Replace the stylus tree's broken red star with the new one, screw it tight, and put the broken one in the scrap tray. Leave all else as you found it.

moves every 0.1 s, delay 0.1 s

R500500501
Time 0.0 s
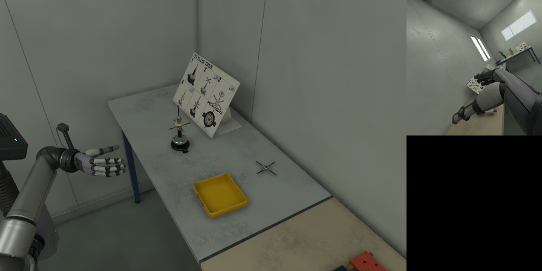C537 R444633407593501537536477410081t513490603i518589604m503590605r489590602e390660342

R500499501
R500495501e500496500
R500490501e500490500
R499485502e500484500
R499481502e500480500
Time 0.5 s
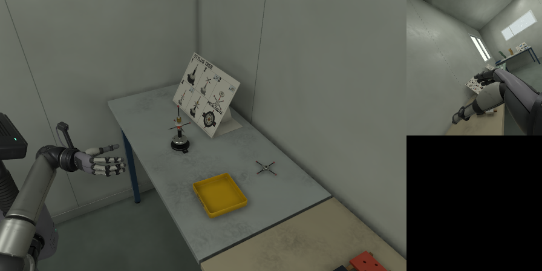C537 R444632407593501537536477410081t513490603i518589604m503590605r489590602e390659342

R499476502e500477500
R500471501e499475501
R500469501e499474501
R500470501e499474501
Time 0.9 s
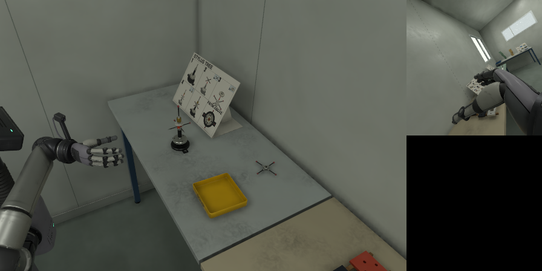C537 R444624407593501537536477410081t513490603i518589604m503590605r489590602e390651342

R500472501e500474500
R499474501e500474500
R499474501e500474500
R500474502e500474500
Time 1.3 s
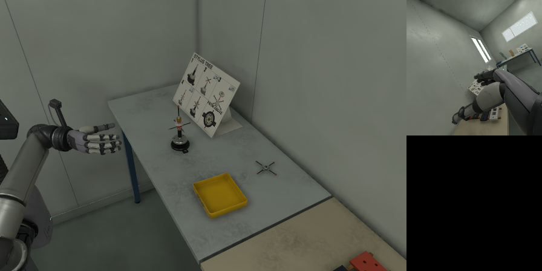C537 R444614407593501537536477410081t513490603i518589604m503590605r489590602e389642342

R500475502e500474500
R500474502e500474500
R500475501e500475500
R500475501e500476500
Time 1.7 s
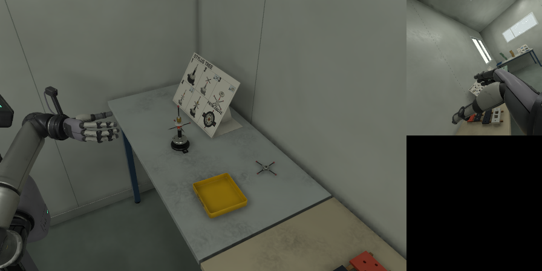C537 R444605407593501537536477410081t513490603i518589604m503590605r489590602e389632342

R499476501e500476500
R499475501e500475500
R499475501e500475500
R500474501e500475500
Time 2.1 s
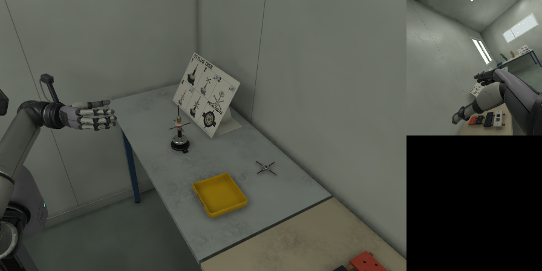C537 R443596407593501537536477410081t513490603i518589604m503590605r489590602e389624342

R500475501e500475500
R500474502e500475500
R500476502e500475500
R500474502e500475500
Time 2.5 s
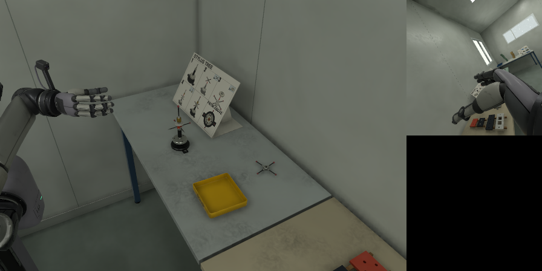C537 R444587407593501537536477410081t513490603i518589604m503590605r489590602e389615342

R500475501e500475500
R499474501e500475500
R499475501e500475500
R499474502e500475500
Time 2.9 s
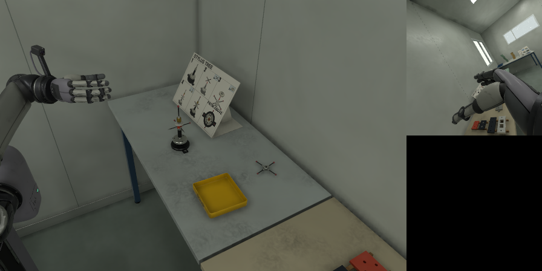C537 R444579407593501537536477410081t513490603i518589604m503590605r489590602e389606342

R500475502e500475500
R500476502e501475500
R500478501e501475499
R500481501e501477498
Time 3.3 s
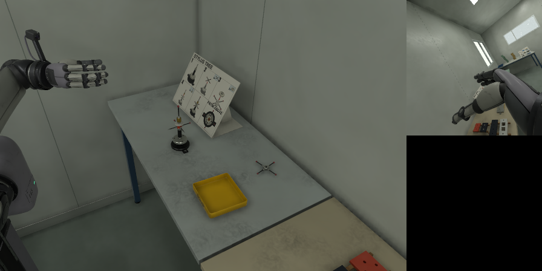C537 R444569407593501537536477410081t513490603i518589604m503590605r489590602e389597342

R500486501e501482499
R500492502
hold
hold
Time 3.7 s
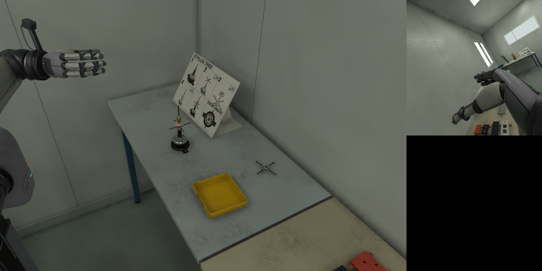C537 R444564407593501537536477410081t513490603i518589604m503590605r489590602e390590342

hold
hold
B501500502
B502499508
B505499517
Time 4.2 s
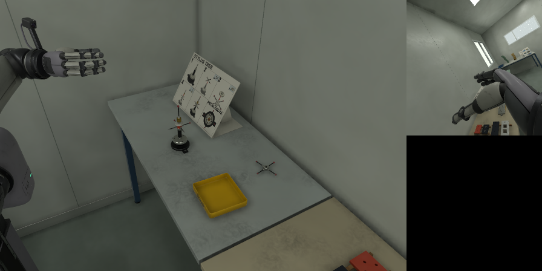C537 R444564408593501537536477410081t513490603i518589604m503590605r489590602e390590342

B508499527
B511498536
B513497544
B515497552
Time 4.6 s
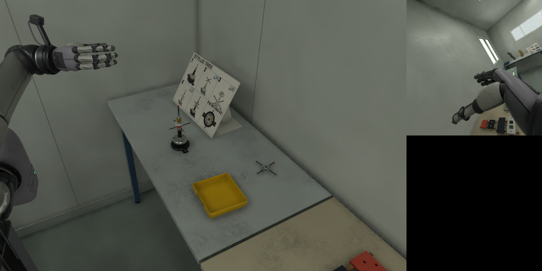C537 R447564416590501544543477413081t513490603i518589604m503590605r489590602e398590346

B517497559
B519497564
B521497569
B522497574
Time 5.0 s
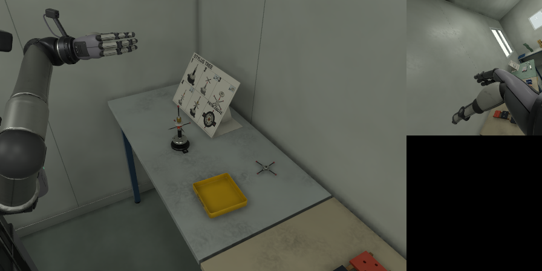C537 R452564438579501561559477423081t513490603i518589604m503590605r489590602e416590358

B523497578
B524497580
B524496581
B524496581
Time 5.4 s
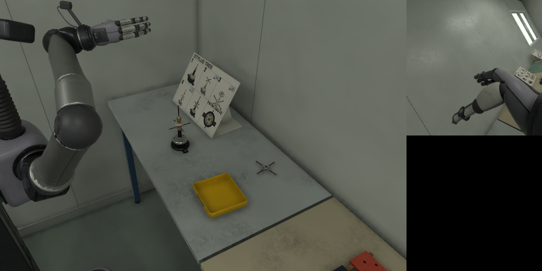C537 R453564466563501578576477439081t513490603i518589604m503590605r489590602e436590380

B523497580
B523497578
B522497574
B521497570
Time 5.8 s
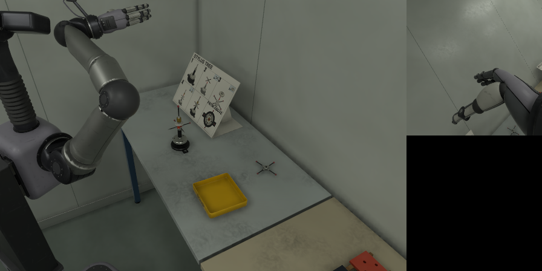C537 R447564493542501591588477459081t513490603i518589604m503590605r489590602e451590406

B519497565
B517497559
R498499499 B515497552
B513497545
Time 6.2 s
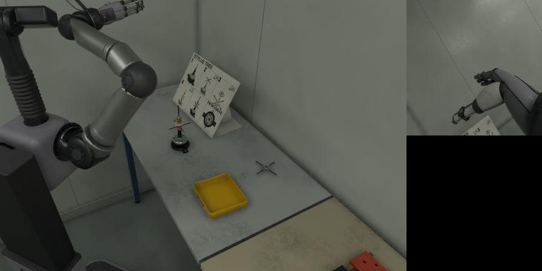C537 R437564514524501597595477477081t513490603i518589604m503590605r489590602e459590429

B511498537
B508499528
B505499518
B503499509
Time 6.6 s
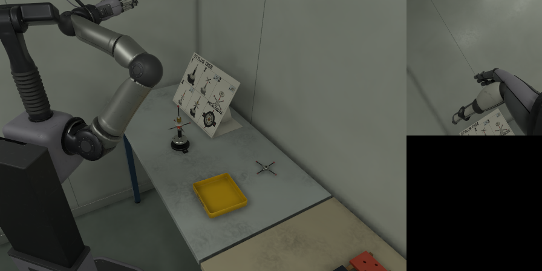C537 R431564524514502599596477487081t513490603i518589604m503590605r489590602e461590443

hold
hold
hold
hold
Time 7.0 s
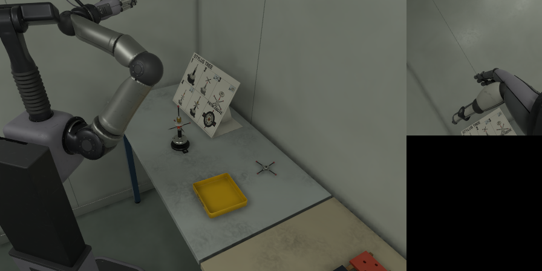C537 R430564524513501599597477488081t513490603i518589604m503590605r489590602e461590446

hold
R499501501
R501509508497501502500
R506528524490503507500e496499511
R513558543481506515500e492498521
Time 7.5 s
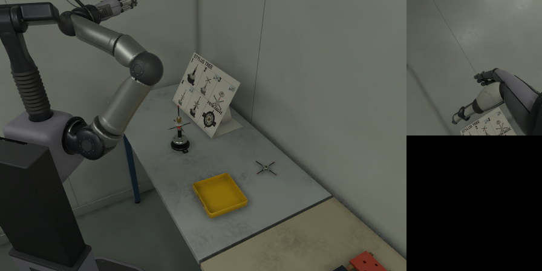C537 R430566525513504599597478488081t513490603i518589604m503590605r489590602e461590446

R521591557473511522500e489498531
R529621558466519528500e485501541
R535641545464528531500e482505548
R538649523464536530500e480509552
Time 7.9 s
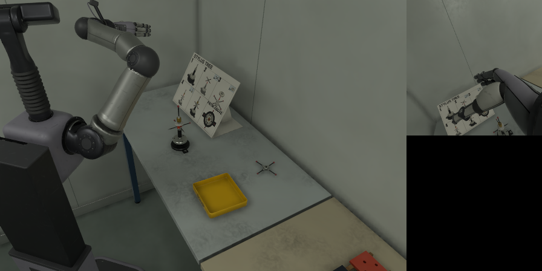C537 R439601544522541589597499476081t513490603i518589604m503590605r490590602e458590456

R537643500468543526500e480513552
R533626481473546520500e480517549
R526602471479545513500e481519543
R519576469484539507500e484518534
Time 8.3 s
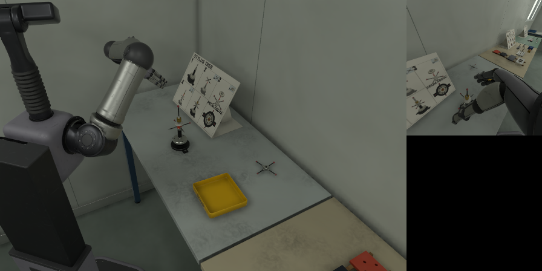C537 R453651543540577549570508429081t513490603i518589604m503590605r490590602e451594474

R512551474489529503500e488514525
R506528483494518501500e492509515
R502512492497508500500
hold
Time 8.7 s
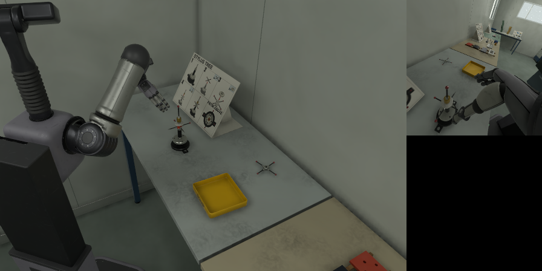C537 R458669535549584524542501409081t513490603i518589604m503590605r490590602e446599484

hold
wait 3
R498498499
hold
R498498499
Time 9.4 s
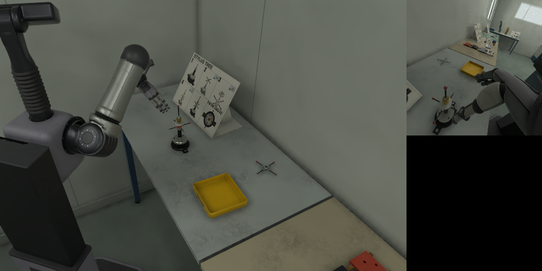C537 R458669534549584523542500409081t513490603i518589604m503590605r490590602e446600484

hold
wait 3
Ri501500500r500489501
Ri502500500m501500500r500467495
Rm502500500r501449473
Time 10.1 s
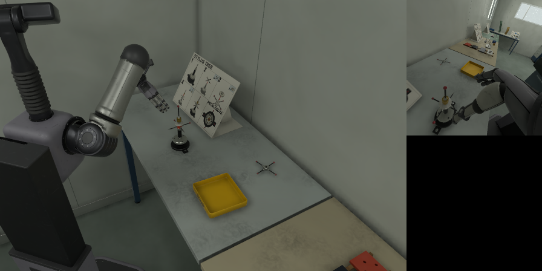C537 R457669534549584523542500409081t513490603i518589604m503590605r490587603e446600484

Rr502458459
Rr502480461
hold
hold
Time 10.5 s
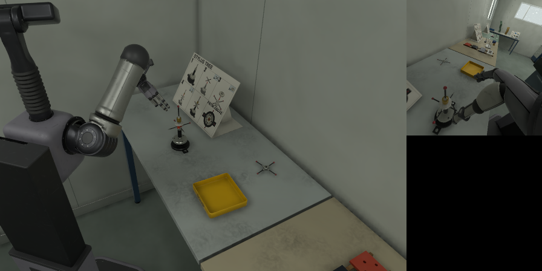C537 R457669534549584523542500409081t513490603i520589604m505590605r491534564e446600484

R503507502500504501500t500501501i500497501m500498500
R508515506500508501500t500510501i500487501m500490500r500500499
R514525510499513502500t500512501i500486501m500488500
R518531513499516503500t500512501i500489500m500488500
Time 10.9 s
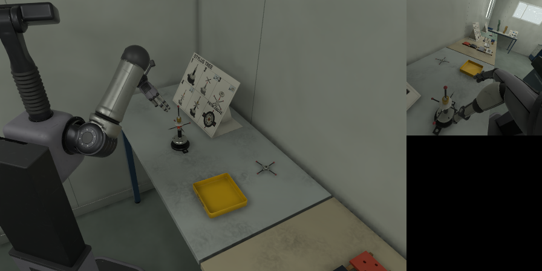C537 R459671535550584521538500408081t513491604i520584606m505586605r492534556e446601486

R519534512499517503500i500490500m500488500
R518532511500516503500t500504499i500489500m500488500
R516528508500513502500t500503498i500490500m500488500
R513523505500511501500t500507499i500495500m500495500
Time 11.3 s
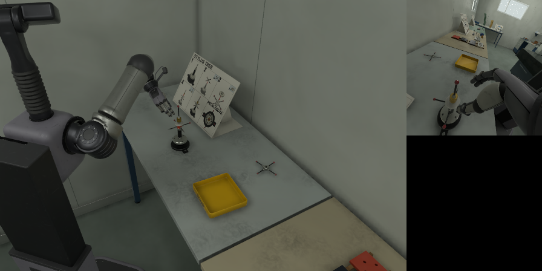C537 R465682538550586511521500402054t513504606i520570606m505572605r492534556e447613493

R511519503500509501500t500510500i500497500m500496500
R509517502500507501500t500504500i500496499m500497499
R508515501500506500500t501520497i499488498m500488497r500500498
R507513500501506500500t500504500i500501500m500499500r499500500
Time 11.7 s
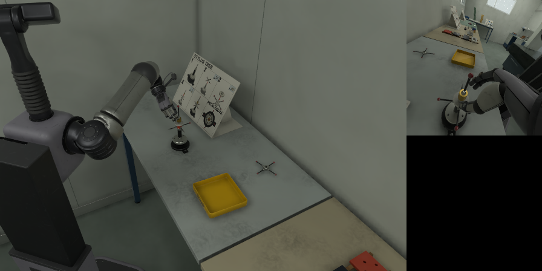C537 R470690540549587503508500400038t513512605i520562606m505563605r492534556e448621497

R504509500t501518496i500495499m500494499r500500499
Rt499495501i501506501m500505502r500500501
Rm500504501
Rt499491502m500505501
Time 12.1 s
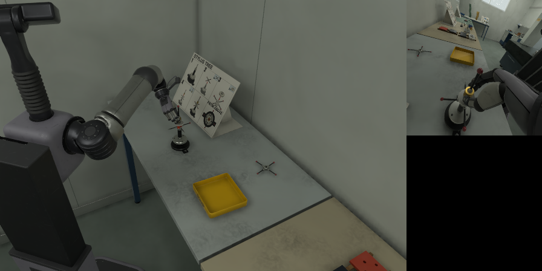C537 R472695541549587501501500400020t513524603i519557605m505557604r492534555e449625498

Rt500496500i500502500
Rt500506500i500495500m500495500
Ri500494500
Ri500494500m500495500
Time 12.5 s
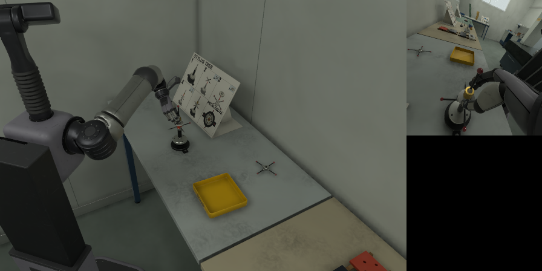C537 R472695541549587501501500400030t512518605i520561606m505561605r492534556e449625498

Rt500505500i500494500m500495500
Rt500504500i500494500m500495500
Rt500500499i500494500m500495500
Ri500499500m500495500
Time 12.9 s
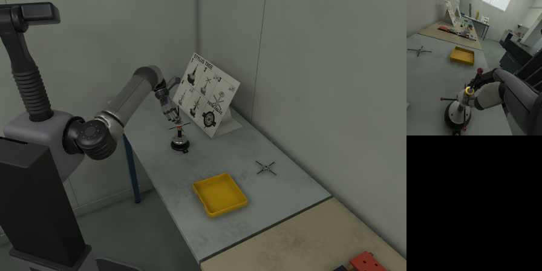C537 R472695541549587501501500400017t512524605i520553606m505554605r492534556e449625498

Rt500503499i499497499m500499499
Rt501512498i499494498m500497498r500500499
Rt502519495i498491497m500494497r500500497
R499499499500498500500t503520493i498489496m500492496
R499498498500485500500t502515495i498491497m499493497
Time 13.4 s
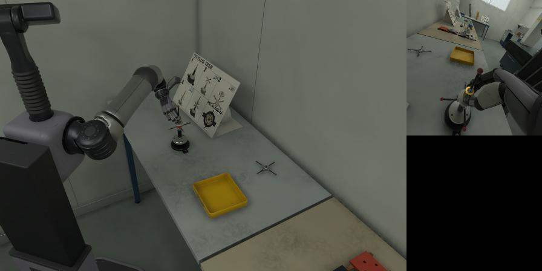C537 R472695541549587501501500400013t512526604i520552606m505551605r492534554e449625498

R500498497500470500500r500500498
R501498496500452500500r500500498
R501498495500440500500t503517494i499489496r500500498
R502498495500433500500t503519494i499488496m500492497r500500498
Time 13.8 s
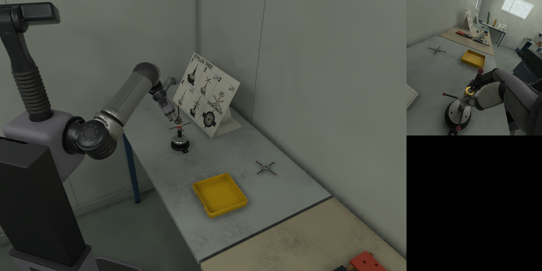C537 R472695541546587516532500405013t512526604i519552606m504551605r492534551e451618494

R503498495500430500500t504521493m500491496r500500498
R503498496499430500500t504521492r500500498
R503498497499430500500r500501498
R503498498499430500500
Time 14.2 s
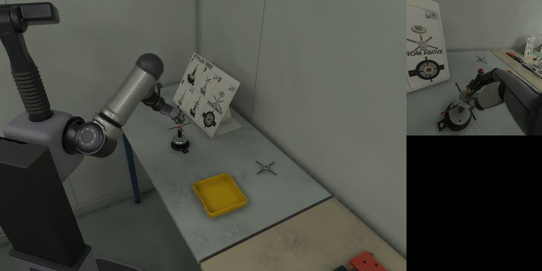C537 R473695540519587545592500460012t511526604i521550605m504551605r492534549e458605479

R503499499500429501500
R502499500500429500500
R502499502500429500500r500501499
R501499503501430499500
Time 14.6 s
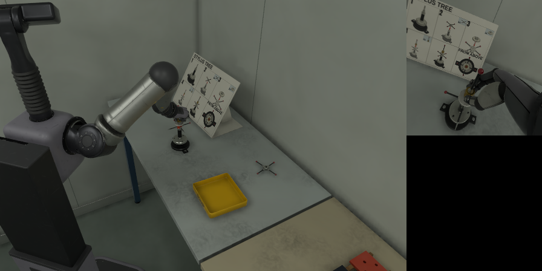C537 R473695540478587543590501544012t511527604i521551606m504552605r492535548e471604459

R501499504500430500500
R500499504500430500500t506520493i497488495m501489495
R500499504500430500500e509537534
R499498504500430500500e500540552
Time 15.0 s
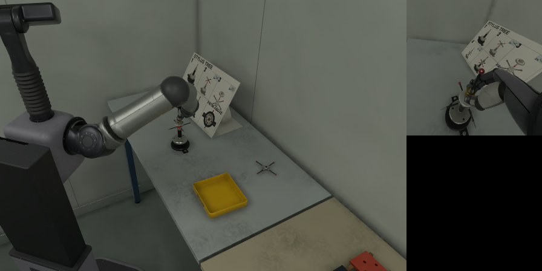C537 R473695541453588512525500597012t510527604i521550606m505552605r492536547e478613454

R497498504500431500500e488543565
R496498503500439501500
R496498501500451501500
R496498500500470501500
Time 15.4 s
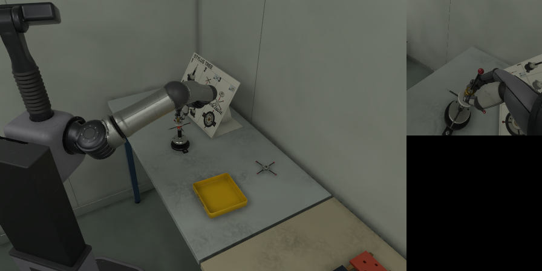C537 R474695541460588473445501583012t513526604i520550605m506551605r492536547e476627474

hold
hold
hold
hold
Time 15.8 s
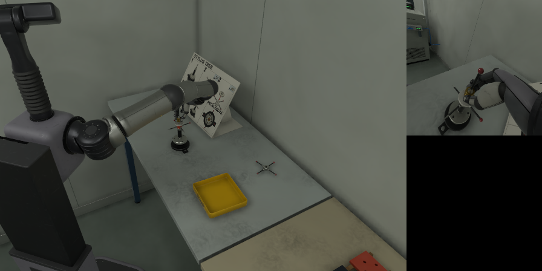C537 R473695541468588464425500566012t512526604i520550605m506551605r492536547e472634483

R498498498499501500500t502511497i499494498m499495498
R499498498499505500500t501500500i500500501m500499500
R499498497500517500500t500499500i500502500m500502500
R500498497500532500500t500498500i500503500m501503500
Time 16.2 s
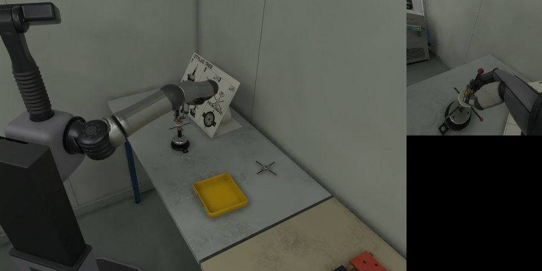C537 R474695541467587464427500569014t512524605i521552606m505552605r492536547e472634483

R501498495501548500500t500497500i500504499m500504500
R501498495501560500500t501494500i500507500m500506500r500499502
R499499494502567500500t501496500m500505500r500499504
R497499495503570501500i499503500m500503500r500499504
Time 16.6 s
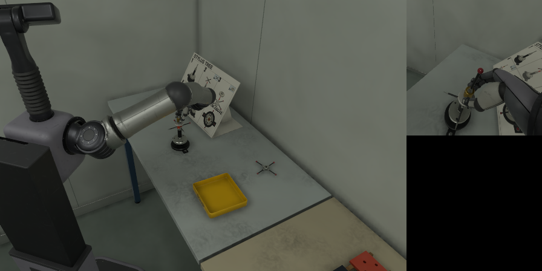C537 R474694541455588484468500595022t512521605i521556605m506556605r492536547e479622466

R496499495503570500500r500499505
R496499495501570500500r500499504
R496499495500570499500r500499504e481472508
R496500495498570500500t500501500r500500502e477477529
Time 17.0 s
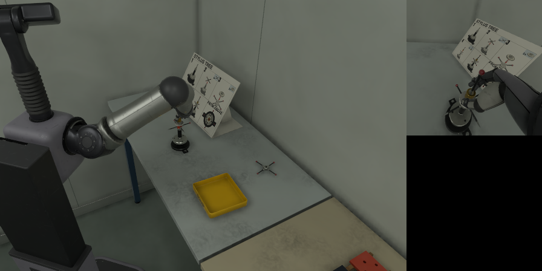C537 R473694541461587531559498581028t513519605i520559605m506559605r492534554e478611451

R496501495498570500500
R495501497498570501500
R493501499498570500500
R492500501499570500500
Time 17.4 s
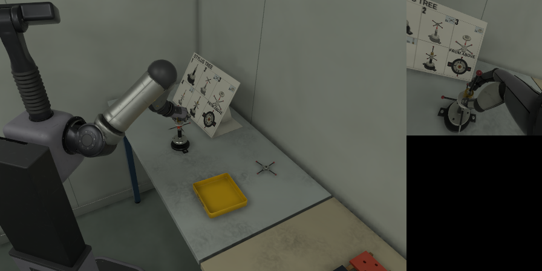C537 R474694540496587549600500507027t513520605i520559605m506559605r492534555e469603464

R490501502499570500500
R490501504500570500500
R490502505499570501500
R491502506500568501500
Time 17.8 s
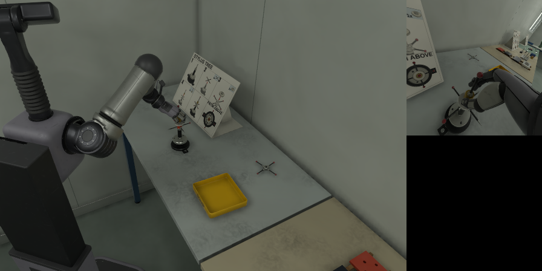C537 R474694540535587535570500429027t513519605i520559605m506559605r492534555e456608484

R493502505500559501500
R495501503500548500500
R497500501500529500500
R498499500500514500500
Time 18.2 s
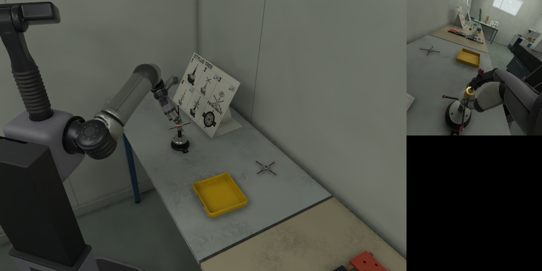C537 R472694541548587504508500400027t513520605i520559605m506559605r492534555e450622497

hold
hold
hold
Rt500505500i500495500m500496500
Rt500506500
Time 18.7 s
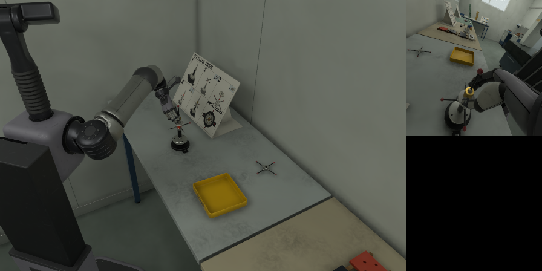C537 R472694541548588500501500400027t513520605i520559605m506559605r492534555e449625499

Ri500494500m500496500
Rt500505500i500494500m500496500
Rt500501500i500498500m500496501
Ri500500499m500495500
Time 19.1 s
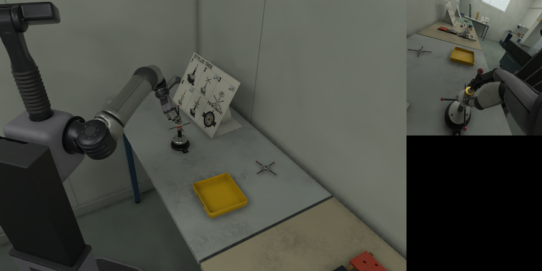C537 R472694541548588501501500400016t513525605i520553606m506554605r492534555e449625499

Rt500505499i499495499m499499500
Rt501512497i499492498m499497498r500500498
R499499500500497500500t501515496i499491498m499496498
R499499498500485500500m500496498r500500497
R499499497500470500500i499491498m500495498
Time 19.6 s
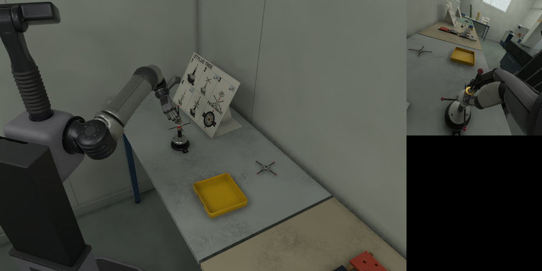C537 R472694541548588502504500400013t513526605i520552606m505553605r492534553e449625498

R500499495500452500500t501513496i498491497r500500498
R502499495500440500500t501515495i498490497m500494498r500500498
R503499495500433500500t502517494i498490496m500493497r500500498
R504500496500430500500t503518494r500500498
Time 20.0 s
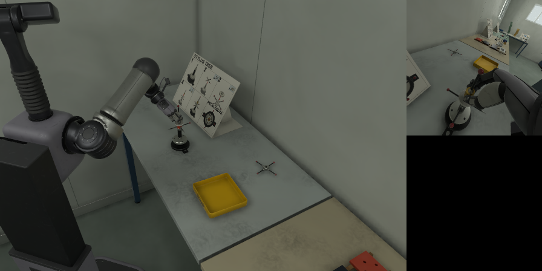C537 R473694541540587529559500419013t511526605i520551606m505553605r492534551e452614492

R504500496499430500500r500500498
R504500497499430501500m500493497r500501498
R504500499499430501500t504519493
R504500500500429500500
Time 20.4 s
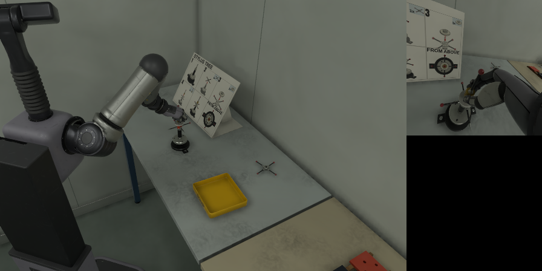C537 R473694540504588548600500491013t512526605i520550605m505552604r492535548e461603475

R503500501500429500500
R503500503500429500500r500501499
R503499504500430500500
R502499505501430500500
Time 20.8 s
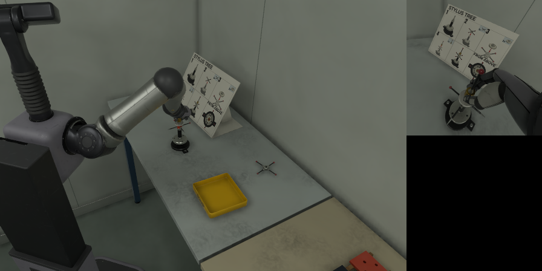C537 R473694541465587534571501571012t512526604i520551605m505552604r492536547e474605455

R501500505500430500500e514532515
R501500505500430500500e508537535
R500499506500429500500e498541553
R499499506500431500500
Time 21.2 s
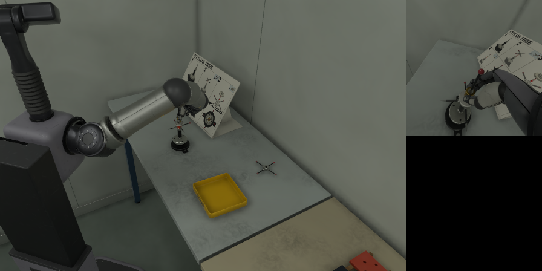C537 R474694541452588496492501600012t512526605i520551605m505552604r492536547e479615458

R497499505500440501500
R496500504500452501500
R497500502500470501500
hold
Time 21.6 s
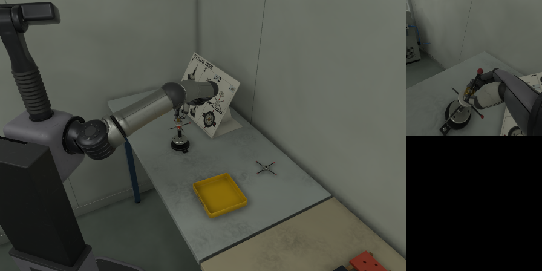C537 R474694541466588466430501571013t513527604i521552605m505552604r492536547e473630479

hold
hold
R498500500500500500500
Rt501514496i498492498m500495498
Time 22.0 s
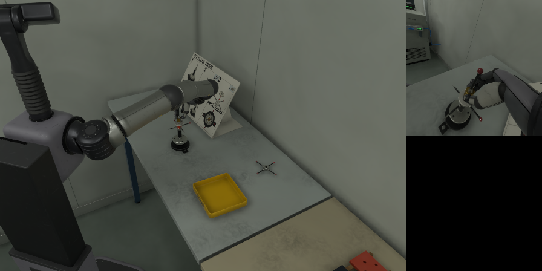C537 R474694541468587463425500566013t513527604i521552605m505552604r492536547e471634484

R498500500500501500500t500505499i499497500m500498500
R499499500500504500500t500499500i500501500m500501500
R500499499500517500500t500498500i500502500m500503500
R500500498500532500500t500497500i500504500m500504500
R500499496501548500500t500497499i500504499m500505500
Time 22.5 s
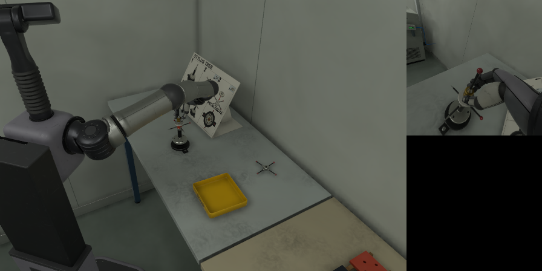C537 R474694542464587467433501574018t513524605i521554606m505554605r492536547e472633482

R500498494502560500500t500496499i500505499r500499504
R498498493503567500500t500497500
R496499493503569500500r500499505
R495499495502570500500i499501500r500499504
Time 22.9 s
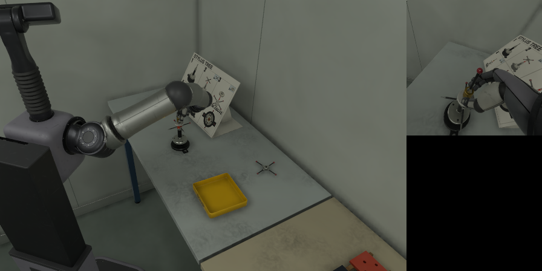C537 R474694541452588501499499600026t513520604i521559605m505558605r492535551e480619460

R495499495501570500500r500499504e488471483
R496500495500570500500m500501501e484476505
R496501494498570500500e480480526
R496500495498570500500
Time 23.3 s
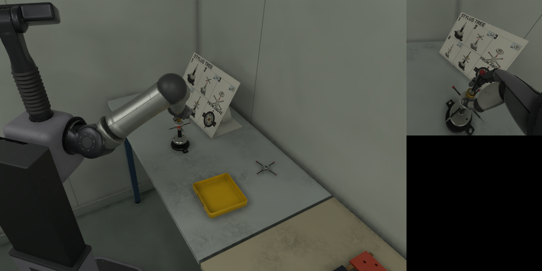C537 R473694541468587538575498566027t513519605i520559605m505559605r492534555e476609452

R494500497498570500500
R493501499499570500500
R492501502499570500500
R491501503499570500500
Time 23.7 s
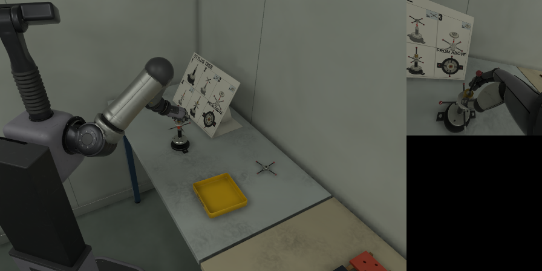C537 R474694540507587549599500486027t513519605i520559605m505559606r492534555e466604469

R490501504499570500500
R490501505500570500500t500501500
R490502506500568501500
R492501505500559501500
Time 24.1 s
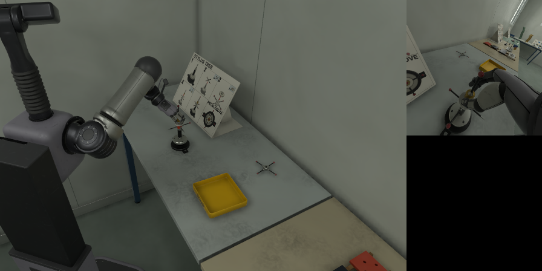C537 R473694540542587526553500415027t513519605i520559605m505559606r492534555e454611488

R494501503500547501500
R497500501500529500500
R498500500500514500500
hold
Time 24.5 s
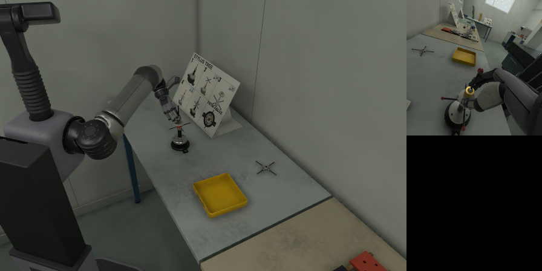C537 R472694541548588501503500400027t513520605i520559605m505559606r492534555e450624498

hold
hold
Rt500505500i500497501m500495500
Rt500506500i500496501m500494500
Ri500495500m500494500
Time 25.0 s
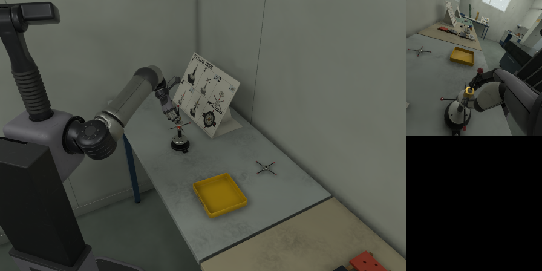C537 R472694541548588500501500400027t513520605i520559605m505559606r492534555e449626498

Rt499505500i500493500m500494500
Rt499500500i500493500m500494500
Rt500502499i500498499m500498499
Rt501509497i500497498m500496497
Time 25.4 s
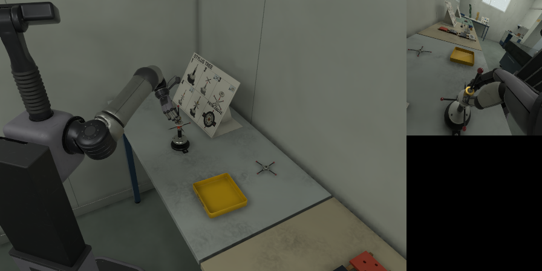C537 R472694541548588501502500400015t513525605i520553606m506552606r492534555e449626498

Rt502516495i499494497m499494496r500500498
R499499500500497500500t502519493i499492497m499492496
R499498498500485500500t502517494r500500497
R499498497500470500500
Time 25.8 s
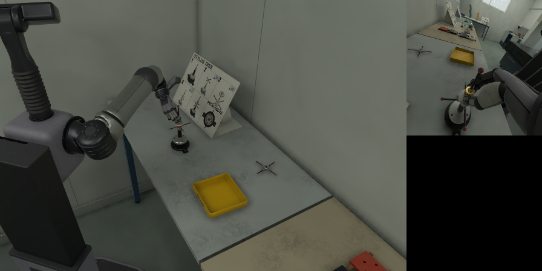C537 R472695541548588501503500400013t512527604i520553605m505552605r492534554e449625498

R500498496500452499500m500491497r500500498
R501498495500440500500r500500498
R503498495500433500500
R504498495500431501500t503516495m500491496r500500498
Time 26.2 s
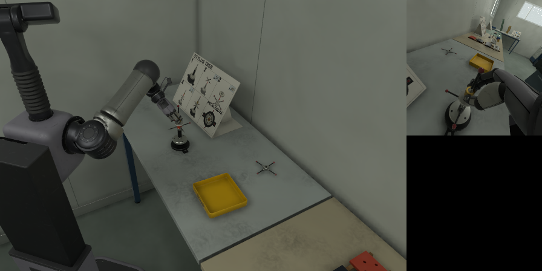C537 R472695541542587524550499414013t512527604i520552605m505552605r492534551e453615492

R504498497500430501500
R504498498500430501500r500501498
R504499499500429500500
R503499501500429500500
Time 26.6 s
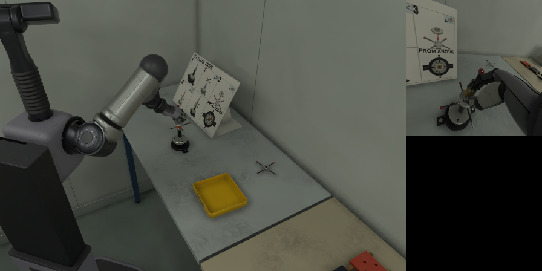C537 R473694540509588548598500481013t512525604i520551605m505551605r492534549e463604474

R503499502500429500500t503518494m499493497r500501499
R503499503500430500500
R502499504501430499500
R502499505501429499500
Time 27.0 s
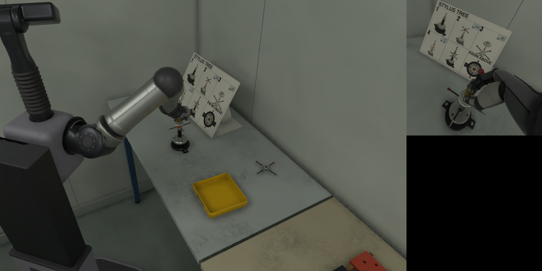C537 R473694540473587541584501554013t512526604i520551605m505551605r492535548e474606455

R501499505500429500500e511528519
R501499505499430500500e505533539
R499498506499430500500
R498498506500432500500
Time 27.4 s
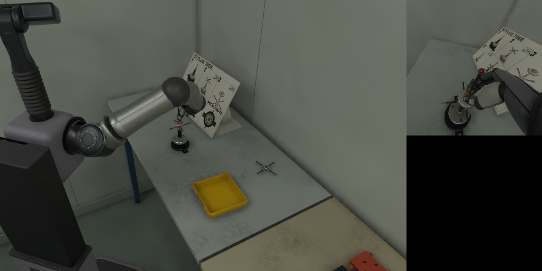C537 R474694541452588501502500600013t513526604i520551605m504551605r492536547e478615459

R497498505500440501500
R497499504500452501500
R497499502500470501500
hold
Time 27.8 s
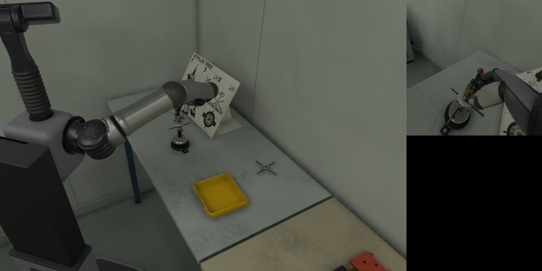C537 R474694541464588468434501575013t514526604i520552605m504552605r492536547e473630480

hold
R498499500500499500500t500515495m501493497r499501499
Rt500514495i498493498
Rt500512496i498494498m501494498
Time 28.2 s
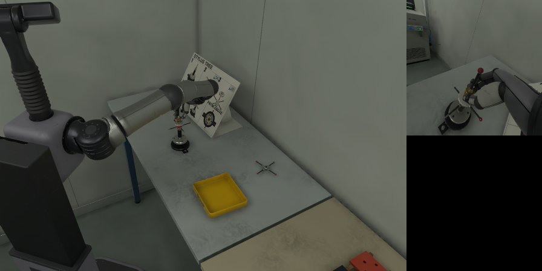C537 R474694541468588464425500566013t514526604i520552605m505552605r492536547e471634484

Rt500509498i499496499m500496499
R499498500500501500500t500503499i500498499m500499499
R499498500500505500500t500499500i501501500m499501500
R500499499500517500500t500498500i500502500m500502500
R500499498500532500500t500498500i500503500m500504500
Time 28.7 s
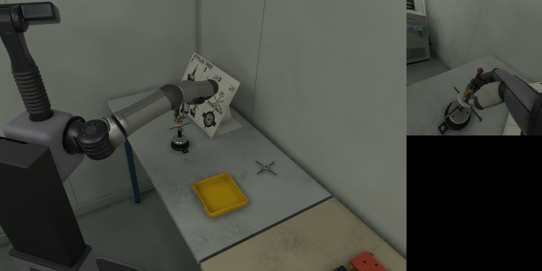C537 R474694541468587464426500567015t513525605i521553605m505552605r491537546e471634483

R501499496500548500500t500497500i500504500m500505500
R500498494500560500500t500495499i500504500m500505500r501499504
R498498493501567500500t500497499r501497505e510457437
R496499493501569500500t499498500r500498506
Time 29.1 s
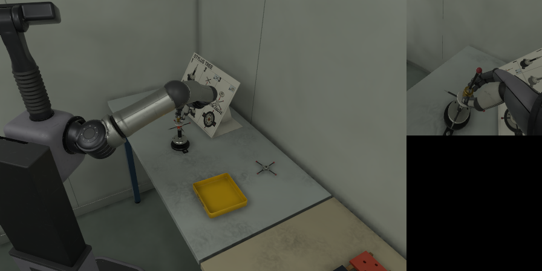C537 R474694541454588484468501595024t513521605i521557605m505557605r491536547e478622467

R496500494500570500500r500499505
R496500494500570500500
R496500494500570499500r500500502
R496500494499570499500
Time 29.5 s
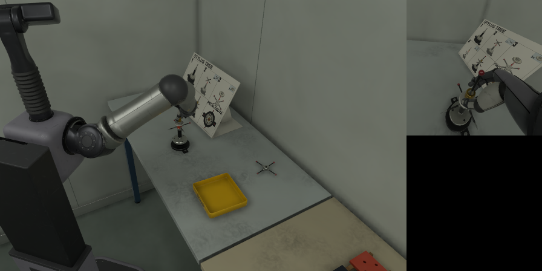C537 R473694541455587520541500591027t513519604i520558605m505559605r492534554e477609453

R495499496499570499500r500500501
R494500498499570499500e466490557
R493500500499570498500
R492501501499570499500
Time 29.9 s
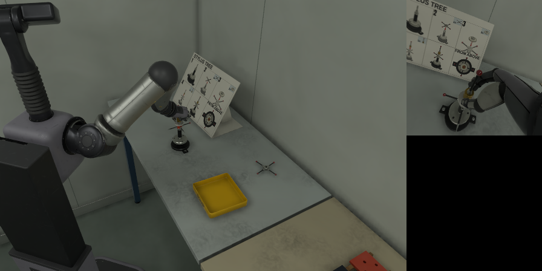C537 R474694540490587548598501518027t512519605i520559605m505559605r492534555e468603464

R490501502499569499500
R489501504500569500500t500501500
R490501505500569500500
R491502506500568501500
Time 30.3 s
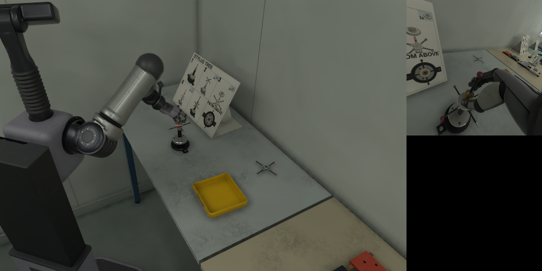C537 R474693540527587541584500446028t512518605i520559605m505559605r492534555e456607484

R493502505500560501500
R495501504500548501500
R497500501500529500500
R498499500500514500500
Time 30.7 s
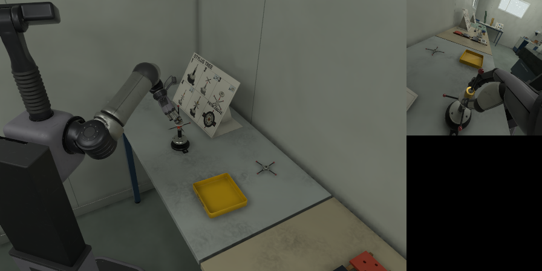C537 R472694541548587507514500401027t512519605i520559605m505559605r492534555e449622497

hold
hold
hold
Rt500505500i499497500m500496500
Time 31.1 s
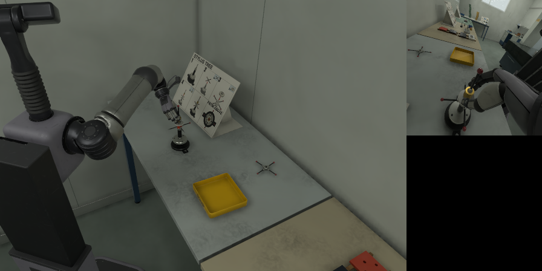C537 R472694541548587501501500400027t512519605i520559605m505559605r492534555e449625499

Rt500506500i499496500
Ri500496500m500495500
R499499499t500505500i500496500m500495500
Rt500505500i500496500m500495500
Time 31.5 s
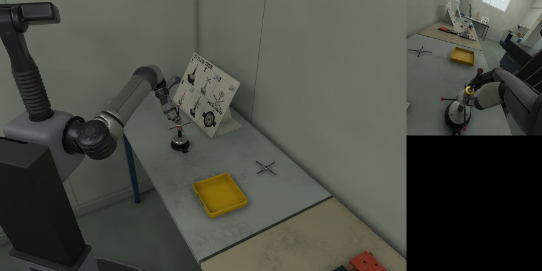C537 R472694541548587501502500400017t512525605i520555605m505554605r492534555e449625499

Rt500501500i499500500m500499500
Rt501508497i499498499m500498498r500500499
Rt502514495i499495498m500495497r500500497
R499499499500497500500t502518494i499492498m499493497
R499499498500485500500t502516494
R500499496500470500500i499492498r500500498
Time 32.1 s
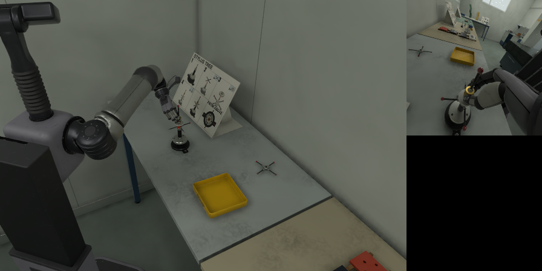C537 R472694541548587501503500400014t512527604i519554605m505553605r492534553e449625498

R501499495500452500500m500492497r500500498
R502499494500440500500t502515495r500500498
R504499495500433500500
R505499496500430500500m500493497r500500498
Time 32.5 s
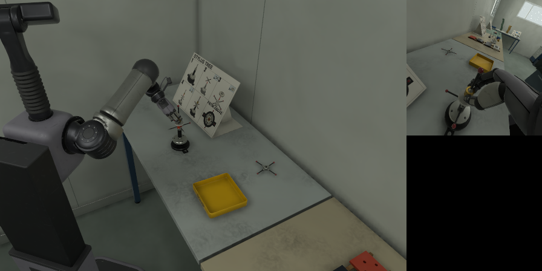C537 R472694541542587524550500413013t512527604i519553605m504552605r492534551e452614492

R505499497500429500500
R505499498499429501500
R504499499499430501500t504517494m500494498r500501498
R504499501500430500500
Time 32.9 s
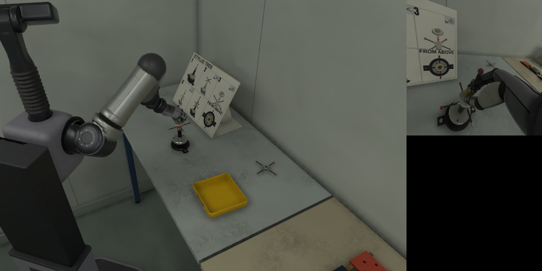C537 R473694540509587548598500481013t511526604i519552605m504552604r492534549e461603474

R504500502500429500500
R503500504500429500500
R503499505500429499500r500501499
R502499506501429499500
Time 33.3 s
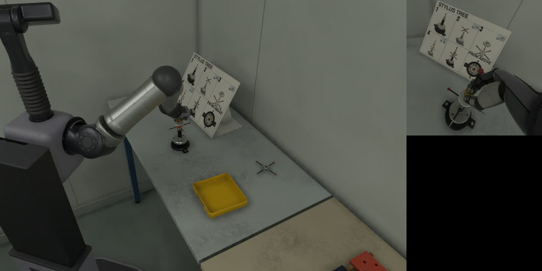C537 R473694540469587538578501562013t512527604i519552605m504552605r492535547e473605455

R502500506500429499500e514532516
R501500506500430500500e508537536
R500499506500430500500
R499499506500432500500
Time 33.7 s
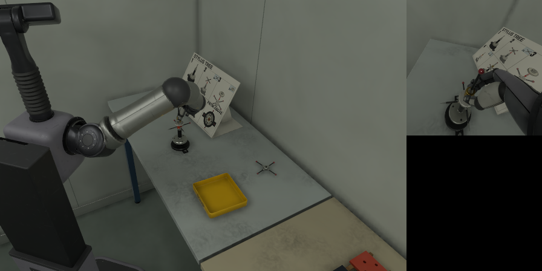C537 R474694541452588501503500600013t512526604i519552605m504552605r492536547e478615458

R498499505500440501500
R497499504500451501500
R497499503500469501500
Rt500517495
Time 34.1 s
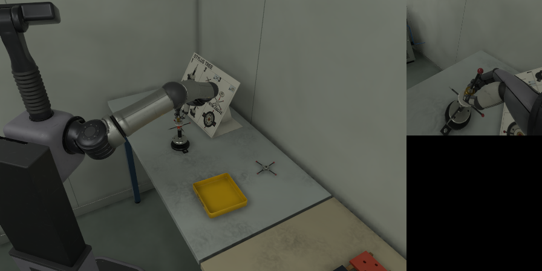C537 R474694541464587467434501575013t513527604i520553605m504552605r492536546e473630479

hold
hold
Rt500514495i499494498m501495498
hold
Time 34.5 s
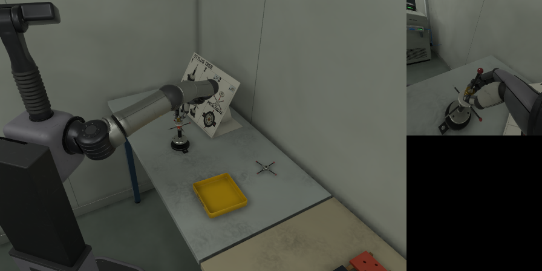C537 R474694541468587463424500565013t513527605i520553605m504552605r492536546e471635484

Rm500494498
Rt500508498i500497499m500497499
R498499500500502500500t500501500i500500501m499500500
R499499500500510500500t500499500i500502500m500502500
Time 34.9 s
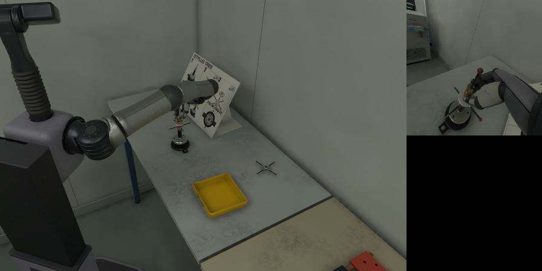C537 R474694541468587463425500566013t513526604i520553605m505552605r492536546e471635484

R500500498500524500500t500498500i500503500m500503500
R501499497501540499500t500497500i500504500m500504500
R501499495501555500500t500495500i500505500m500505500r500499502
R499498493502564500500i500503500r500499504e516457432
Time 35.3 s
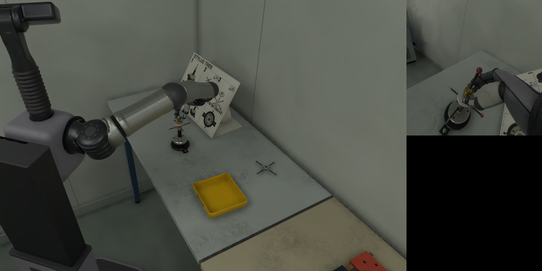C537 R474694542461588472443501582020t512523605i520556605m505555605r492536546e475628476

R497499493503568501500r500500505
R495499494503570500500r500499505
R495499495502570500500r500499504
R496499494500570499500r500499503
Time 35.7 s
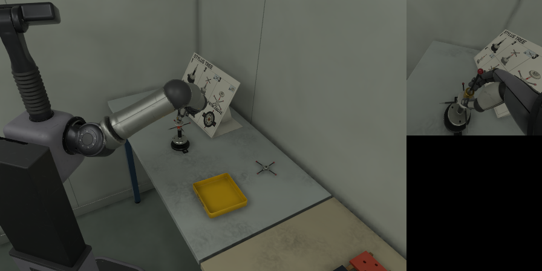C537 R474694541452587511520498598027t512519605i520559605m505559605r492535552e479614454

R496500494499570499500r500500502e482478515
R496501495498570500500t500501500e477483536
R495501496498570501500r500500501
R494501498499570501500
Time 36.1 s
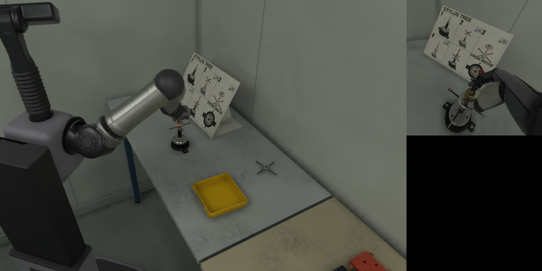C537 R473694541477587544587499549027t512519605i520559605m505559605r492534555e473606456

R492500500499570500500
R491500502499570499500
R490501504499570500500
R490502505500569500500t501501499m501500500
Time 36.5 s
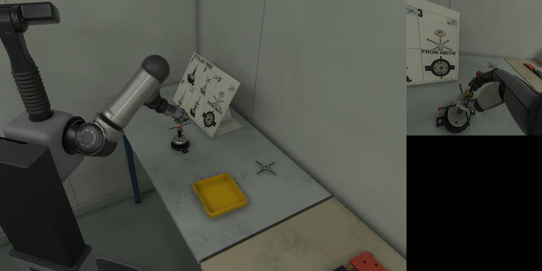C537 R474693540517587546594500465027t512519605i520559605m505559605r492534555e461605477

R491502506500569501500
R492501505500564501500
R494501504500555501500
R495500502500539500500
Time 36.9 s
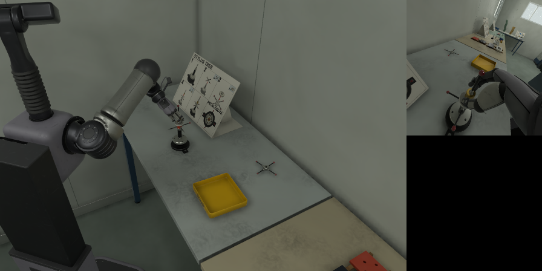C537 R473694541546587518536500407026t513520604i520559605m506559605r492534555e452617493

R497500501500521500500
hold
hold
hold
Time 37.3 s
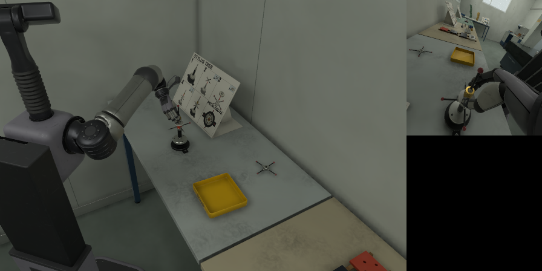C537 R472694541548587501502500400026t513520604i520559605m506559605r492534555e449625498

hold
hold
Rt500503501i500495500m500497501
Rm500496501
Rt500504500i500494500m500495500
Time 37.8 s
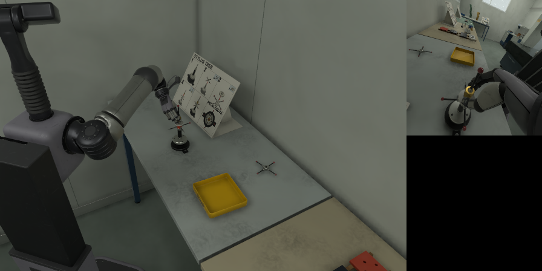C537 R472694541548587501502500400023t513521605i520557606m506557606r492534555e449625498

Rt500505500i500494500m500494500
Rt500506500i500499500m500494500
Rm500499500
Rt500504498i499495498m499497498
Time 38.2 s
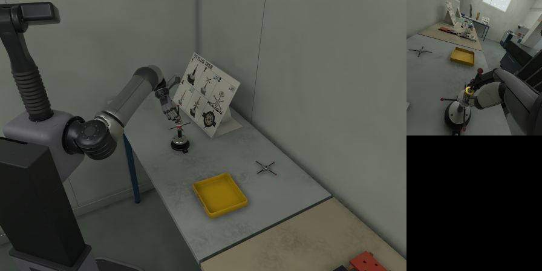C537 R472694541548587501502500400015t513525605i520554606m506553606r492534555e449625498

Rt500510497i499491498m499494497r500500498
Rt501516494i498488497m499491496
Rm500491496r500500497
R499499500500498500500t502517494
R499499499500485500500r500500498
R500499497500470500500i498489496r500500498
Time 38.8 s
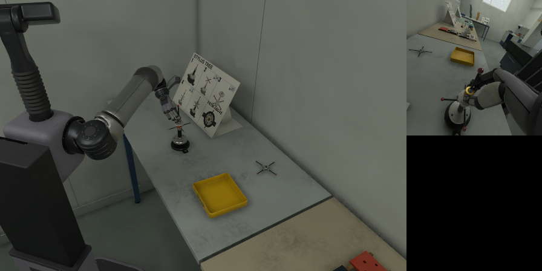C537 R472694541548588501502500400013t513526604i520552606m505552605r492534553e449625498

R501498496500452500500m499491496r500500498
R502498495500440500500
R503498495500432500500r500500498
R503499496500430500500
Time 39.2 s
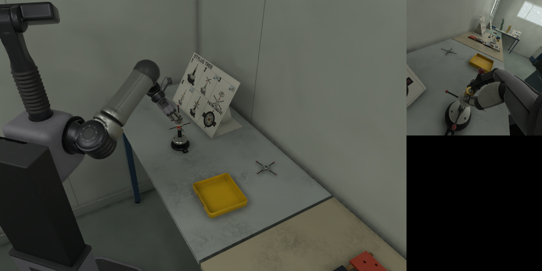C537 R473694541542587524550500413012t512526604i519551606m505552605r492534550e453614491

R504499497500430500500
R504499498499430500500i499491497m500493497r500501498
R504499499499429500500
R503499500499429500500
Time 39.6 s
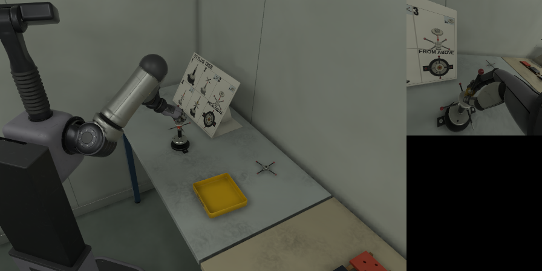C537 R473694540515587547596500471013t511525604i519550605m504551605r492534549e462604474

R503499501500429500500
R503499503500429500500m501493498r500501500
R502499504500429500500
R502499504500429500500
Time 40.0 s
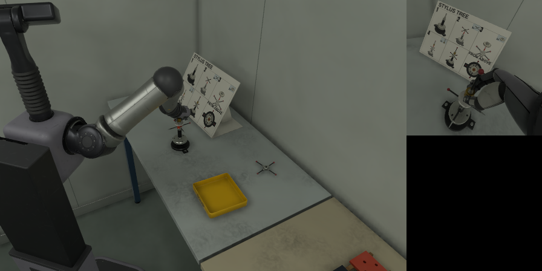C537 R474694541470587538578500563013t512525604i520550605m505551605r492535547e474606455

R501499505500430500500e511528519
R500499505500430500500
R499499505500430500500
R498499505500432501500
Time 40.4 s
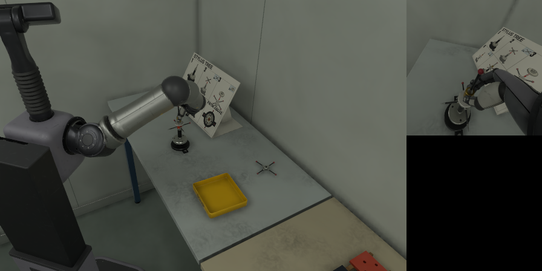C537 R474694541452588501503500600013t512525604i520550605m506551605r492536547e478615459

R497499504499440501500
R497499503500451501500
R497499501500470501500
R498499500500486501500
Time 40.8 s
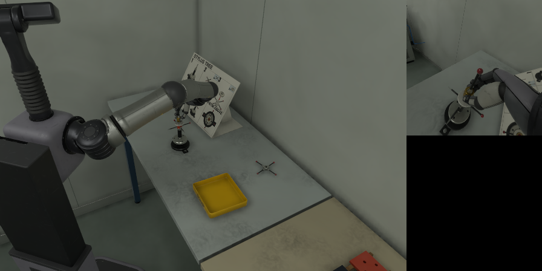C537 R474694541464588468433501575013t513526604i520551606m506551606r492536547e473630480

hold
hold
hold
R499499500500501500500t502513496i499492497m499494497
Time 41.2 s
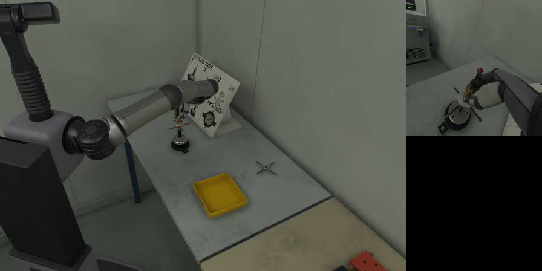C537 R474694541468587463424500566013t513526604i520552606m506552606r492536547e471634484

R499499499500505499500t501504499i500497499m500498499
R500499499500517499500t500499500i500501500m500501500
R500499498500532500500t500498500i499502500m500502500
R501499496500549500500t500497500i499503500m500503500
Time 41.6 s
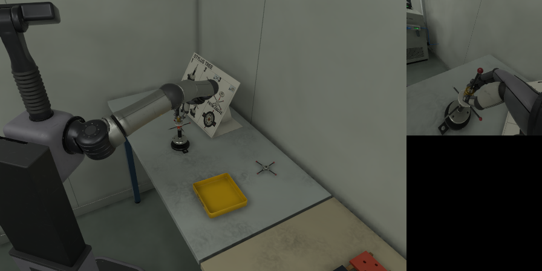C537 R474694541467588465429501570015t513525604i521553606m506553606r492536547e472632482

R500499495500562500500t500496500i499504500m500504500e518455437
R498498494501569500500t500495500i500506499m500506500r500499504e509455437
R496498494501570501500t500497500i500504499
R495498494501570500500m500502500r500499505
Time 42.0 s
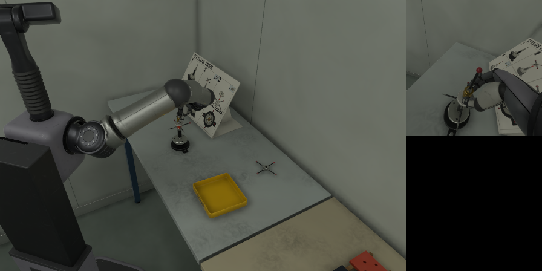C537 R474694541454588488477501597022t513522604i520557606m506556606r492536547e478617462

R496499494500570500500i500499500r500499504
R496500494500571500500i500499500r500499504
R496500495499571500500
R495500496499570499500e475486541
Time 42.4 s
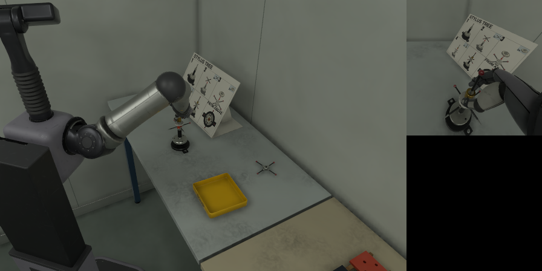C537 R473693541460587529559500581027t513520604i520559605m506560606r492534553e475607453

R494500497499570498500
R493501499499570498500
R492501501500570499500
R491501502500570500500
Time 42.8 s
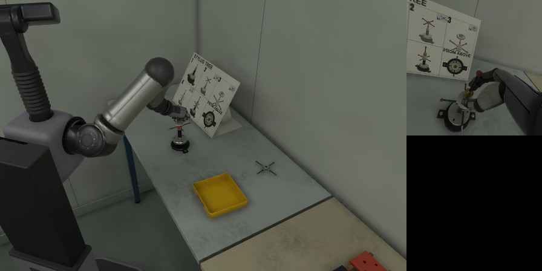C537 R474693540502587549600500497027t513520604i520559605m506559606r492534555e465603469

R490501504500570500500
R491502505500570500500
R491502506500568501500
R493501505500560501500
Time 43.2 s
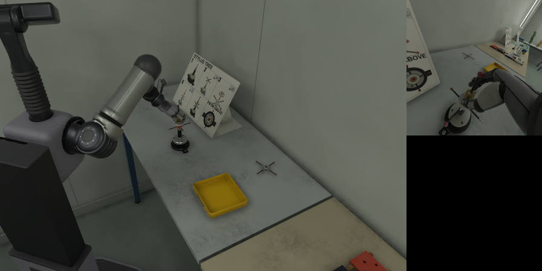C537 R474693540539587531563500422027t513519605i520559605m506559606r492534555e453611488

R495500503500548501500
R497500501500529500500
R498500500500513500500
hold
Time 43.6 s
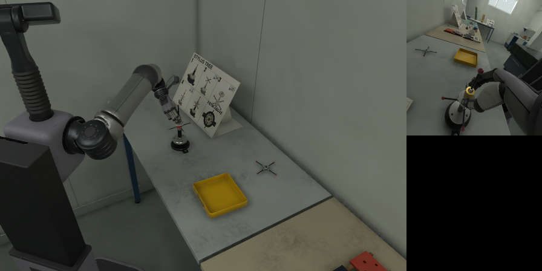C537 R472694541549587502505500400027t513519605i520559605m506559606r492534555e449624498

hold
hold
Rt500504500i500497500m499495499
Rt500505500i500496500m499494499
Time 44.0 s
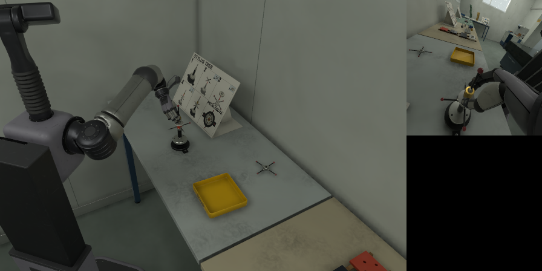C537 R472694541548587501502500400027t513519604i520559605m506559606r492534555e449625498

Rt500505500i500496500m500494500
Rt500504500i500496500m500495500
Rt500504500i500496500m500495500
Rt500499500i500496500m500500499
Rt500504499i500499500m500498499
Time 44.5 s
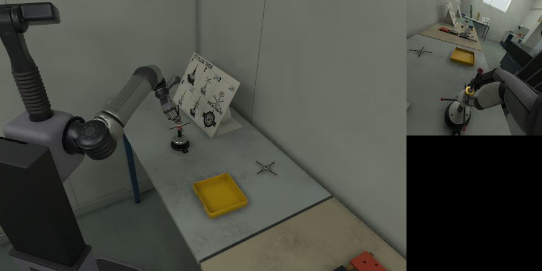C537 R472694541548587501502500400016t513524605i520553606m505553606r492534555e449625498

Rt501511497i499497499m500495498r500500498
Rt501516495i499494498m500492497
Rt501512496i499495498m500493497r500500497
R499499499500498500500i499494498m499493497
R500499498500486500500r500500498
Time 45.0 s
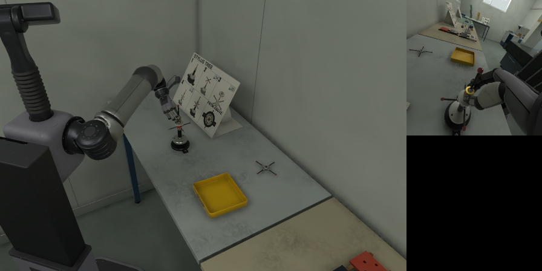C537 R472694541548587501503500400014t512527604i520553605m506552605r492534553e449625498

R500498497500470500500t502512496r500500498
R501498495500452500500i499494498r500500498
R502498495500440500500t502514496i499493498m500492497r500500498
R503499495500433500500t502516495i499492498m500491497r500500498
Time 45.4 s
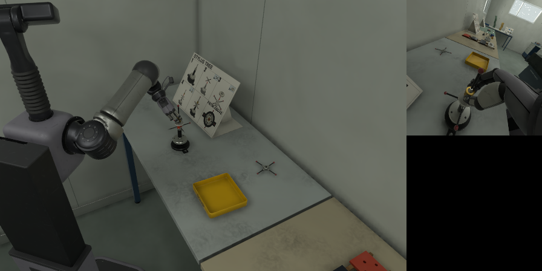C537 R473694541544587520541500409013t512526604i520553605m504552605r492534550e451618494

R504499496500430500500r500501498
R504499497500430500500t503517494
R504499498499430501500i499494498r500501499
R504499499499430501500
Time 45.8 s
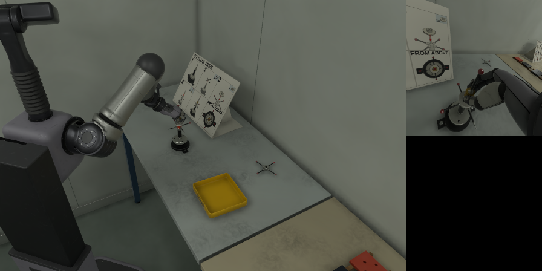C537 R473694540515587547596500471013t512525604i520551605m504551605r492535548e458605479

R504499500500429500500
R503499502500429500500r500501499
R503500503500429500500
R502499505500429499500
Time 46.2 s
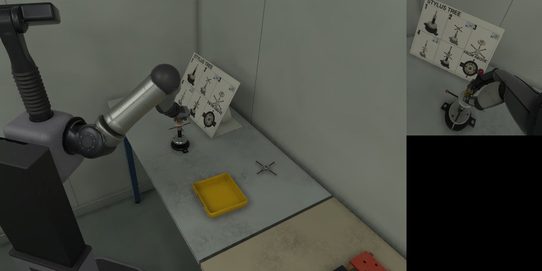C537 R473694540478587543590500544013t513526604i519552605m504551605r492535548e471604458

R502499505500430499500
R501500505500430500500
R501500505500430500500e508536536
R500499505500430500500
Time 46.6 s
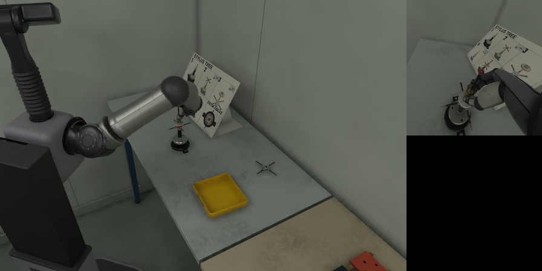C537 R474694541452588507513500599013t513526604i519551605m504551605r492536547e478612455

R498499505500432500500
R497499505499440501500
R497499504499451501500t500517495
R497499502500470501500
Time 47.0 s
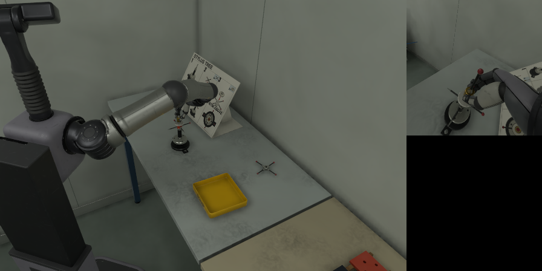C537 R474694541463588470439501579013t514526604i520552605m505551605r492536547e475626475

R498499501500486501500
hold
hold
Rt499516494i499492497
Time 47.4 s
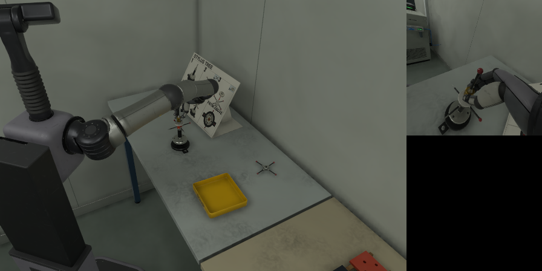C537 R474694541468587463425500566013t514527605i520553605m505552606r492536547e471634484

Rt499512496i499494498m500493497
R499499500500501500500t500504499i500498499m500498499
R499499500500505500500t500499500i500501500m500501500
R500499499500517500500t500498500i500502500m500503500
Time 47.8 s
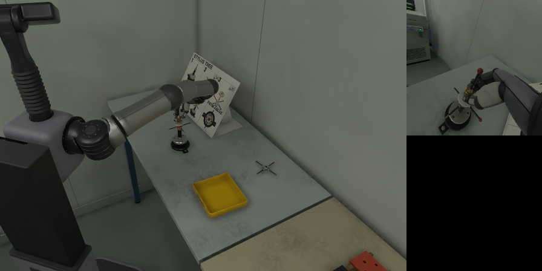C537 R474694541468587463425500566014t514526605i520553605m505552605r492536547e471634484

R500499498500531499500t500497500i500503500m500504500
R501499496501548499500t500497500i500504500m500505500
R500499494502560500500t500495500i500505500m500505500r500499504
R498499493503567501500t499497500i500503500r500498505
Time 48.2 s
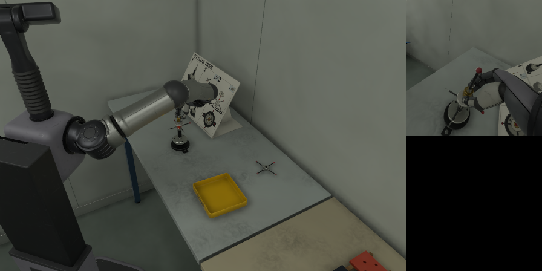C537 R474694542457588480458501591022t514522605i520557605m505557605r492536547e476625473

R496499493503569501500r500498506
R495499494502570500500m501500500r500499504
R495499495501570499500r500500503e489472482
R495499495500570499500r500500502e485477503
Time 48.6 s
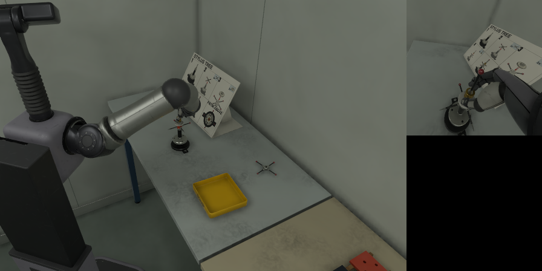C537 R474694541454587517530498595027t513520605i520559605m505559605r492534553e479613452

R496501494498570500500
R496500495498570500500
R495500497499570500500
R493500500499570500500
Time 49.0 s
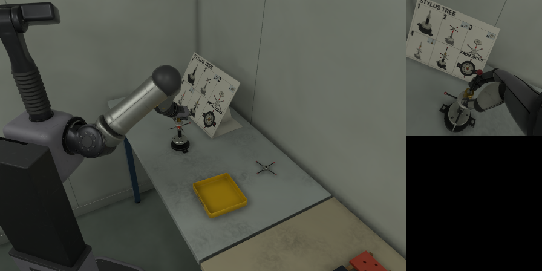C537 R474693540486587547596499529027t513519605i520559605m506559605r492534555e472605458

R491501502499570500500
R490501503500570500500
R490502504500570500500
R490502505500570501500
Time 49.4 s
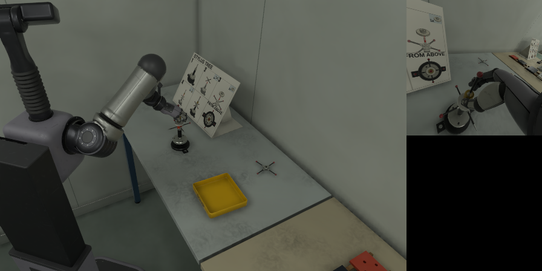C537 R474693540527587541584500446028t512519605i520559605m506559605r492534555e459605479

R491502505500568501500
R493501505500559501500
R495500504500547501500
R497500502500529500500
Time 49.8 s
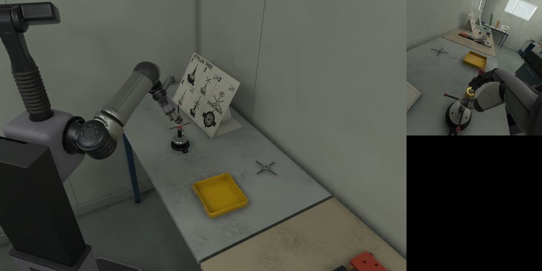C537 R473694541548587510520500402027t513519605i520559605m506559605r492534555e451619495

R498499500500514500500
hold
hold
hold
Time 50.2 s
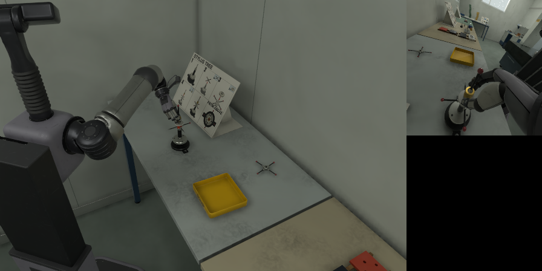C537 R472694541548587501501500400027t513519605i520559605m506559605r492534555e449625498

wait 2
Rt500506500i500495500m500495500
hold
Rt500506500i500495500m500494500
Rt500506500i500495500m500494500
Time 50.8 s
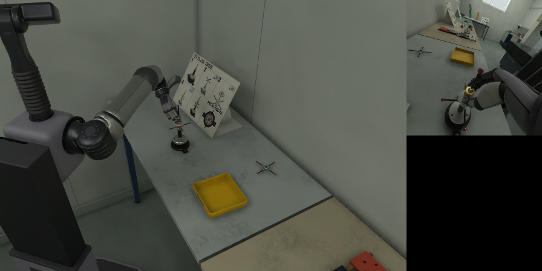C537 R472694541548587501502500400018t513524605i520555605m506555606r492534555e449625498

Rt500506500i500495500m500499500
Rt500503499i500499500m500498499
Rt501508497i499498499m499496498r500500499
Rt501511496i499496498m499494497r500500497
R499499499500492500500t501510497
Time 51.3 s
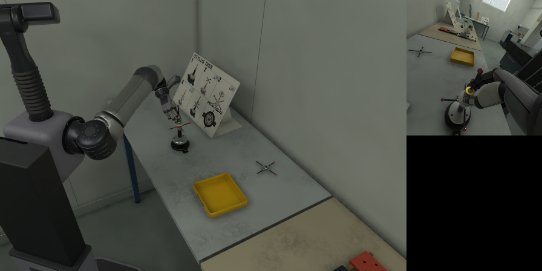C537 R472694541548587501502500400015t513526605i520553606m506553606r492534555e449625498

R499499497500478500500t501510497i499495499m500494498
R500499496500460500500r500500498
R501499495500445500500t500510497r500500498
R502499495500436500500t501512496i499494498m500494498r500500498
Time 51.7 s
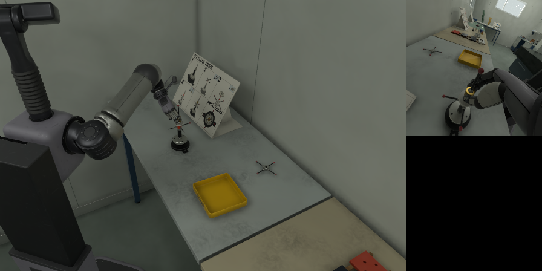C537 R472694541548587508517500402014t513527605i520553605m505553605r492534552e451620495

R503499495500431500500t501513496m500493498r500500498
R503499496500430500500t502515495r500500498
R503499496499430501500t502515496r500501498
R504499497499430501500
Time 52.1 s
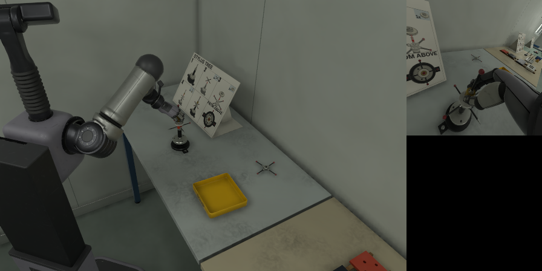C537 R473694541524587543587500451013t512526605i520551605m505552605r492534549e458606481

R504499499499430500500r500501499
R503500500500429500500
R503500502500429500500
R503500503501429500500r500501499
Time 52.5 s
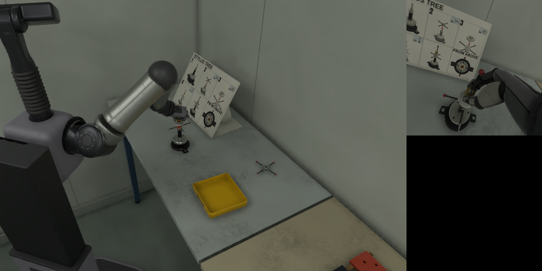C537 R473694541483588545594500534013t513526605i520551605m505552605r492535548e471604460

R503500504501430499500
R502500504500430500500
R502500505499430500500e508530530
R501500505499430500500e502536547
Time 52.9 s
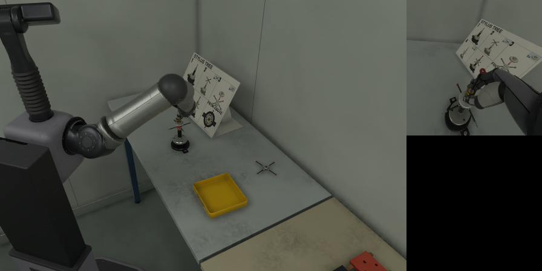C537 R473693541455588517535499594013t513526605i520551605m505552606r492536547e477610454

R500499505500430500500e493542561
R498499505500435501500e485548566
R497500504500444501500
R496500503500460501500t498513495
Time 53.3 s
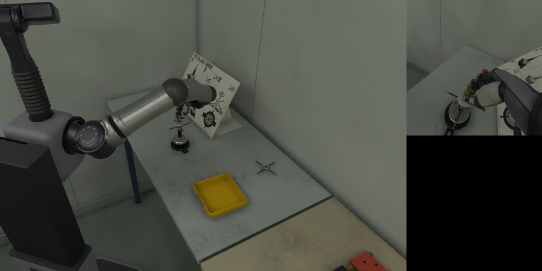C537 R474693541458588477452501588013t514527605i520553605m505553606r492536547e476623473

R497499502500478501500
R498497501
R498495501
R498493501m500491496
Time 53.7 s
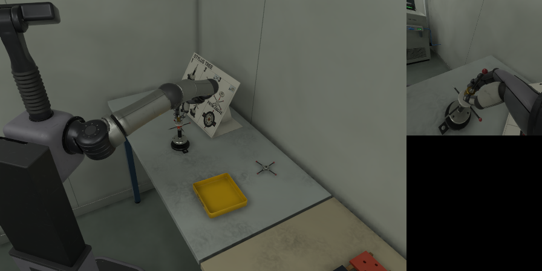C537 R474693541468587463424500565013t513527604i520553605m505553606r492536547e471634484

R498490501
R498491500t501508498i499496499m500493497
R498494500t501509498
hold
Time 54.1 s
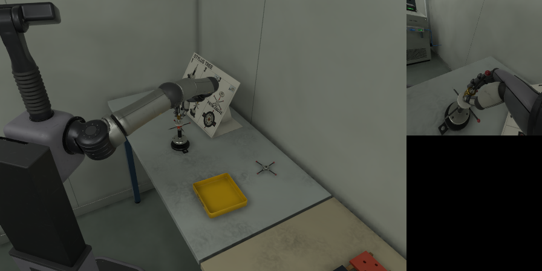C537 R474691541468587463424500565013t511527604i520552605m506553606r492536547e470632484

hold
hold
R498497499501510499500
R497496497502521499500
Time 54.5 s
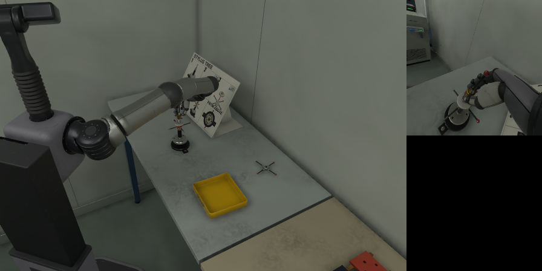C537 R474690541468587463424500566014t512526605i520552605m506553606r492536547e470632484

R496495495503537499500t502511497m499493497
R495494493503549500500t502512497m499492497
R492495494501558501500t502513496i499495499
R490496496499562503500t501514496
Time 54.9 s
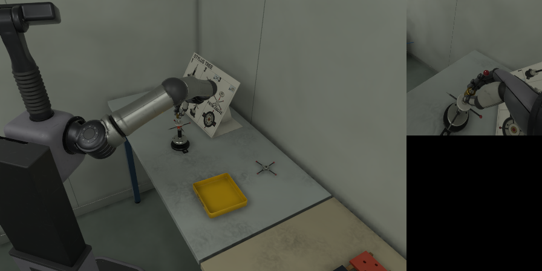C537 R473690541460589476447499585013t512526605i520552605m505553606r492536547e476620469

R489497498499564504500i499494498
R487498499499564503500
R481499499500564501500t500513496m500491496
R472501501499562498500e474472513
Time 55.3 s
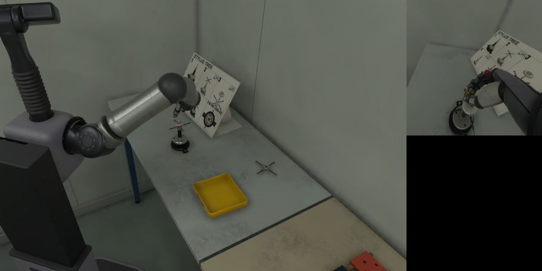C537 R469688542452586515529500596013t513527605i520552605m505553606r492536547e476608453

R457507504498551495500e469479537
R444516508496538493500
R438528511495528493500
R439539512495524494500
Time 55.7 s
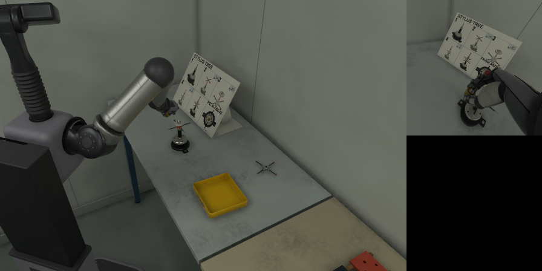C537 R457690544473588539581499558013t512527605i520552605m505553606r492536547e465599463

R445547510495521494500
R453552507496517495500
R467556504497511497500
R481557502499506499500
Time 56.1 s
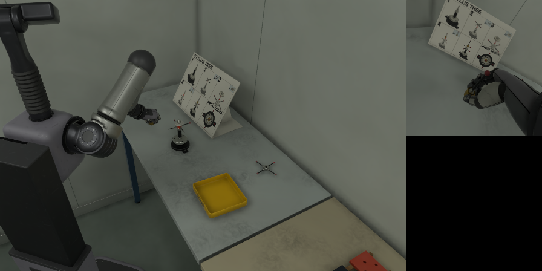C537 R438706548491592538594495534013t512527605i520552605m505553606r492536547e448607489

R492550500
R497540499500501500500
R499528499
R499518499
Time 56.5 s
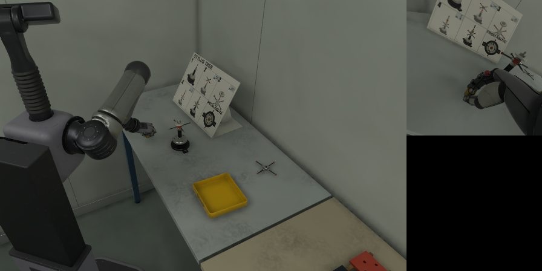C537 R434724548494593537596495529013t512527605i520552605m505553606r492536547e442622500

R499509500t500509497i500497499m500493497
R500503500
hold
Ri499497499
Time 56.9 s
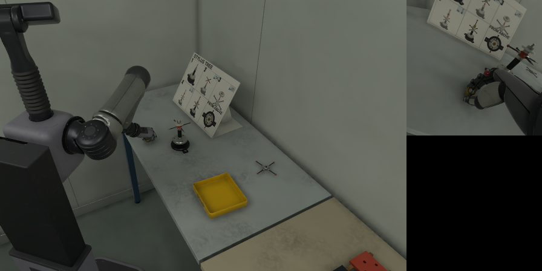C537 R434729548494593537596495529013t512526605i520552605m505553606r492536547e442626502

hold
hold
hold
hold
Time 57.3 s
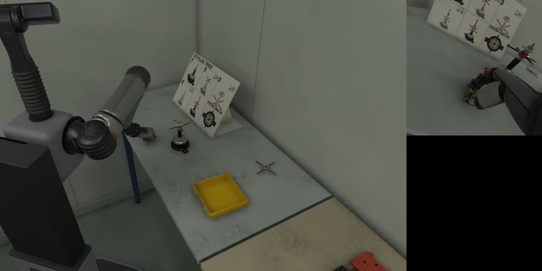C537 R434729548494593537596495529013t512526605i520552605m505553606r492536547e442626502

R500500499
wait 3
Rt500505499i500498500m500497499
Rt499500500i500499500m500499500
Rt500498500i500502500m500501500
Rt500497500i500503500m500503500
Rt500497500i500504500m500504500
Rt500493500i500508500m500508500r500499502
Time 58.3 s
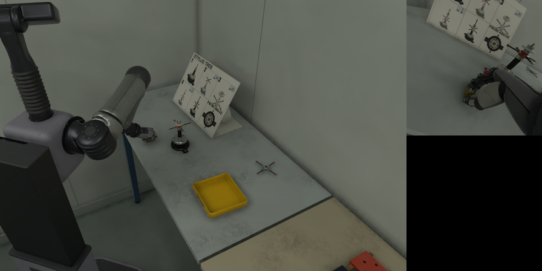C537 R434730548494593537596495529018t512524605i520554605m505554606r492536547e442626502

Rt500493500m500507500r500499504
Ri500505500r500499505
Rr500499505
Rr500499504
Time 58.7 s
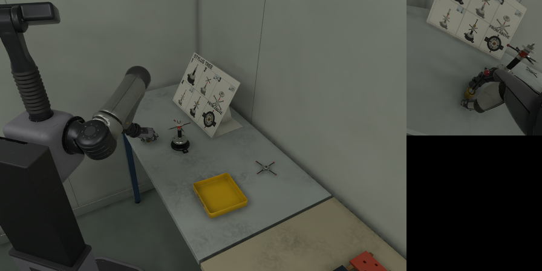C537 R434730548494593537596495529031t512518605i520561605m505561606r492535550e442626502

Rr500499503
hold
R499493497
R500483493
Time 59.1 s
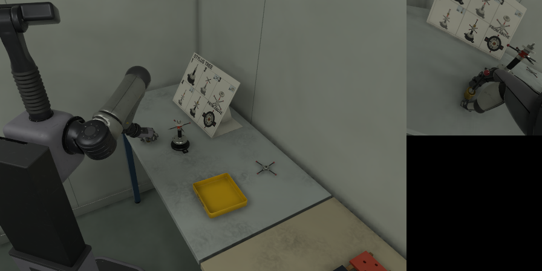C537 R434729548494593537596495529034t512516605i520562605m505562606r492533555e442626502

R501470488
R502459483
R504451481501502500500
R506446480501504500500
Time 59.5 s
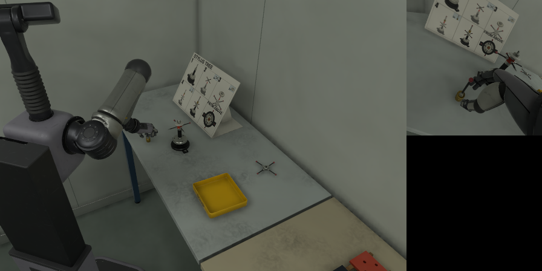C537 R435719544494593537596495529034t512516605i520562605m505562606r492533555e444618498

R514446483504512500500
R524447489507523501500
R534451495510533502500
R540456501512540502500
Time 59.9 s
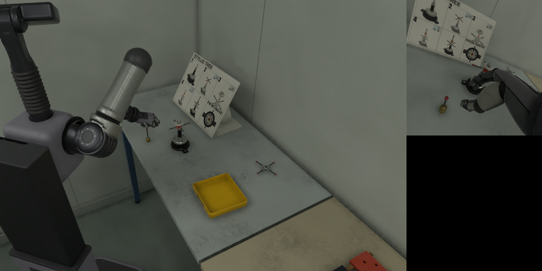C537 R441700539500590544599494511034t512516605i520562605m505562606r492533555e447604487

R544466504513541501500
R545479508513539500500
R541490509511533499500
R532498508508525498500
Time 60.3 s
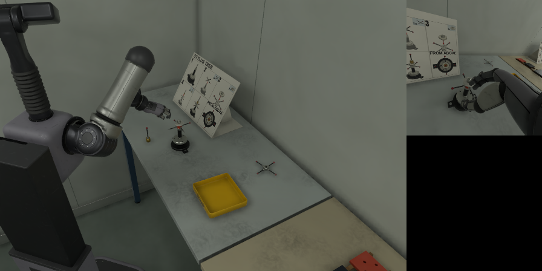C537 R455689540519584551595498468034t512516605i520562605m505562606r492533555e450600482

R521500505505516498500
hold
R503499500501503499500
hold
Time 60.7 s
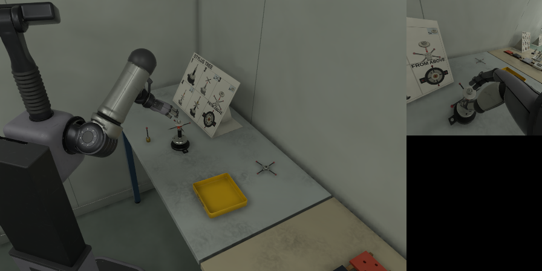C537 R465688543533579551584500446034t512516605i520562605m505562606r492533555e451603484

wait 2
Rt501499500i500502501m500500499
Rt500494501i498508502m499492496
Rt500484501i496517501m499478481
Rt500478499i494522498m500477468
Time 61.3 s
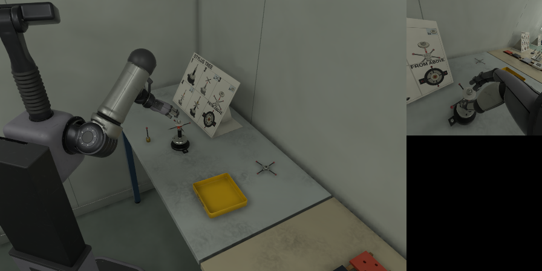C537 R465688543534579551584500446038t512512605i519568607m505557603r492533555e451603484

Rt501480497i495518496m501485466
Ri496510497m501495480
Rm500498492
Rm500500495
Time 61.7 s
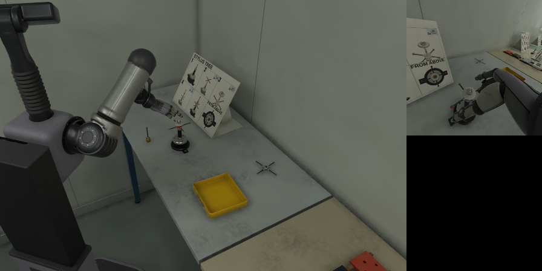C537 R465688543533579551584500446060t513491603i513589604m505537567r492533555e451603484

hold
R502502499t500514502i500492502
R509507496t500517502i500488502
R515512494t499515501i500488501
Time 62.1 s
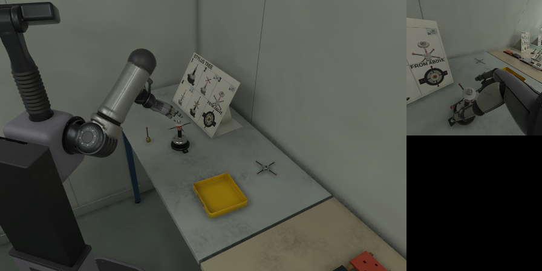C537 R466689542534579551584500446052t513496604i513585605m505537563r492533555e451603484

R517515493t499500500i500498500
R514516494t500505500i500494500m500500499
R508516496t500502500i500496500m500499500
R503516498
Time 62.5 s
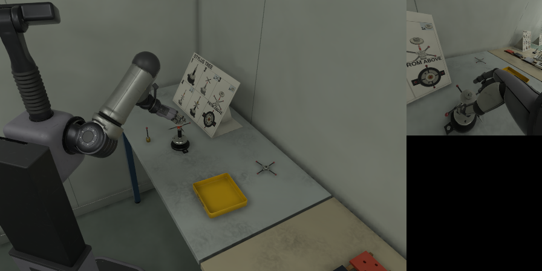C537 R472694540533579551584500446038t513505605i513575606m505537562r492533555e454606484

R500516499t500499500
R499512500t500505500i500494500m500500499r500500499
R499507499t500498500i500499500m500501500r500500501
Rt500504500i500495500m500501499r500501500
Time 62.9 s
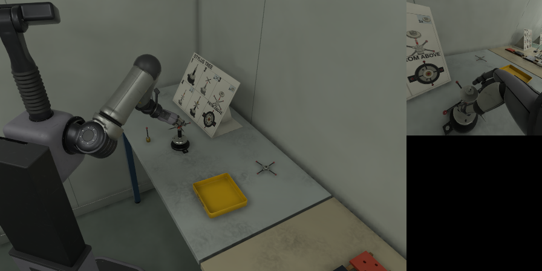C537 R472700540534579551584500446032t513508605i513570606m505536562r492533555e454609487

Rt500499500i500502500m500500501r500500501
hold
R499499500
Rt500503500i500496500
Ri500496500
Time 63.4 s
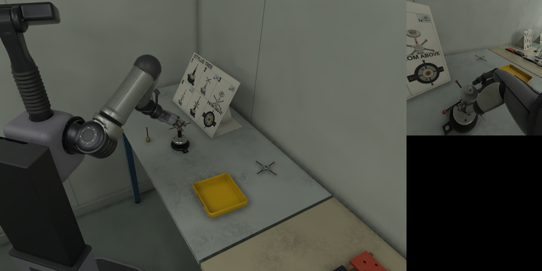C537 R472700540534579551584500446033t512508605i513571606m505536563r492533556e454609487

Ri500496500
Rt500503500i500495500
Ri500495500
Rt500504500i500495500
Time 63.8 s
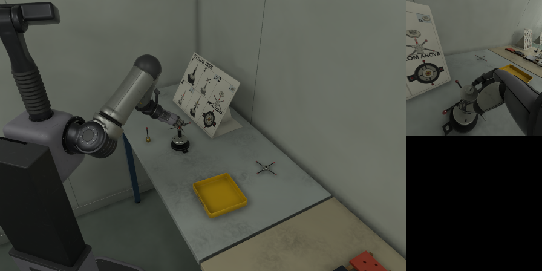C537 R473700540533579551584500446028t513511605i513566606m505536563r492533556e454609487

Ri500494500
Rt500505500i500499500
Rt500503499i500496499m500500499
Rt500507498i501492498m500500498r500501499
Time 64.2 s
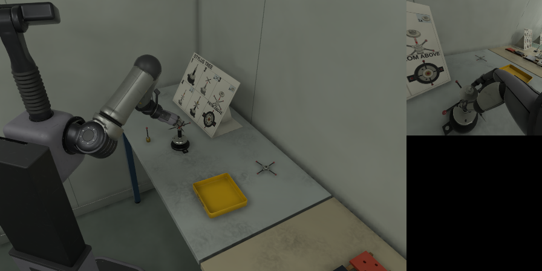C537 R473700540533579551584500446023t513514605i513564606m505536563r492533556e454609487

Rt500511498i501487498m500500497r500500497
Rt501511498i502487497m500500497
R498494500t501512498m500500497r500500498
R498486500m500500497r500500498
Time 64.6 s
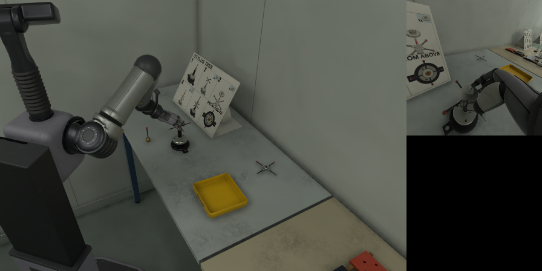C537 R473700540534579551584500446022t512515604i513562605m505536559r492534553e454609487

R498478500i501488498r500500498
R498473499m500500497r500500498
R504474494
R514479485t502511498m500500498r500500498
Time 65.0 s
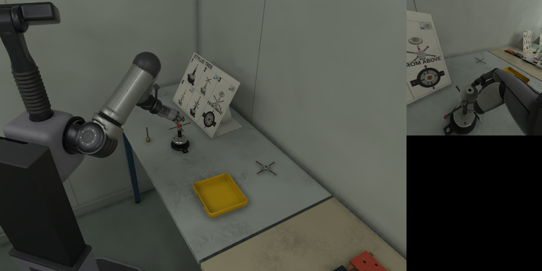C537 R472693540533579551584500446021t512515604i513562605m505536556r492534551e454606484

R527487473500501500500m500500498r500500498
R537497462
R540513458
R535532461m500501499r500501499
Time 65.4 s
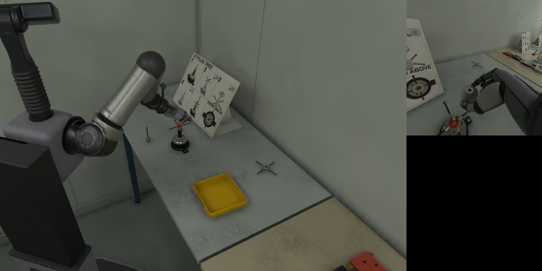C537 R483689530534579551584500445021t513515604i513562605m505536554r492534549e459601474

R527548469e523526500
R519557477
R512560485
R506561491r499501499
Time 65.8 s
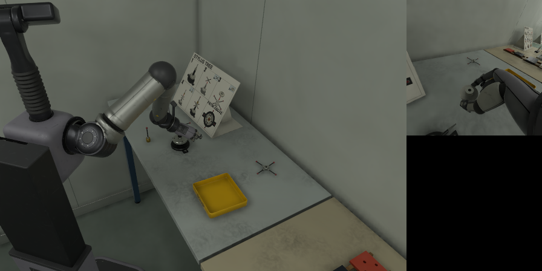C537 R492704521534579551584500445022t513515604i513562605m505537553r492535548e467608472

R501555495
R499546498
R499533499
R499522499
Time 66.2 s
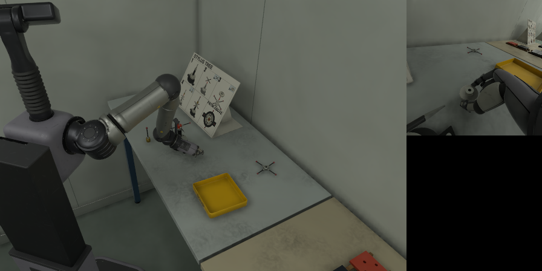C537 R494725518534579551583500445022t513515604i513562605m505537553r491536547e470623481

R498512500
R498505500
hold
hold
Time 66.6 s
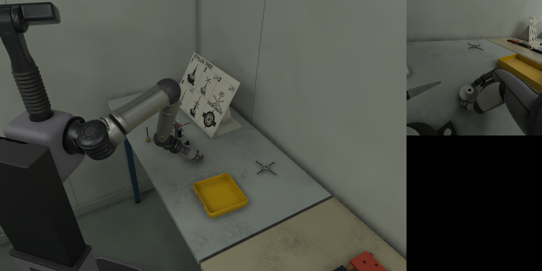C537 R494730518534579551583500445022t513515604i513562605m505537553r491536547e469629484

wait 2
Rt500506499i500494499
Rt499500500i500499500
Rt500499500i500502500
Rt500498500i500503500
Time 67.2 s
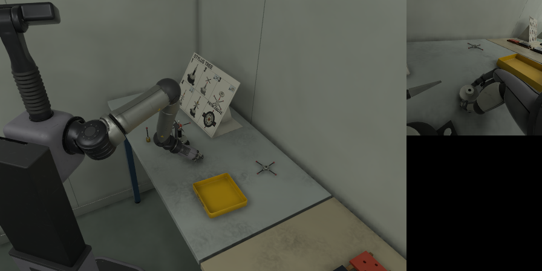C537 R494730518534579551583500445024t513514604i513563606m505537553r491536547e469629484

Rt500497500i500504500
Rt500494500i500506500m500499502r500499502
Rt500496500m500500505r500499504
Rm500499506r501498505
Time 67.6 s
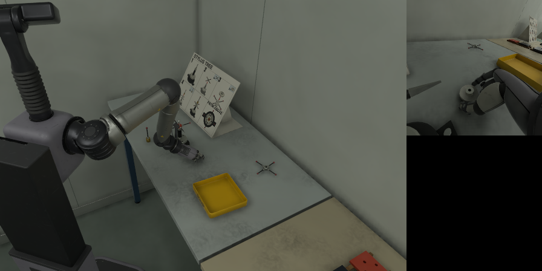C537 R494730518534579551583500445030t512510604i513569606m505537554r491535548e469629484

Rt500499500m500500505r501499505
Rm500500504r500500504
R499493500m500500503r500500503
R499481500
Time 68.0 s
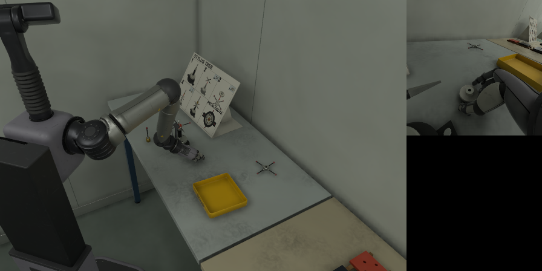C537 R494730518534579551583500445033t512508604i513570605m505537561r492534554e469629484

R499465500
R498450500500499500500
R495441503500497500500
R492436507500494500500
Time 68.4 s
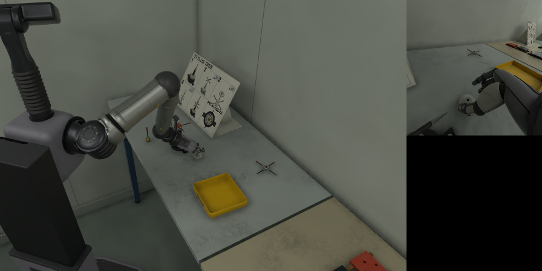C537 R493717519533579551584500446033t512508604i513570605m505536562r492534555e470620479

R487436513500491500500
R481440520500489499500
R473452527500487499500
R467470534500487500500
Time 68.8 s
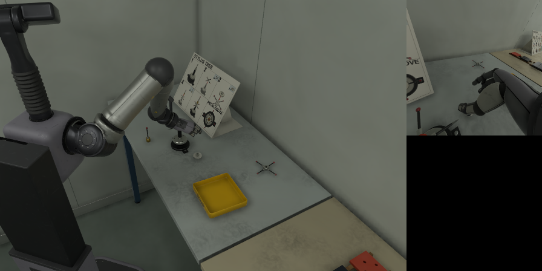C537 R488695524527579555589500455033t512508604i513570605m505536562r492534555e466604469

R464488537500488500500
R464500538500489500500
R470510531500492500500
R480518519500495500500
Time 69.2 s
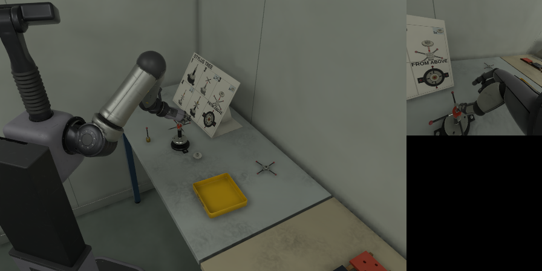C537 R478691535520579558595500467033t512508604i513570605m505536562r492534555e460600472

R490519508
hold
hold
R499500499
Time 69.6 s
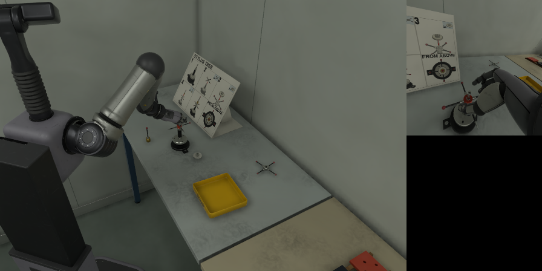C537 R473697540518579558596500471033t512508604i513570605m505536562r492534555e458604479

hold
hold
R499504500t500506500i500495500
R499508500
R499512500500499500500
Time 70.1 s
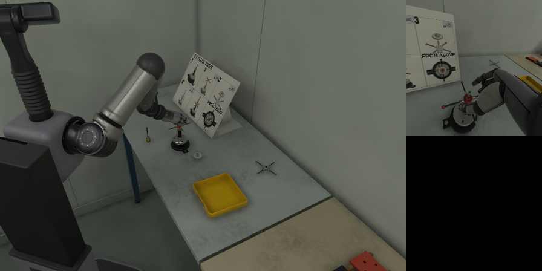C537 R473698540518579558596500471029t512511604i513568606m505536562r492534555e458605480

R499512499t500504500i500495500
R499512499t500504500
R499511499t500502500i500496500
R499508500t501507499i501492499m500500498r500500498
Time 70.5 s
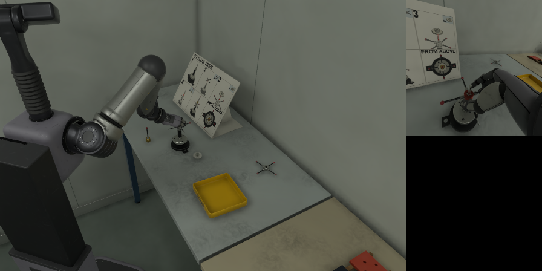C537 R473702540517579559596500472022t513515604i513563606m505536562r492534555e458607482

Rt500501500i500498500m500500501r500500501
R499500500i500502500m500500501r500500501
Ri499504500
hold
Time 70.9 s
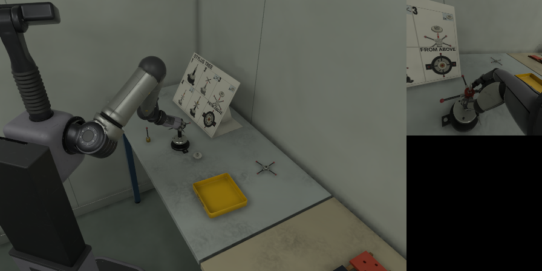C537 R473704540517579559596500472018t513518604i513561605m505536562r492534556e458609483

Rt500504500i500496500
Rt500505500
Rt500505500i500495500
Rt500504500i500495500
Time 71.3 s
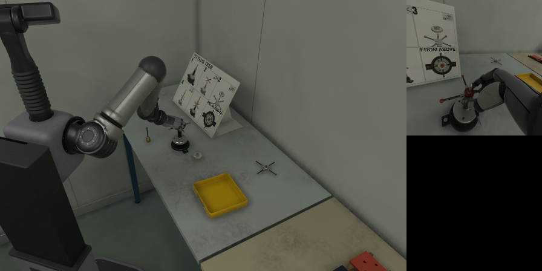C537 R473704540517579559596500472015t513520604i513559605m505536562r492534556e458609483

Rt500504500i500495500
Rt500504500i500495500
Rt500502499i500497499
Rt500506498i501493498m500500498r500500498
Rt501510497i502489496m500500497
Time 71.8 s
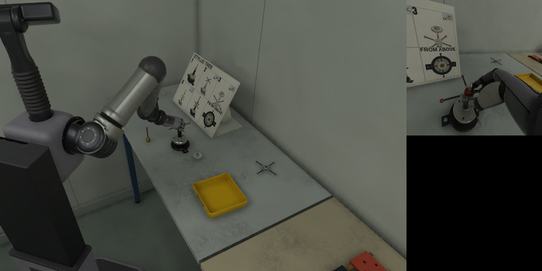C537 R473704540517579559596500472010t513523605i513555606m505536562r492534556e458609483

Rt501511497r500500497
R499498499t501511497i501489497m500500497
R499490499i501490497r500500498
R499480499m500500497r500500498
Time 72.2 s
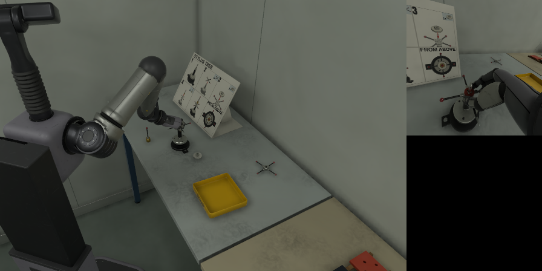C537 R473704540517579559596500472008t513524604i513553605m505536559r492534553e458609483

R498472499r500500498
R499469499
R500470496500501500500t501511497m500500498r500500498
R504472490500504500500e503485479
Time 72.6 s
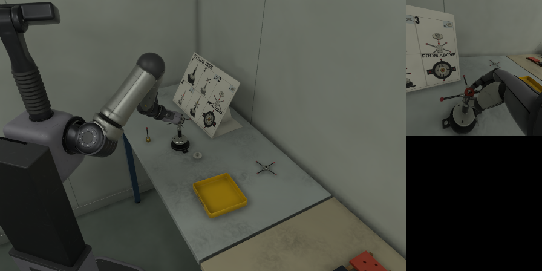C537 R473696540517579559596500472008t513524604i513553605m505536556r492534551e458604478

R512481474500511500500
R521491457500518500500m500501498r500501498
R528502444500523500500
R531508438500526499500
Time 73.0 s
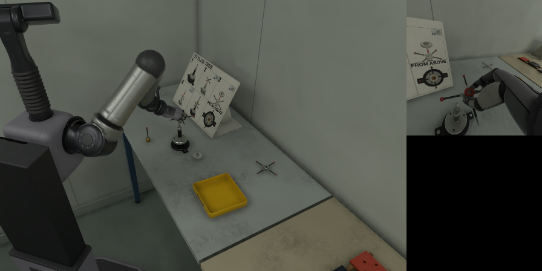C537 R477689532523579556592500462008t513524604i513553605m505537554r492534549e460599471

R532514435500527499500
R531518434500528499500r500501499
R531520434500529500500
R532521434499529500500
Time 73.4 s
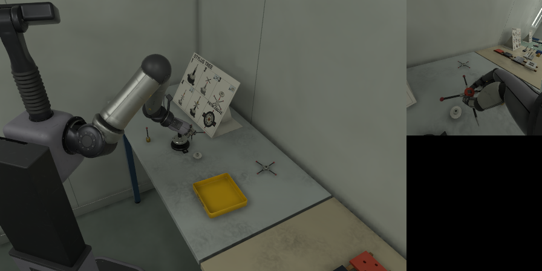C537 R488692512538579548579500438009t513524604i513553605m505538553r492535547e465600463

R532522435499529500500
R532522435499528500500
R532522435500528500500
R532522436500528499500
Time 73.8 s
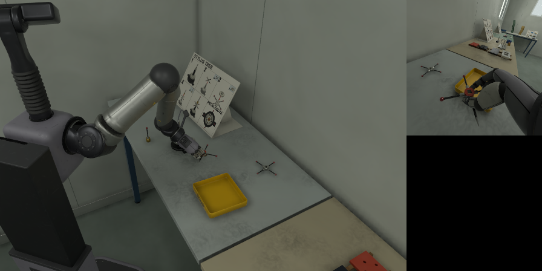C537 R501701486553579530549500413009t513524604i513553605m505538553r492536547e472604457

R530525441500526499500
R525530449499522500500e519526486
R517532465499515500500
R509530481
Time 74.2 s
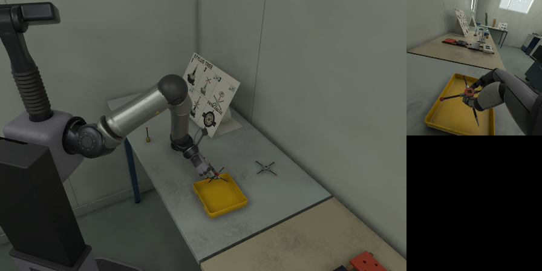C537 R513710464560579512519500402009t513524604i513553605m505538553r492536547e478611451

R502520493500503499500
R499509499
hold
hold
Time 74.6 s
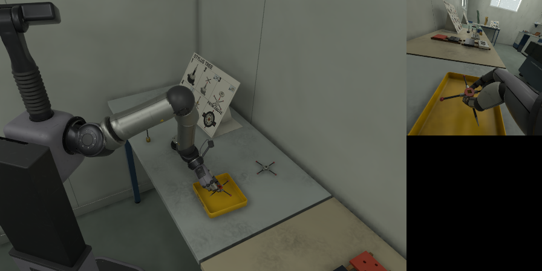C537 R515719459561579507512500401009t513524604i513553605m505538553r492536547e482618451

hold
hold
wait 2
R498499501
hold
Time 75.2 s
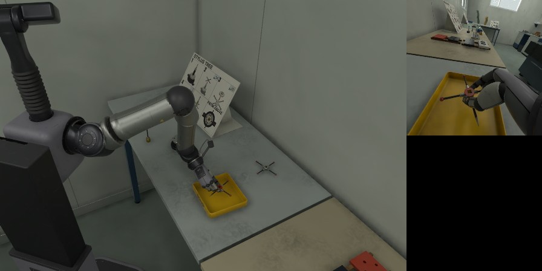C537 R515719459561579507512500401009t513524604i513553605m505538553r492536547e482618451

hold
hold
R500507502
R500516503
R500523503
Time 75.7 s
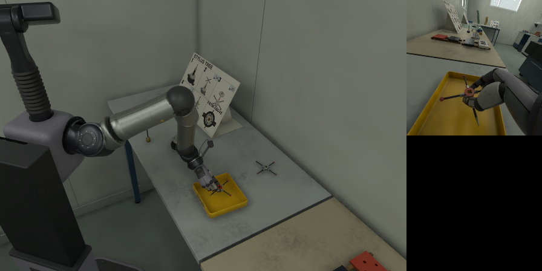C537 R515719459561579508512500401009t513524604i513553605m505538553r492536547e482619451

R500523502
R499519501
R499513500
R499507500
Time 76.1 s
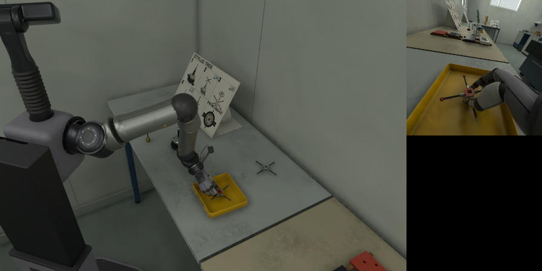C537 R515727460561579507512500401009t513524604i513553605m505538553r492536547e484626453

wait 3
Rt500506499i501495499
Rt499500500i499500500
Rt500499500i500502500
Rt500497500i500503500
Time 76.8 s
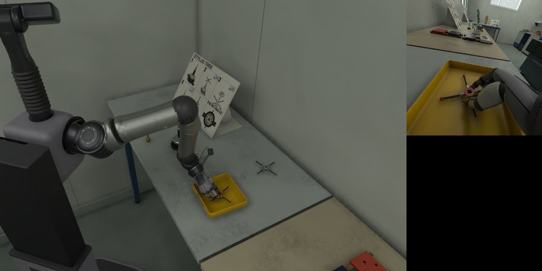C537 R515729460561579507512500401010t513523604i513554605m505538553r492536547e485628454

Rt500496500i500503500
Rt500493500i500506500m500499502r500499502
Rt500493500i500506500m500500505r500499504
Rt499493500m500499506r500498505
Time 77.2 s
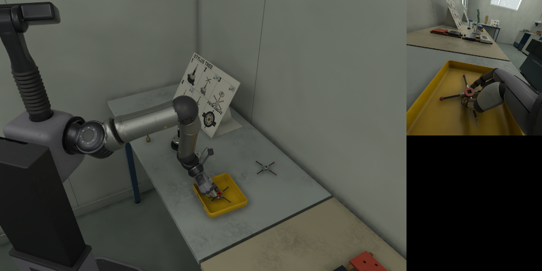C537 R515729460561579507512500401018t513518604i513560605m505537554r492535548e485628454

Rt499496500m500500505r500499505
Rt499499500m500500504r500500505
R499494500m500500503
R499484500r500500502
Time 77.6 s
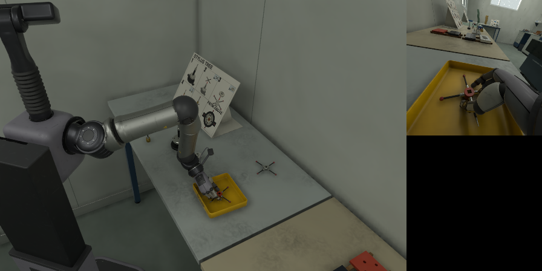C537 R515729460561579507512500401023t513514604i513563605m505537561r492534554e485628454

R503470503500497500500t500501500
R509458508500491500500
R519458515500481500500t500501500
R531469523500470500500t500501500
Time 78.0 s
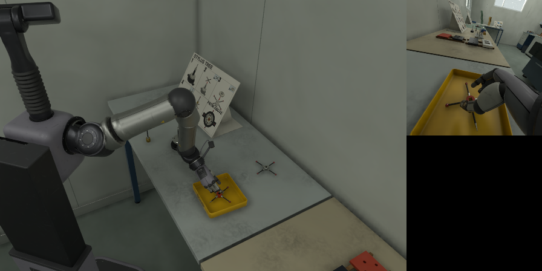C537 R518719462560579512519500402022t512514604i513563605m505536562r492534555e482620452

R541482529500462500500
R546492533500458499500
R547497534500456499500
R547500535500456499500e509512481
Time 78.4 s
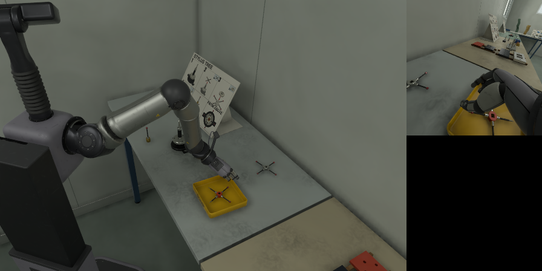C537 R530713471551579534554501416022t512515604i513563605m505536562r492534555e479612450

R547502535500456500500
R547503536501456500500
R546507535500458500500
R544510535500463499500
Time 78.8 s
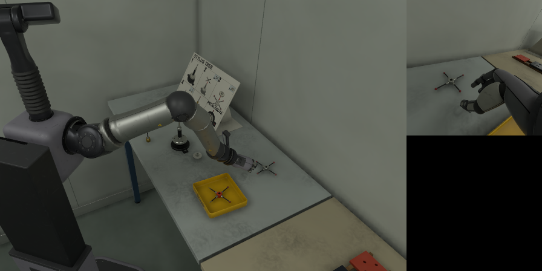C537 R546713485527579555590501456022t512515604i513563605m505536562r492534555e483618443

R539513529500473499500
R531515519500485499500
R521513510
hold
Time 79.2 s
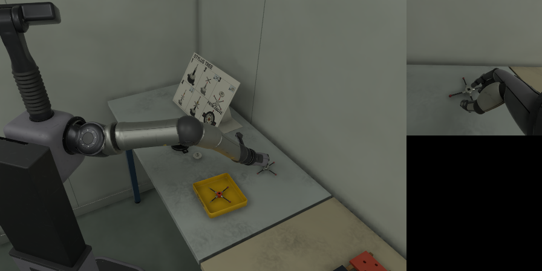C537 R560719497505579561600500492022t512515604i513563605m505536562r492534555e488635437

R503502501501500500500
hold
hold
hold
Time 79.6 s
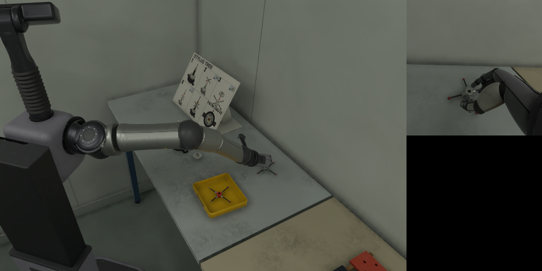C537 R562720498504579561600501493022t512515604i513563605m505536562r492534555e488640438

R506505502
R513510504500500499500
R517516504
R517517503
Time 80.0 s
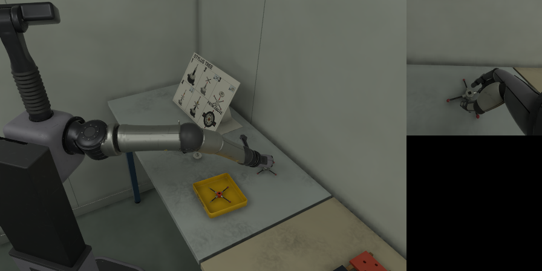C537 R565722499504579561600500493022t512515604i513563605m505536562r492534555e489644439

R511518501500500500500
R505517500
R500512499
hold
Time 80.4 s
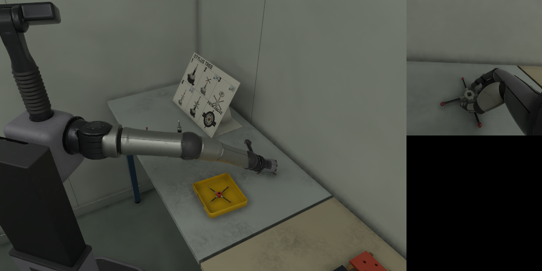C537 R569729499504579561600500493022t512515604i513563605m505536562r492534555e488655443

R498501500
hold
hold
hold
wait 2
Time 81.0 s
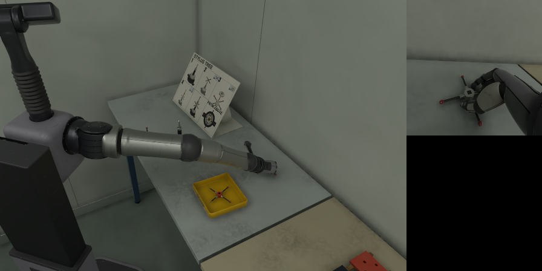C537 R569730499505579561600500493022t512515604i513563605m505536562r492534555e487657443

R498498500
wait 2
Rt500501500i500499500
Rt500505500i500495500
hold
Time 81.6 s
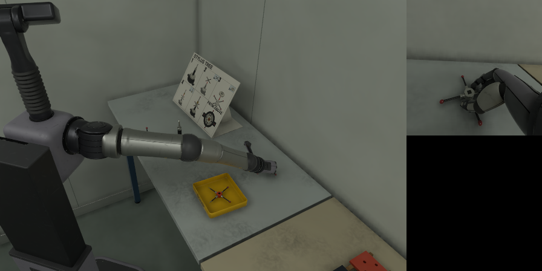C537 R569730499504579561600500493021t513516604i513562605m505536562r492534555e487657443

Rt500504500i500495500
Rt500504500i500495500
Rt500504500i500495500
Rt500504500i500495500
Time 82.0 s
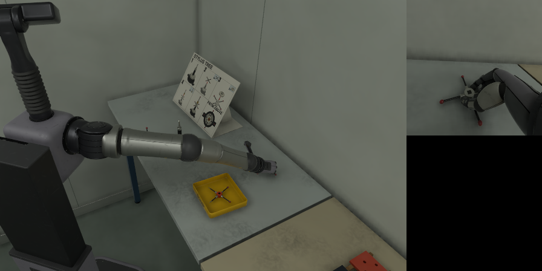C537 R569730499504579561600500493012t513521604i513556605m505536562r492534555e488657443

Rt500504500i500495500
Rt500503499i500496499
Rt500508498i501492497m500500498r500500498
R498498500t501513496i502488495m500500497
R498489501i502489496r500500497
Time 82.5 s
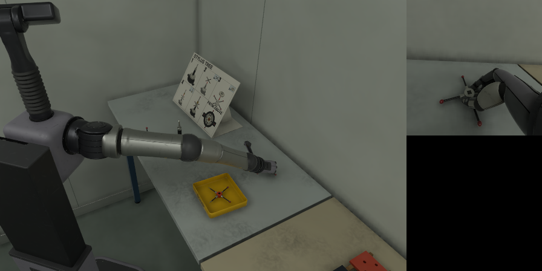C537 R569730499504579561600500493010t513522604i513553605m505536562r492534555e487657443

R498477501t501513496i502488496m500500497
R496469501r500500498
R493467501m500500497r500500498
R491468502
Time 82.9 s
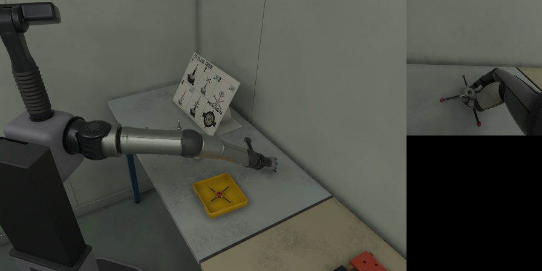C537 R569724500504579561600500493009t513523604i513553605m506537558r492534552e488650442

R489468504m500500497r500500498
R477469509502502500500
R462471514505503500500m500500498r500500498
R448473519507504499500e491456495
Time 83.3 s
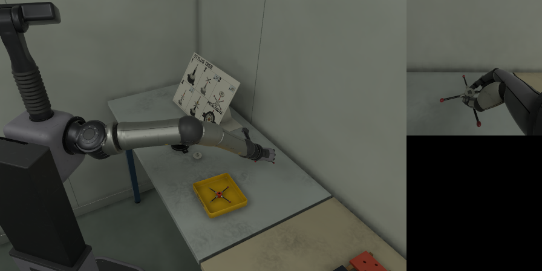C537 R566715501504579562600500493008t513524604i513553605m506537555r492534550e488637442

R439475522507504499500e488458499
R433477525507504499500m500501499r500501499
R431477527506505499500
R430478529505505499500
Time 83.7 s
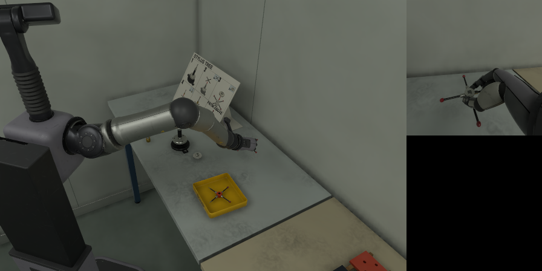C537 R545705510509572568599500488009t513524604i513553605m506537554r492534548e484621442

R430478530504504500500
R429478530503504500500r500501499
R429478530501504500500
R430478530499504500500
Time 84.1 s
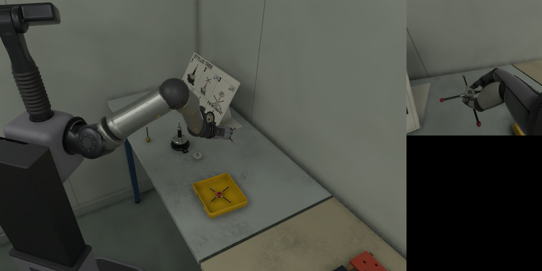C537 R521697520514568572598500481009t513524604i513553605m506538553r492535547e477609449

R431480530498504501500e471477534
R434483529497504501500
R438488526496503501500
R442493524494503501500
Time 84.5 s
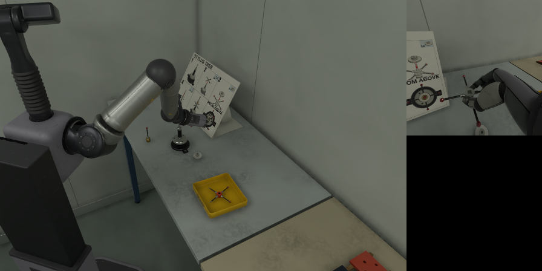C537 R497690530517569570597500476009t513524604i513553605m506538553r492536547e467601462

R446497523493503502500
R455502519492502502500
R467508514492502503500
R480509508494501502500
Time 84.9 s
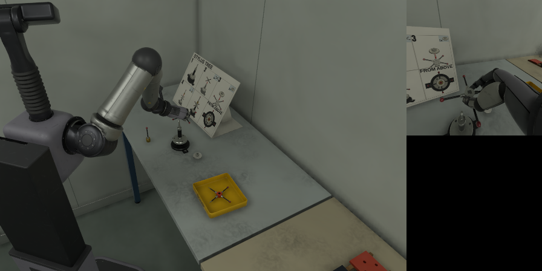C537 R480688537519574564596500473009t513524604i513553605m506538553r492536547e456597474

R490506504
hold
hold
hold
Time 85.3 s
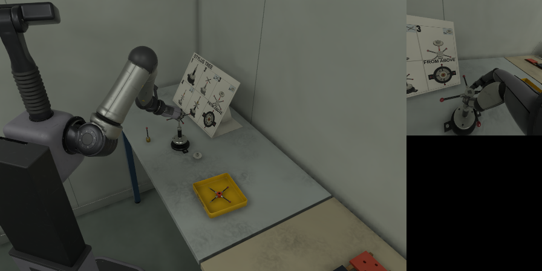C537 R473691540518579559596500471009t513524604i513553605m506538553r492536547e453599478

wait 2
R500499499
hold
R500499499
hold
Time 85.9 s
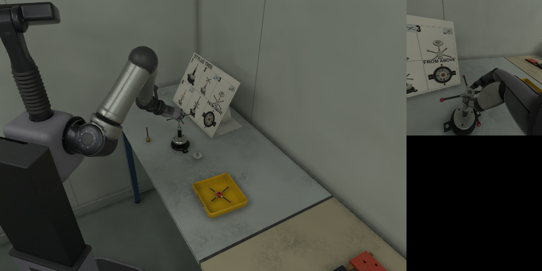C537 R473691540518579559596500471009t513524604i513553605m506538553r492536547e453599478

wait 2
R499501500499497501500
R499504501498494502500
R499506500498494502500
R499509500
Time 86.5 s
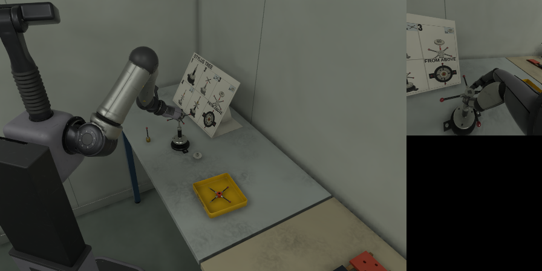C537 R473692540515579559597501474009t513524604i513553605m506538553r492536547e454599477

R499513500
R499516500
R499516500
R498515499
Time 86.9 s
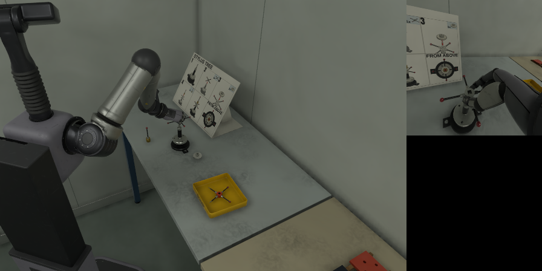C537 R473696540512580558597501477009t513524604i513553605m506538553r492536547e455601479

R498513499
R498511500
R499510500
R499508500
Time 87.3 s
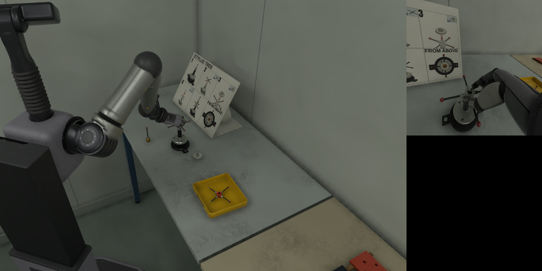C537 R473702540512580558597501477009t513524604i513553605m506538553r492536547e456605482

R499506499
hold
hold
hold
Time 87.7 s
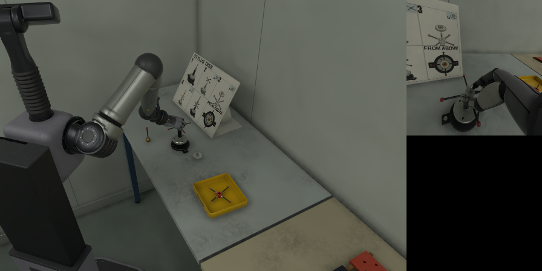C537 R473704540512580559597501477009t513524604i513553605m506538553r492536547e456606483

R499500500t501509498i501491498
Rt500503499i500497499
Rt500499500i500501500
Rt500498500i500502500
Rt500497500i500503500
Rt500496500i500504500
Rt500488500i500513500m500499504r500499504
Rt500487500i500515500m500499506
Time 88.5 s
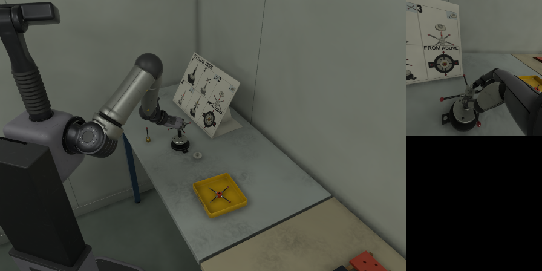C537 R473704540512580558597502477015t513520604i513557605m506538553r492536547e456607483

Rm500499506r500500505
Rt500495500m500500505r500499505
Ri500502500
Rm500500502r500499503
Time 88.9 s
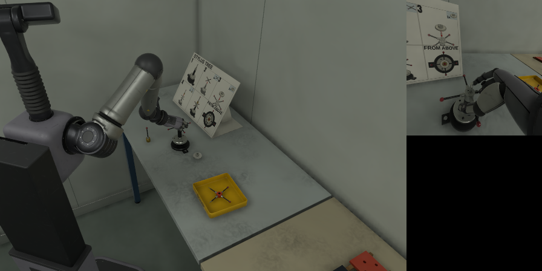C537 R473704540512580558597501477033t513508604i513571605m506536559r492535552e456607483

hold
hold
R499497500
R499489500
R499479500
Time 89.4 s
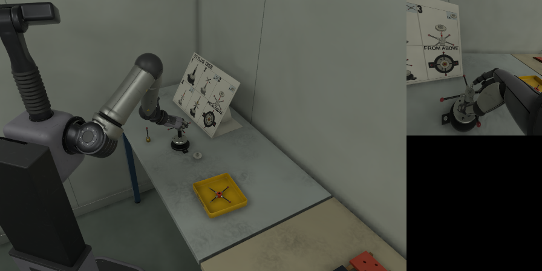C537 R473704540512580558597501477035t513507604i513572605m506536562r492534555e456606483

R499470499
R500466496
R508471485500503500500
R518480471500507499500
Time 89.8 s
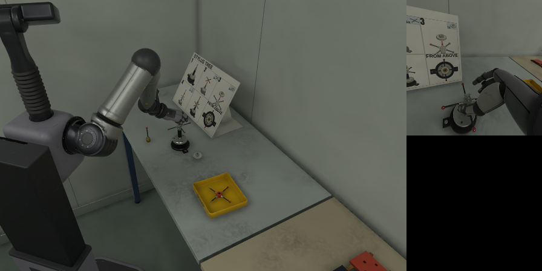C537 R474694540512580559597501477035t513507604i513572605m506536562r492534555e455600478

R526496460500510499500
R529512457500512499500
R524532464500513499500
R517548475500513499500
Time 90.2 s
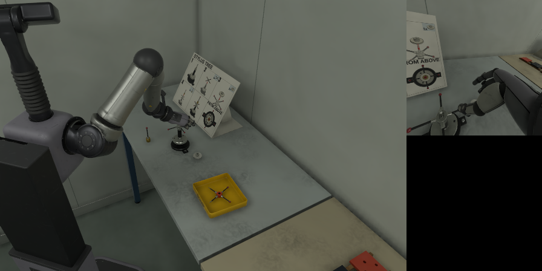C537 R483694526520580557594501466035t513507604i513572605m506536562r492534555e458597470

R510556485500511499500
R505555491500509499500
R502546494
R500534496
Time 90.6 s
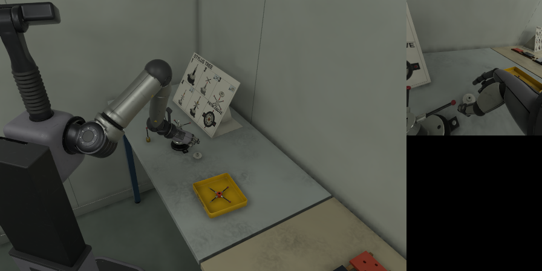C537 R487713521528580554589500454035t513507604i513572605m506536562r492534555e463610479

R499519498500501500500
hold
hold
hold
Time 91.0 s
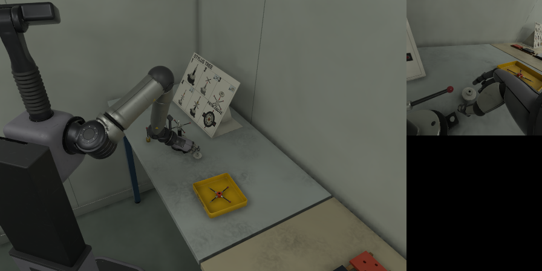C537 R487720520529580553588500452035t513507604i513572605m506536562r492534555e464617484

R506506498
R512513496
R515519495
R513520495
R508518497
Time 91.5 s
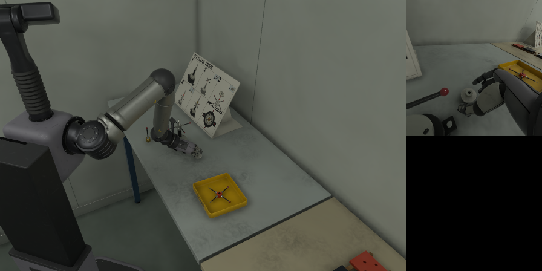C537 R491724519529580553588500452035t513507604i513572605m506536562r492534555e466621484

R504515498
R500510499
hold
hold
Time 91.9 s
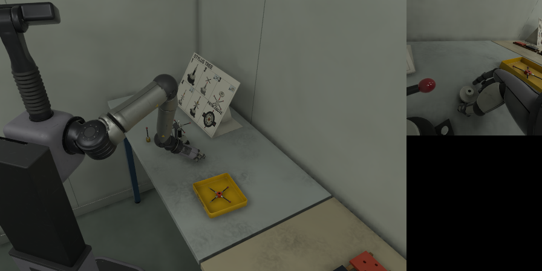C537 R493729518529580553588500452035t513507604i513572605m506536562r492534555e467626485

hold
R499499500t500505500i500495500
Rt500506500
Ri500494500
Rt500504500i500495500
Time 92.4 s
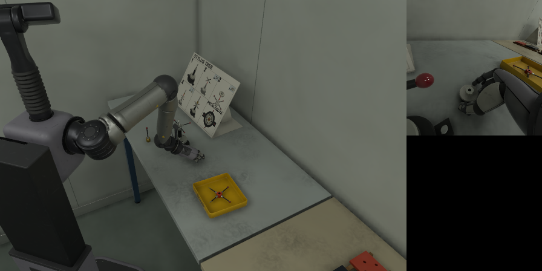C537 R493730518529580553588500452031t513509604i513569605m506536562r492534555e467626485

Rt500504500i500495500
Ri500495500
Rt499500500i500499500
Rt500505500i501495500r500500499
Rt500510499i501491499m500500498r500500498
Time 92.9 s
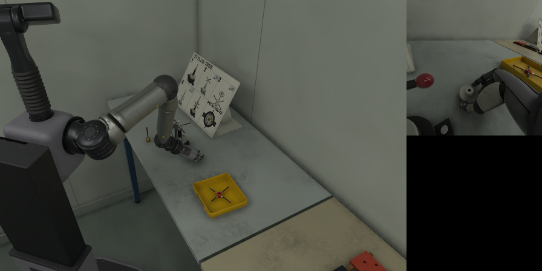C537 R493730518529580553588500452024t513513604i512563605m506536562r492534555e467626485

Rt501513498i501488498m500500497r500500497
R499497500
R499487500t501514498i501486497m500500497r500500498
R499474500r500500498
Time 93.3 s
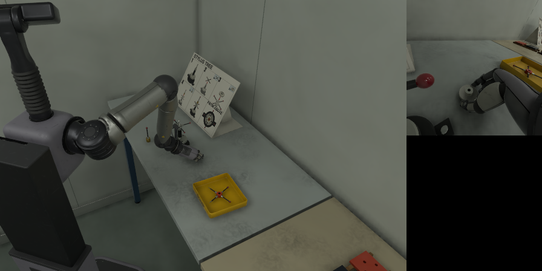C537 R493730518529580553588500452022t513515604i512562605m506536559r492534553e467626485

R499460500i502486497m500500497r500500498
R498451500r500500498
R495444503
R492441506500501500500t501514497m500500498r500500498
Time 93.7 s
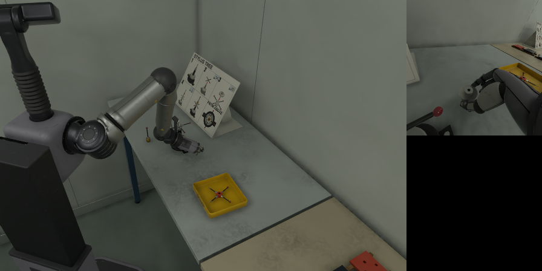C537 R493718519529580553588500452021t513515605i512562605m506536556r492534550e466616480

R487439513500503500500e483459477
R481441519500504500500e480464482
R473452527500504500500m500501499r500501499e477476495
R466466533500504500500e476487510
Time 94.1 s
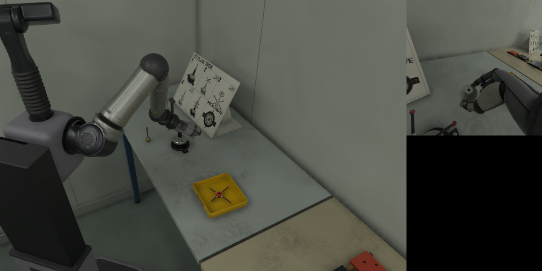C537 R490697523530580553587500450021t513515604i513562605m506536554r492534549e461601472

R463482537500503499500
R463494537500503500500
R470504530m500501499r499501499
R479509520500501500500
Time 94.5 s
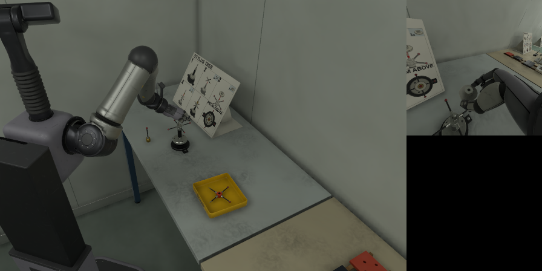C537 R479689533532580551585500447022t513515604i513562605m506537553r492535548e452598478

R488508510
hold
hold
hold
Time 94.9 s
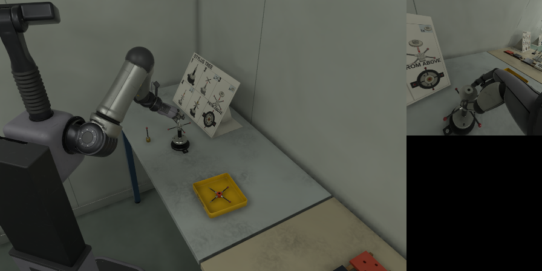C537 R473691540533580550584500446022t513515604i513562605m506538553r491536547e449601484

R499501499
R499502499
R499503499
R499502499
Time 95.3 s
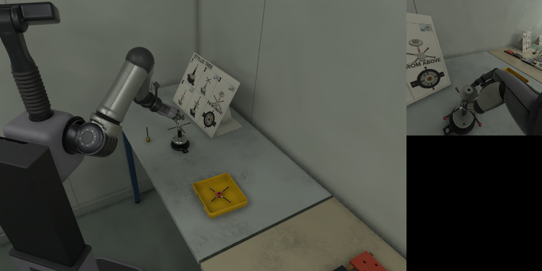C537 R473692540533580551584500446022t513515604i513562605m506538553r491536547e449602484

R498502499500501500500
R498502499
R498503499
R499504500
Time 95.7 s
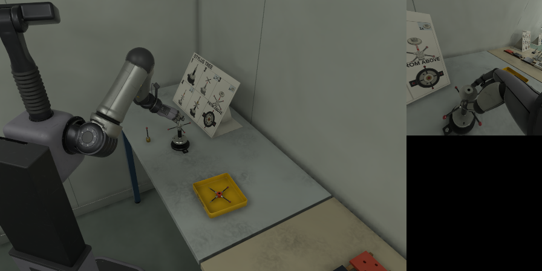C537 R472693540533580550584500445022t513515604i513562605m506538553r491536547e449602485

hold
hold
hold
hold
R499503499
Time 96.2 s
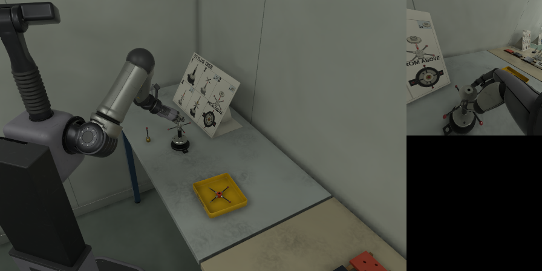C537 R472694540533580550584500445022t513515604i513562605m506538553r491536547e449603485

R499507499
R499510499
R499511499
R499511500
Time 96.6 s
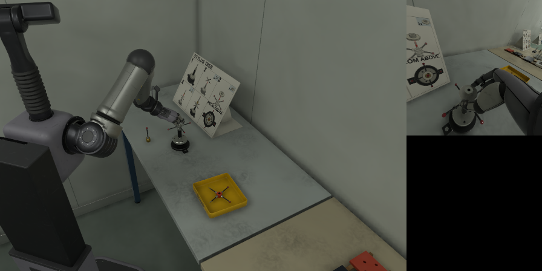C537 R473697540533580550584500445022t513515604i513562605m506538553r491536547e449605487

R499510500
R499507499
hold
hold
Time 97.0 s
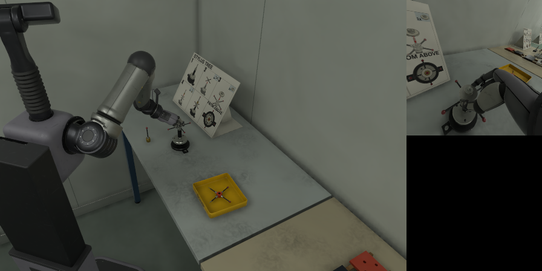C537 R473700540533580551584500445022t513515604i513562605m506538553r491536547e449607489

hold
R499500500t501510498i501490498
Rt500503500i500497500
Rt500499500i500501500
Rt500498500i500502500
Rt500497500i500503500
Rt500496500i500504500
Rt500494500i500507500m500499504r500499504
Rm500500505
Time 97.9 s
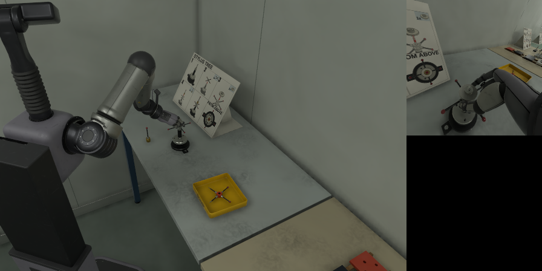C537 R473701540533580550584500445028t513512605i513566605m506538553r491536547e449607489

Rm500500505r500499505
Rt499499500m500500505r501499505
R499497500
R499488499m500499504
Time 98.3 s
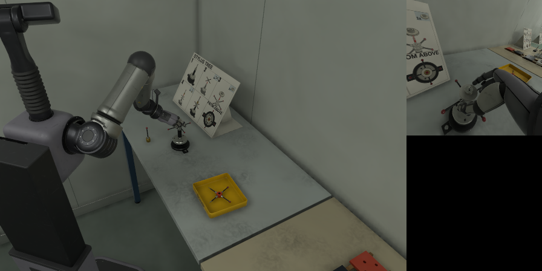C537 R473701540533580550584500445035t513507605i513571605m506538558r491534552e449607489

R497478499500499499500r500500501
R491471498499495500500
R481471497498488500500
R465480494497478501500
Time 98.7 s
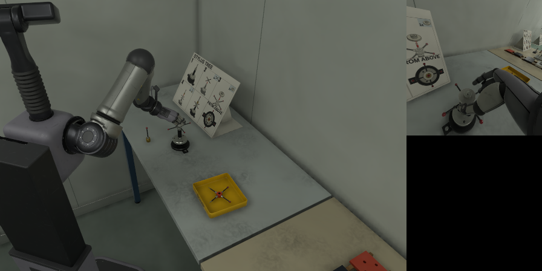C537 R472696540533580551584500446034t512507605i513571605m506537562r492534555e449603485

R451493492495468502500
R445508492494463502500
R448519492494462501500
R455528493494464501500
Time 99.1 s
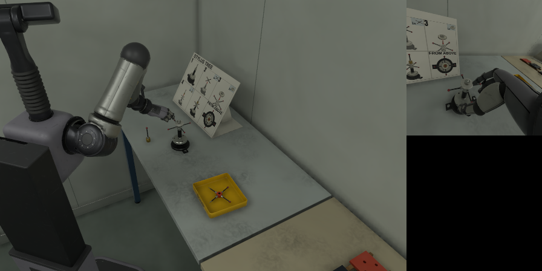C537 R459690538516582554596499472034t512507605i513571605m506537562r492534555e447596480

R461532494494467501500
R469529495495473501500
R477521496496480500500
R487512497498488500500
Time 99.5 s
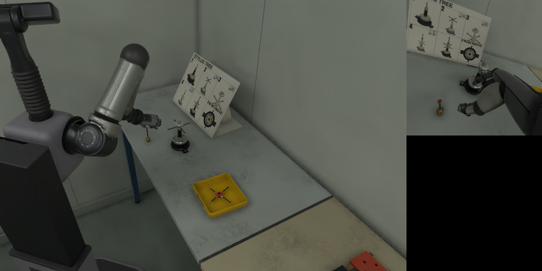C537 R443700536493586550599499514034t512507605i513571605m506537562r492534555e446599484

hold
R498501499
hold
hold
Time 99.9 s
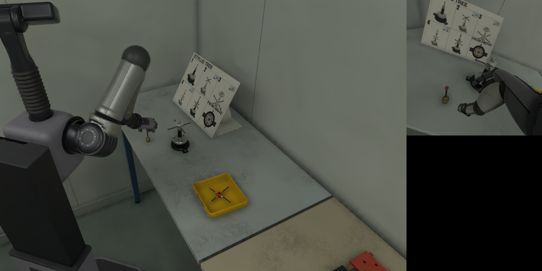C537 R438705534486588546596500528034t512507605i513571605m506537562r492534555e446601485

Rt500499500i500501500
Rt500496501i502506501m499501510
Rt500490500i504512500m498510528
Rt500486499i505513499m499535539
Rt500487498i505511498m500547530
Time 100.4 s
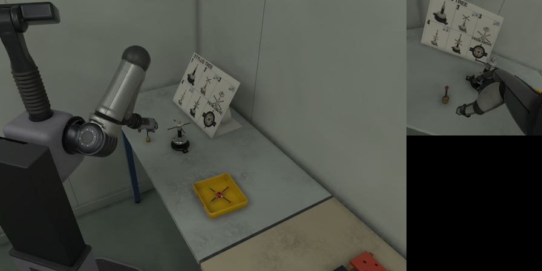C537 R438705534486588546596500528048t512500605i515580606m504541583r492534555e446601485

Rm502541514
Ri502503499m501523502
hold
hold
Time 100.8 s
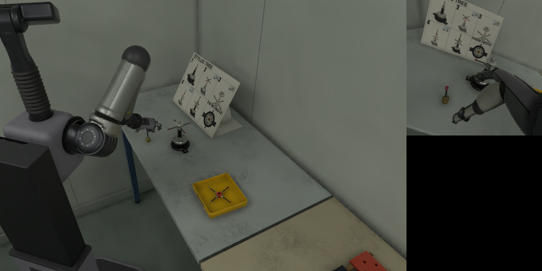C537 R438705534486588546596500528081t512490603i519589604m505586606r492534555e446601485

Rm500501500
R499500501t500505501i500496501m500498500
R498506504t500515501i500485501m500489500
R496515509t500515501i500484501m500488500
R494523514t500512500i500487500m500489500
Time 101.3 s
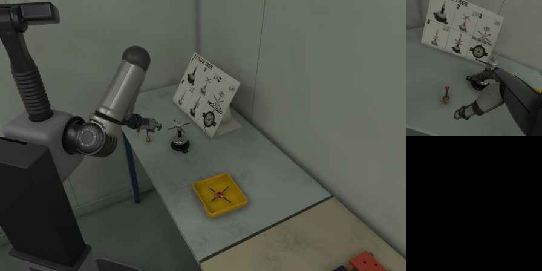C537 R438706535486588546596500528069t512499605i520579605m505582605r492534555e446602486

R493528516t500512500i500488500m500488500
R493529516t500512500i500489500m500488500
R494529516t500507500i500495500m500488500
R494527515t500504500i500496500m500495500
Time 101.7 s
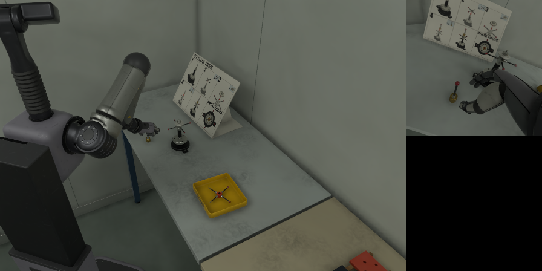C537 R436716541486588546596500528039t512514605i520564605m505568605r492534555e444610494

R495526514t500499500i500499500m501500500
R495522511t501504499i500496499m500499499
R496518509t501500500i500499500m500499500
R497514507t500505499i500498500m500496499
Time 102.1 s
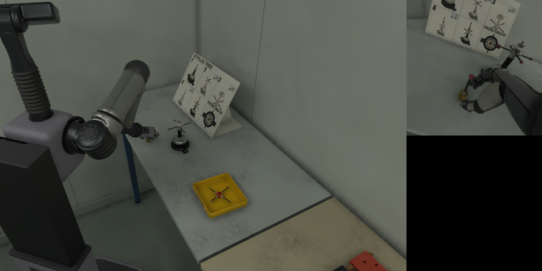C537 R435725546486588546596500528033t513517604i520561605m505564605r492534555e442619499

R497512506t500499500i500501500m500500501
R498509504t500505500i500498500m500498500
Rt500499500i500501500m500499500
Rm500499500
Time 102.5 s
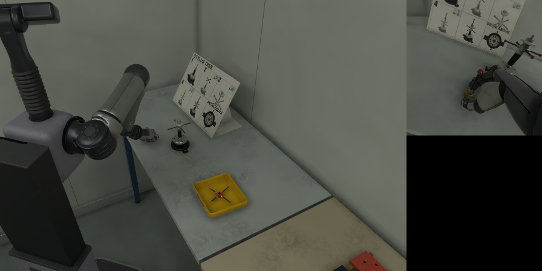C537 R434729548486588546596500528029t513519604i520560605m505562605r492534555e441624502

Rt500498500
hold
R499499500t500502500i500498500m500498500
Rt500504500i500496500m500495500
Ri500496500m500495500
Rt500503500i500496500m500495500
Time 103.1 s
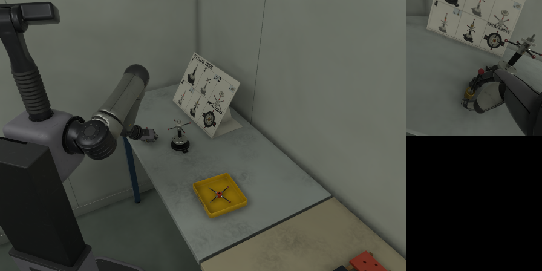C537 R434729548486588546596500528028t513519604i520559605m505560605r492534555e441625502

Rt500503500i500496500m500495500
Rt500503500i500496500m500495500
Rt500503500i500496500m500495500
Rt500503500i500496500m500494500
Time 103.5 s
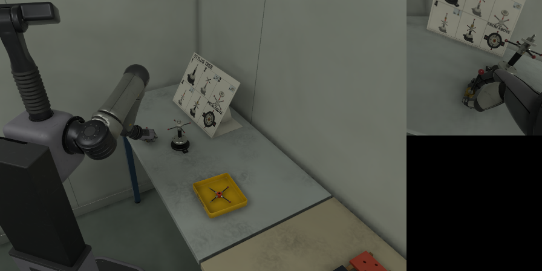C537 R434729548486588546596500528018t513523604i520554605m505553606r492534555e441625502

Rt500499500i500496500m500500499
Ri500495500
Rt500502500i501500500m500498499
Rt500507499i500499499m500495499
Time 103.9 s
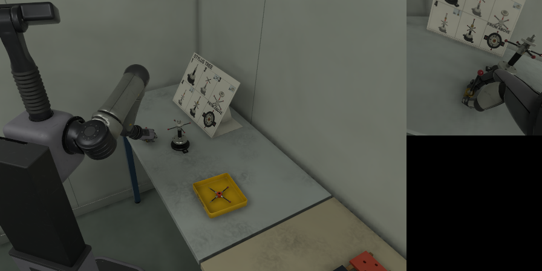C537 R434729548486588546596500528017t513522604i520550606m505552605r492534555e441624502

Rt500509498i499499499m500495499r500500498
R500491499t500509498i499497499m500495499
R500480500r500500497
R499466500m499494498
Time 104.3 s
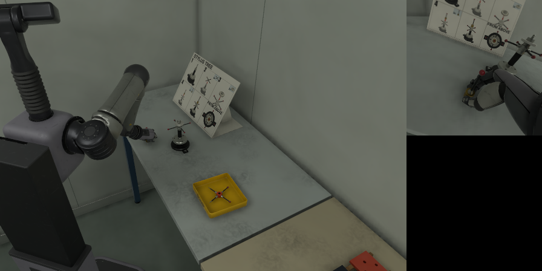C537 R434729548486588546596500528014t513524604i520551605m506551606r492534554e441624502

R500454500r500500498
R506447498500497500500r500500498
R514445496499493500500t500509498r500500498
R527447494498488499500
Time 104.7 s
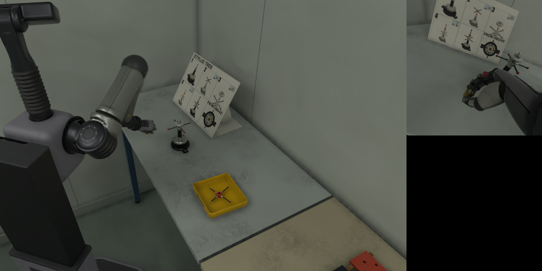C537 R435715548486587546596500529014t513524604i520550605m505550606r492534551e442612495

R539450493496484499500m500494497r500500498
R548455492496480499500i499496499
R553460490496478499500t500510497r500501498
R555471490496473499500t500511497m500493497
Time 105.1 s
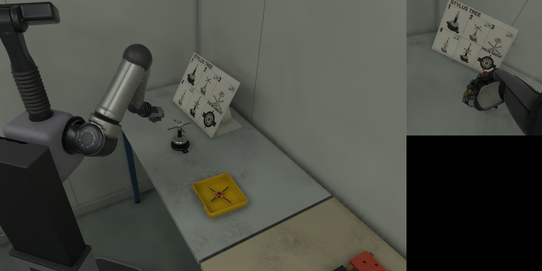C537 R447697546479589540589501546014t513524605i520550605m505550606r492534549e450597478

R554481491496468499500
R544490493497458499500r500501499
R530496496498449499500
R518500498500443500500
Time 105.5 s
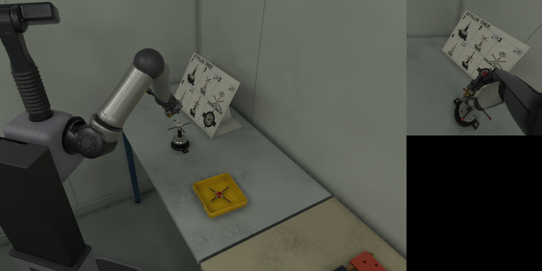C537 R465689543467591525565502576014t513524604i519550605m505550605r492535547e462595462

R511501499500441500500e535543498
R509501499501441502500e525544514
R507501500500441503500e514544531
R506502501500442504500
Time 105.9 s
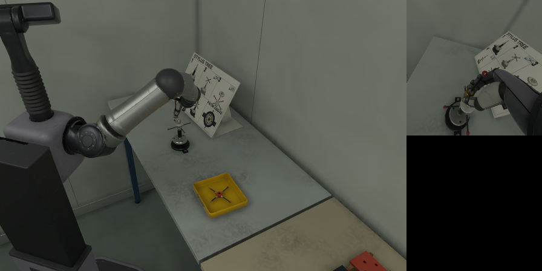C537 R470689542459591501509503600014t513524604i519550605m505550605r492536547e475609459

R504503502499445505500
R502503502499455505500
R500502501499466505500
R499501500499480503500
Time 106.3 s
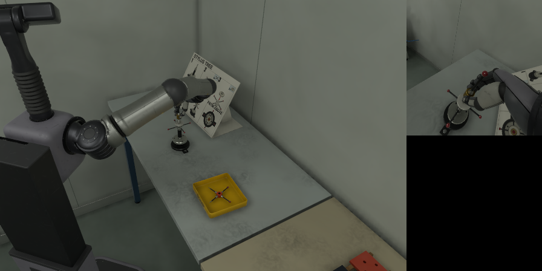C537 R473690541464589473443502582014t513524604i519550605m505550605r492536547e474626476

hold
R498499498500497500500
hold
hold
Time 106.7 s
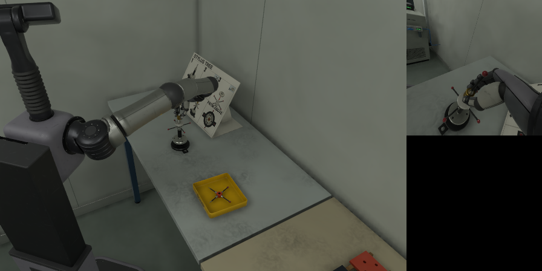C537 R474691541468588464425500566014t513524604i519550605m505550605r492536547e472632482

R498499500505500498500
R497500499508500497500
R497500498508500497500
hold
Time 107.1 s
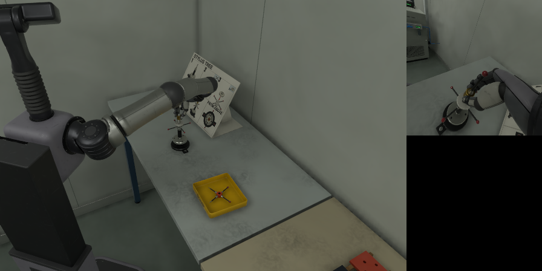C537 R473691541470589466425499566014t513524604i519550605m505550605r492536547e472630480

hold
hold
hold
R498499500501500501500
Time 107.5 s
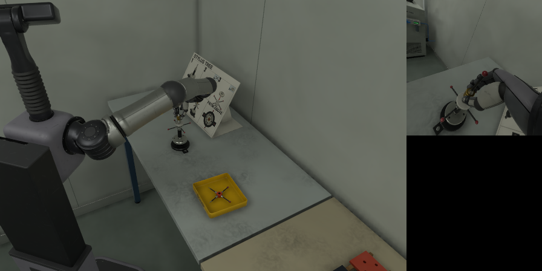C537 R473692541471591471425497566014t513524604i519550605m505550605r492536547e473628478

hold
R498500499501500501500
hold
R499501499
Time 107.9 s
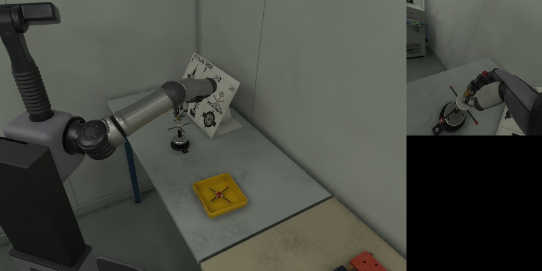C537 R473692541471591472425496566014t513524604i519550605m505550605r492536547e474629478

R499502500
R499503500
R498503500
Rt499511497m500492496r500501500
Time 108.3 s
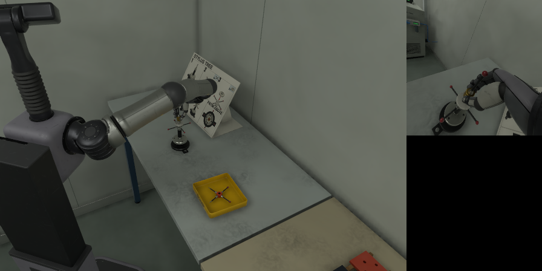C537 R473693541470591472425495566014t513524604i519550605m505550605r492536547e474629479

hold
hold
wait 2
R499499499
R499500499500503500500
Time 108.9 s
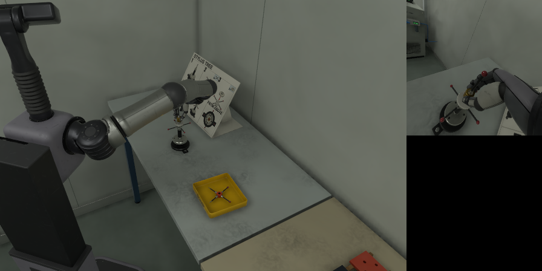C537 R473693541470591472425495566014t513523605i519550605m506550605r492536547e474630479

R499500499499515500500
R500500498498530501500
R501500497497548502500
R502500495497560503500
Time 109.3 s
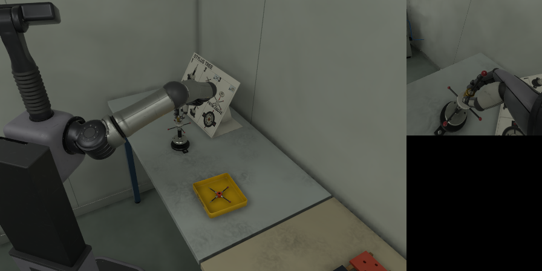C537 R473693541464591478442496581014t512523604i519549605m506550605r492536547e476627474

R501500494497567504500
R500500494498569505500
R498500494499570505500
R497500494499571504500
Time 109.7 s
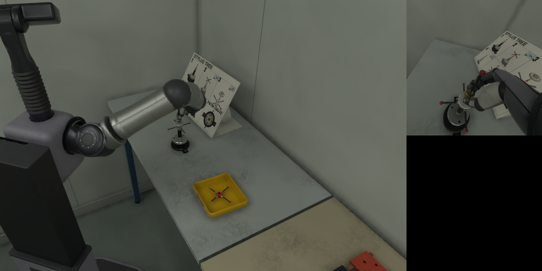C537 R473693541454588510518498598014t511524604i519550605m506550605r492536547e479615456

R496500494499571502500t503511497i500498499e478469508
R495500494499571500500
R495500495499571499500
R494500496499571499500
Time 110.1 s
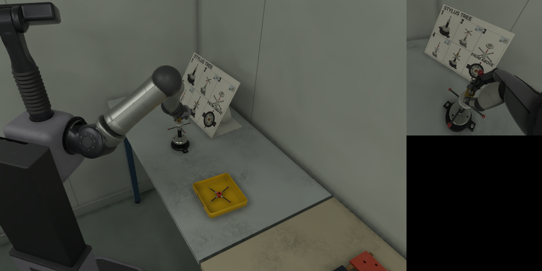C537 R474693541475587543587501549014t511524604i520550605m506551605r492536547e472604456

R493499498499570499500
R493499500499570499500
R493499502500570499500t503511497i499497499
R492500503500571500500
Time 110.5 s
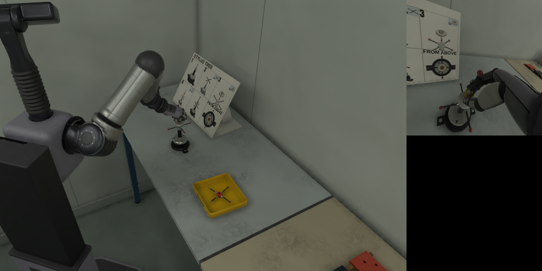C537 R474693540517587546594500466014t511523604i520550605m506549605r492536547e458601476

R492500504500571501500
R493500505500569501500t505513497
R494500506500560501500
R495500506500548501500
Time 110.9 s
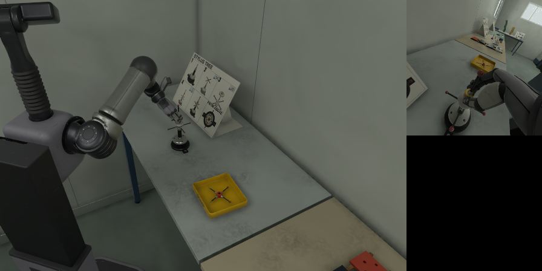C537 R473693540546587517536500407014t512523604i519549605m506549605r492536547e450613492

R496500504501530500500
R497500503501515500500
hold
hold
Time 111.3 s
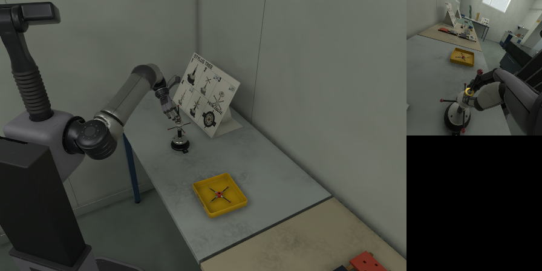C537 R472694540549587500501499400014t513524604i520551605m506550605r492536547e447624499

hold
R499499501501498500500t501508498m499494497
R499499501501495500500t500503499i500499499m500498499
R499499500500483500500t500499500i500501500m500501500
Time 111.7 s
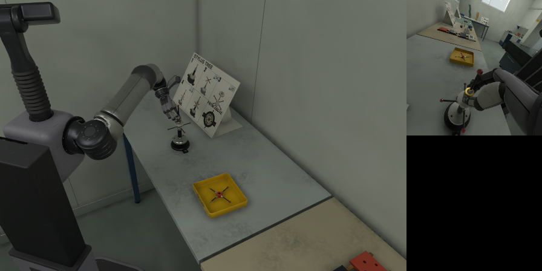C537 R472694540548587501502500400014t513524604i520551605m505550605r492536547e447624499

R499500498500468500500t500498500i500502500m500502500
R500499497500451500500t500496500i500503500m500503500
R502499496500440500500t500495500i500504500m500503500
R503499495500433500500t500497500i500505500m500507500r500499504
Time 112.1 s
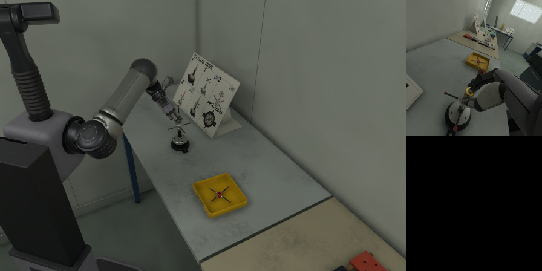C537 R473694541544587520543500410020t513521604i520554605m506554605r492536547e449616495

R503499495500431501500m500506500r500497505
R502500496499430501500m500504500r500498506
R501500497499430501500m500501500r500499504
R500500498500429501500m500499500r500500503
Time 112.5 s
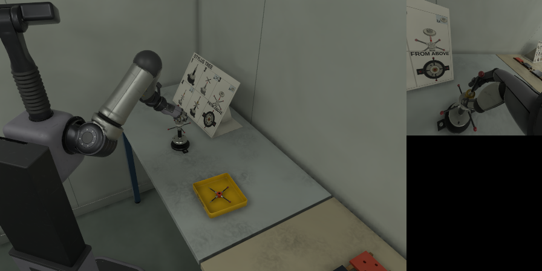C537 R474693541514587547596500472028t513519604i520559605m506560605r492534553e456603480

R501500499500429501500t499501500r500500502
R501500500500430500500
R502500502500430499500
R503500503501430499500
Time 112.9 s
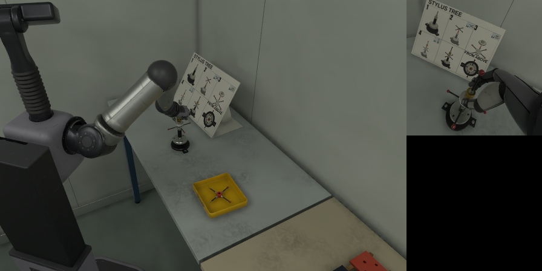C537 R473693541473587541584501554027t512520604i520559605m506559605r492534555e469602460

R504501504500430499500
R505501503500430499500e519538512
R505500504500430499500
R503499505500430500500
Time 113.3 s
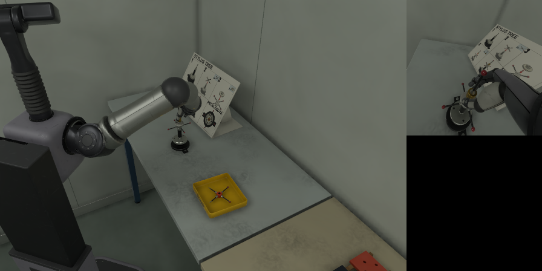C537 R473694541452588506513500599026t512520604i520559605m506559605r492534555e478613454

R501499505500432501500
R498499503500440501500
R496499502500452501500
R495499500500470501500
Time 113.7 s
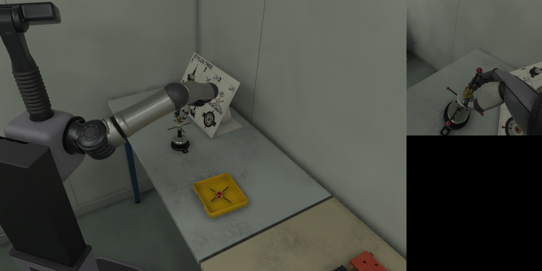C537 R474694542463588471439500579026t512520604i520559605m506559605r492534555e476628474

hold
hold
R499498499
hold
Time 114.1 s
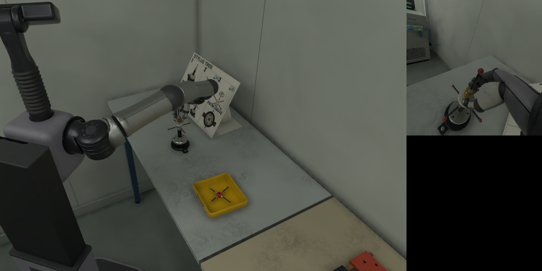C537 R474694541468588464425500566026t512520604i520559605m506559605r492534555e472634483

hold
Rt500504500i500496500m500496500
Rm500495500
Rt500504500i500495500m500495500
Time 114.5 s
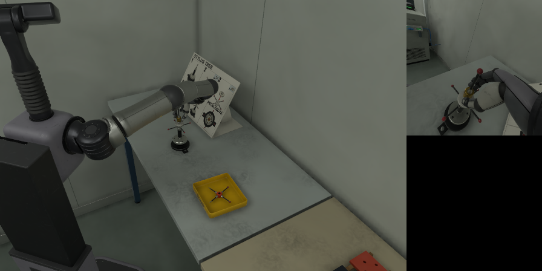C537 R474694542468588464425500566023t512522604i520557605m506557605r492534555e472635483

Rt500504500i500495500m500495500
Rt500499500i500495500m500495500
Ri500495500m500495500
Rt501504499i500499499m500499499
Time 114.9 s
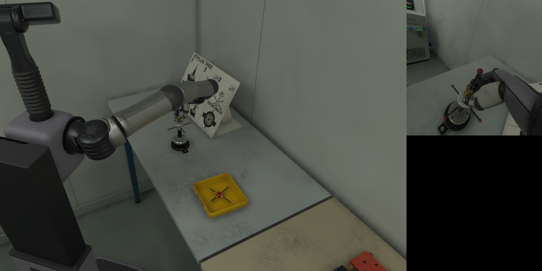C537 R474694542468588464425500566016t512523605i520552606m506552606r492534555e472635483

Rt501512497i499497498m499497498r500500499
Rt502518495i499495498m499495497r500500497
Rt502518495i499492498m499493497
R499499499500502500500
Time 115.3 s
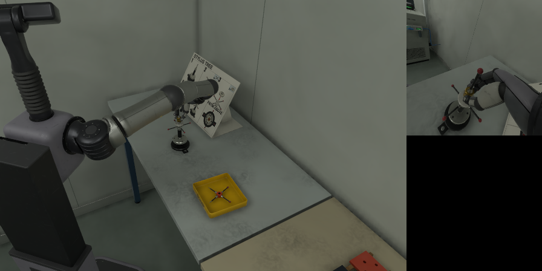C537 R474694541468588464425500566014t513525604i520552605m505551605r492534554e472635483

R499499499500514500500m500492497r500500498
R500499498500530500500t501516495i498492497r500500498
R501499496500548500500r500500498
R500499494500561500500e520458434
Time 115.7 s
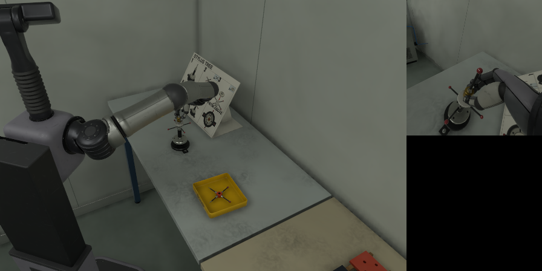C537 R474694542461588472442500581013t512526604i520551605m505550605r492534551e475630478

R499499494500567500500r500500498
R497499494500570500500
R495499495500570500500
R494499496500570500500t504516495r500501499
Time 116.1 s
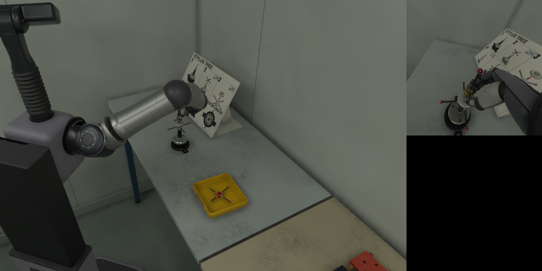C537 R474694541452588509519500598012t510526604i520551605m505551605r492534549e479616456

R494499496500570500500e475466510
R494499496500571500500t506516495r500501499
R494499497499571499500
R494499499499570499500
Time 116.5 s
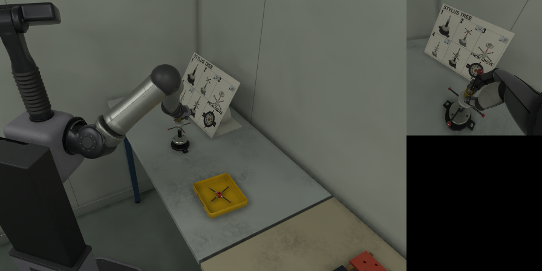C537 R474694540471587540581501558012t509526604i520551605m505551605r492535548e472603456

R493499500499570498500t506516494r499501499
R493499502500570499500e459509559
R493500503500570499500
R493500504500570500500
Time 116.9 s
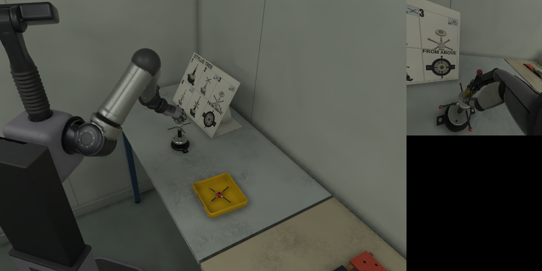C537 R473694540517587546594500466013t511524604i520550605m505549605r491536547e456600477

R493500506500570500500i499494498m500495497
R493500507500569501500
R495500506500560501500t507519494
R496500505501548501500
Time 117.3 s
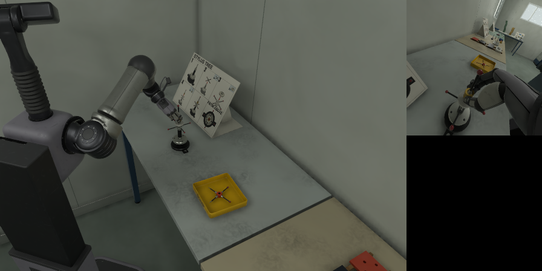C537 R473694540546587517536499407013t510525604i520550605m505550605r491536547e448612493

R497500503501530500500
R498500502
Rt505516495i498492497m500493497
hold
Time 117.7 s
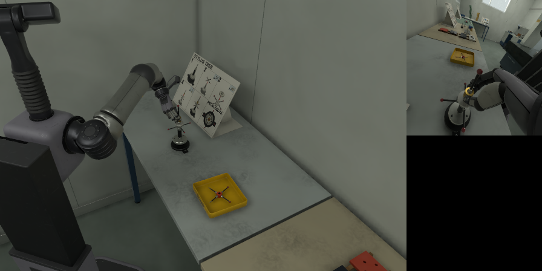C537 R472694541549587500502500400013t512526604i520551605m505551605r491536547e447623499

hold
R499500501500498501500t504513497i499494498m500495498
R499500501500495501500t501504499i500498499m500498499
R499500500500483501500t500499500i500501500m500501500
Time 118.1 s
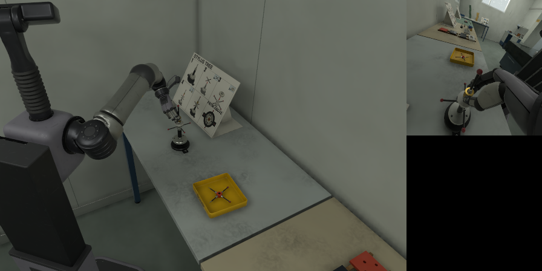C537 R472694541549587500502499400013t512525604i519551605m505550605r491536547e446623499

R499500498501468500500t500498500i500502500m500502500
R500500497501451500500t500497500i500503500m500503500
R501500496500439500500t500496500i500504500m500504500
R501500496500433501500t501496500i500505500m500507500r500499504
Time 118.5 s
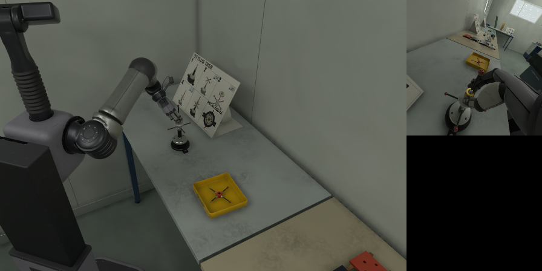C537 R473694541545587521542500409019t511522604i519554605m505554605r491536547e448615495

R501500496499431501500t501498500
R501500496499430501500m500503500r501499504
R502500497499430501500r501499504
R501500498499429502500r500499504
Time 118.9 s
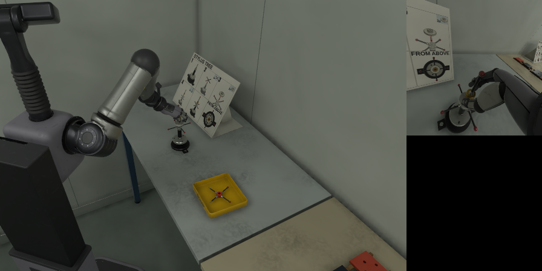C537 R474694541514587547596500472027t512519604i519559605m505560605r491535551e454602480

R501500499499430503500r500499504
R501500500499430502500i501500500
R502500502500430502500
R503500504500429501500
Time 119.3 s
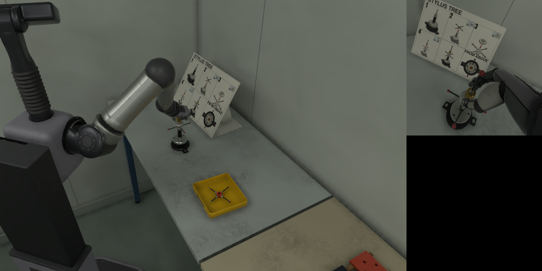C537 R473694541472587539584503554027t512519604i520559605m505560605r492534555e468601461

R504500504501429500500
R505501503501430499500
R505500503502430499500e513543529
R504500504502431500500
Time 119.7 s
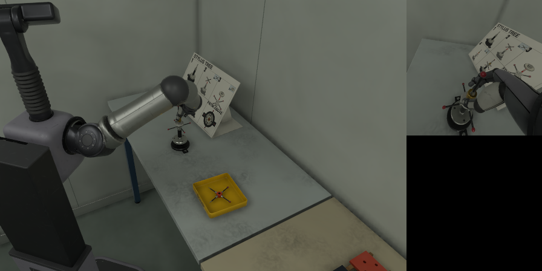C537 R473694541451587504513502599027t512519604i520559605m505560605r492534556e478612456

R500499505502432501500
R497499504501440501500
R495499502501451501500
R495499500500470501500
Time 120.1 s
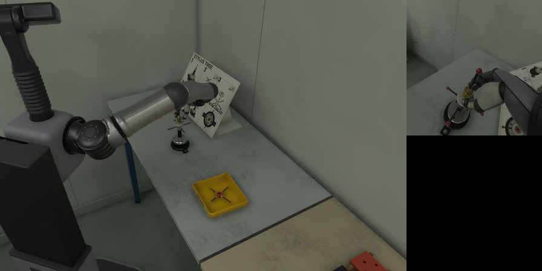C537 R474694542463588470438501579027t512519604i520559605m505560605r492534556e476628475

R497499499500486501500
hold
R499498499
hold
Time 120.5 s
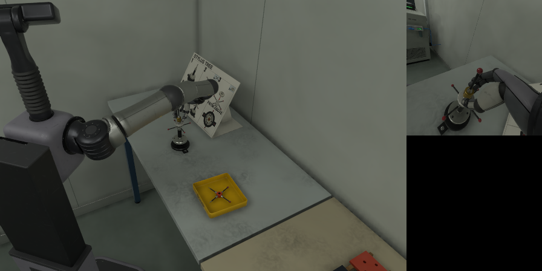C537 R474694542468588464425500566027t512519604i520559605m505560605r492534556e471635483

hold
hold
hold
R498499499
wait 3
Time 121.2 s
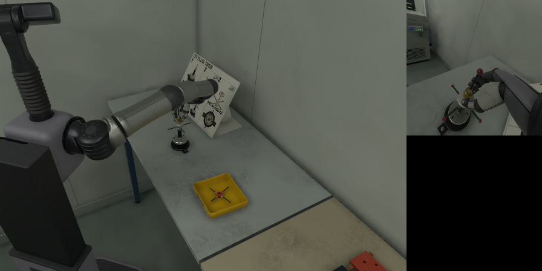C537 R473694542468587463425500566027t512519604i520559605m505560605r492534556e471635483

Rt500504500i500496500m501496500
Ri500495500
Rt500504500i500495500m500495500
Rt500504500i500495500m500495500
Rt500499500i500495500m500495500
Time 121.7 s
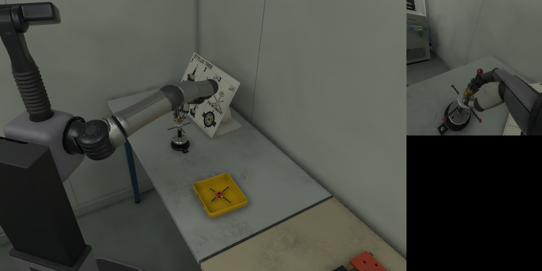C537 R473694542468587464425500566020t512523604i520554605m506555605r492534556e471635483

Ri500495500m500495500
Ri499500500m500495500
Rt500503499i499498499m500499499
Rt501510498i499495498m500497498r500500498
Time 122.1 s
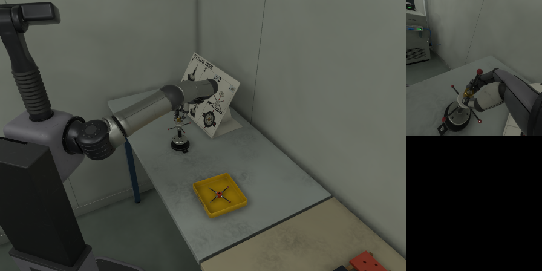C537 R473694542468587464425500566016t512521604i520551606m505550606r492534556e471635483

Rt502516496i499492497m499494497
R499499498500502500500r500500497
R500499498500515500500t501510497i499493498m500495498
R501499497500530500500m500495498r500500498
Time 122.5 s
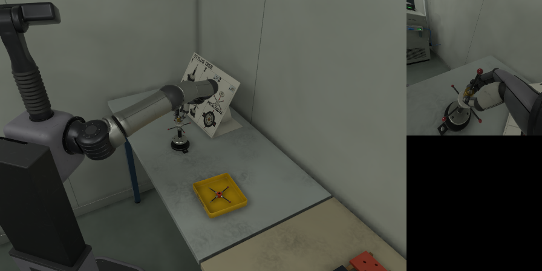C537 R473694542468587464425500566013t513524604i520550605m505550605r492534554e471634483

R501499495500548500500r500500498
R501499494500560500500t501511498i498493498r500500498
R499499493500568500500t502513497i498492497m500494497r500500498e512458434
R498499493500570500500t502514496i498491497m500493497r500500498e500458447
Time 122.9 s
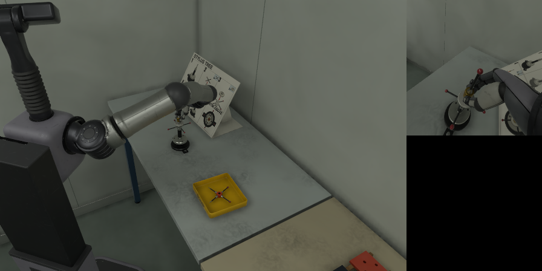C537 R474694541455588483465500594013t512524604i521550605m505550605r492534551e479623467

R496499494500571500500t503515495r500501498
R495499494500571500500r500501498
R494499494500571500500t505515495e475466508
R494499494500571499500e469471528
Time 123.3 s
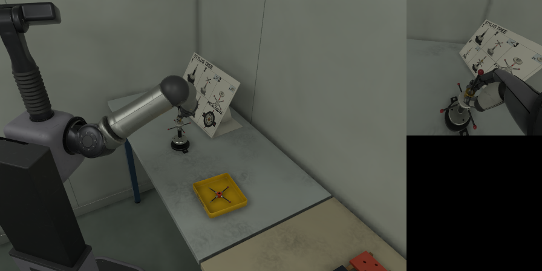C537 R474694541457587523548500587012t510525604i520549605m506550605r492534548e477609453

R494499495499571499500t506515496m499491496r500501499e462477546
R494499497499571499500e456485558
R493499498499571499500e455496561
R493499500500571499500
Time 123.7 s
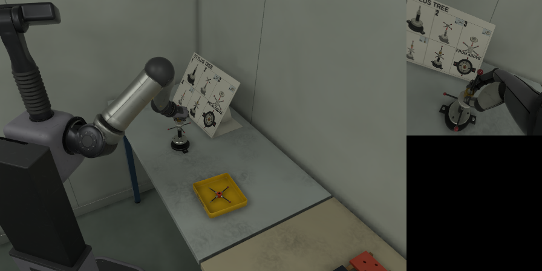C537 R474694540490587548598501520013t511524604i521549605m505550605r492535547e465600466

R492499501500571499500
R492499503500571500500t506517495m500494497r500501500
R492499504500571500500
R493499505500569500500
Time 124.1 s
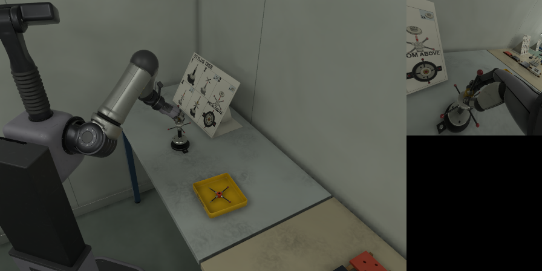C537 R473694540530587538579500438013t511523604i520548605m505549605r492536547e452605485

R494499505500561500500
R496499505501549500500
R497499503501531500500
hold
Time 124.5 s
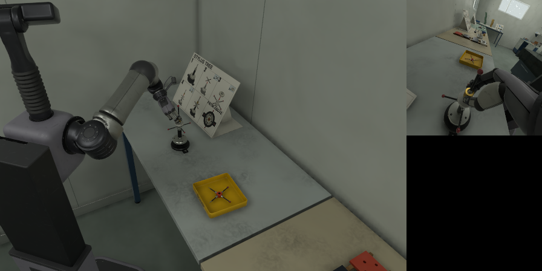C537 R472694540548587506515499401013t512524604i521549605m506550605r492537547e447620497

R498499501
Rt504511497i498493497m499495498
hold
Rt503508498i498495498m500496498
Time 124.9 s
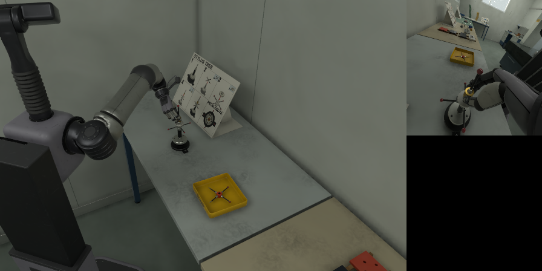C537 R472694540549587500502500400013t513524604i521550606m506550605r492537547e447624499

R498499500500499500500t501503499i500498499m500499499
R499499500500496500500t500499500i501500500m501501500
R499498499500483500500t500498500i501501500m500502500
R499498497500469500500t500496500i500502500m500503500
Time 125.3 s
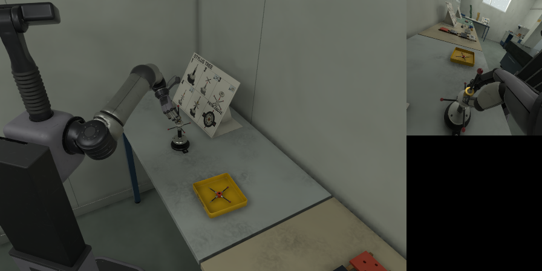C537 R472694541549587501502500400015t513524604i521551605m505551605r492537547e447623499

R500498496500452500500t500495500i500503500m500504500
R502499495500440500500t500497500i499508499m500507500r500498504
R503499495500433500500i499506500m500505500r500498505
R502499495500431501500r500498506
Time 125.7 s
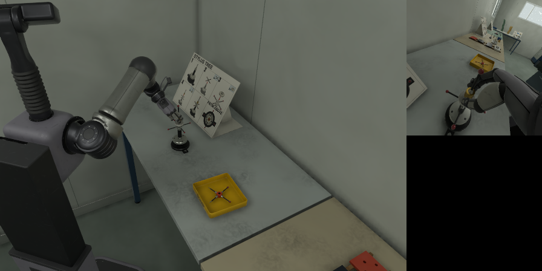C537 R473694541544587521543500410022t513520604i521554606m506555605r492536547e449612492

R502499495499430501500r500499504
R501500497499430501500i500499500r500500503
R501500498499430502500r500500502
R501501499499430503500
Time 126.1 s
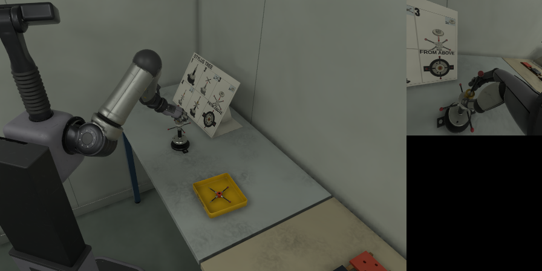C537 R474694541509587548598500482028t513519604i520560606m506559605r492534554e458601475

R502500500499430502500
R503500502500429502500
R503500504500429501500
R504500504500430500500
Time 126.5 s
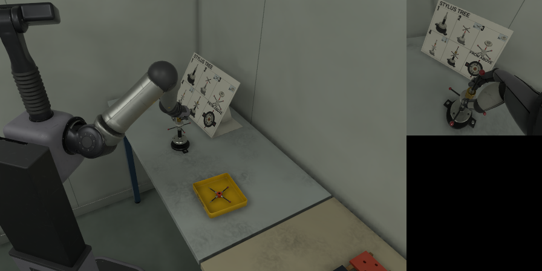C537 R473694541467587536577503563027t513519604i520559606m506559605r492534555e471603457

R504500503501430499500
R504500503502430499500e514543529
R504500504502431500500e502544548
R501499505502432501500
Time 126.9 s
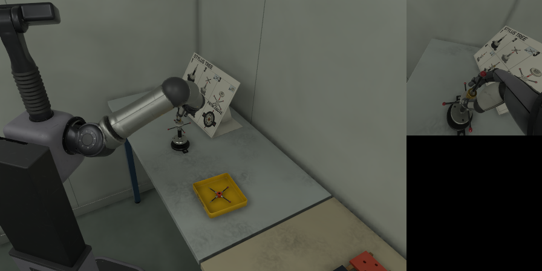C537 R473694541452588499502502600027t513519604i520559606m506559605r492534555e479616458

R497499504501440502500
R495499502500452502500
R496499500500470501500
hold
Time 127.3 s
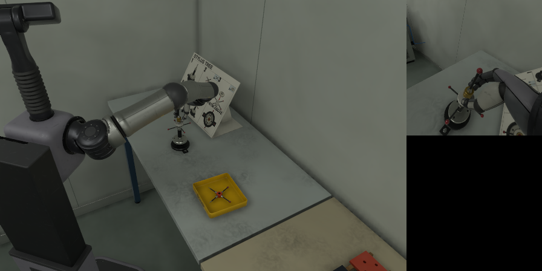C537 R474694542464588467433501575027t513519604i520559606m506559605r492534555e474631479

hold
hold
R498499500500500500500
R498499500t500504500i500495500m500496500
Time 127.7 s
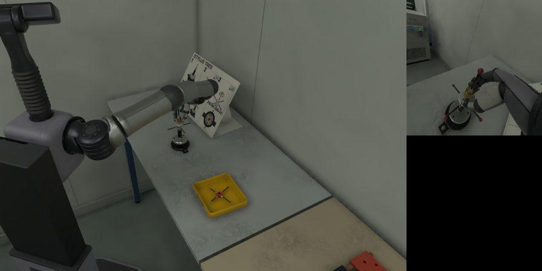C537 R474694541468587463425500566027t513519604i520559606m506559605r492534555e471635483

Ri500494500m500495500
Rt500504500i500494500m500495500
Rt500504500i500494500m500495500
Ri500494500m500495500
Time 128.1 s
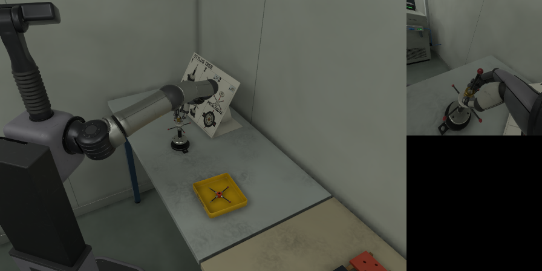C537 R474694541468587463425500566019t513523604i520553606m505555605r492534555e471635483

Rt500499500i500498499m500495500
Rt500503499i499496498m500499499
Rt501510497i498494498m499497498r500500498
Rt502517495i498491497m499494497
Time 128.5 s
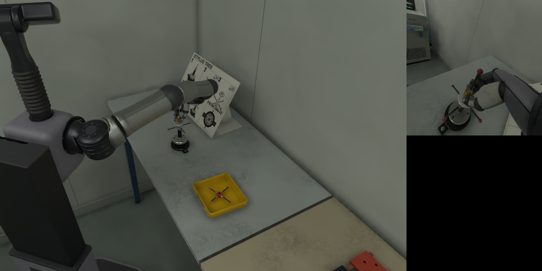C537 R473694542468587463425500566016t513523604i521551605m506552606r492534555e471635483

Rt502517495r500500497
R499499499500502500500i498490497m500493497
R500499499500515500500r500500498
R501499498500531500500t502512496i498491497m500494497r500500498
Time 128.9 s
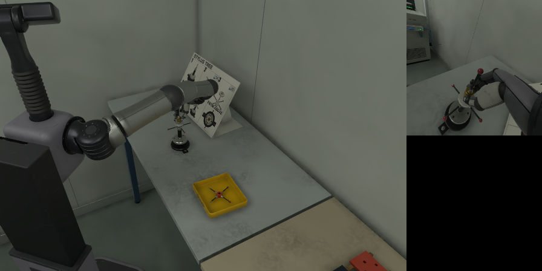C537 R474694541468587463425500566013t512526604i520551606m505551605r492534552e471634483

R501499496500548499500t501510497i499493497m500496498r500500498
R501499495500560500500t501511497i499492497r500500498
R499499494501568500500t502513496m500495498r500500498
R497499494501571500500t502515495i498491497m500494498r500501498
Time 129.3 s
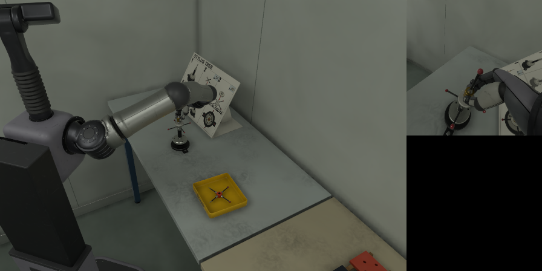C537 R474694541455588483465501594013t512525604i521551605m505551605r492534550e478623467

R496499495501571500500t503516495
R495499495500570500500i498491497r500501499
R495499495500570500500m499493497r500501499e475466510
R495499495500571499500e470472529
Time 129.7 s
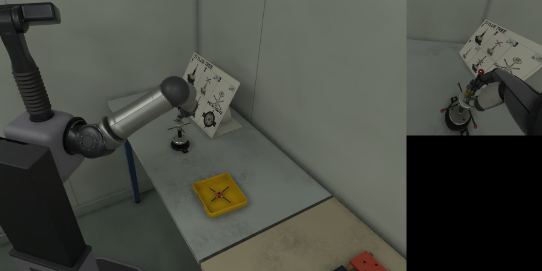C537 R473694541457587524549500587013t511525604i520550605m506552605r492535548e477609453

R494499496499571499500e464479546
R494499497499571499500
R494499499499570499500
R493499500499570499500
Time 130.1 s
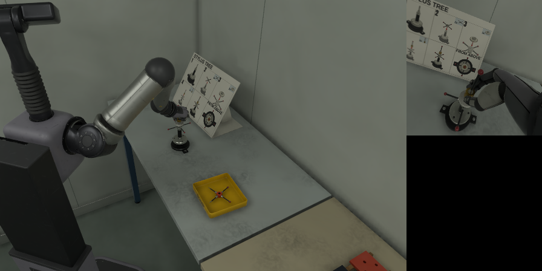C537 R473694541485587547595501530013t511525604i521550605m505552605r492536547e465601466

R493499502500571499500
R492500503500571500500t505517494
R492500504500571500500
R493500505500569501500
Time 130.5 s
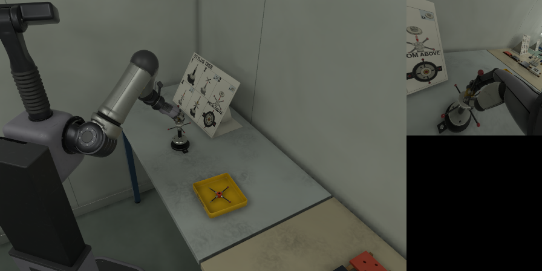C537 R473694540531587538578500438013t511524604i520549605m505550604r492536547e452606486

R494500505500560501500
R495499504501548501500
R496499503501530500500
hold
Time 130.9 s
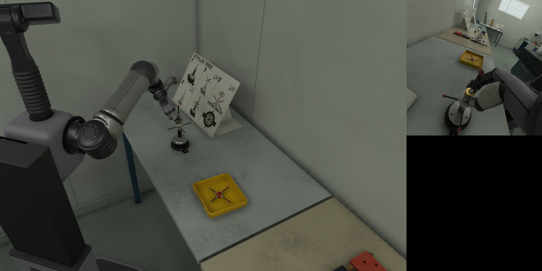C537 R473694541548587506514499401013t512525604i521550605m505551605r492536547e447620497

hold
R497499500500501500500
hold
hold
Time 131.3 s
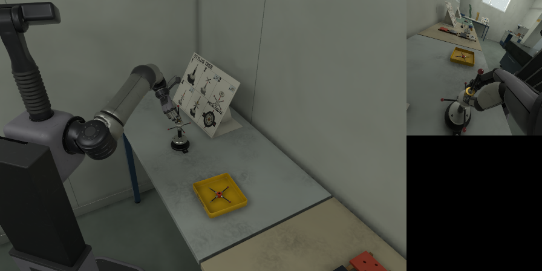C537 R473694541549587500502500400013t513525604i521550606m505551605r492536547e447624499

R497499500501498500500t503512497i498492498m500495498
R498499500501495500500t501504499i499497499m500498499
R498499499500483500500t500499500i500501500m500501500
R499499497500469500500t499498500i500502500m500502500
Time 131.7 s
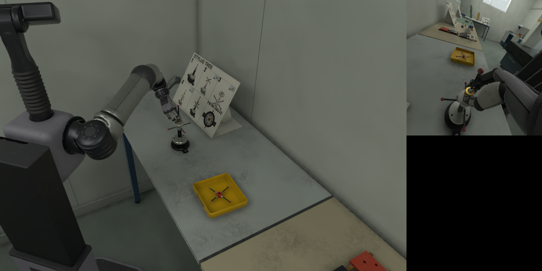C537 R472694541548588502503500400013t513525604i521551606m505552605r492536547e447623499

R500499496500452500500t499497500i500503500m500503500
R501499495500440500500t499495500i500503499m500504500
R502499495500433500500i499506499m500505500r500499504
R502499495500431500500r500498505
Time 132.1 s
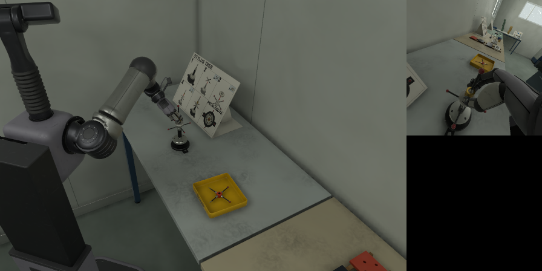C537 R473694541542587525552500414020t513522604i521554606m505555605r492536547e449612492

R502499496500430501500r500498505
R502500497499430501500i500501500r500499504
R501500498499430502500m501500500r500500503
R501500499499430502500
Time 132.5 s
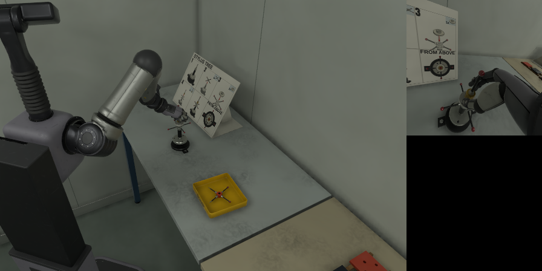C537 R474694541514587547596500472027t512519604i520559605m505559605r492534553e458601476

R502500500499430502500
R503500502499429502500r500500501
R503500503500429501500
R504500504500430500500
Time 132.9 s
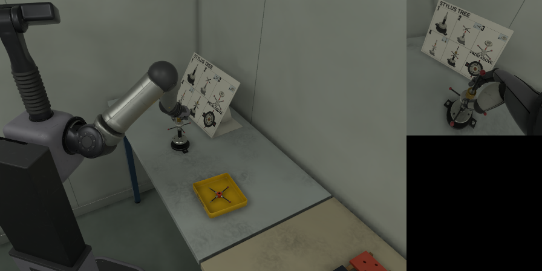C537 R473694541467587536577503563027t512519604i520559605m506559605r492534555e471603457

R505501503501430499500e520539511
R505500504502431499500e512542530
R503499504503431500500e502544548
R500499504502432501500
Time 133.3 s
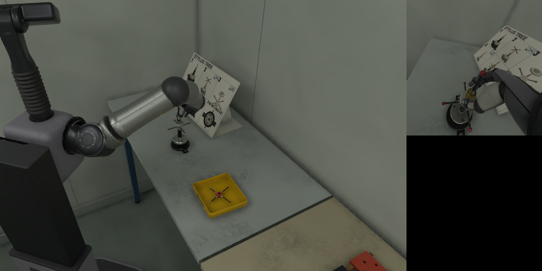C537 R473694541452588499502502600027t512519604i520559605m506559605r492534556e478616459

R497499503501440501500
R495499502500451501500
R496498501500470501500
R497498499500486501500
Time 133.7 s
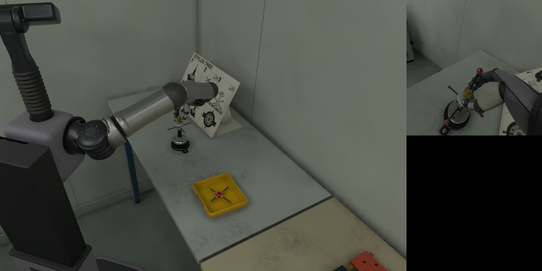C537 R474694542465588468433501575027t512519604i520559605m506559605r492534556e474631479

hold
hold
hold
Rt500503500i500496500m500496500
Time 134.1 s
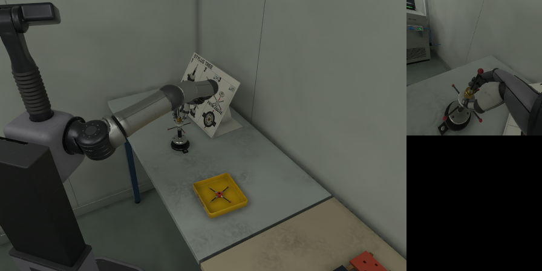C537 R474694541468588464425500566027t512519604i520559605m506559605r492534556e471635483

Ri500495500
Rt500503500i500495500m500496500
Rt500503501i500495500m500496500
Ri500495500m500496500
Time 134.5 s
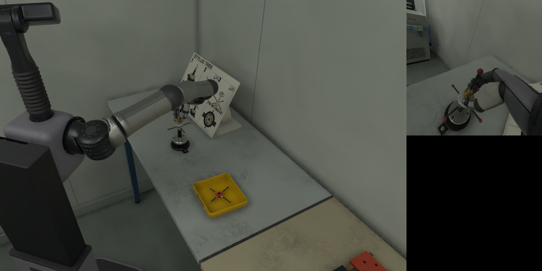C537 R473694542468587464425500566021t512522604i520556605m506555605r492534556e471635483

Rt500503500i500495500m500495500
Rt500501500i499500500m500495500
Rt501504499i499498499m500499499
Rt501511497i499495498m499497498r500500498
Rt501514496i499493498m499496497
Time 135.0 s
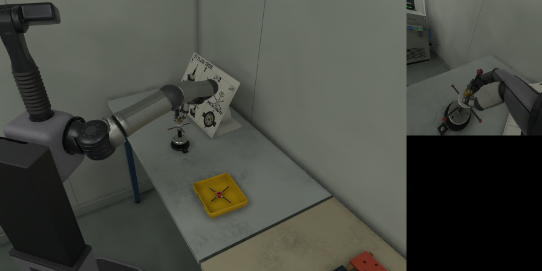C537 R473694542468588464425500566016t512523605i520552605m506551606r492534556e471635483

R499499499500502500500r500500497
R500499499500514500500m500495498
R501499498500530500500i499493498r500500498
R501499496500548499500r500500498
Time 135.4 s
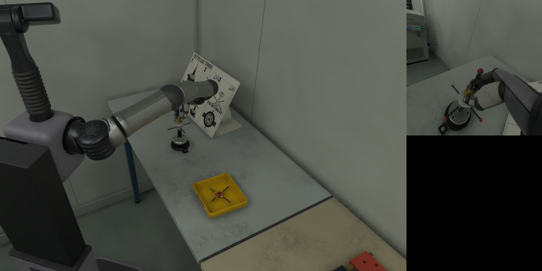C537 R473694541467587464426500567013t512525604i520551605m505551604r492534553e472633482

R501499495500561500500t502514496r500500498
R499499494500568500500t502515495i498492497m499494497r500500498
R497499494501570500500t502517495i498491497m499493497r500500498
R496499495501570500500r500501498
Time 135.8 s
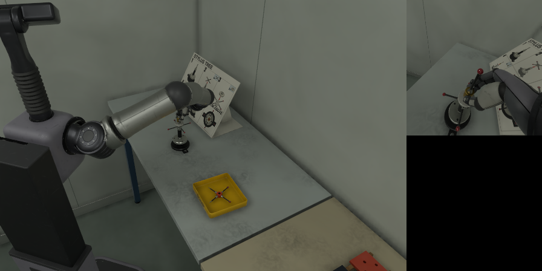C537 R474694541452588493487501599013t512525604i520551605m505551605r492534550e479619461

R495499495500570500500r500501498
R495499495500571500500t505517494e477467509
R494499496499571499500e472473529
R494499496499570499500t506516495r500501499e465479546
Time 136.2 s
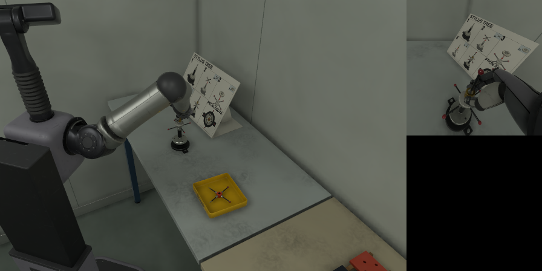C537 R474694541463587533567500575012t509525604i520550605m504551605r492535548e475606454

R494499498499570499500e458486558
R494499499499570499500e456496562
R493499501499570499500e459508560
R493500502500570499500
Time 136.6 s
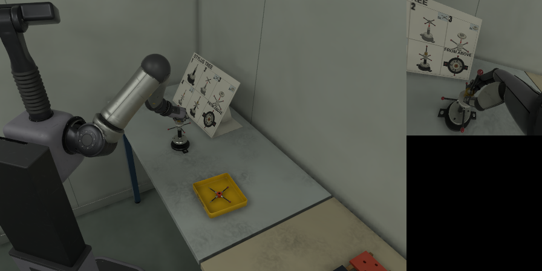C537 R473694540501587549600501498013t511525604i520550605m504550605r492536547e462601471

R492500503500571499500
R492500505500571500500
R493500506500569501500
R494500506500560501500t506519494m500495498r500501500
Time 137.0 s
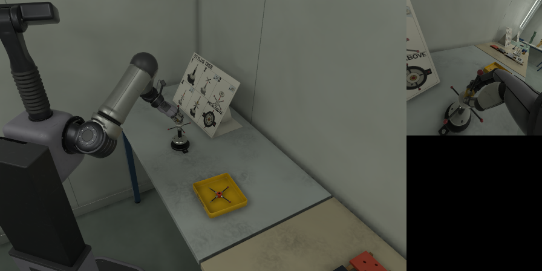C537 R473694540539587530563499422013t510524604i520549605m504550604r492536547e451610489

R495500505500548501500
R496500503501530501500
R497500502501514500500
R497499501501504500500
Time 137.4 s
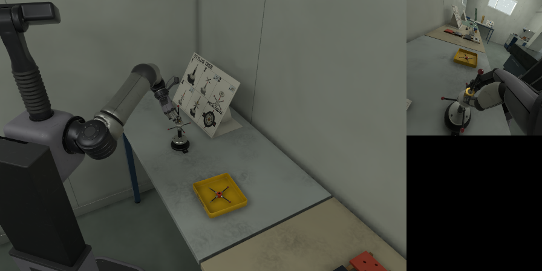C537 R473694541548587502505499400013t511525604i520550605m504551605r492537547e448623498

hold
hold
hold
Rt504516495i498490496m500493497
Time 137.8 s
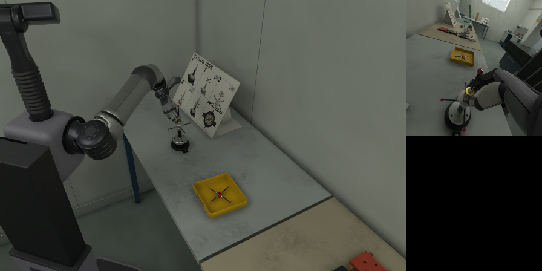C537 R472694541549587500501499400013t512525604i520551606m504551605r492537547e447624499

R498499500t502508498i499495498m500496498
R498499500500498500500t499500500i500499500m500499500
R498499500500490500500t500498500i500501500m500501500
R499499498500476500500t500497500i500502500m500503500
R500499497500460500500t500496500i500503500m500504500
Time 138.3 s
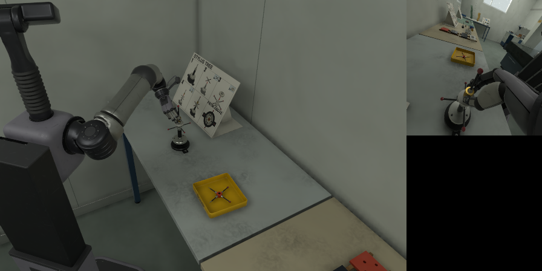C537 R472694541548588502505499400016t512524604i521553606m505552605r492537547e447624499

R501499495500445500500t500495500i499506499m500506500r500499502
R502499495500436500500t500497500i499506499m500506500r500499504
R503499494500432500500i500503500m500503500r500499504
R502499495500431501500t501500500i500501500r500499505
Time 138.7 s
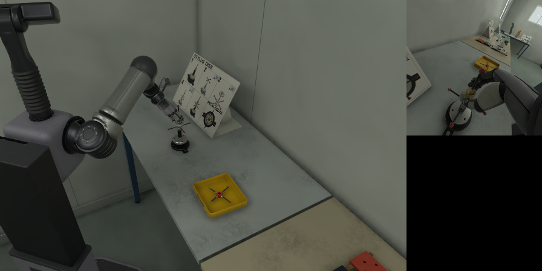C537 R473694541539587529560499420026t512520604i520558605m505558605r492536549e450611490

R502500496499430501500m501500500r500499504
R501500498499430502500r500499504
R501500499499430502500
R501500500499430503500
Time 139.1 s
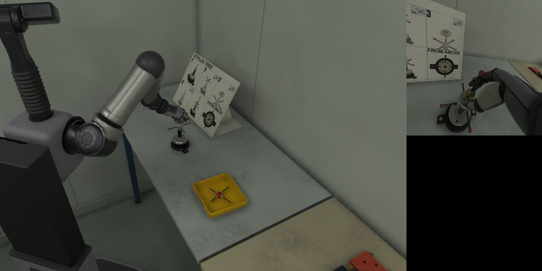C537 R474694541509587548598500482027t513520604i520559605m505559605r492534554e460601473

R502500501499429502500
R503500503500429501500
R504500503501430500500
R504500503501430500500
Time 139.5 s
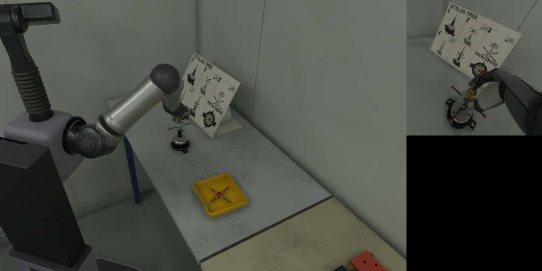C537 R472694541463587532570503571027t513520604i520559605m506559605r492534556e473605456

R505500503501430499500e516540521
R504500504502430499500e506542540
R502499505502431500500
R498499504501436501500
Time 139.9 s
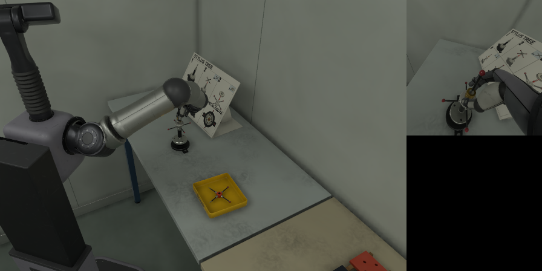C537 R473695541453588494491502600027t513520604i520559605m506559605r492534556e479617461

R496499503500445502500
R496499501500461502500
R497499500500478501500
hold
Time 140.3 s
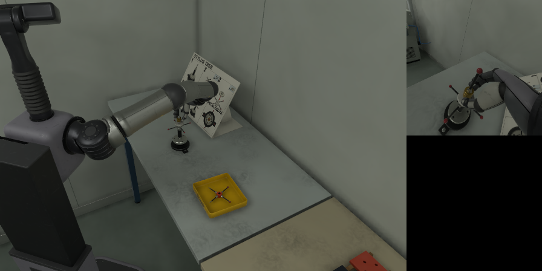C537 R474695542466588466430500571027t513520604i520559605m506559605r492534556e473633481

R498498498
hold
hold
hold
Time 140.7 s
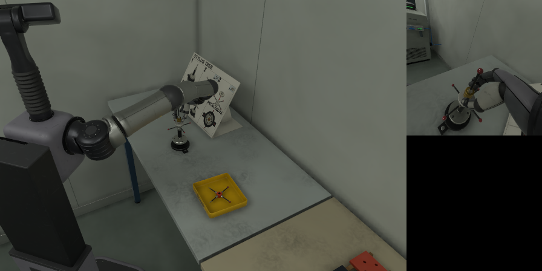C537 R473694541468587463424500565027t513520604i520559605m506559605r492534556e471635484

Rt500505500i500496500m500495500
hold
Rt500505500i500496500m500495500
Rt500499500i500496500m500495500
Ri500496500m500495500
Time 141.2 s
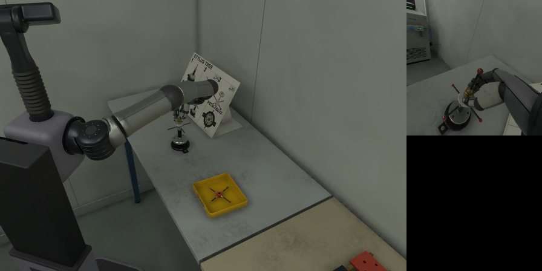C537 R474694541468587463425500566019t513523605i520556605m506555605r492534556e471635484

Ri500495500m500495500
Ri500495500m499500500
Ri500495500
Rt500505499i499498499m500497498
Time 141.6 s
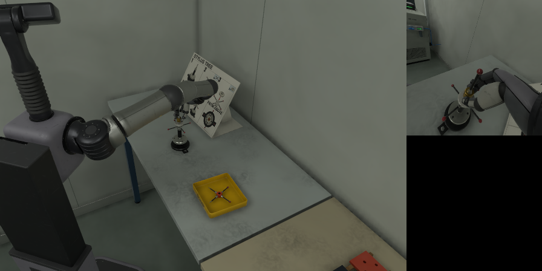C537 R473694542468587463425500566017t513522605i520552605m506551606r492534556e471635484

Rt501511497i499496498m500493497r500500498
Rm500494498
Rt501511497i499495498m500494498r500500497
R500499499500508500500i499494498
R500499498500522500500r500500498
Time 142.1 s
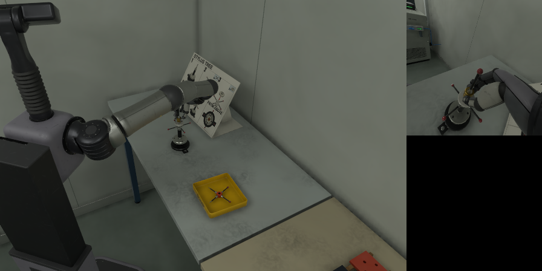C537 R473694542468587463425500566014t513524604i520551605m505550605r492534553e471635484

R501499496500540500500r500500498
R501499495500555500500t501511497m499494498r500500498
R500499494500565500500t501513496i498493497m499493497r500500498
R498499493501569500500t502515496i498492497m499492497r500500498
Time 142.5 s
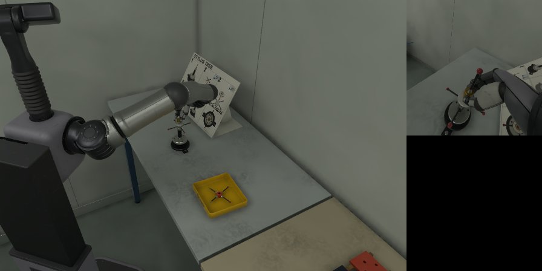C537 R474695542457587478457501590014t513524604i520551605m505550605r492534551e477625470

R497499494501570500500t502516495r500500498
R495499494500571500500r500501498
R494499495500571500500e480465497
R494499495500571500500
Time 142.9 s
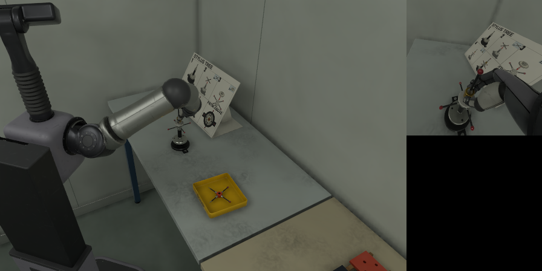C537 R474695541453587514529500596013t511524604i520550605m504550605r492534549e478611453

R494499495499571500500
R494499496499571499500t506515496m500491496r499501499
R493499498499571499500
R493499500499570499500
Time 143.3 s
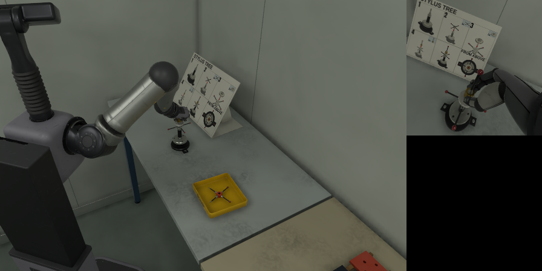C537 R474694540485587547596501529013t511524604i520550605m504550605r492535547e468602463

R493499501500570499500
R492499503500570500500
R492499504500571500500t503518494i499494498m500493497
R492499505500571500500
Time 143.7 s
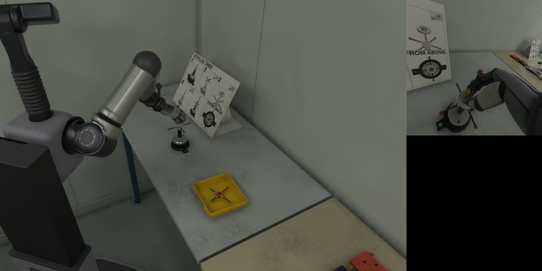C537 R473694540526587541585500447013t512523604i519549605m504549605r491536547e454605483

R493499506500565500500
R495500506501556500500
R496499504501540500500
R497499503501522500500t504515495m500491495
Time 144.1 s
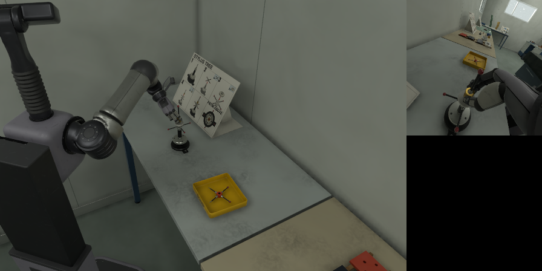C537 R473694540547587513528499404013t512524604i520550605m504550605r491536547e448620497

hold
hold
hold
hold
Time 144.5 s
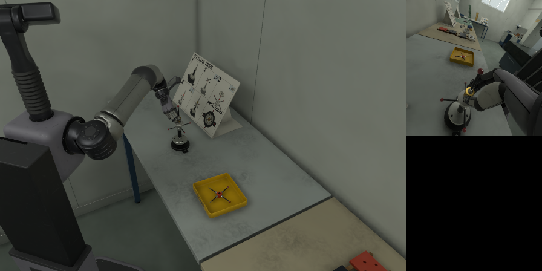C537 R472695541549587500501499400013t513525604i520551605m505550605r491536547e447625499

R498499500501498500500t501508498i499496499m500495498
R498499500501495500500t499500500i500499500m500499500
R498499499500483500500t500498500i500501500m500501500
R499499498500469500500t500497500i500502500m500503500
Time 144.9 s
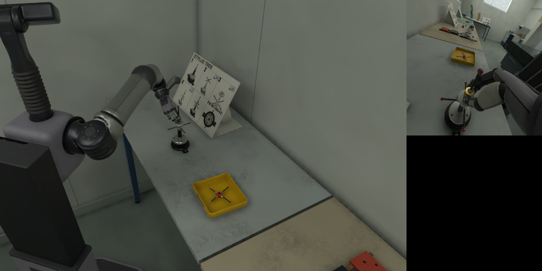C537 R472695541548587502505500400015t513524604i520552606m504551606r491536547e447624499

R500499497500452500500t500496500i500503500m500504500
R502499496500440500500t500496500i500506500m500507500r500499502
R503499495500433500500t500498500i500506499m500507499r501498505
R503499495500431501500i500504499m501504499r501498505
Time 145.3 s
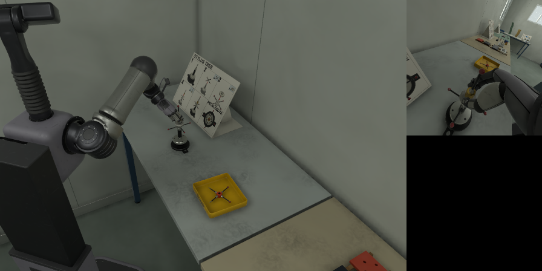C537 R473694541540587529560500420025t513520604i520557606m504557605r491535548e450613492

R502499495499430501500i500501500m501501500r500499505
R501500496499430501500r500500504
R501500498499430502500
R501500499499430503500
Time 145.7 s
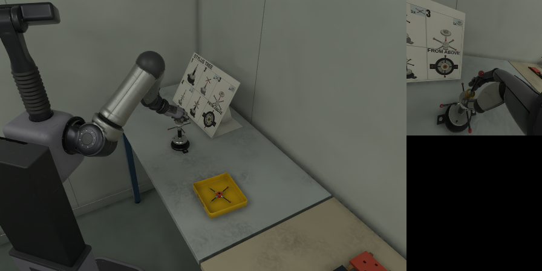C537 R474694541503587548600500493027t513520604i520559605m505560605r492534554e459602475

R502500501499430502500r500500501
R502500502500429502500
R503500504500429501500
R504500503501430500500
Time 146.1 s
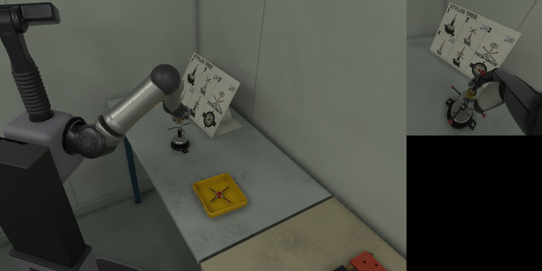C537 R473694541467587536578503563027t513520604i520559605m505560605r492534555e472604457

R505501503502430499500e519537512
R505500503502431499500
R503499505502431500500
R500499505502432501500
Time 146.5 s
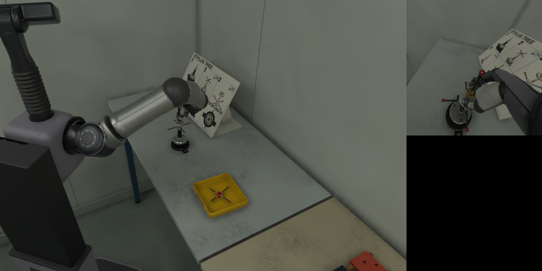C537 R473695541452588495492502600027t513520604i520559605m505560605r492534555e478615459

R497499503501440501500
R496499502500451501500
R496499500500470501500
hold
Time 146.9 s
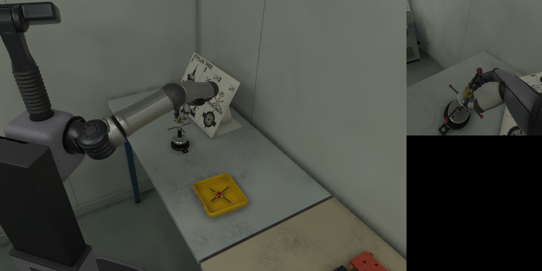C537 R474695542466588466430500571027t513520604i520559605m505560605r492534555e474631479

R498498498500496501500
hold
hold
hold
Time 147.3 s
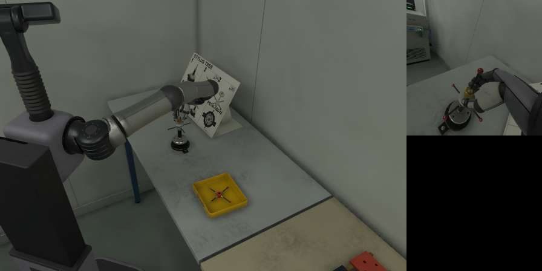C537 R474695541468587464425500566027t513520604i520559605m505560605r492534555e471635484

Rt500503501i500495500m500496500
Rm500495500
Rt500504500i500494500m500495500
Rt500505500i500494500m500495500
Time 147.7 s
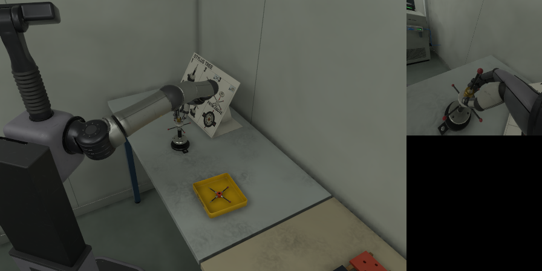C537 R474695541468587463425500566021t513522605i520555606m505556605r492534555e471635484

Rt500505500i500494500m500495500
Rt499500500i500499500m500495500
Rt500502499i499497499m500499499
Rt501513496i498493497m500496497r500500499
Rt502523492i498488496m499492496r500500497
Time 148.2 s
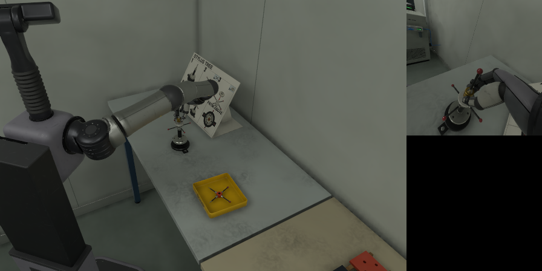C537 R473695542468587463425500566015t513524605i520552606m506552605r492534555e471635484

Rt503528488i498485494m499488494
R499499500500502499500t504527489m499488495
R500499499500515499500t504526489r500500498
R501499498500531499500r500500498
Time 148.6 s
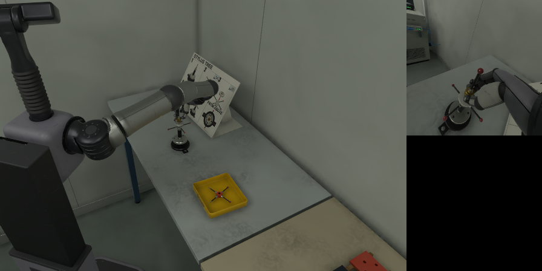C537 R474695541467587464425500566012t512526604i521550605m505551605r492534553e471635483

R501499496500549500500r500500498
R501499495500561500500
R499499495501568500500r500500498e511457436
R497499495501571500500
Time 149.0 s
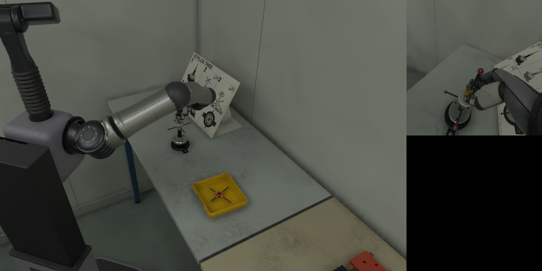C537 R474695541453588488477501597012t511526604i522550605m505551605r492534550e478623467

R496499496500571500500
R495499496500572500500t507526489r500501498
R495499496500572500500
R494499496500571500500
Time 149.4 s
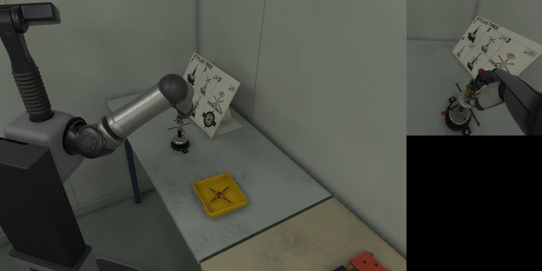C537 R474695541461587529560500580011t510526604i521549605m505551605r492535548e477609453

R494499497499571500500
R494499498499569499500t508526489m500487494r500501499e462488557
R493499499499563499500e463497556
R493499500500555499500e469505548
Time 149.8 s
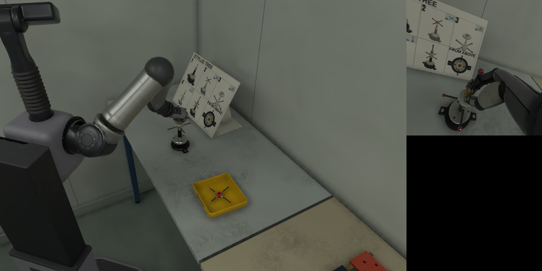C537 R473695540496587548600500507011t511526604i522549605m506551605r492536547e466602466

R494499501500546500500
R494499502500540500500
R495499502500537500500t509527488i495486494
R495499502500535500500
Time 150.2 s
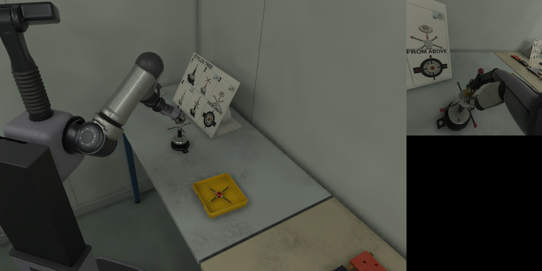C537 R473695540523588542588500453011t510526604i522549605m506551605r492536547e457605481

R495499502500535500500
R495499502500535500500
R496499502501536500500
R496499503501535499500
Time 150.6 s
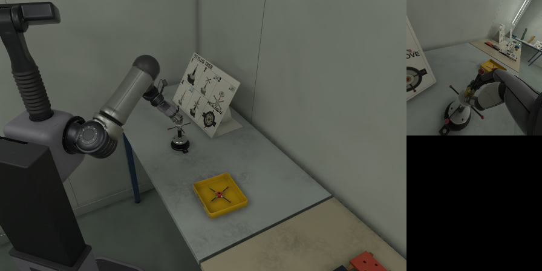C537 R473695540539588528560500420012t510527604i519551606m507552605r492536547e452611489

R497499503500535499500t511526489m498486493
R497499503500535500500
R498499503500532500500
R497499502501526500500
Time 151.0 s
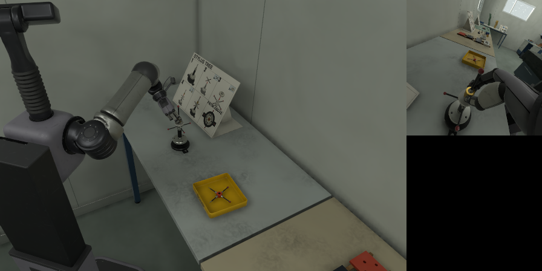C537 R473695541547588512526499403012t510527604i519551606m506552606r492536547e449619496

R498499501501517500500t513525489
hold
R498499500
hold
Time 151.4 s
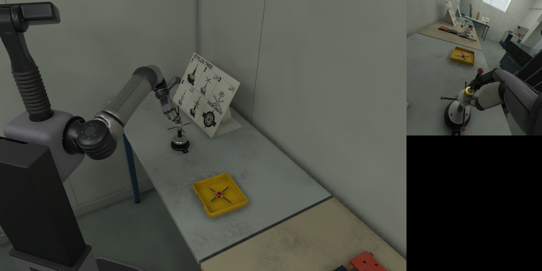C537 R472695541548588501502500400011t509528604i519552606m506552605r492536547e448625499

hold
Rt508513496i499491497m499493497
Rt499500500i500499500m500500501
Rt500498500i500501500m500502500
R499499500t500497500i499502500m500503500
Rt501496500i499503499m500504499
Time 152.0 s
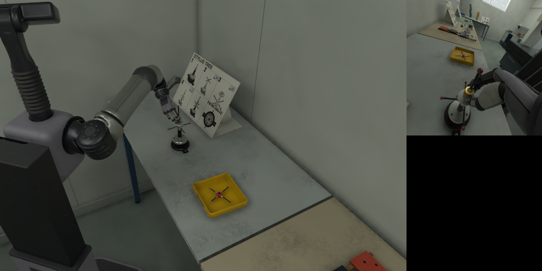C537 R472695541548588501502500400014t508526604i519554606m505553606r492536547e448625499

Rt502493500i499508499m500507499r500499502
Rt503490501i500512499m500510500r500499504
Ri501509500r500500505
Rt502495500i501503500r500499505
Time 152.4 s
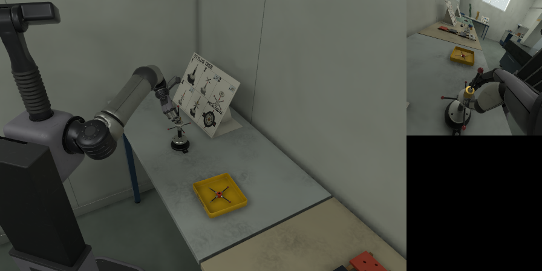C537 R472695541548588501501500400029t510519604i518562605m505560605r492535548e448625499

Rr500499504
Rt501499500r500499503
Rr500500502
R497495499500498499500
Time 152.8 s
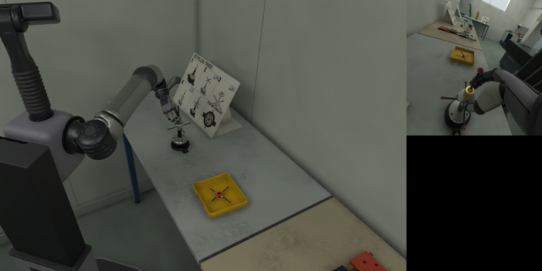C537 R472695541548588501501500400038t512514604i519565605m505565605r492534554e448625499

R493487499500494499500r500500501
R485480495500488500500
R475475486500482500500
R468475477500478500500
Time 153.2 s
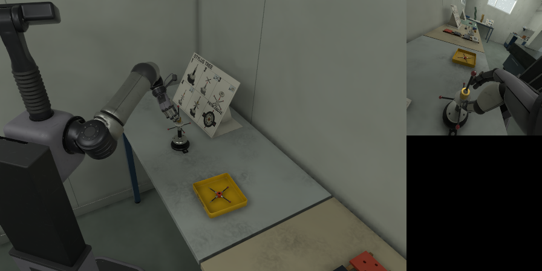C537 R469691541548588505511500401038t512514604i519565605m505565605r492534555e448621497

R462477469500475500500
R461480466500475500500
R461481464499475500500
R465484468499478500500
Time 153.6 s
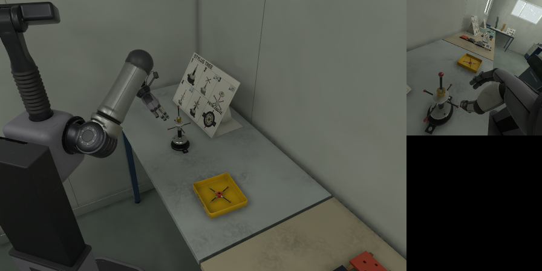C537 R458684532545587518536501407038t512514604i519565605m505565605r492534555e448606488

R472487474499482500500
R481492483499488500500
R490496491
hold
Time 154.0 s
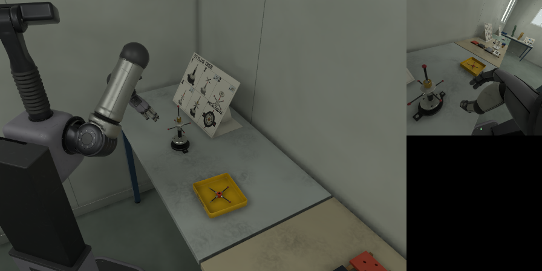C537 R447679522540587528558500419038t512514604i519565605m505565605r492534555e446597481

hold
R499499500
hold
hold
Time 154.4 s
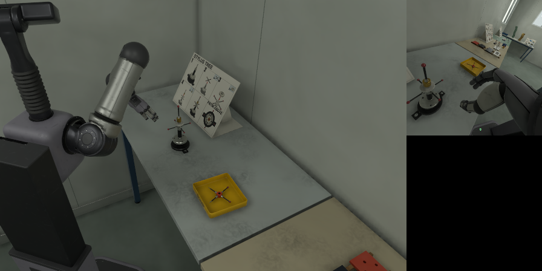C537 R447678522540587528559499419038t512514604i519565605m505565605r492534555e446596480

hold
hold
hold
hold
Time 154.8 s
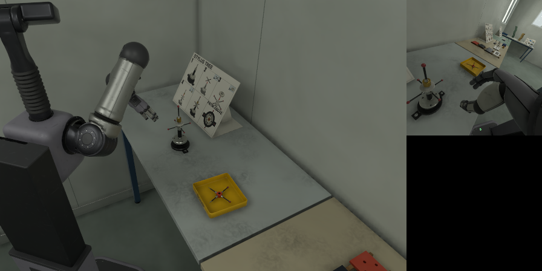C537 R447678522540587528559499419038t512514604i519565605m505565605r492534555e446596480

hold
hold
hold
hold
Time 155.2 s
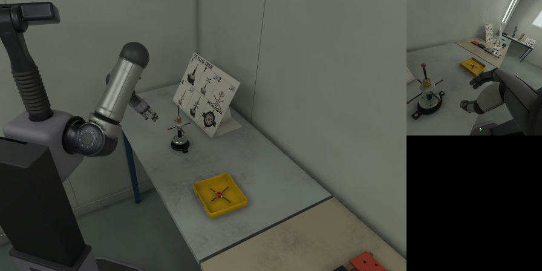C537 R447678522540587528559499419038t512514604i519565605m505565605r492534555e446596480

done
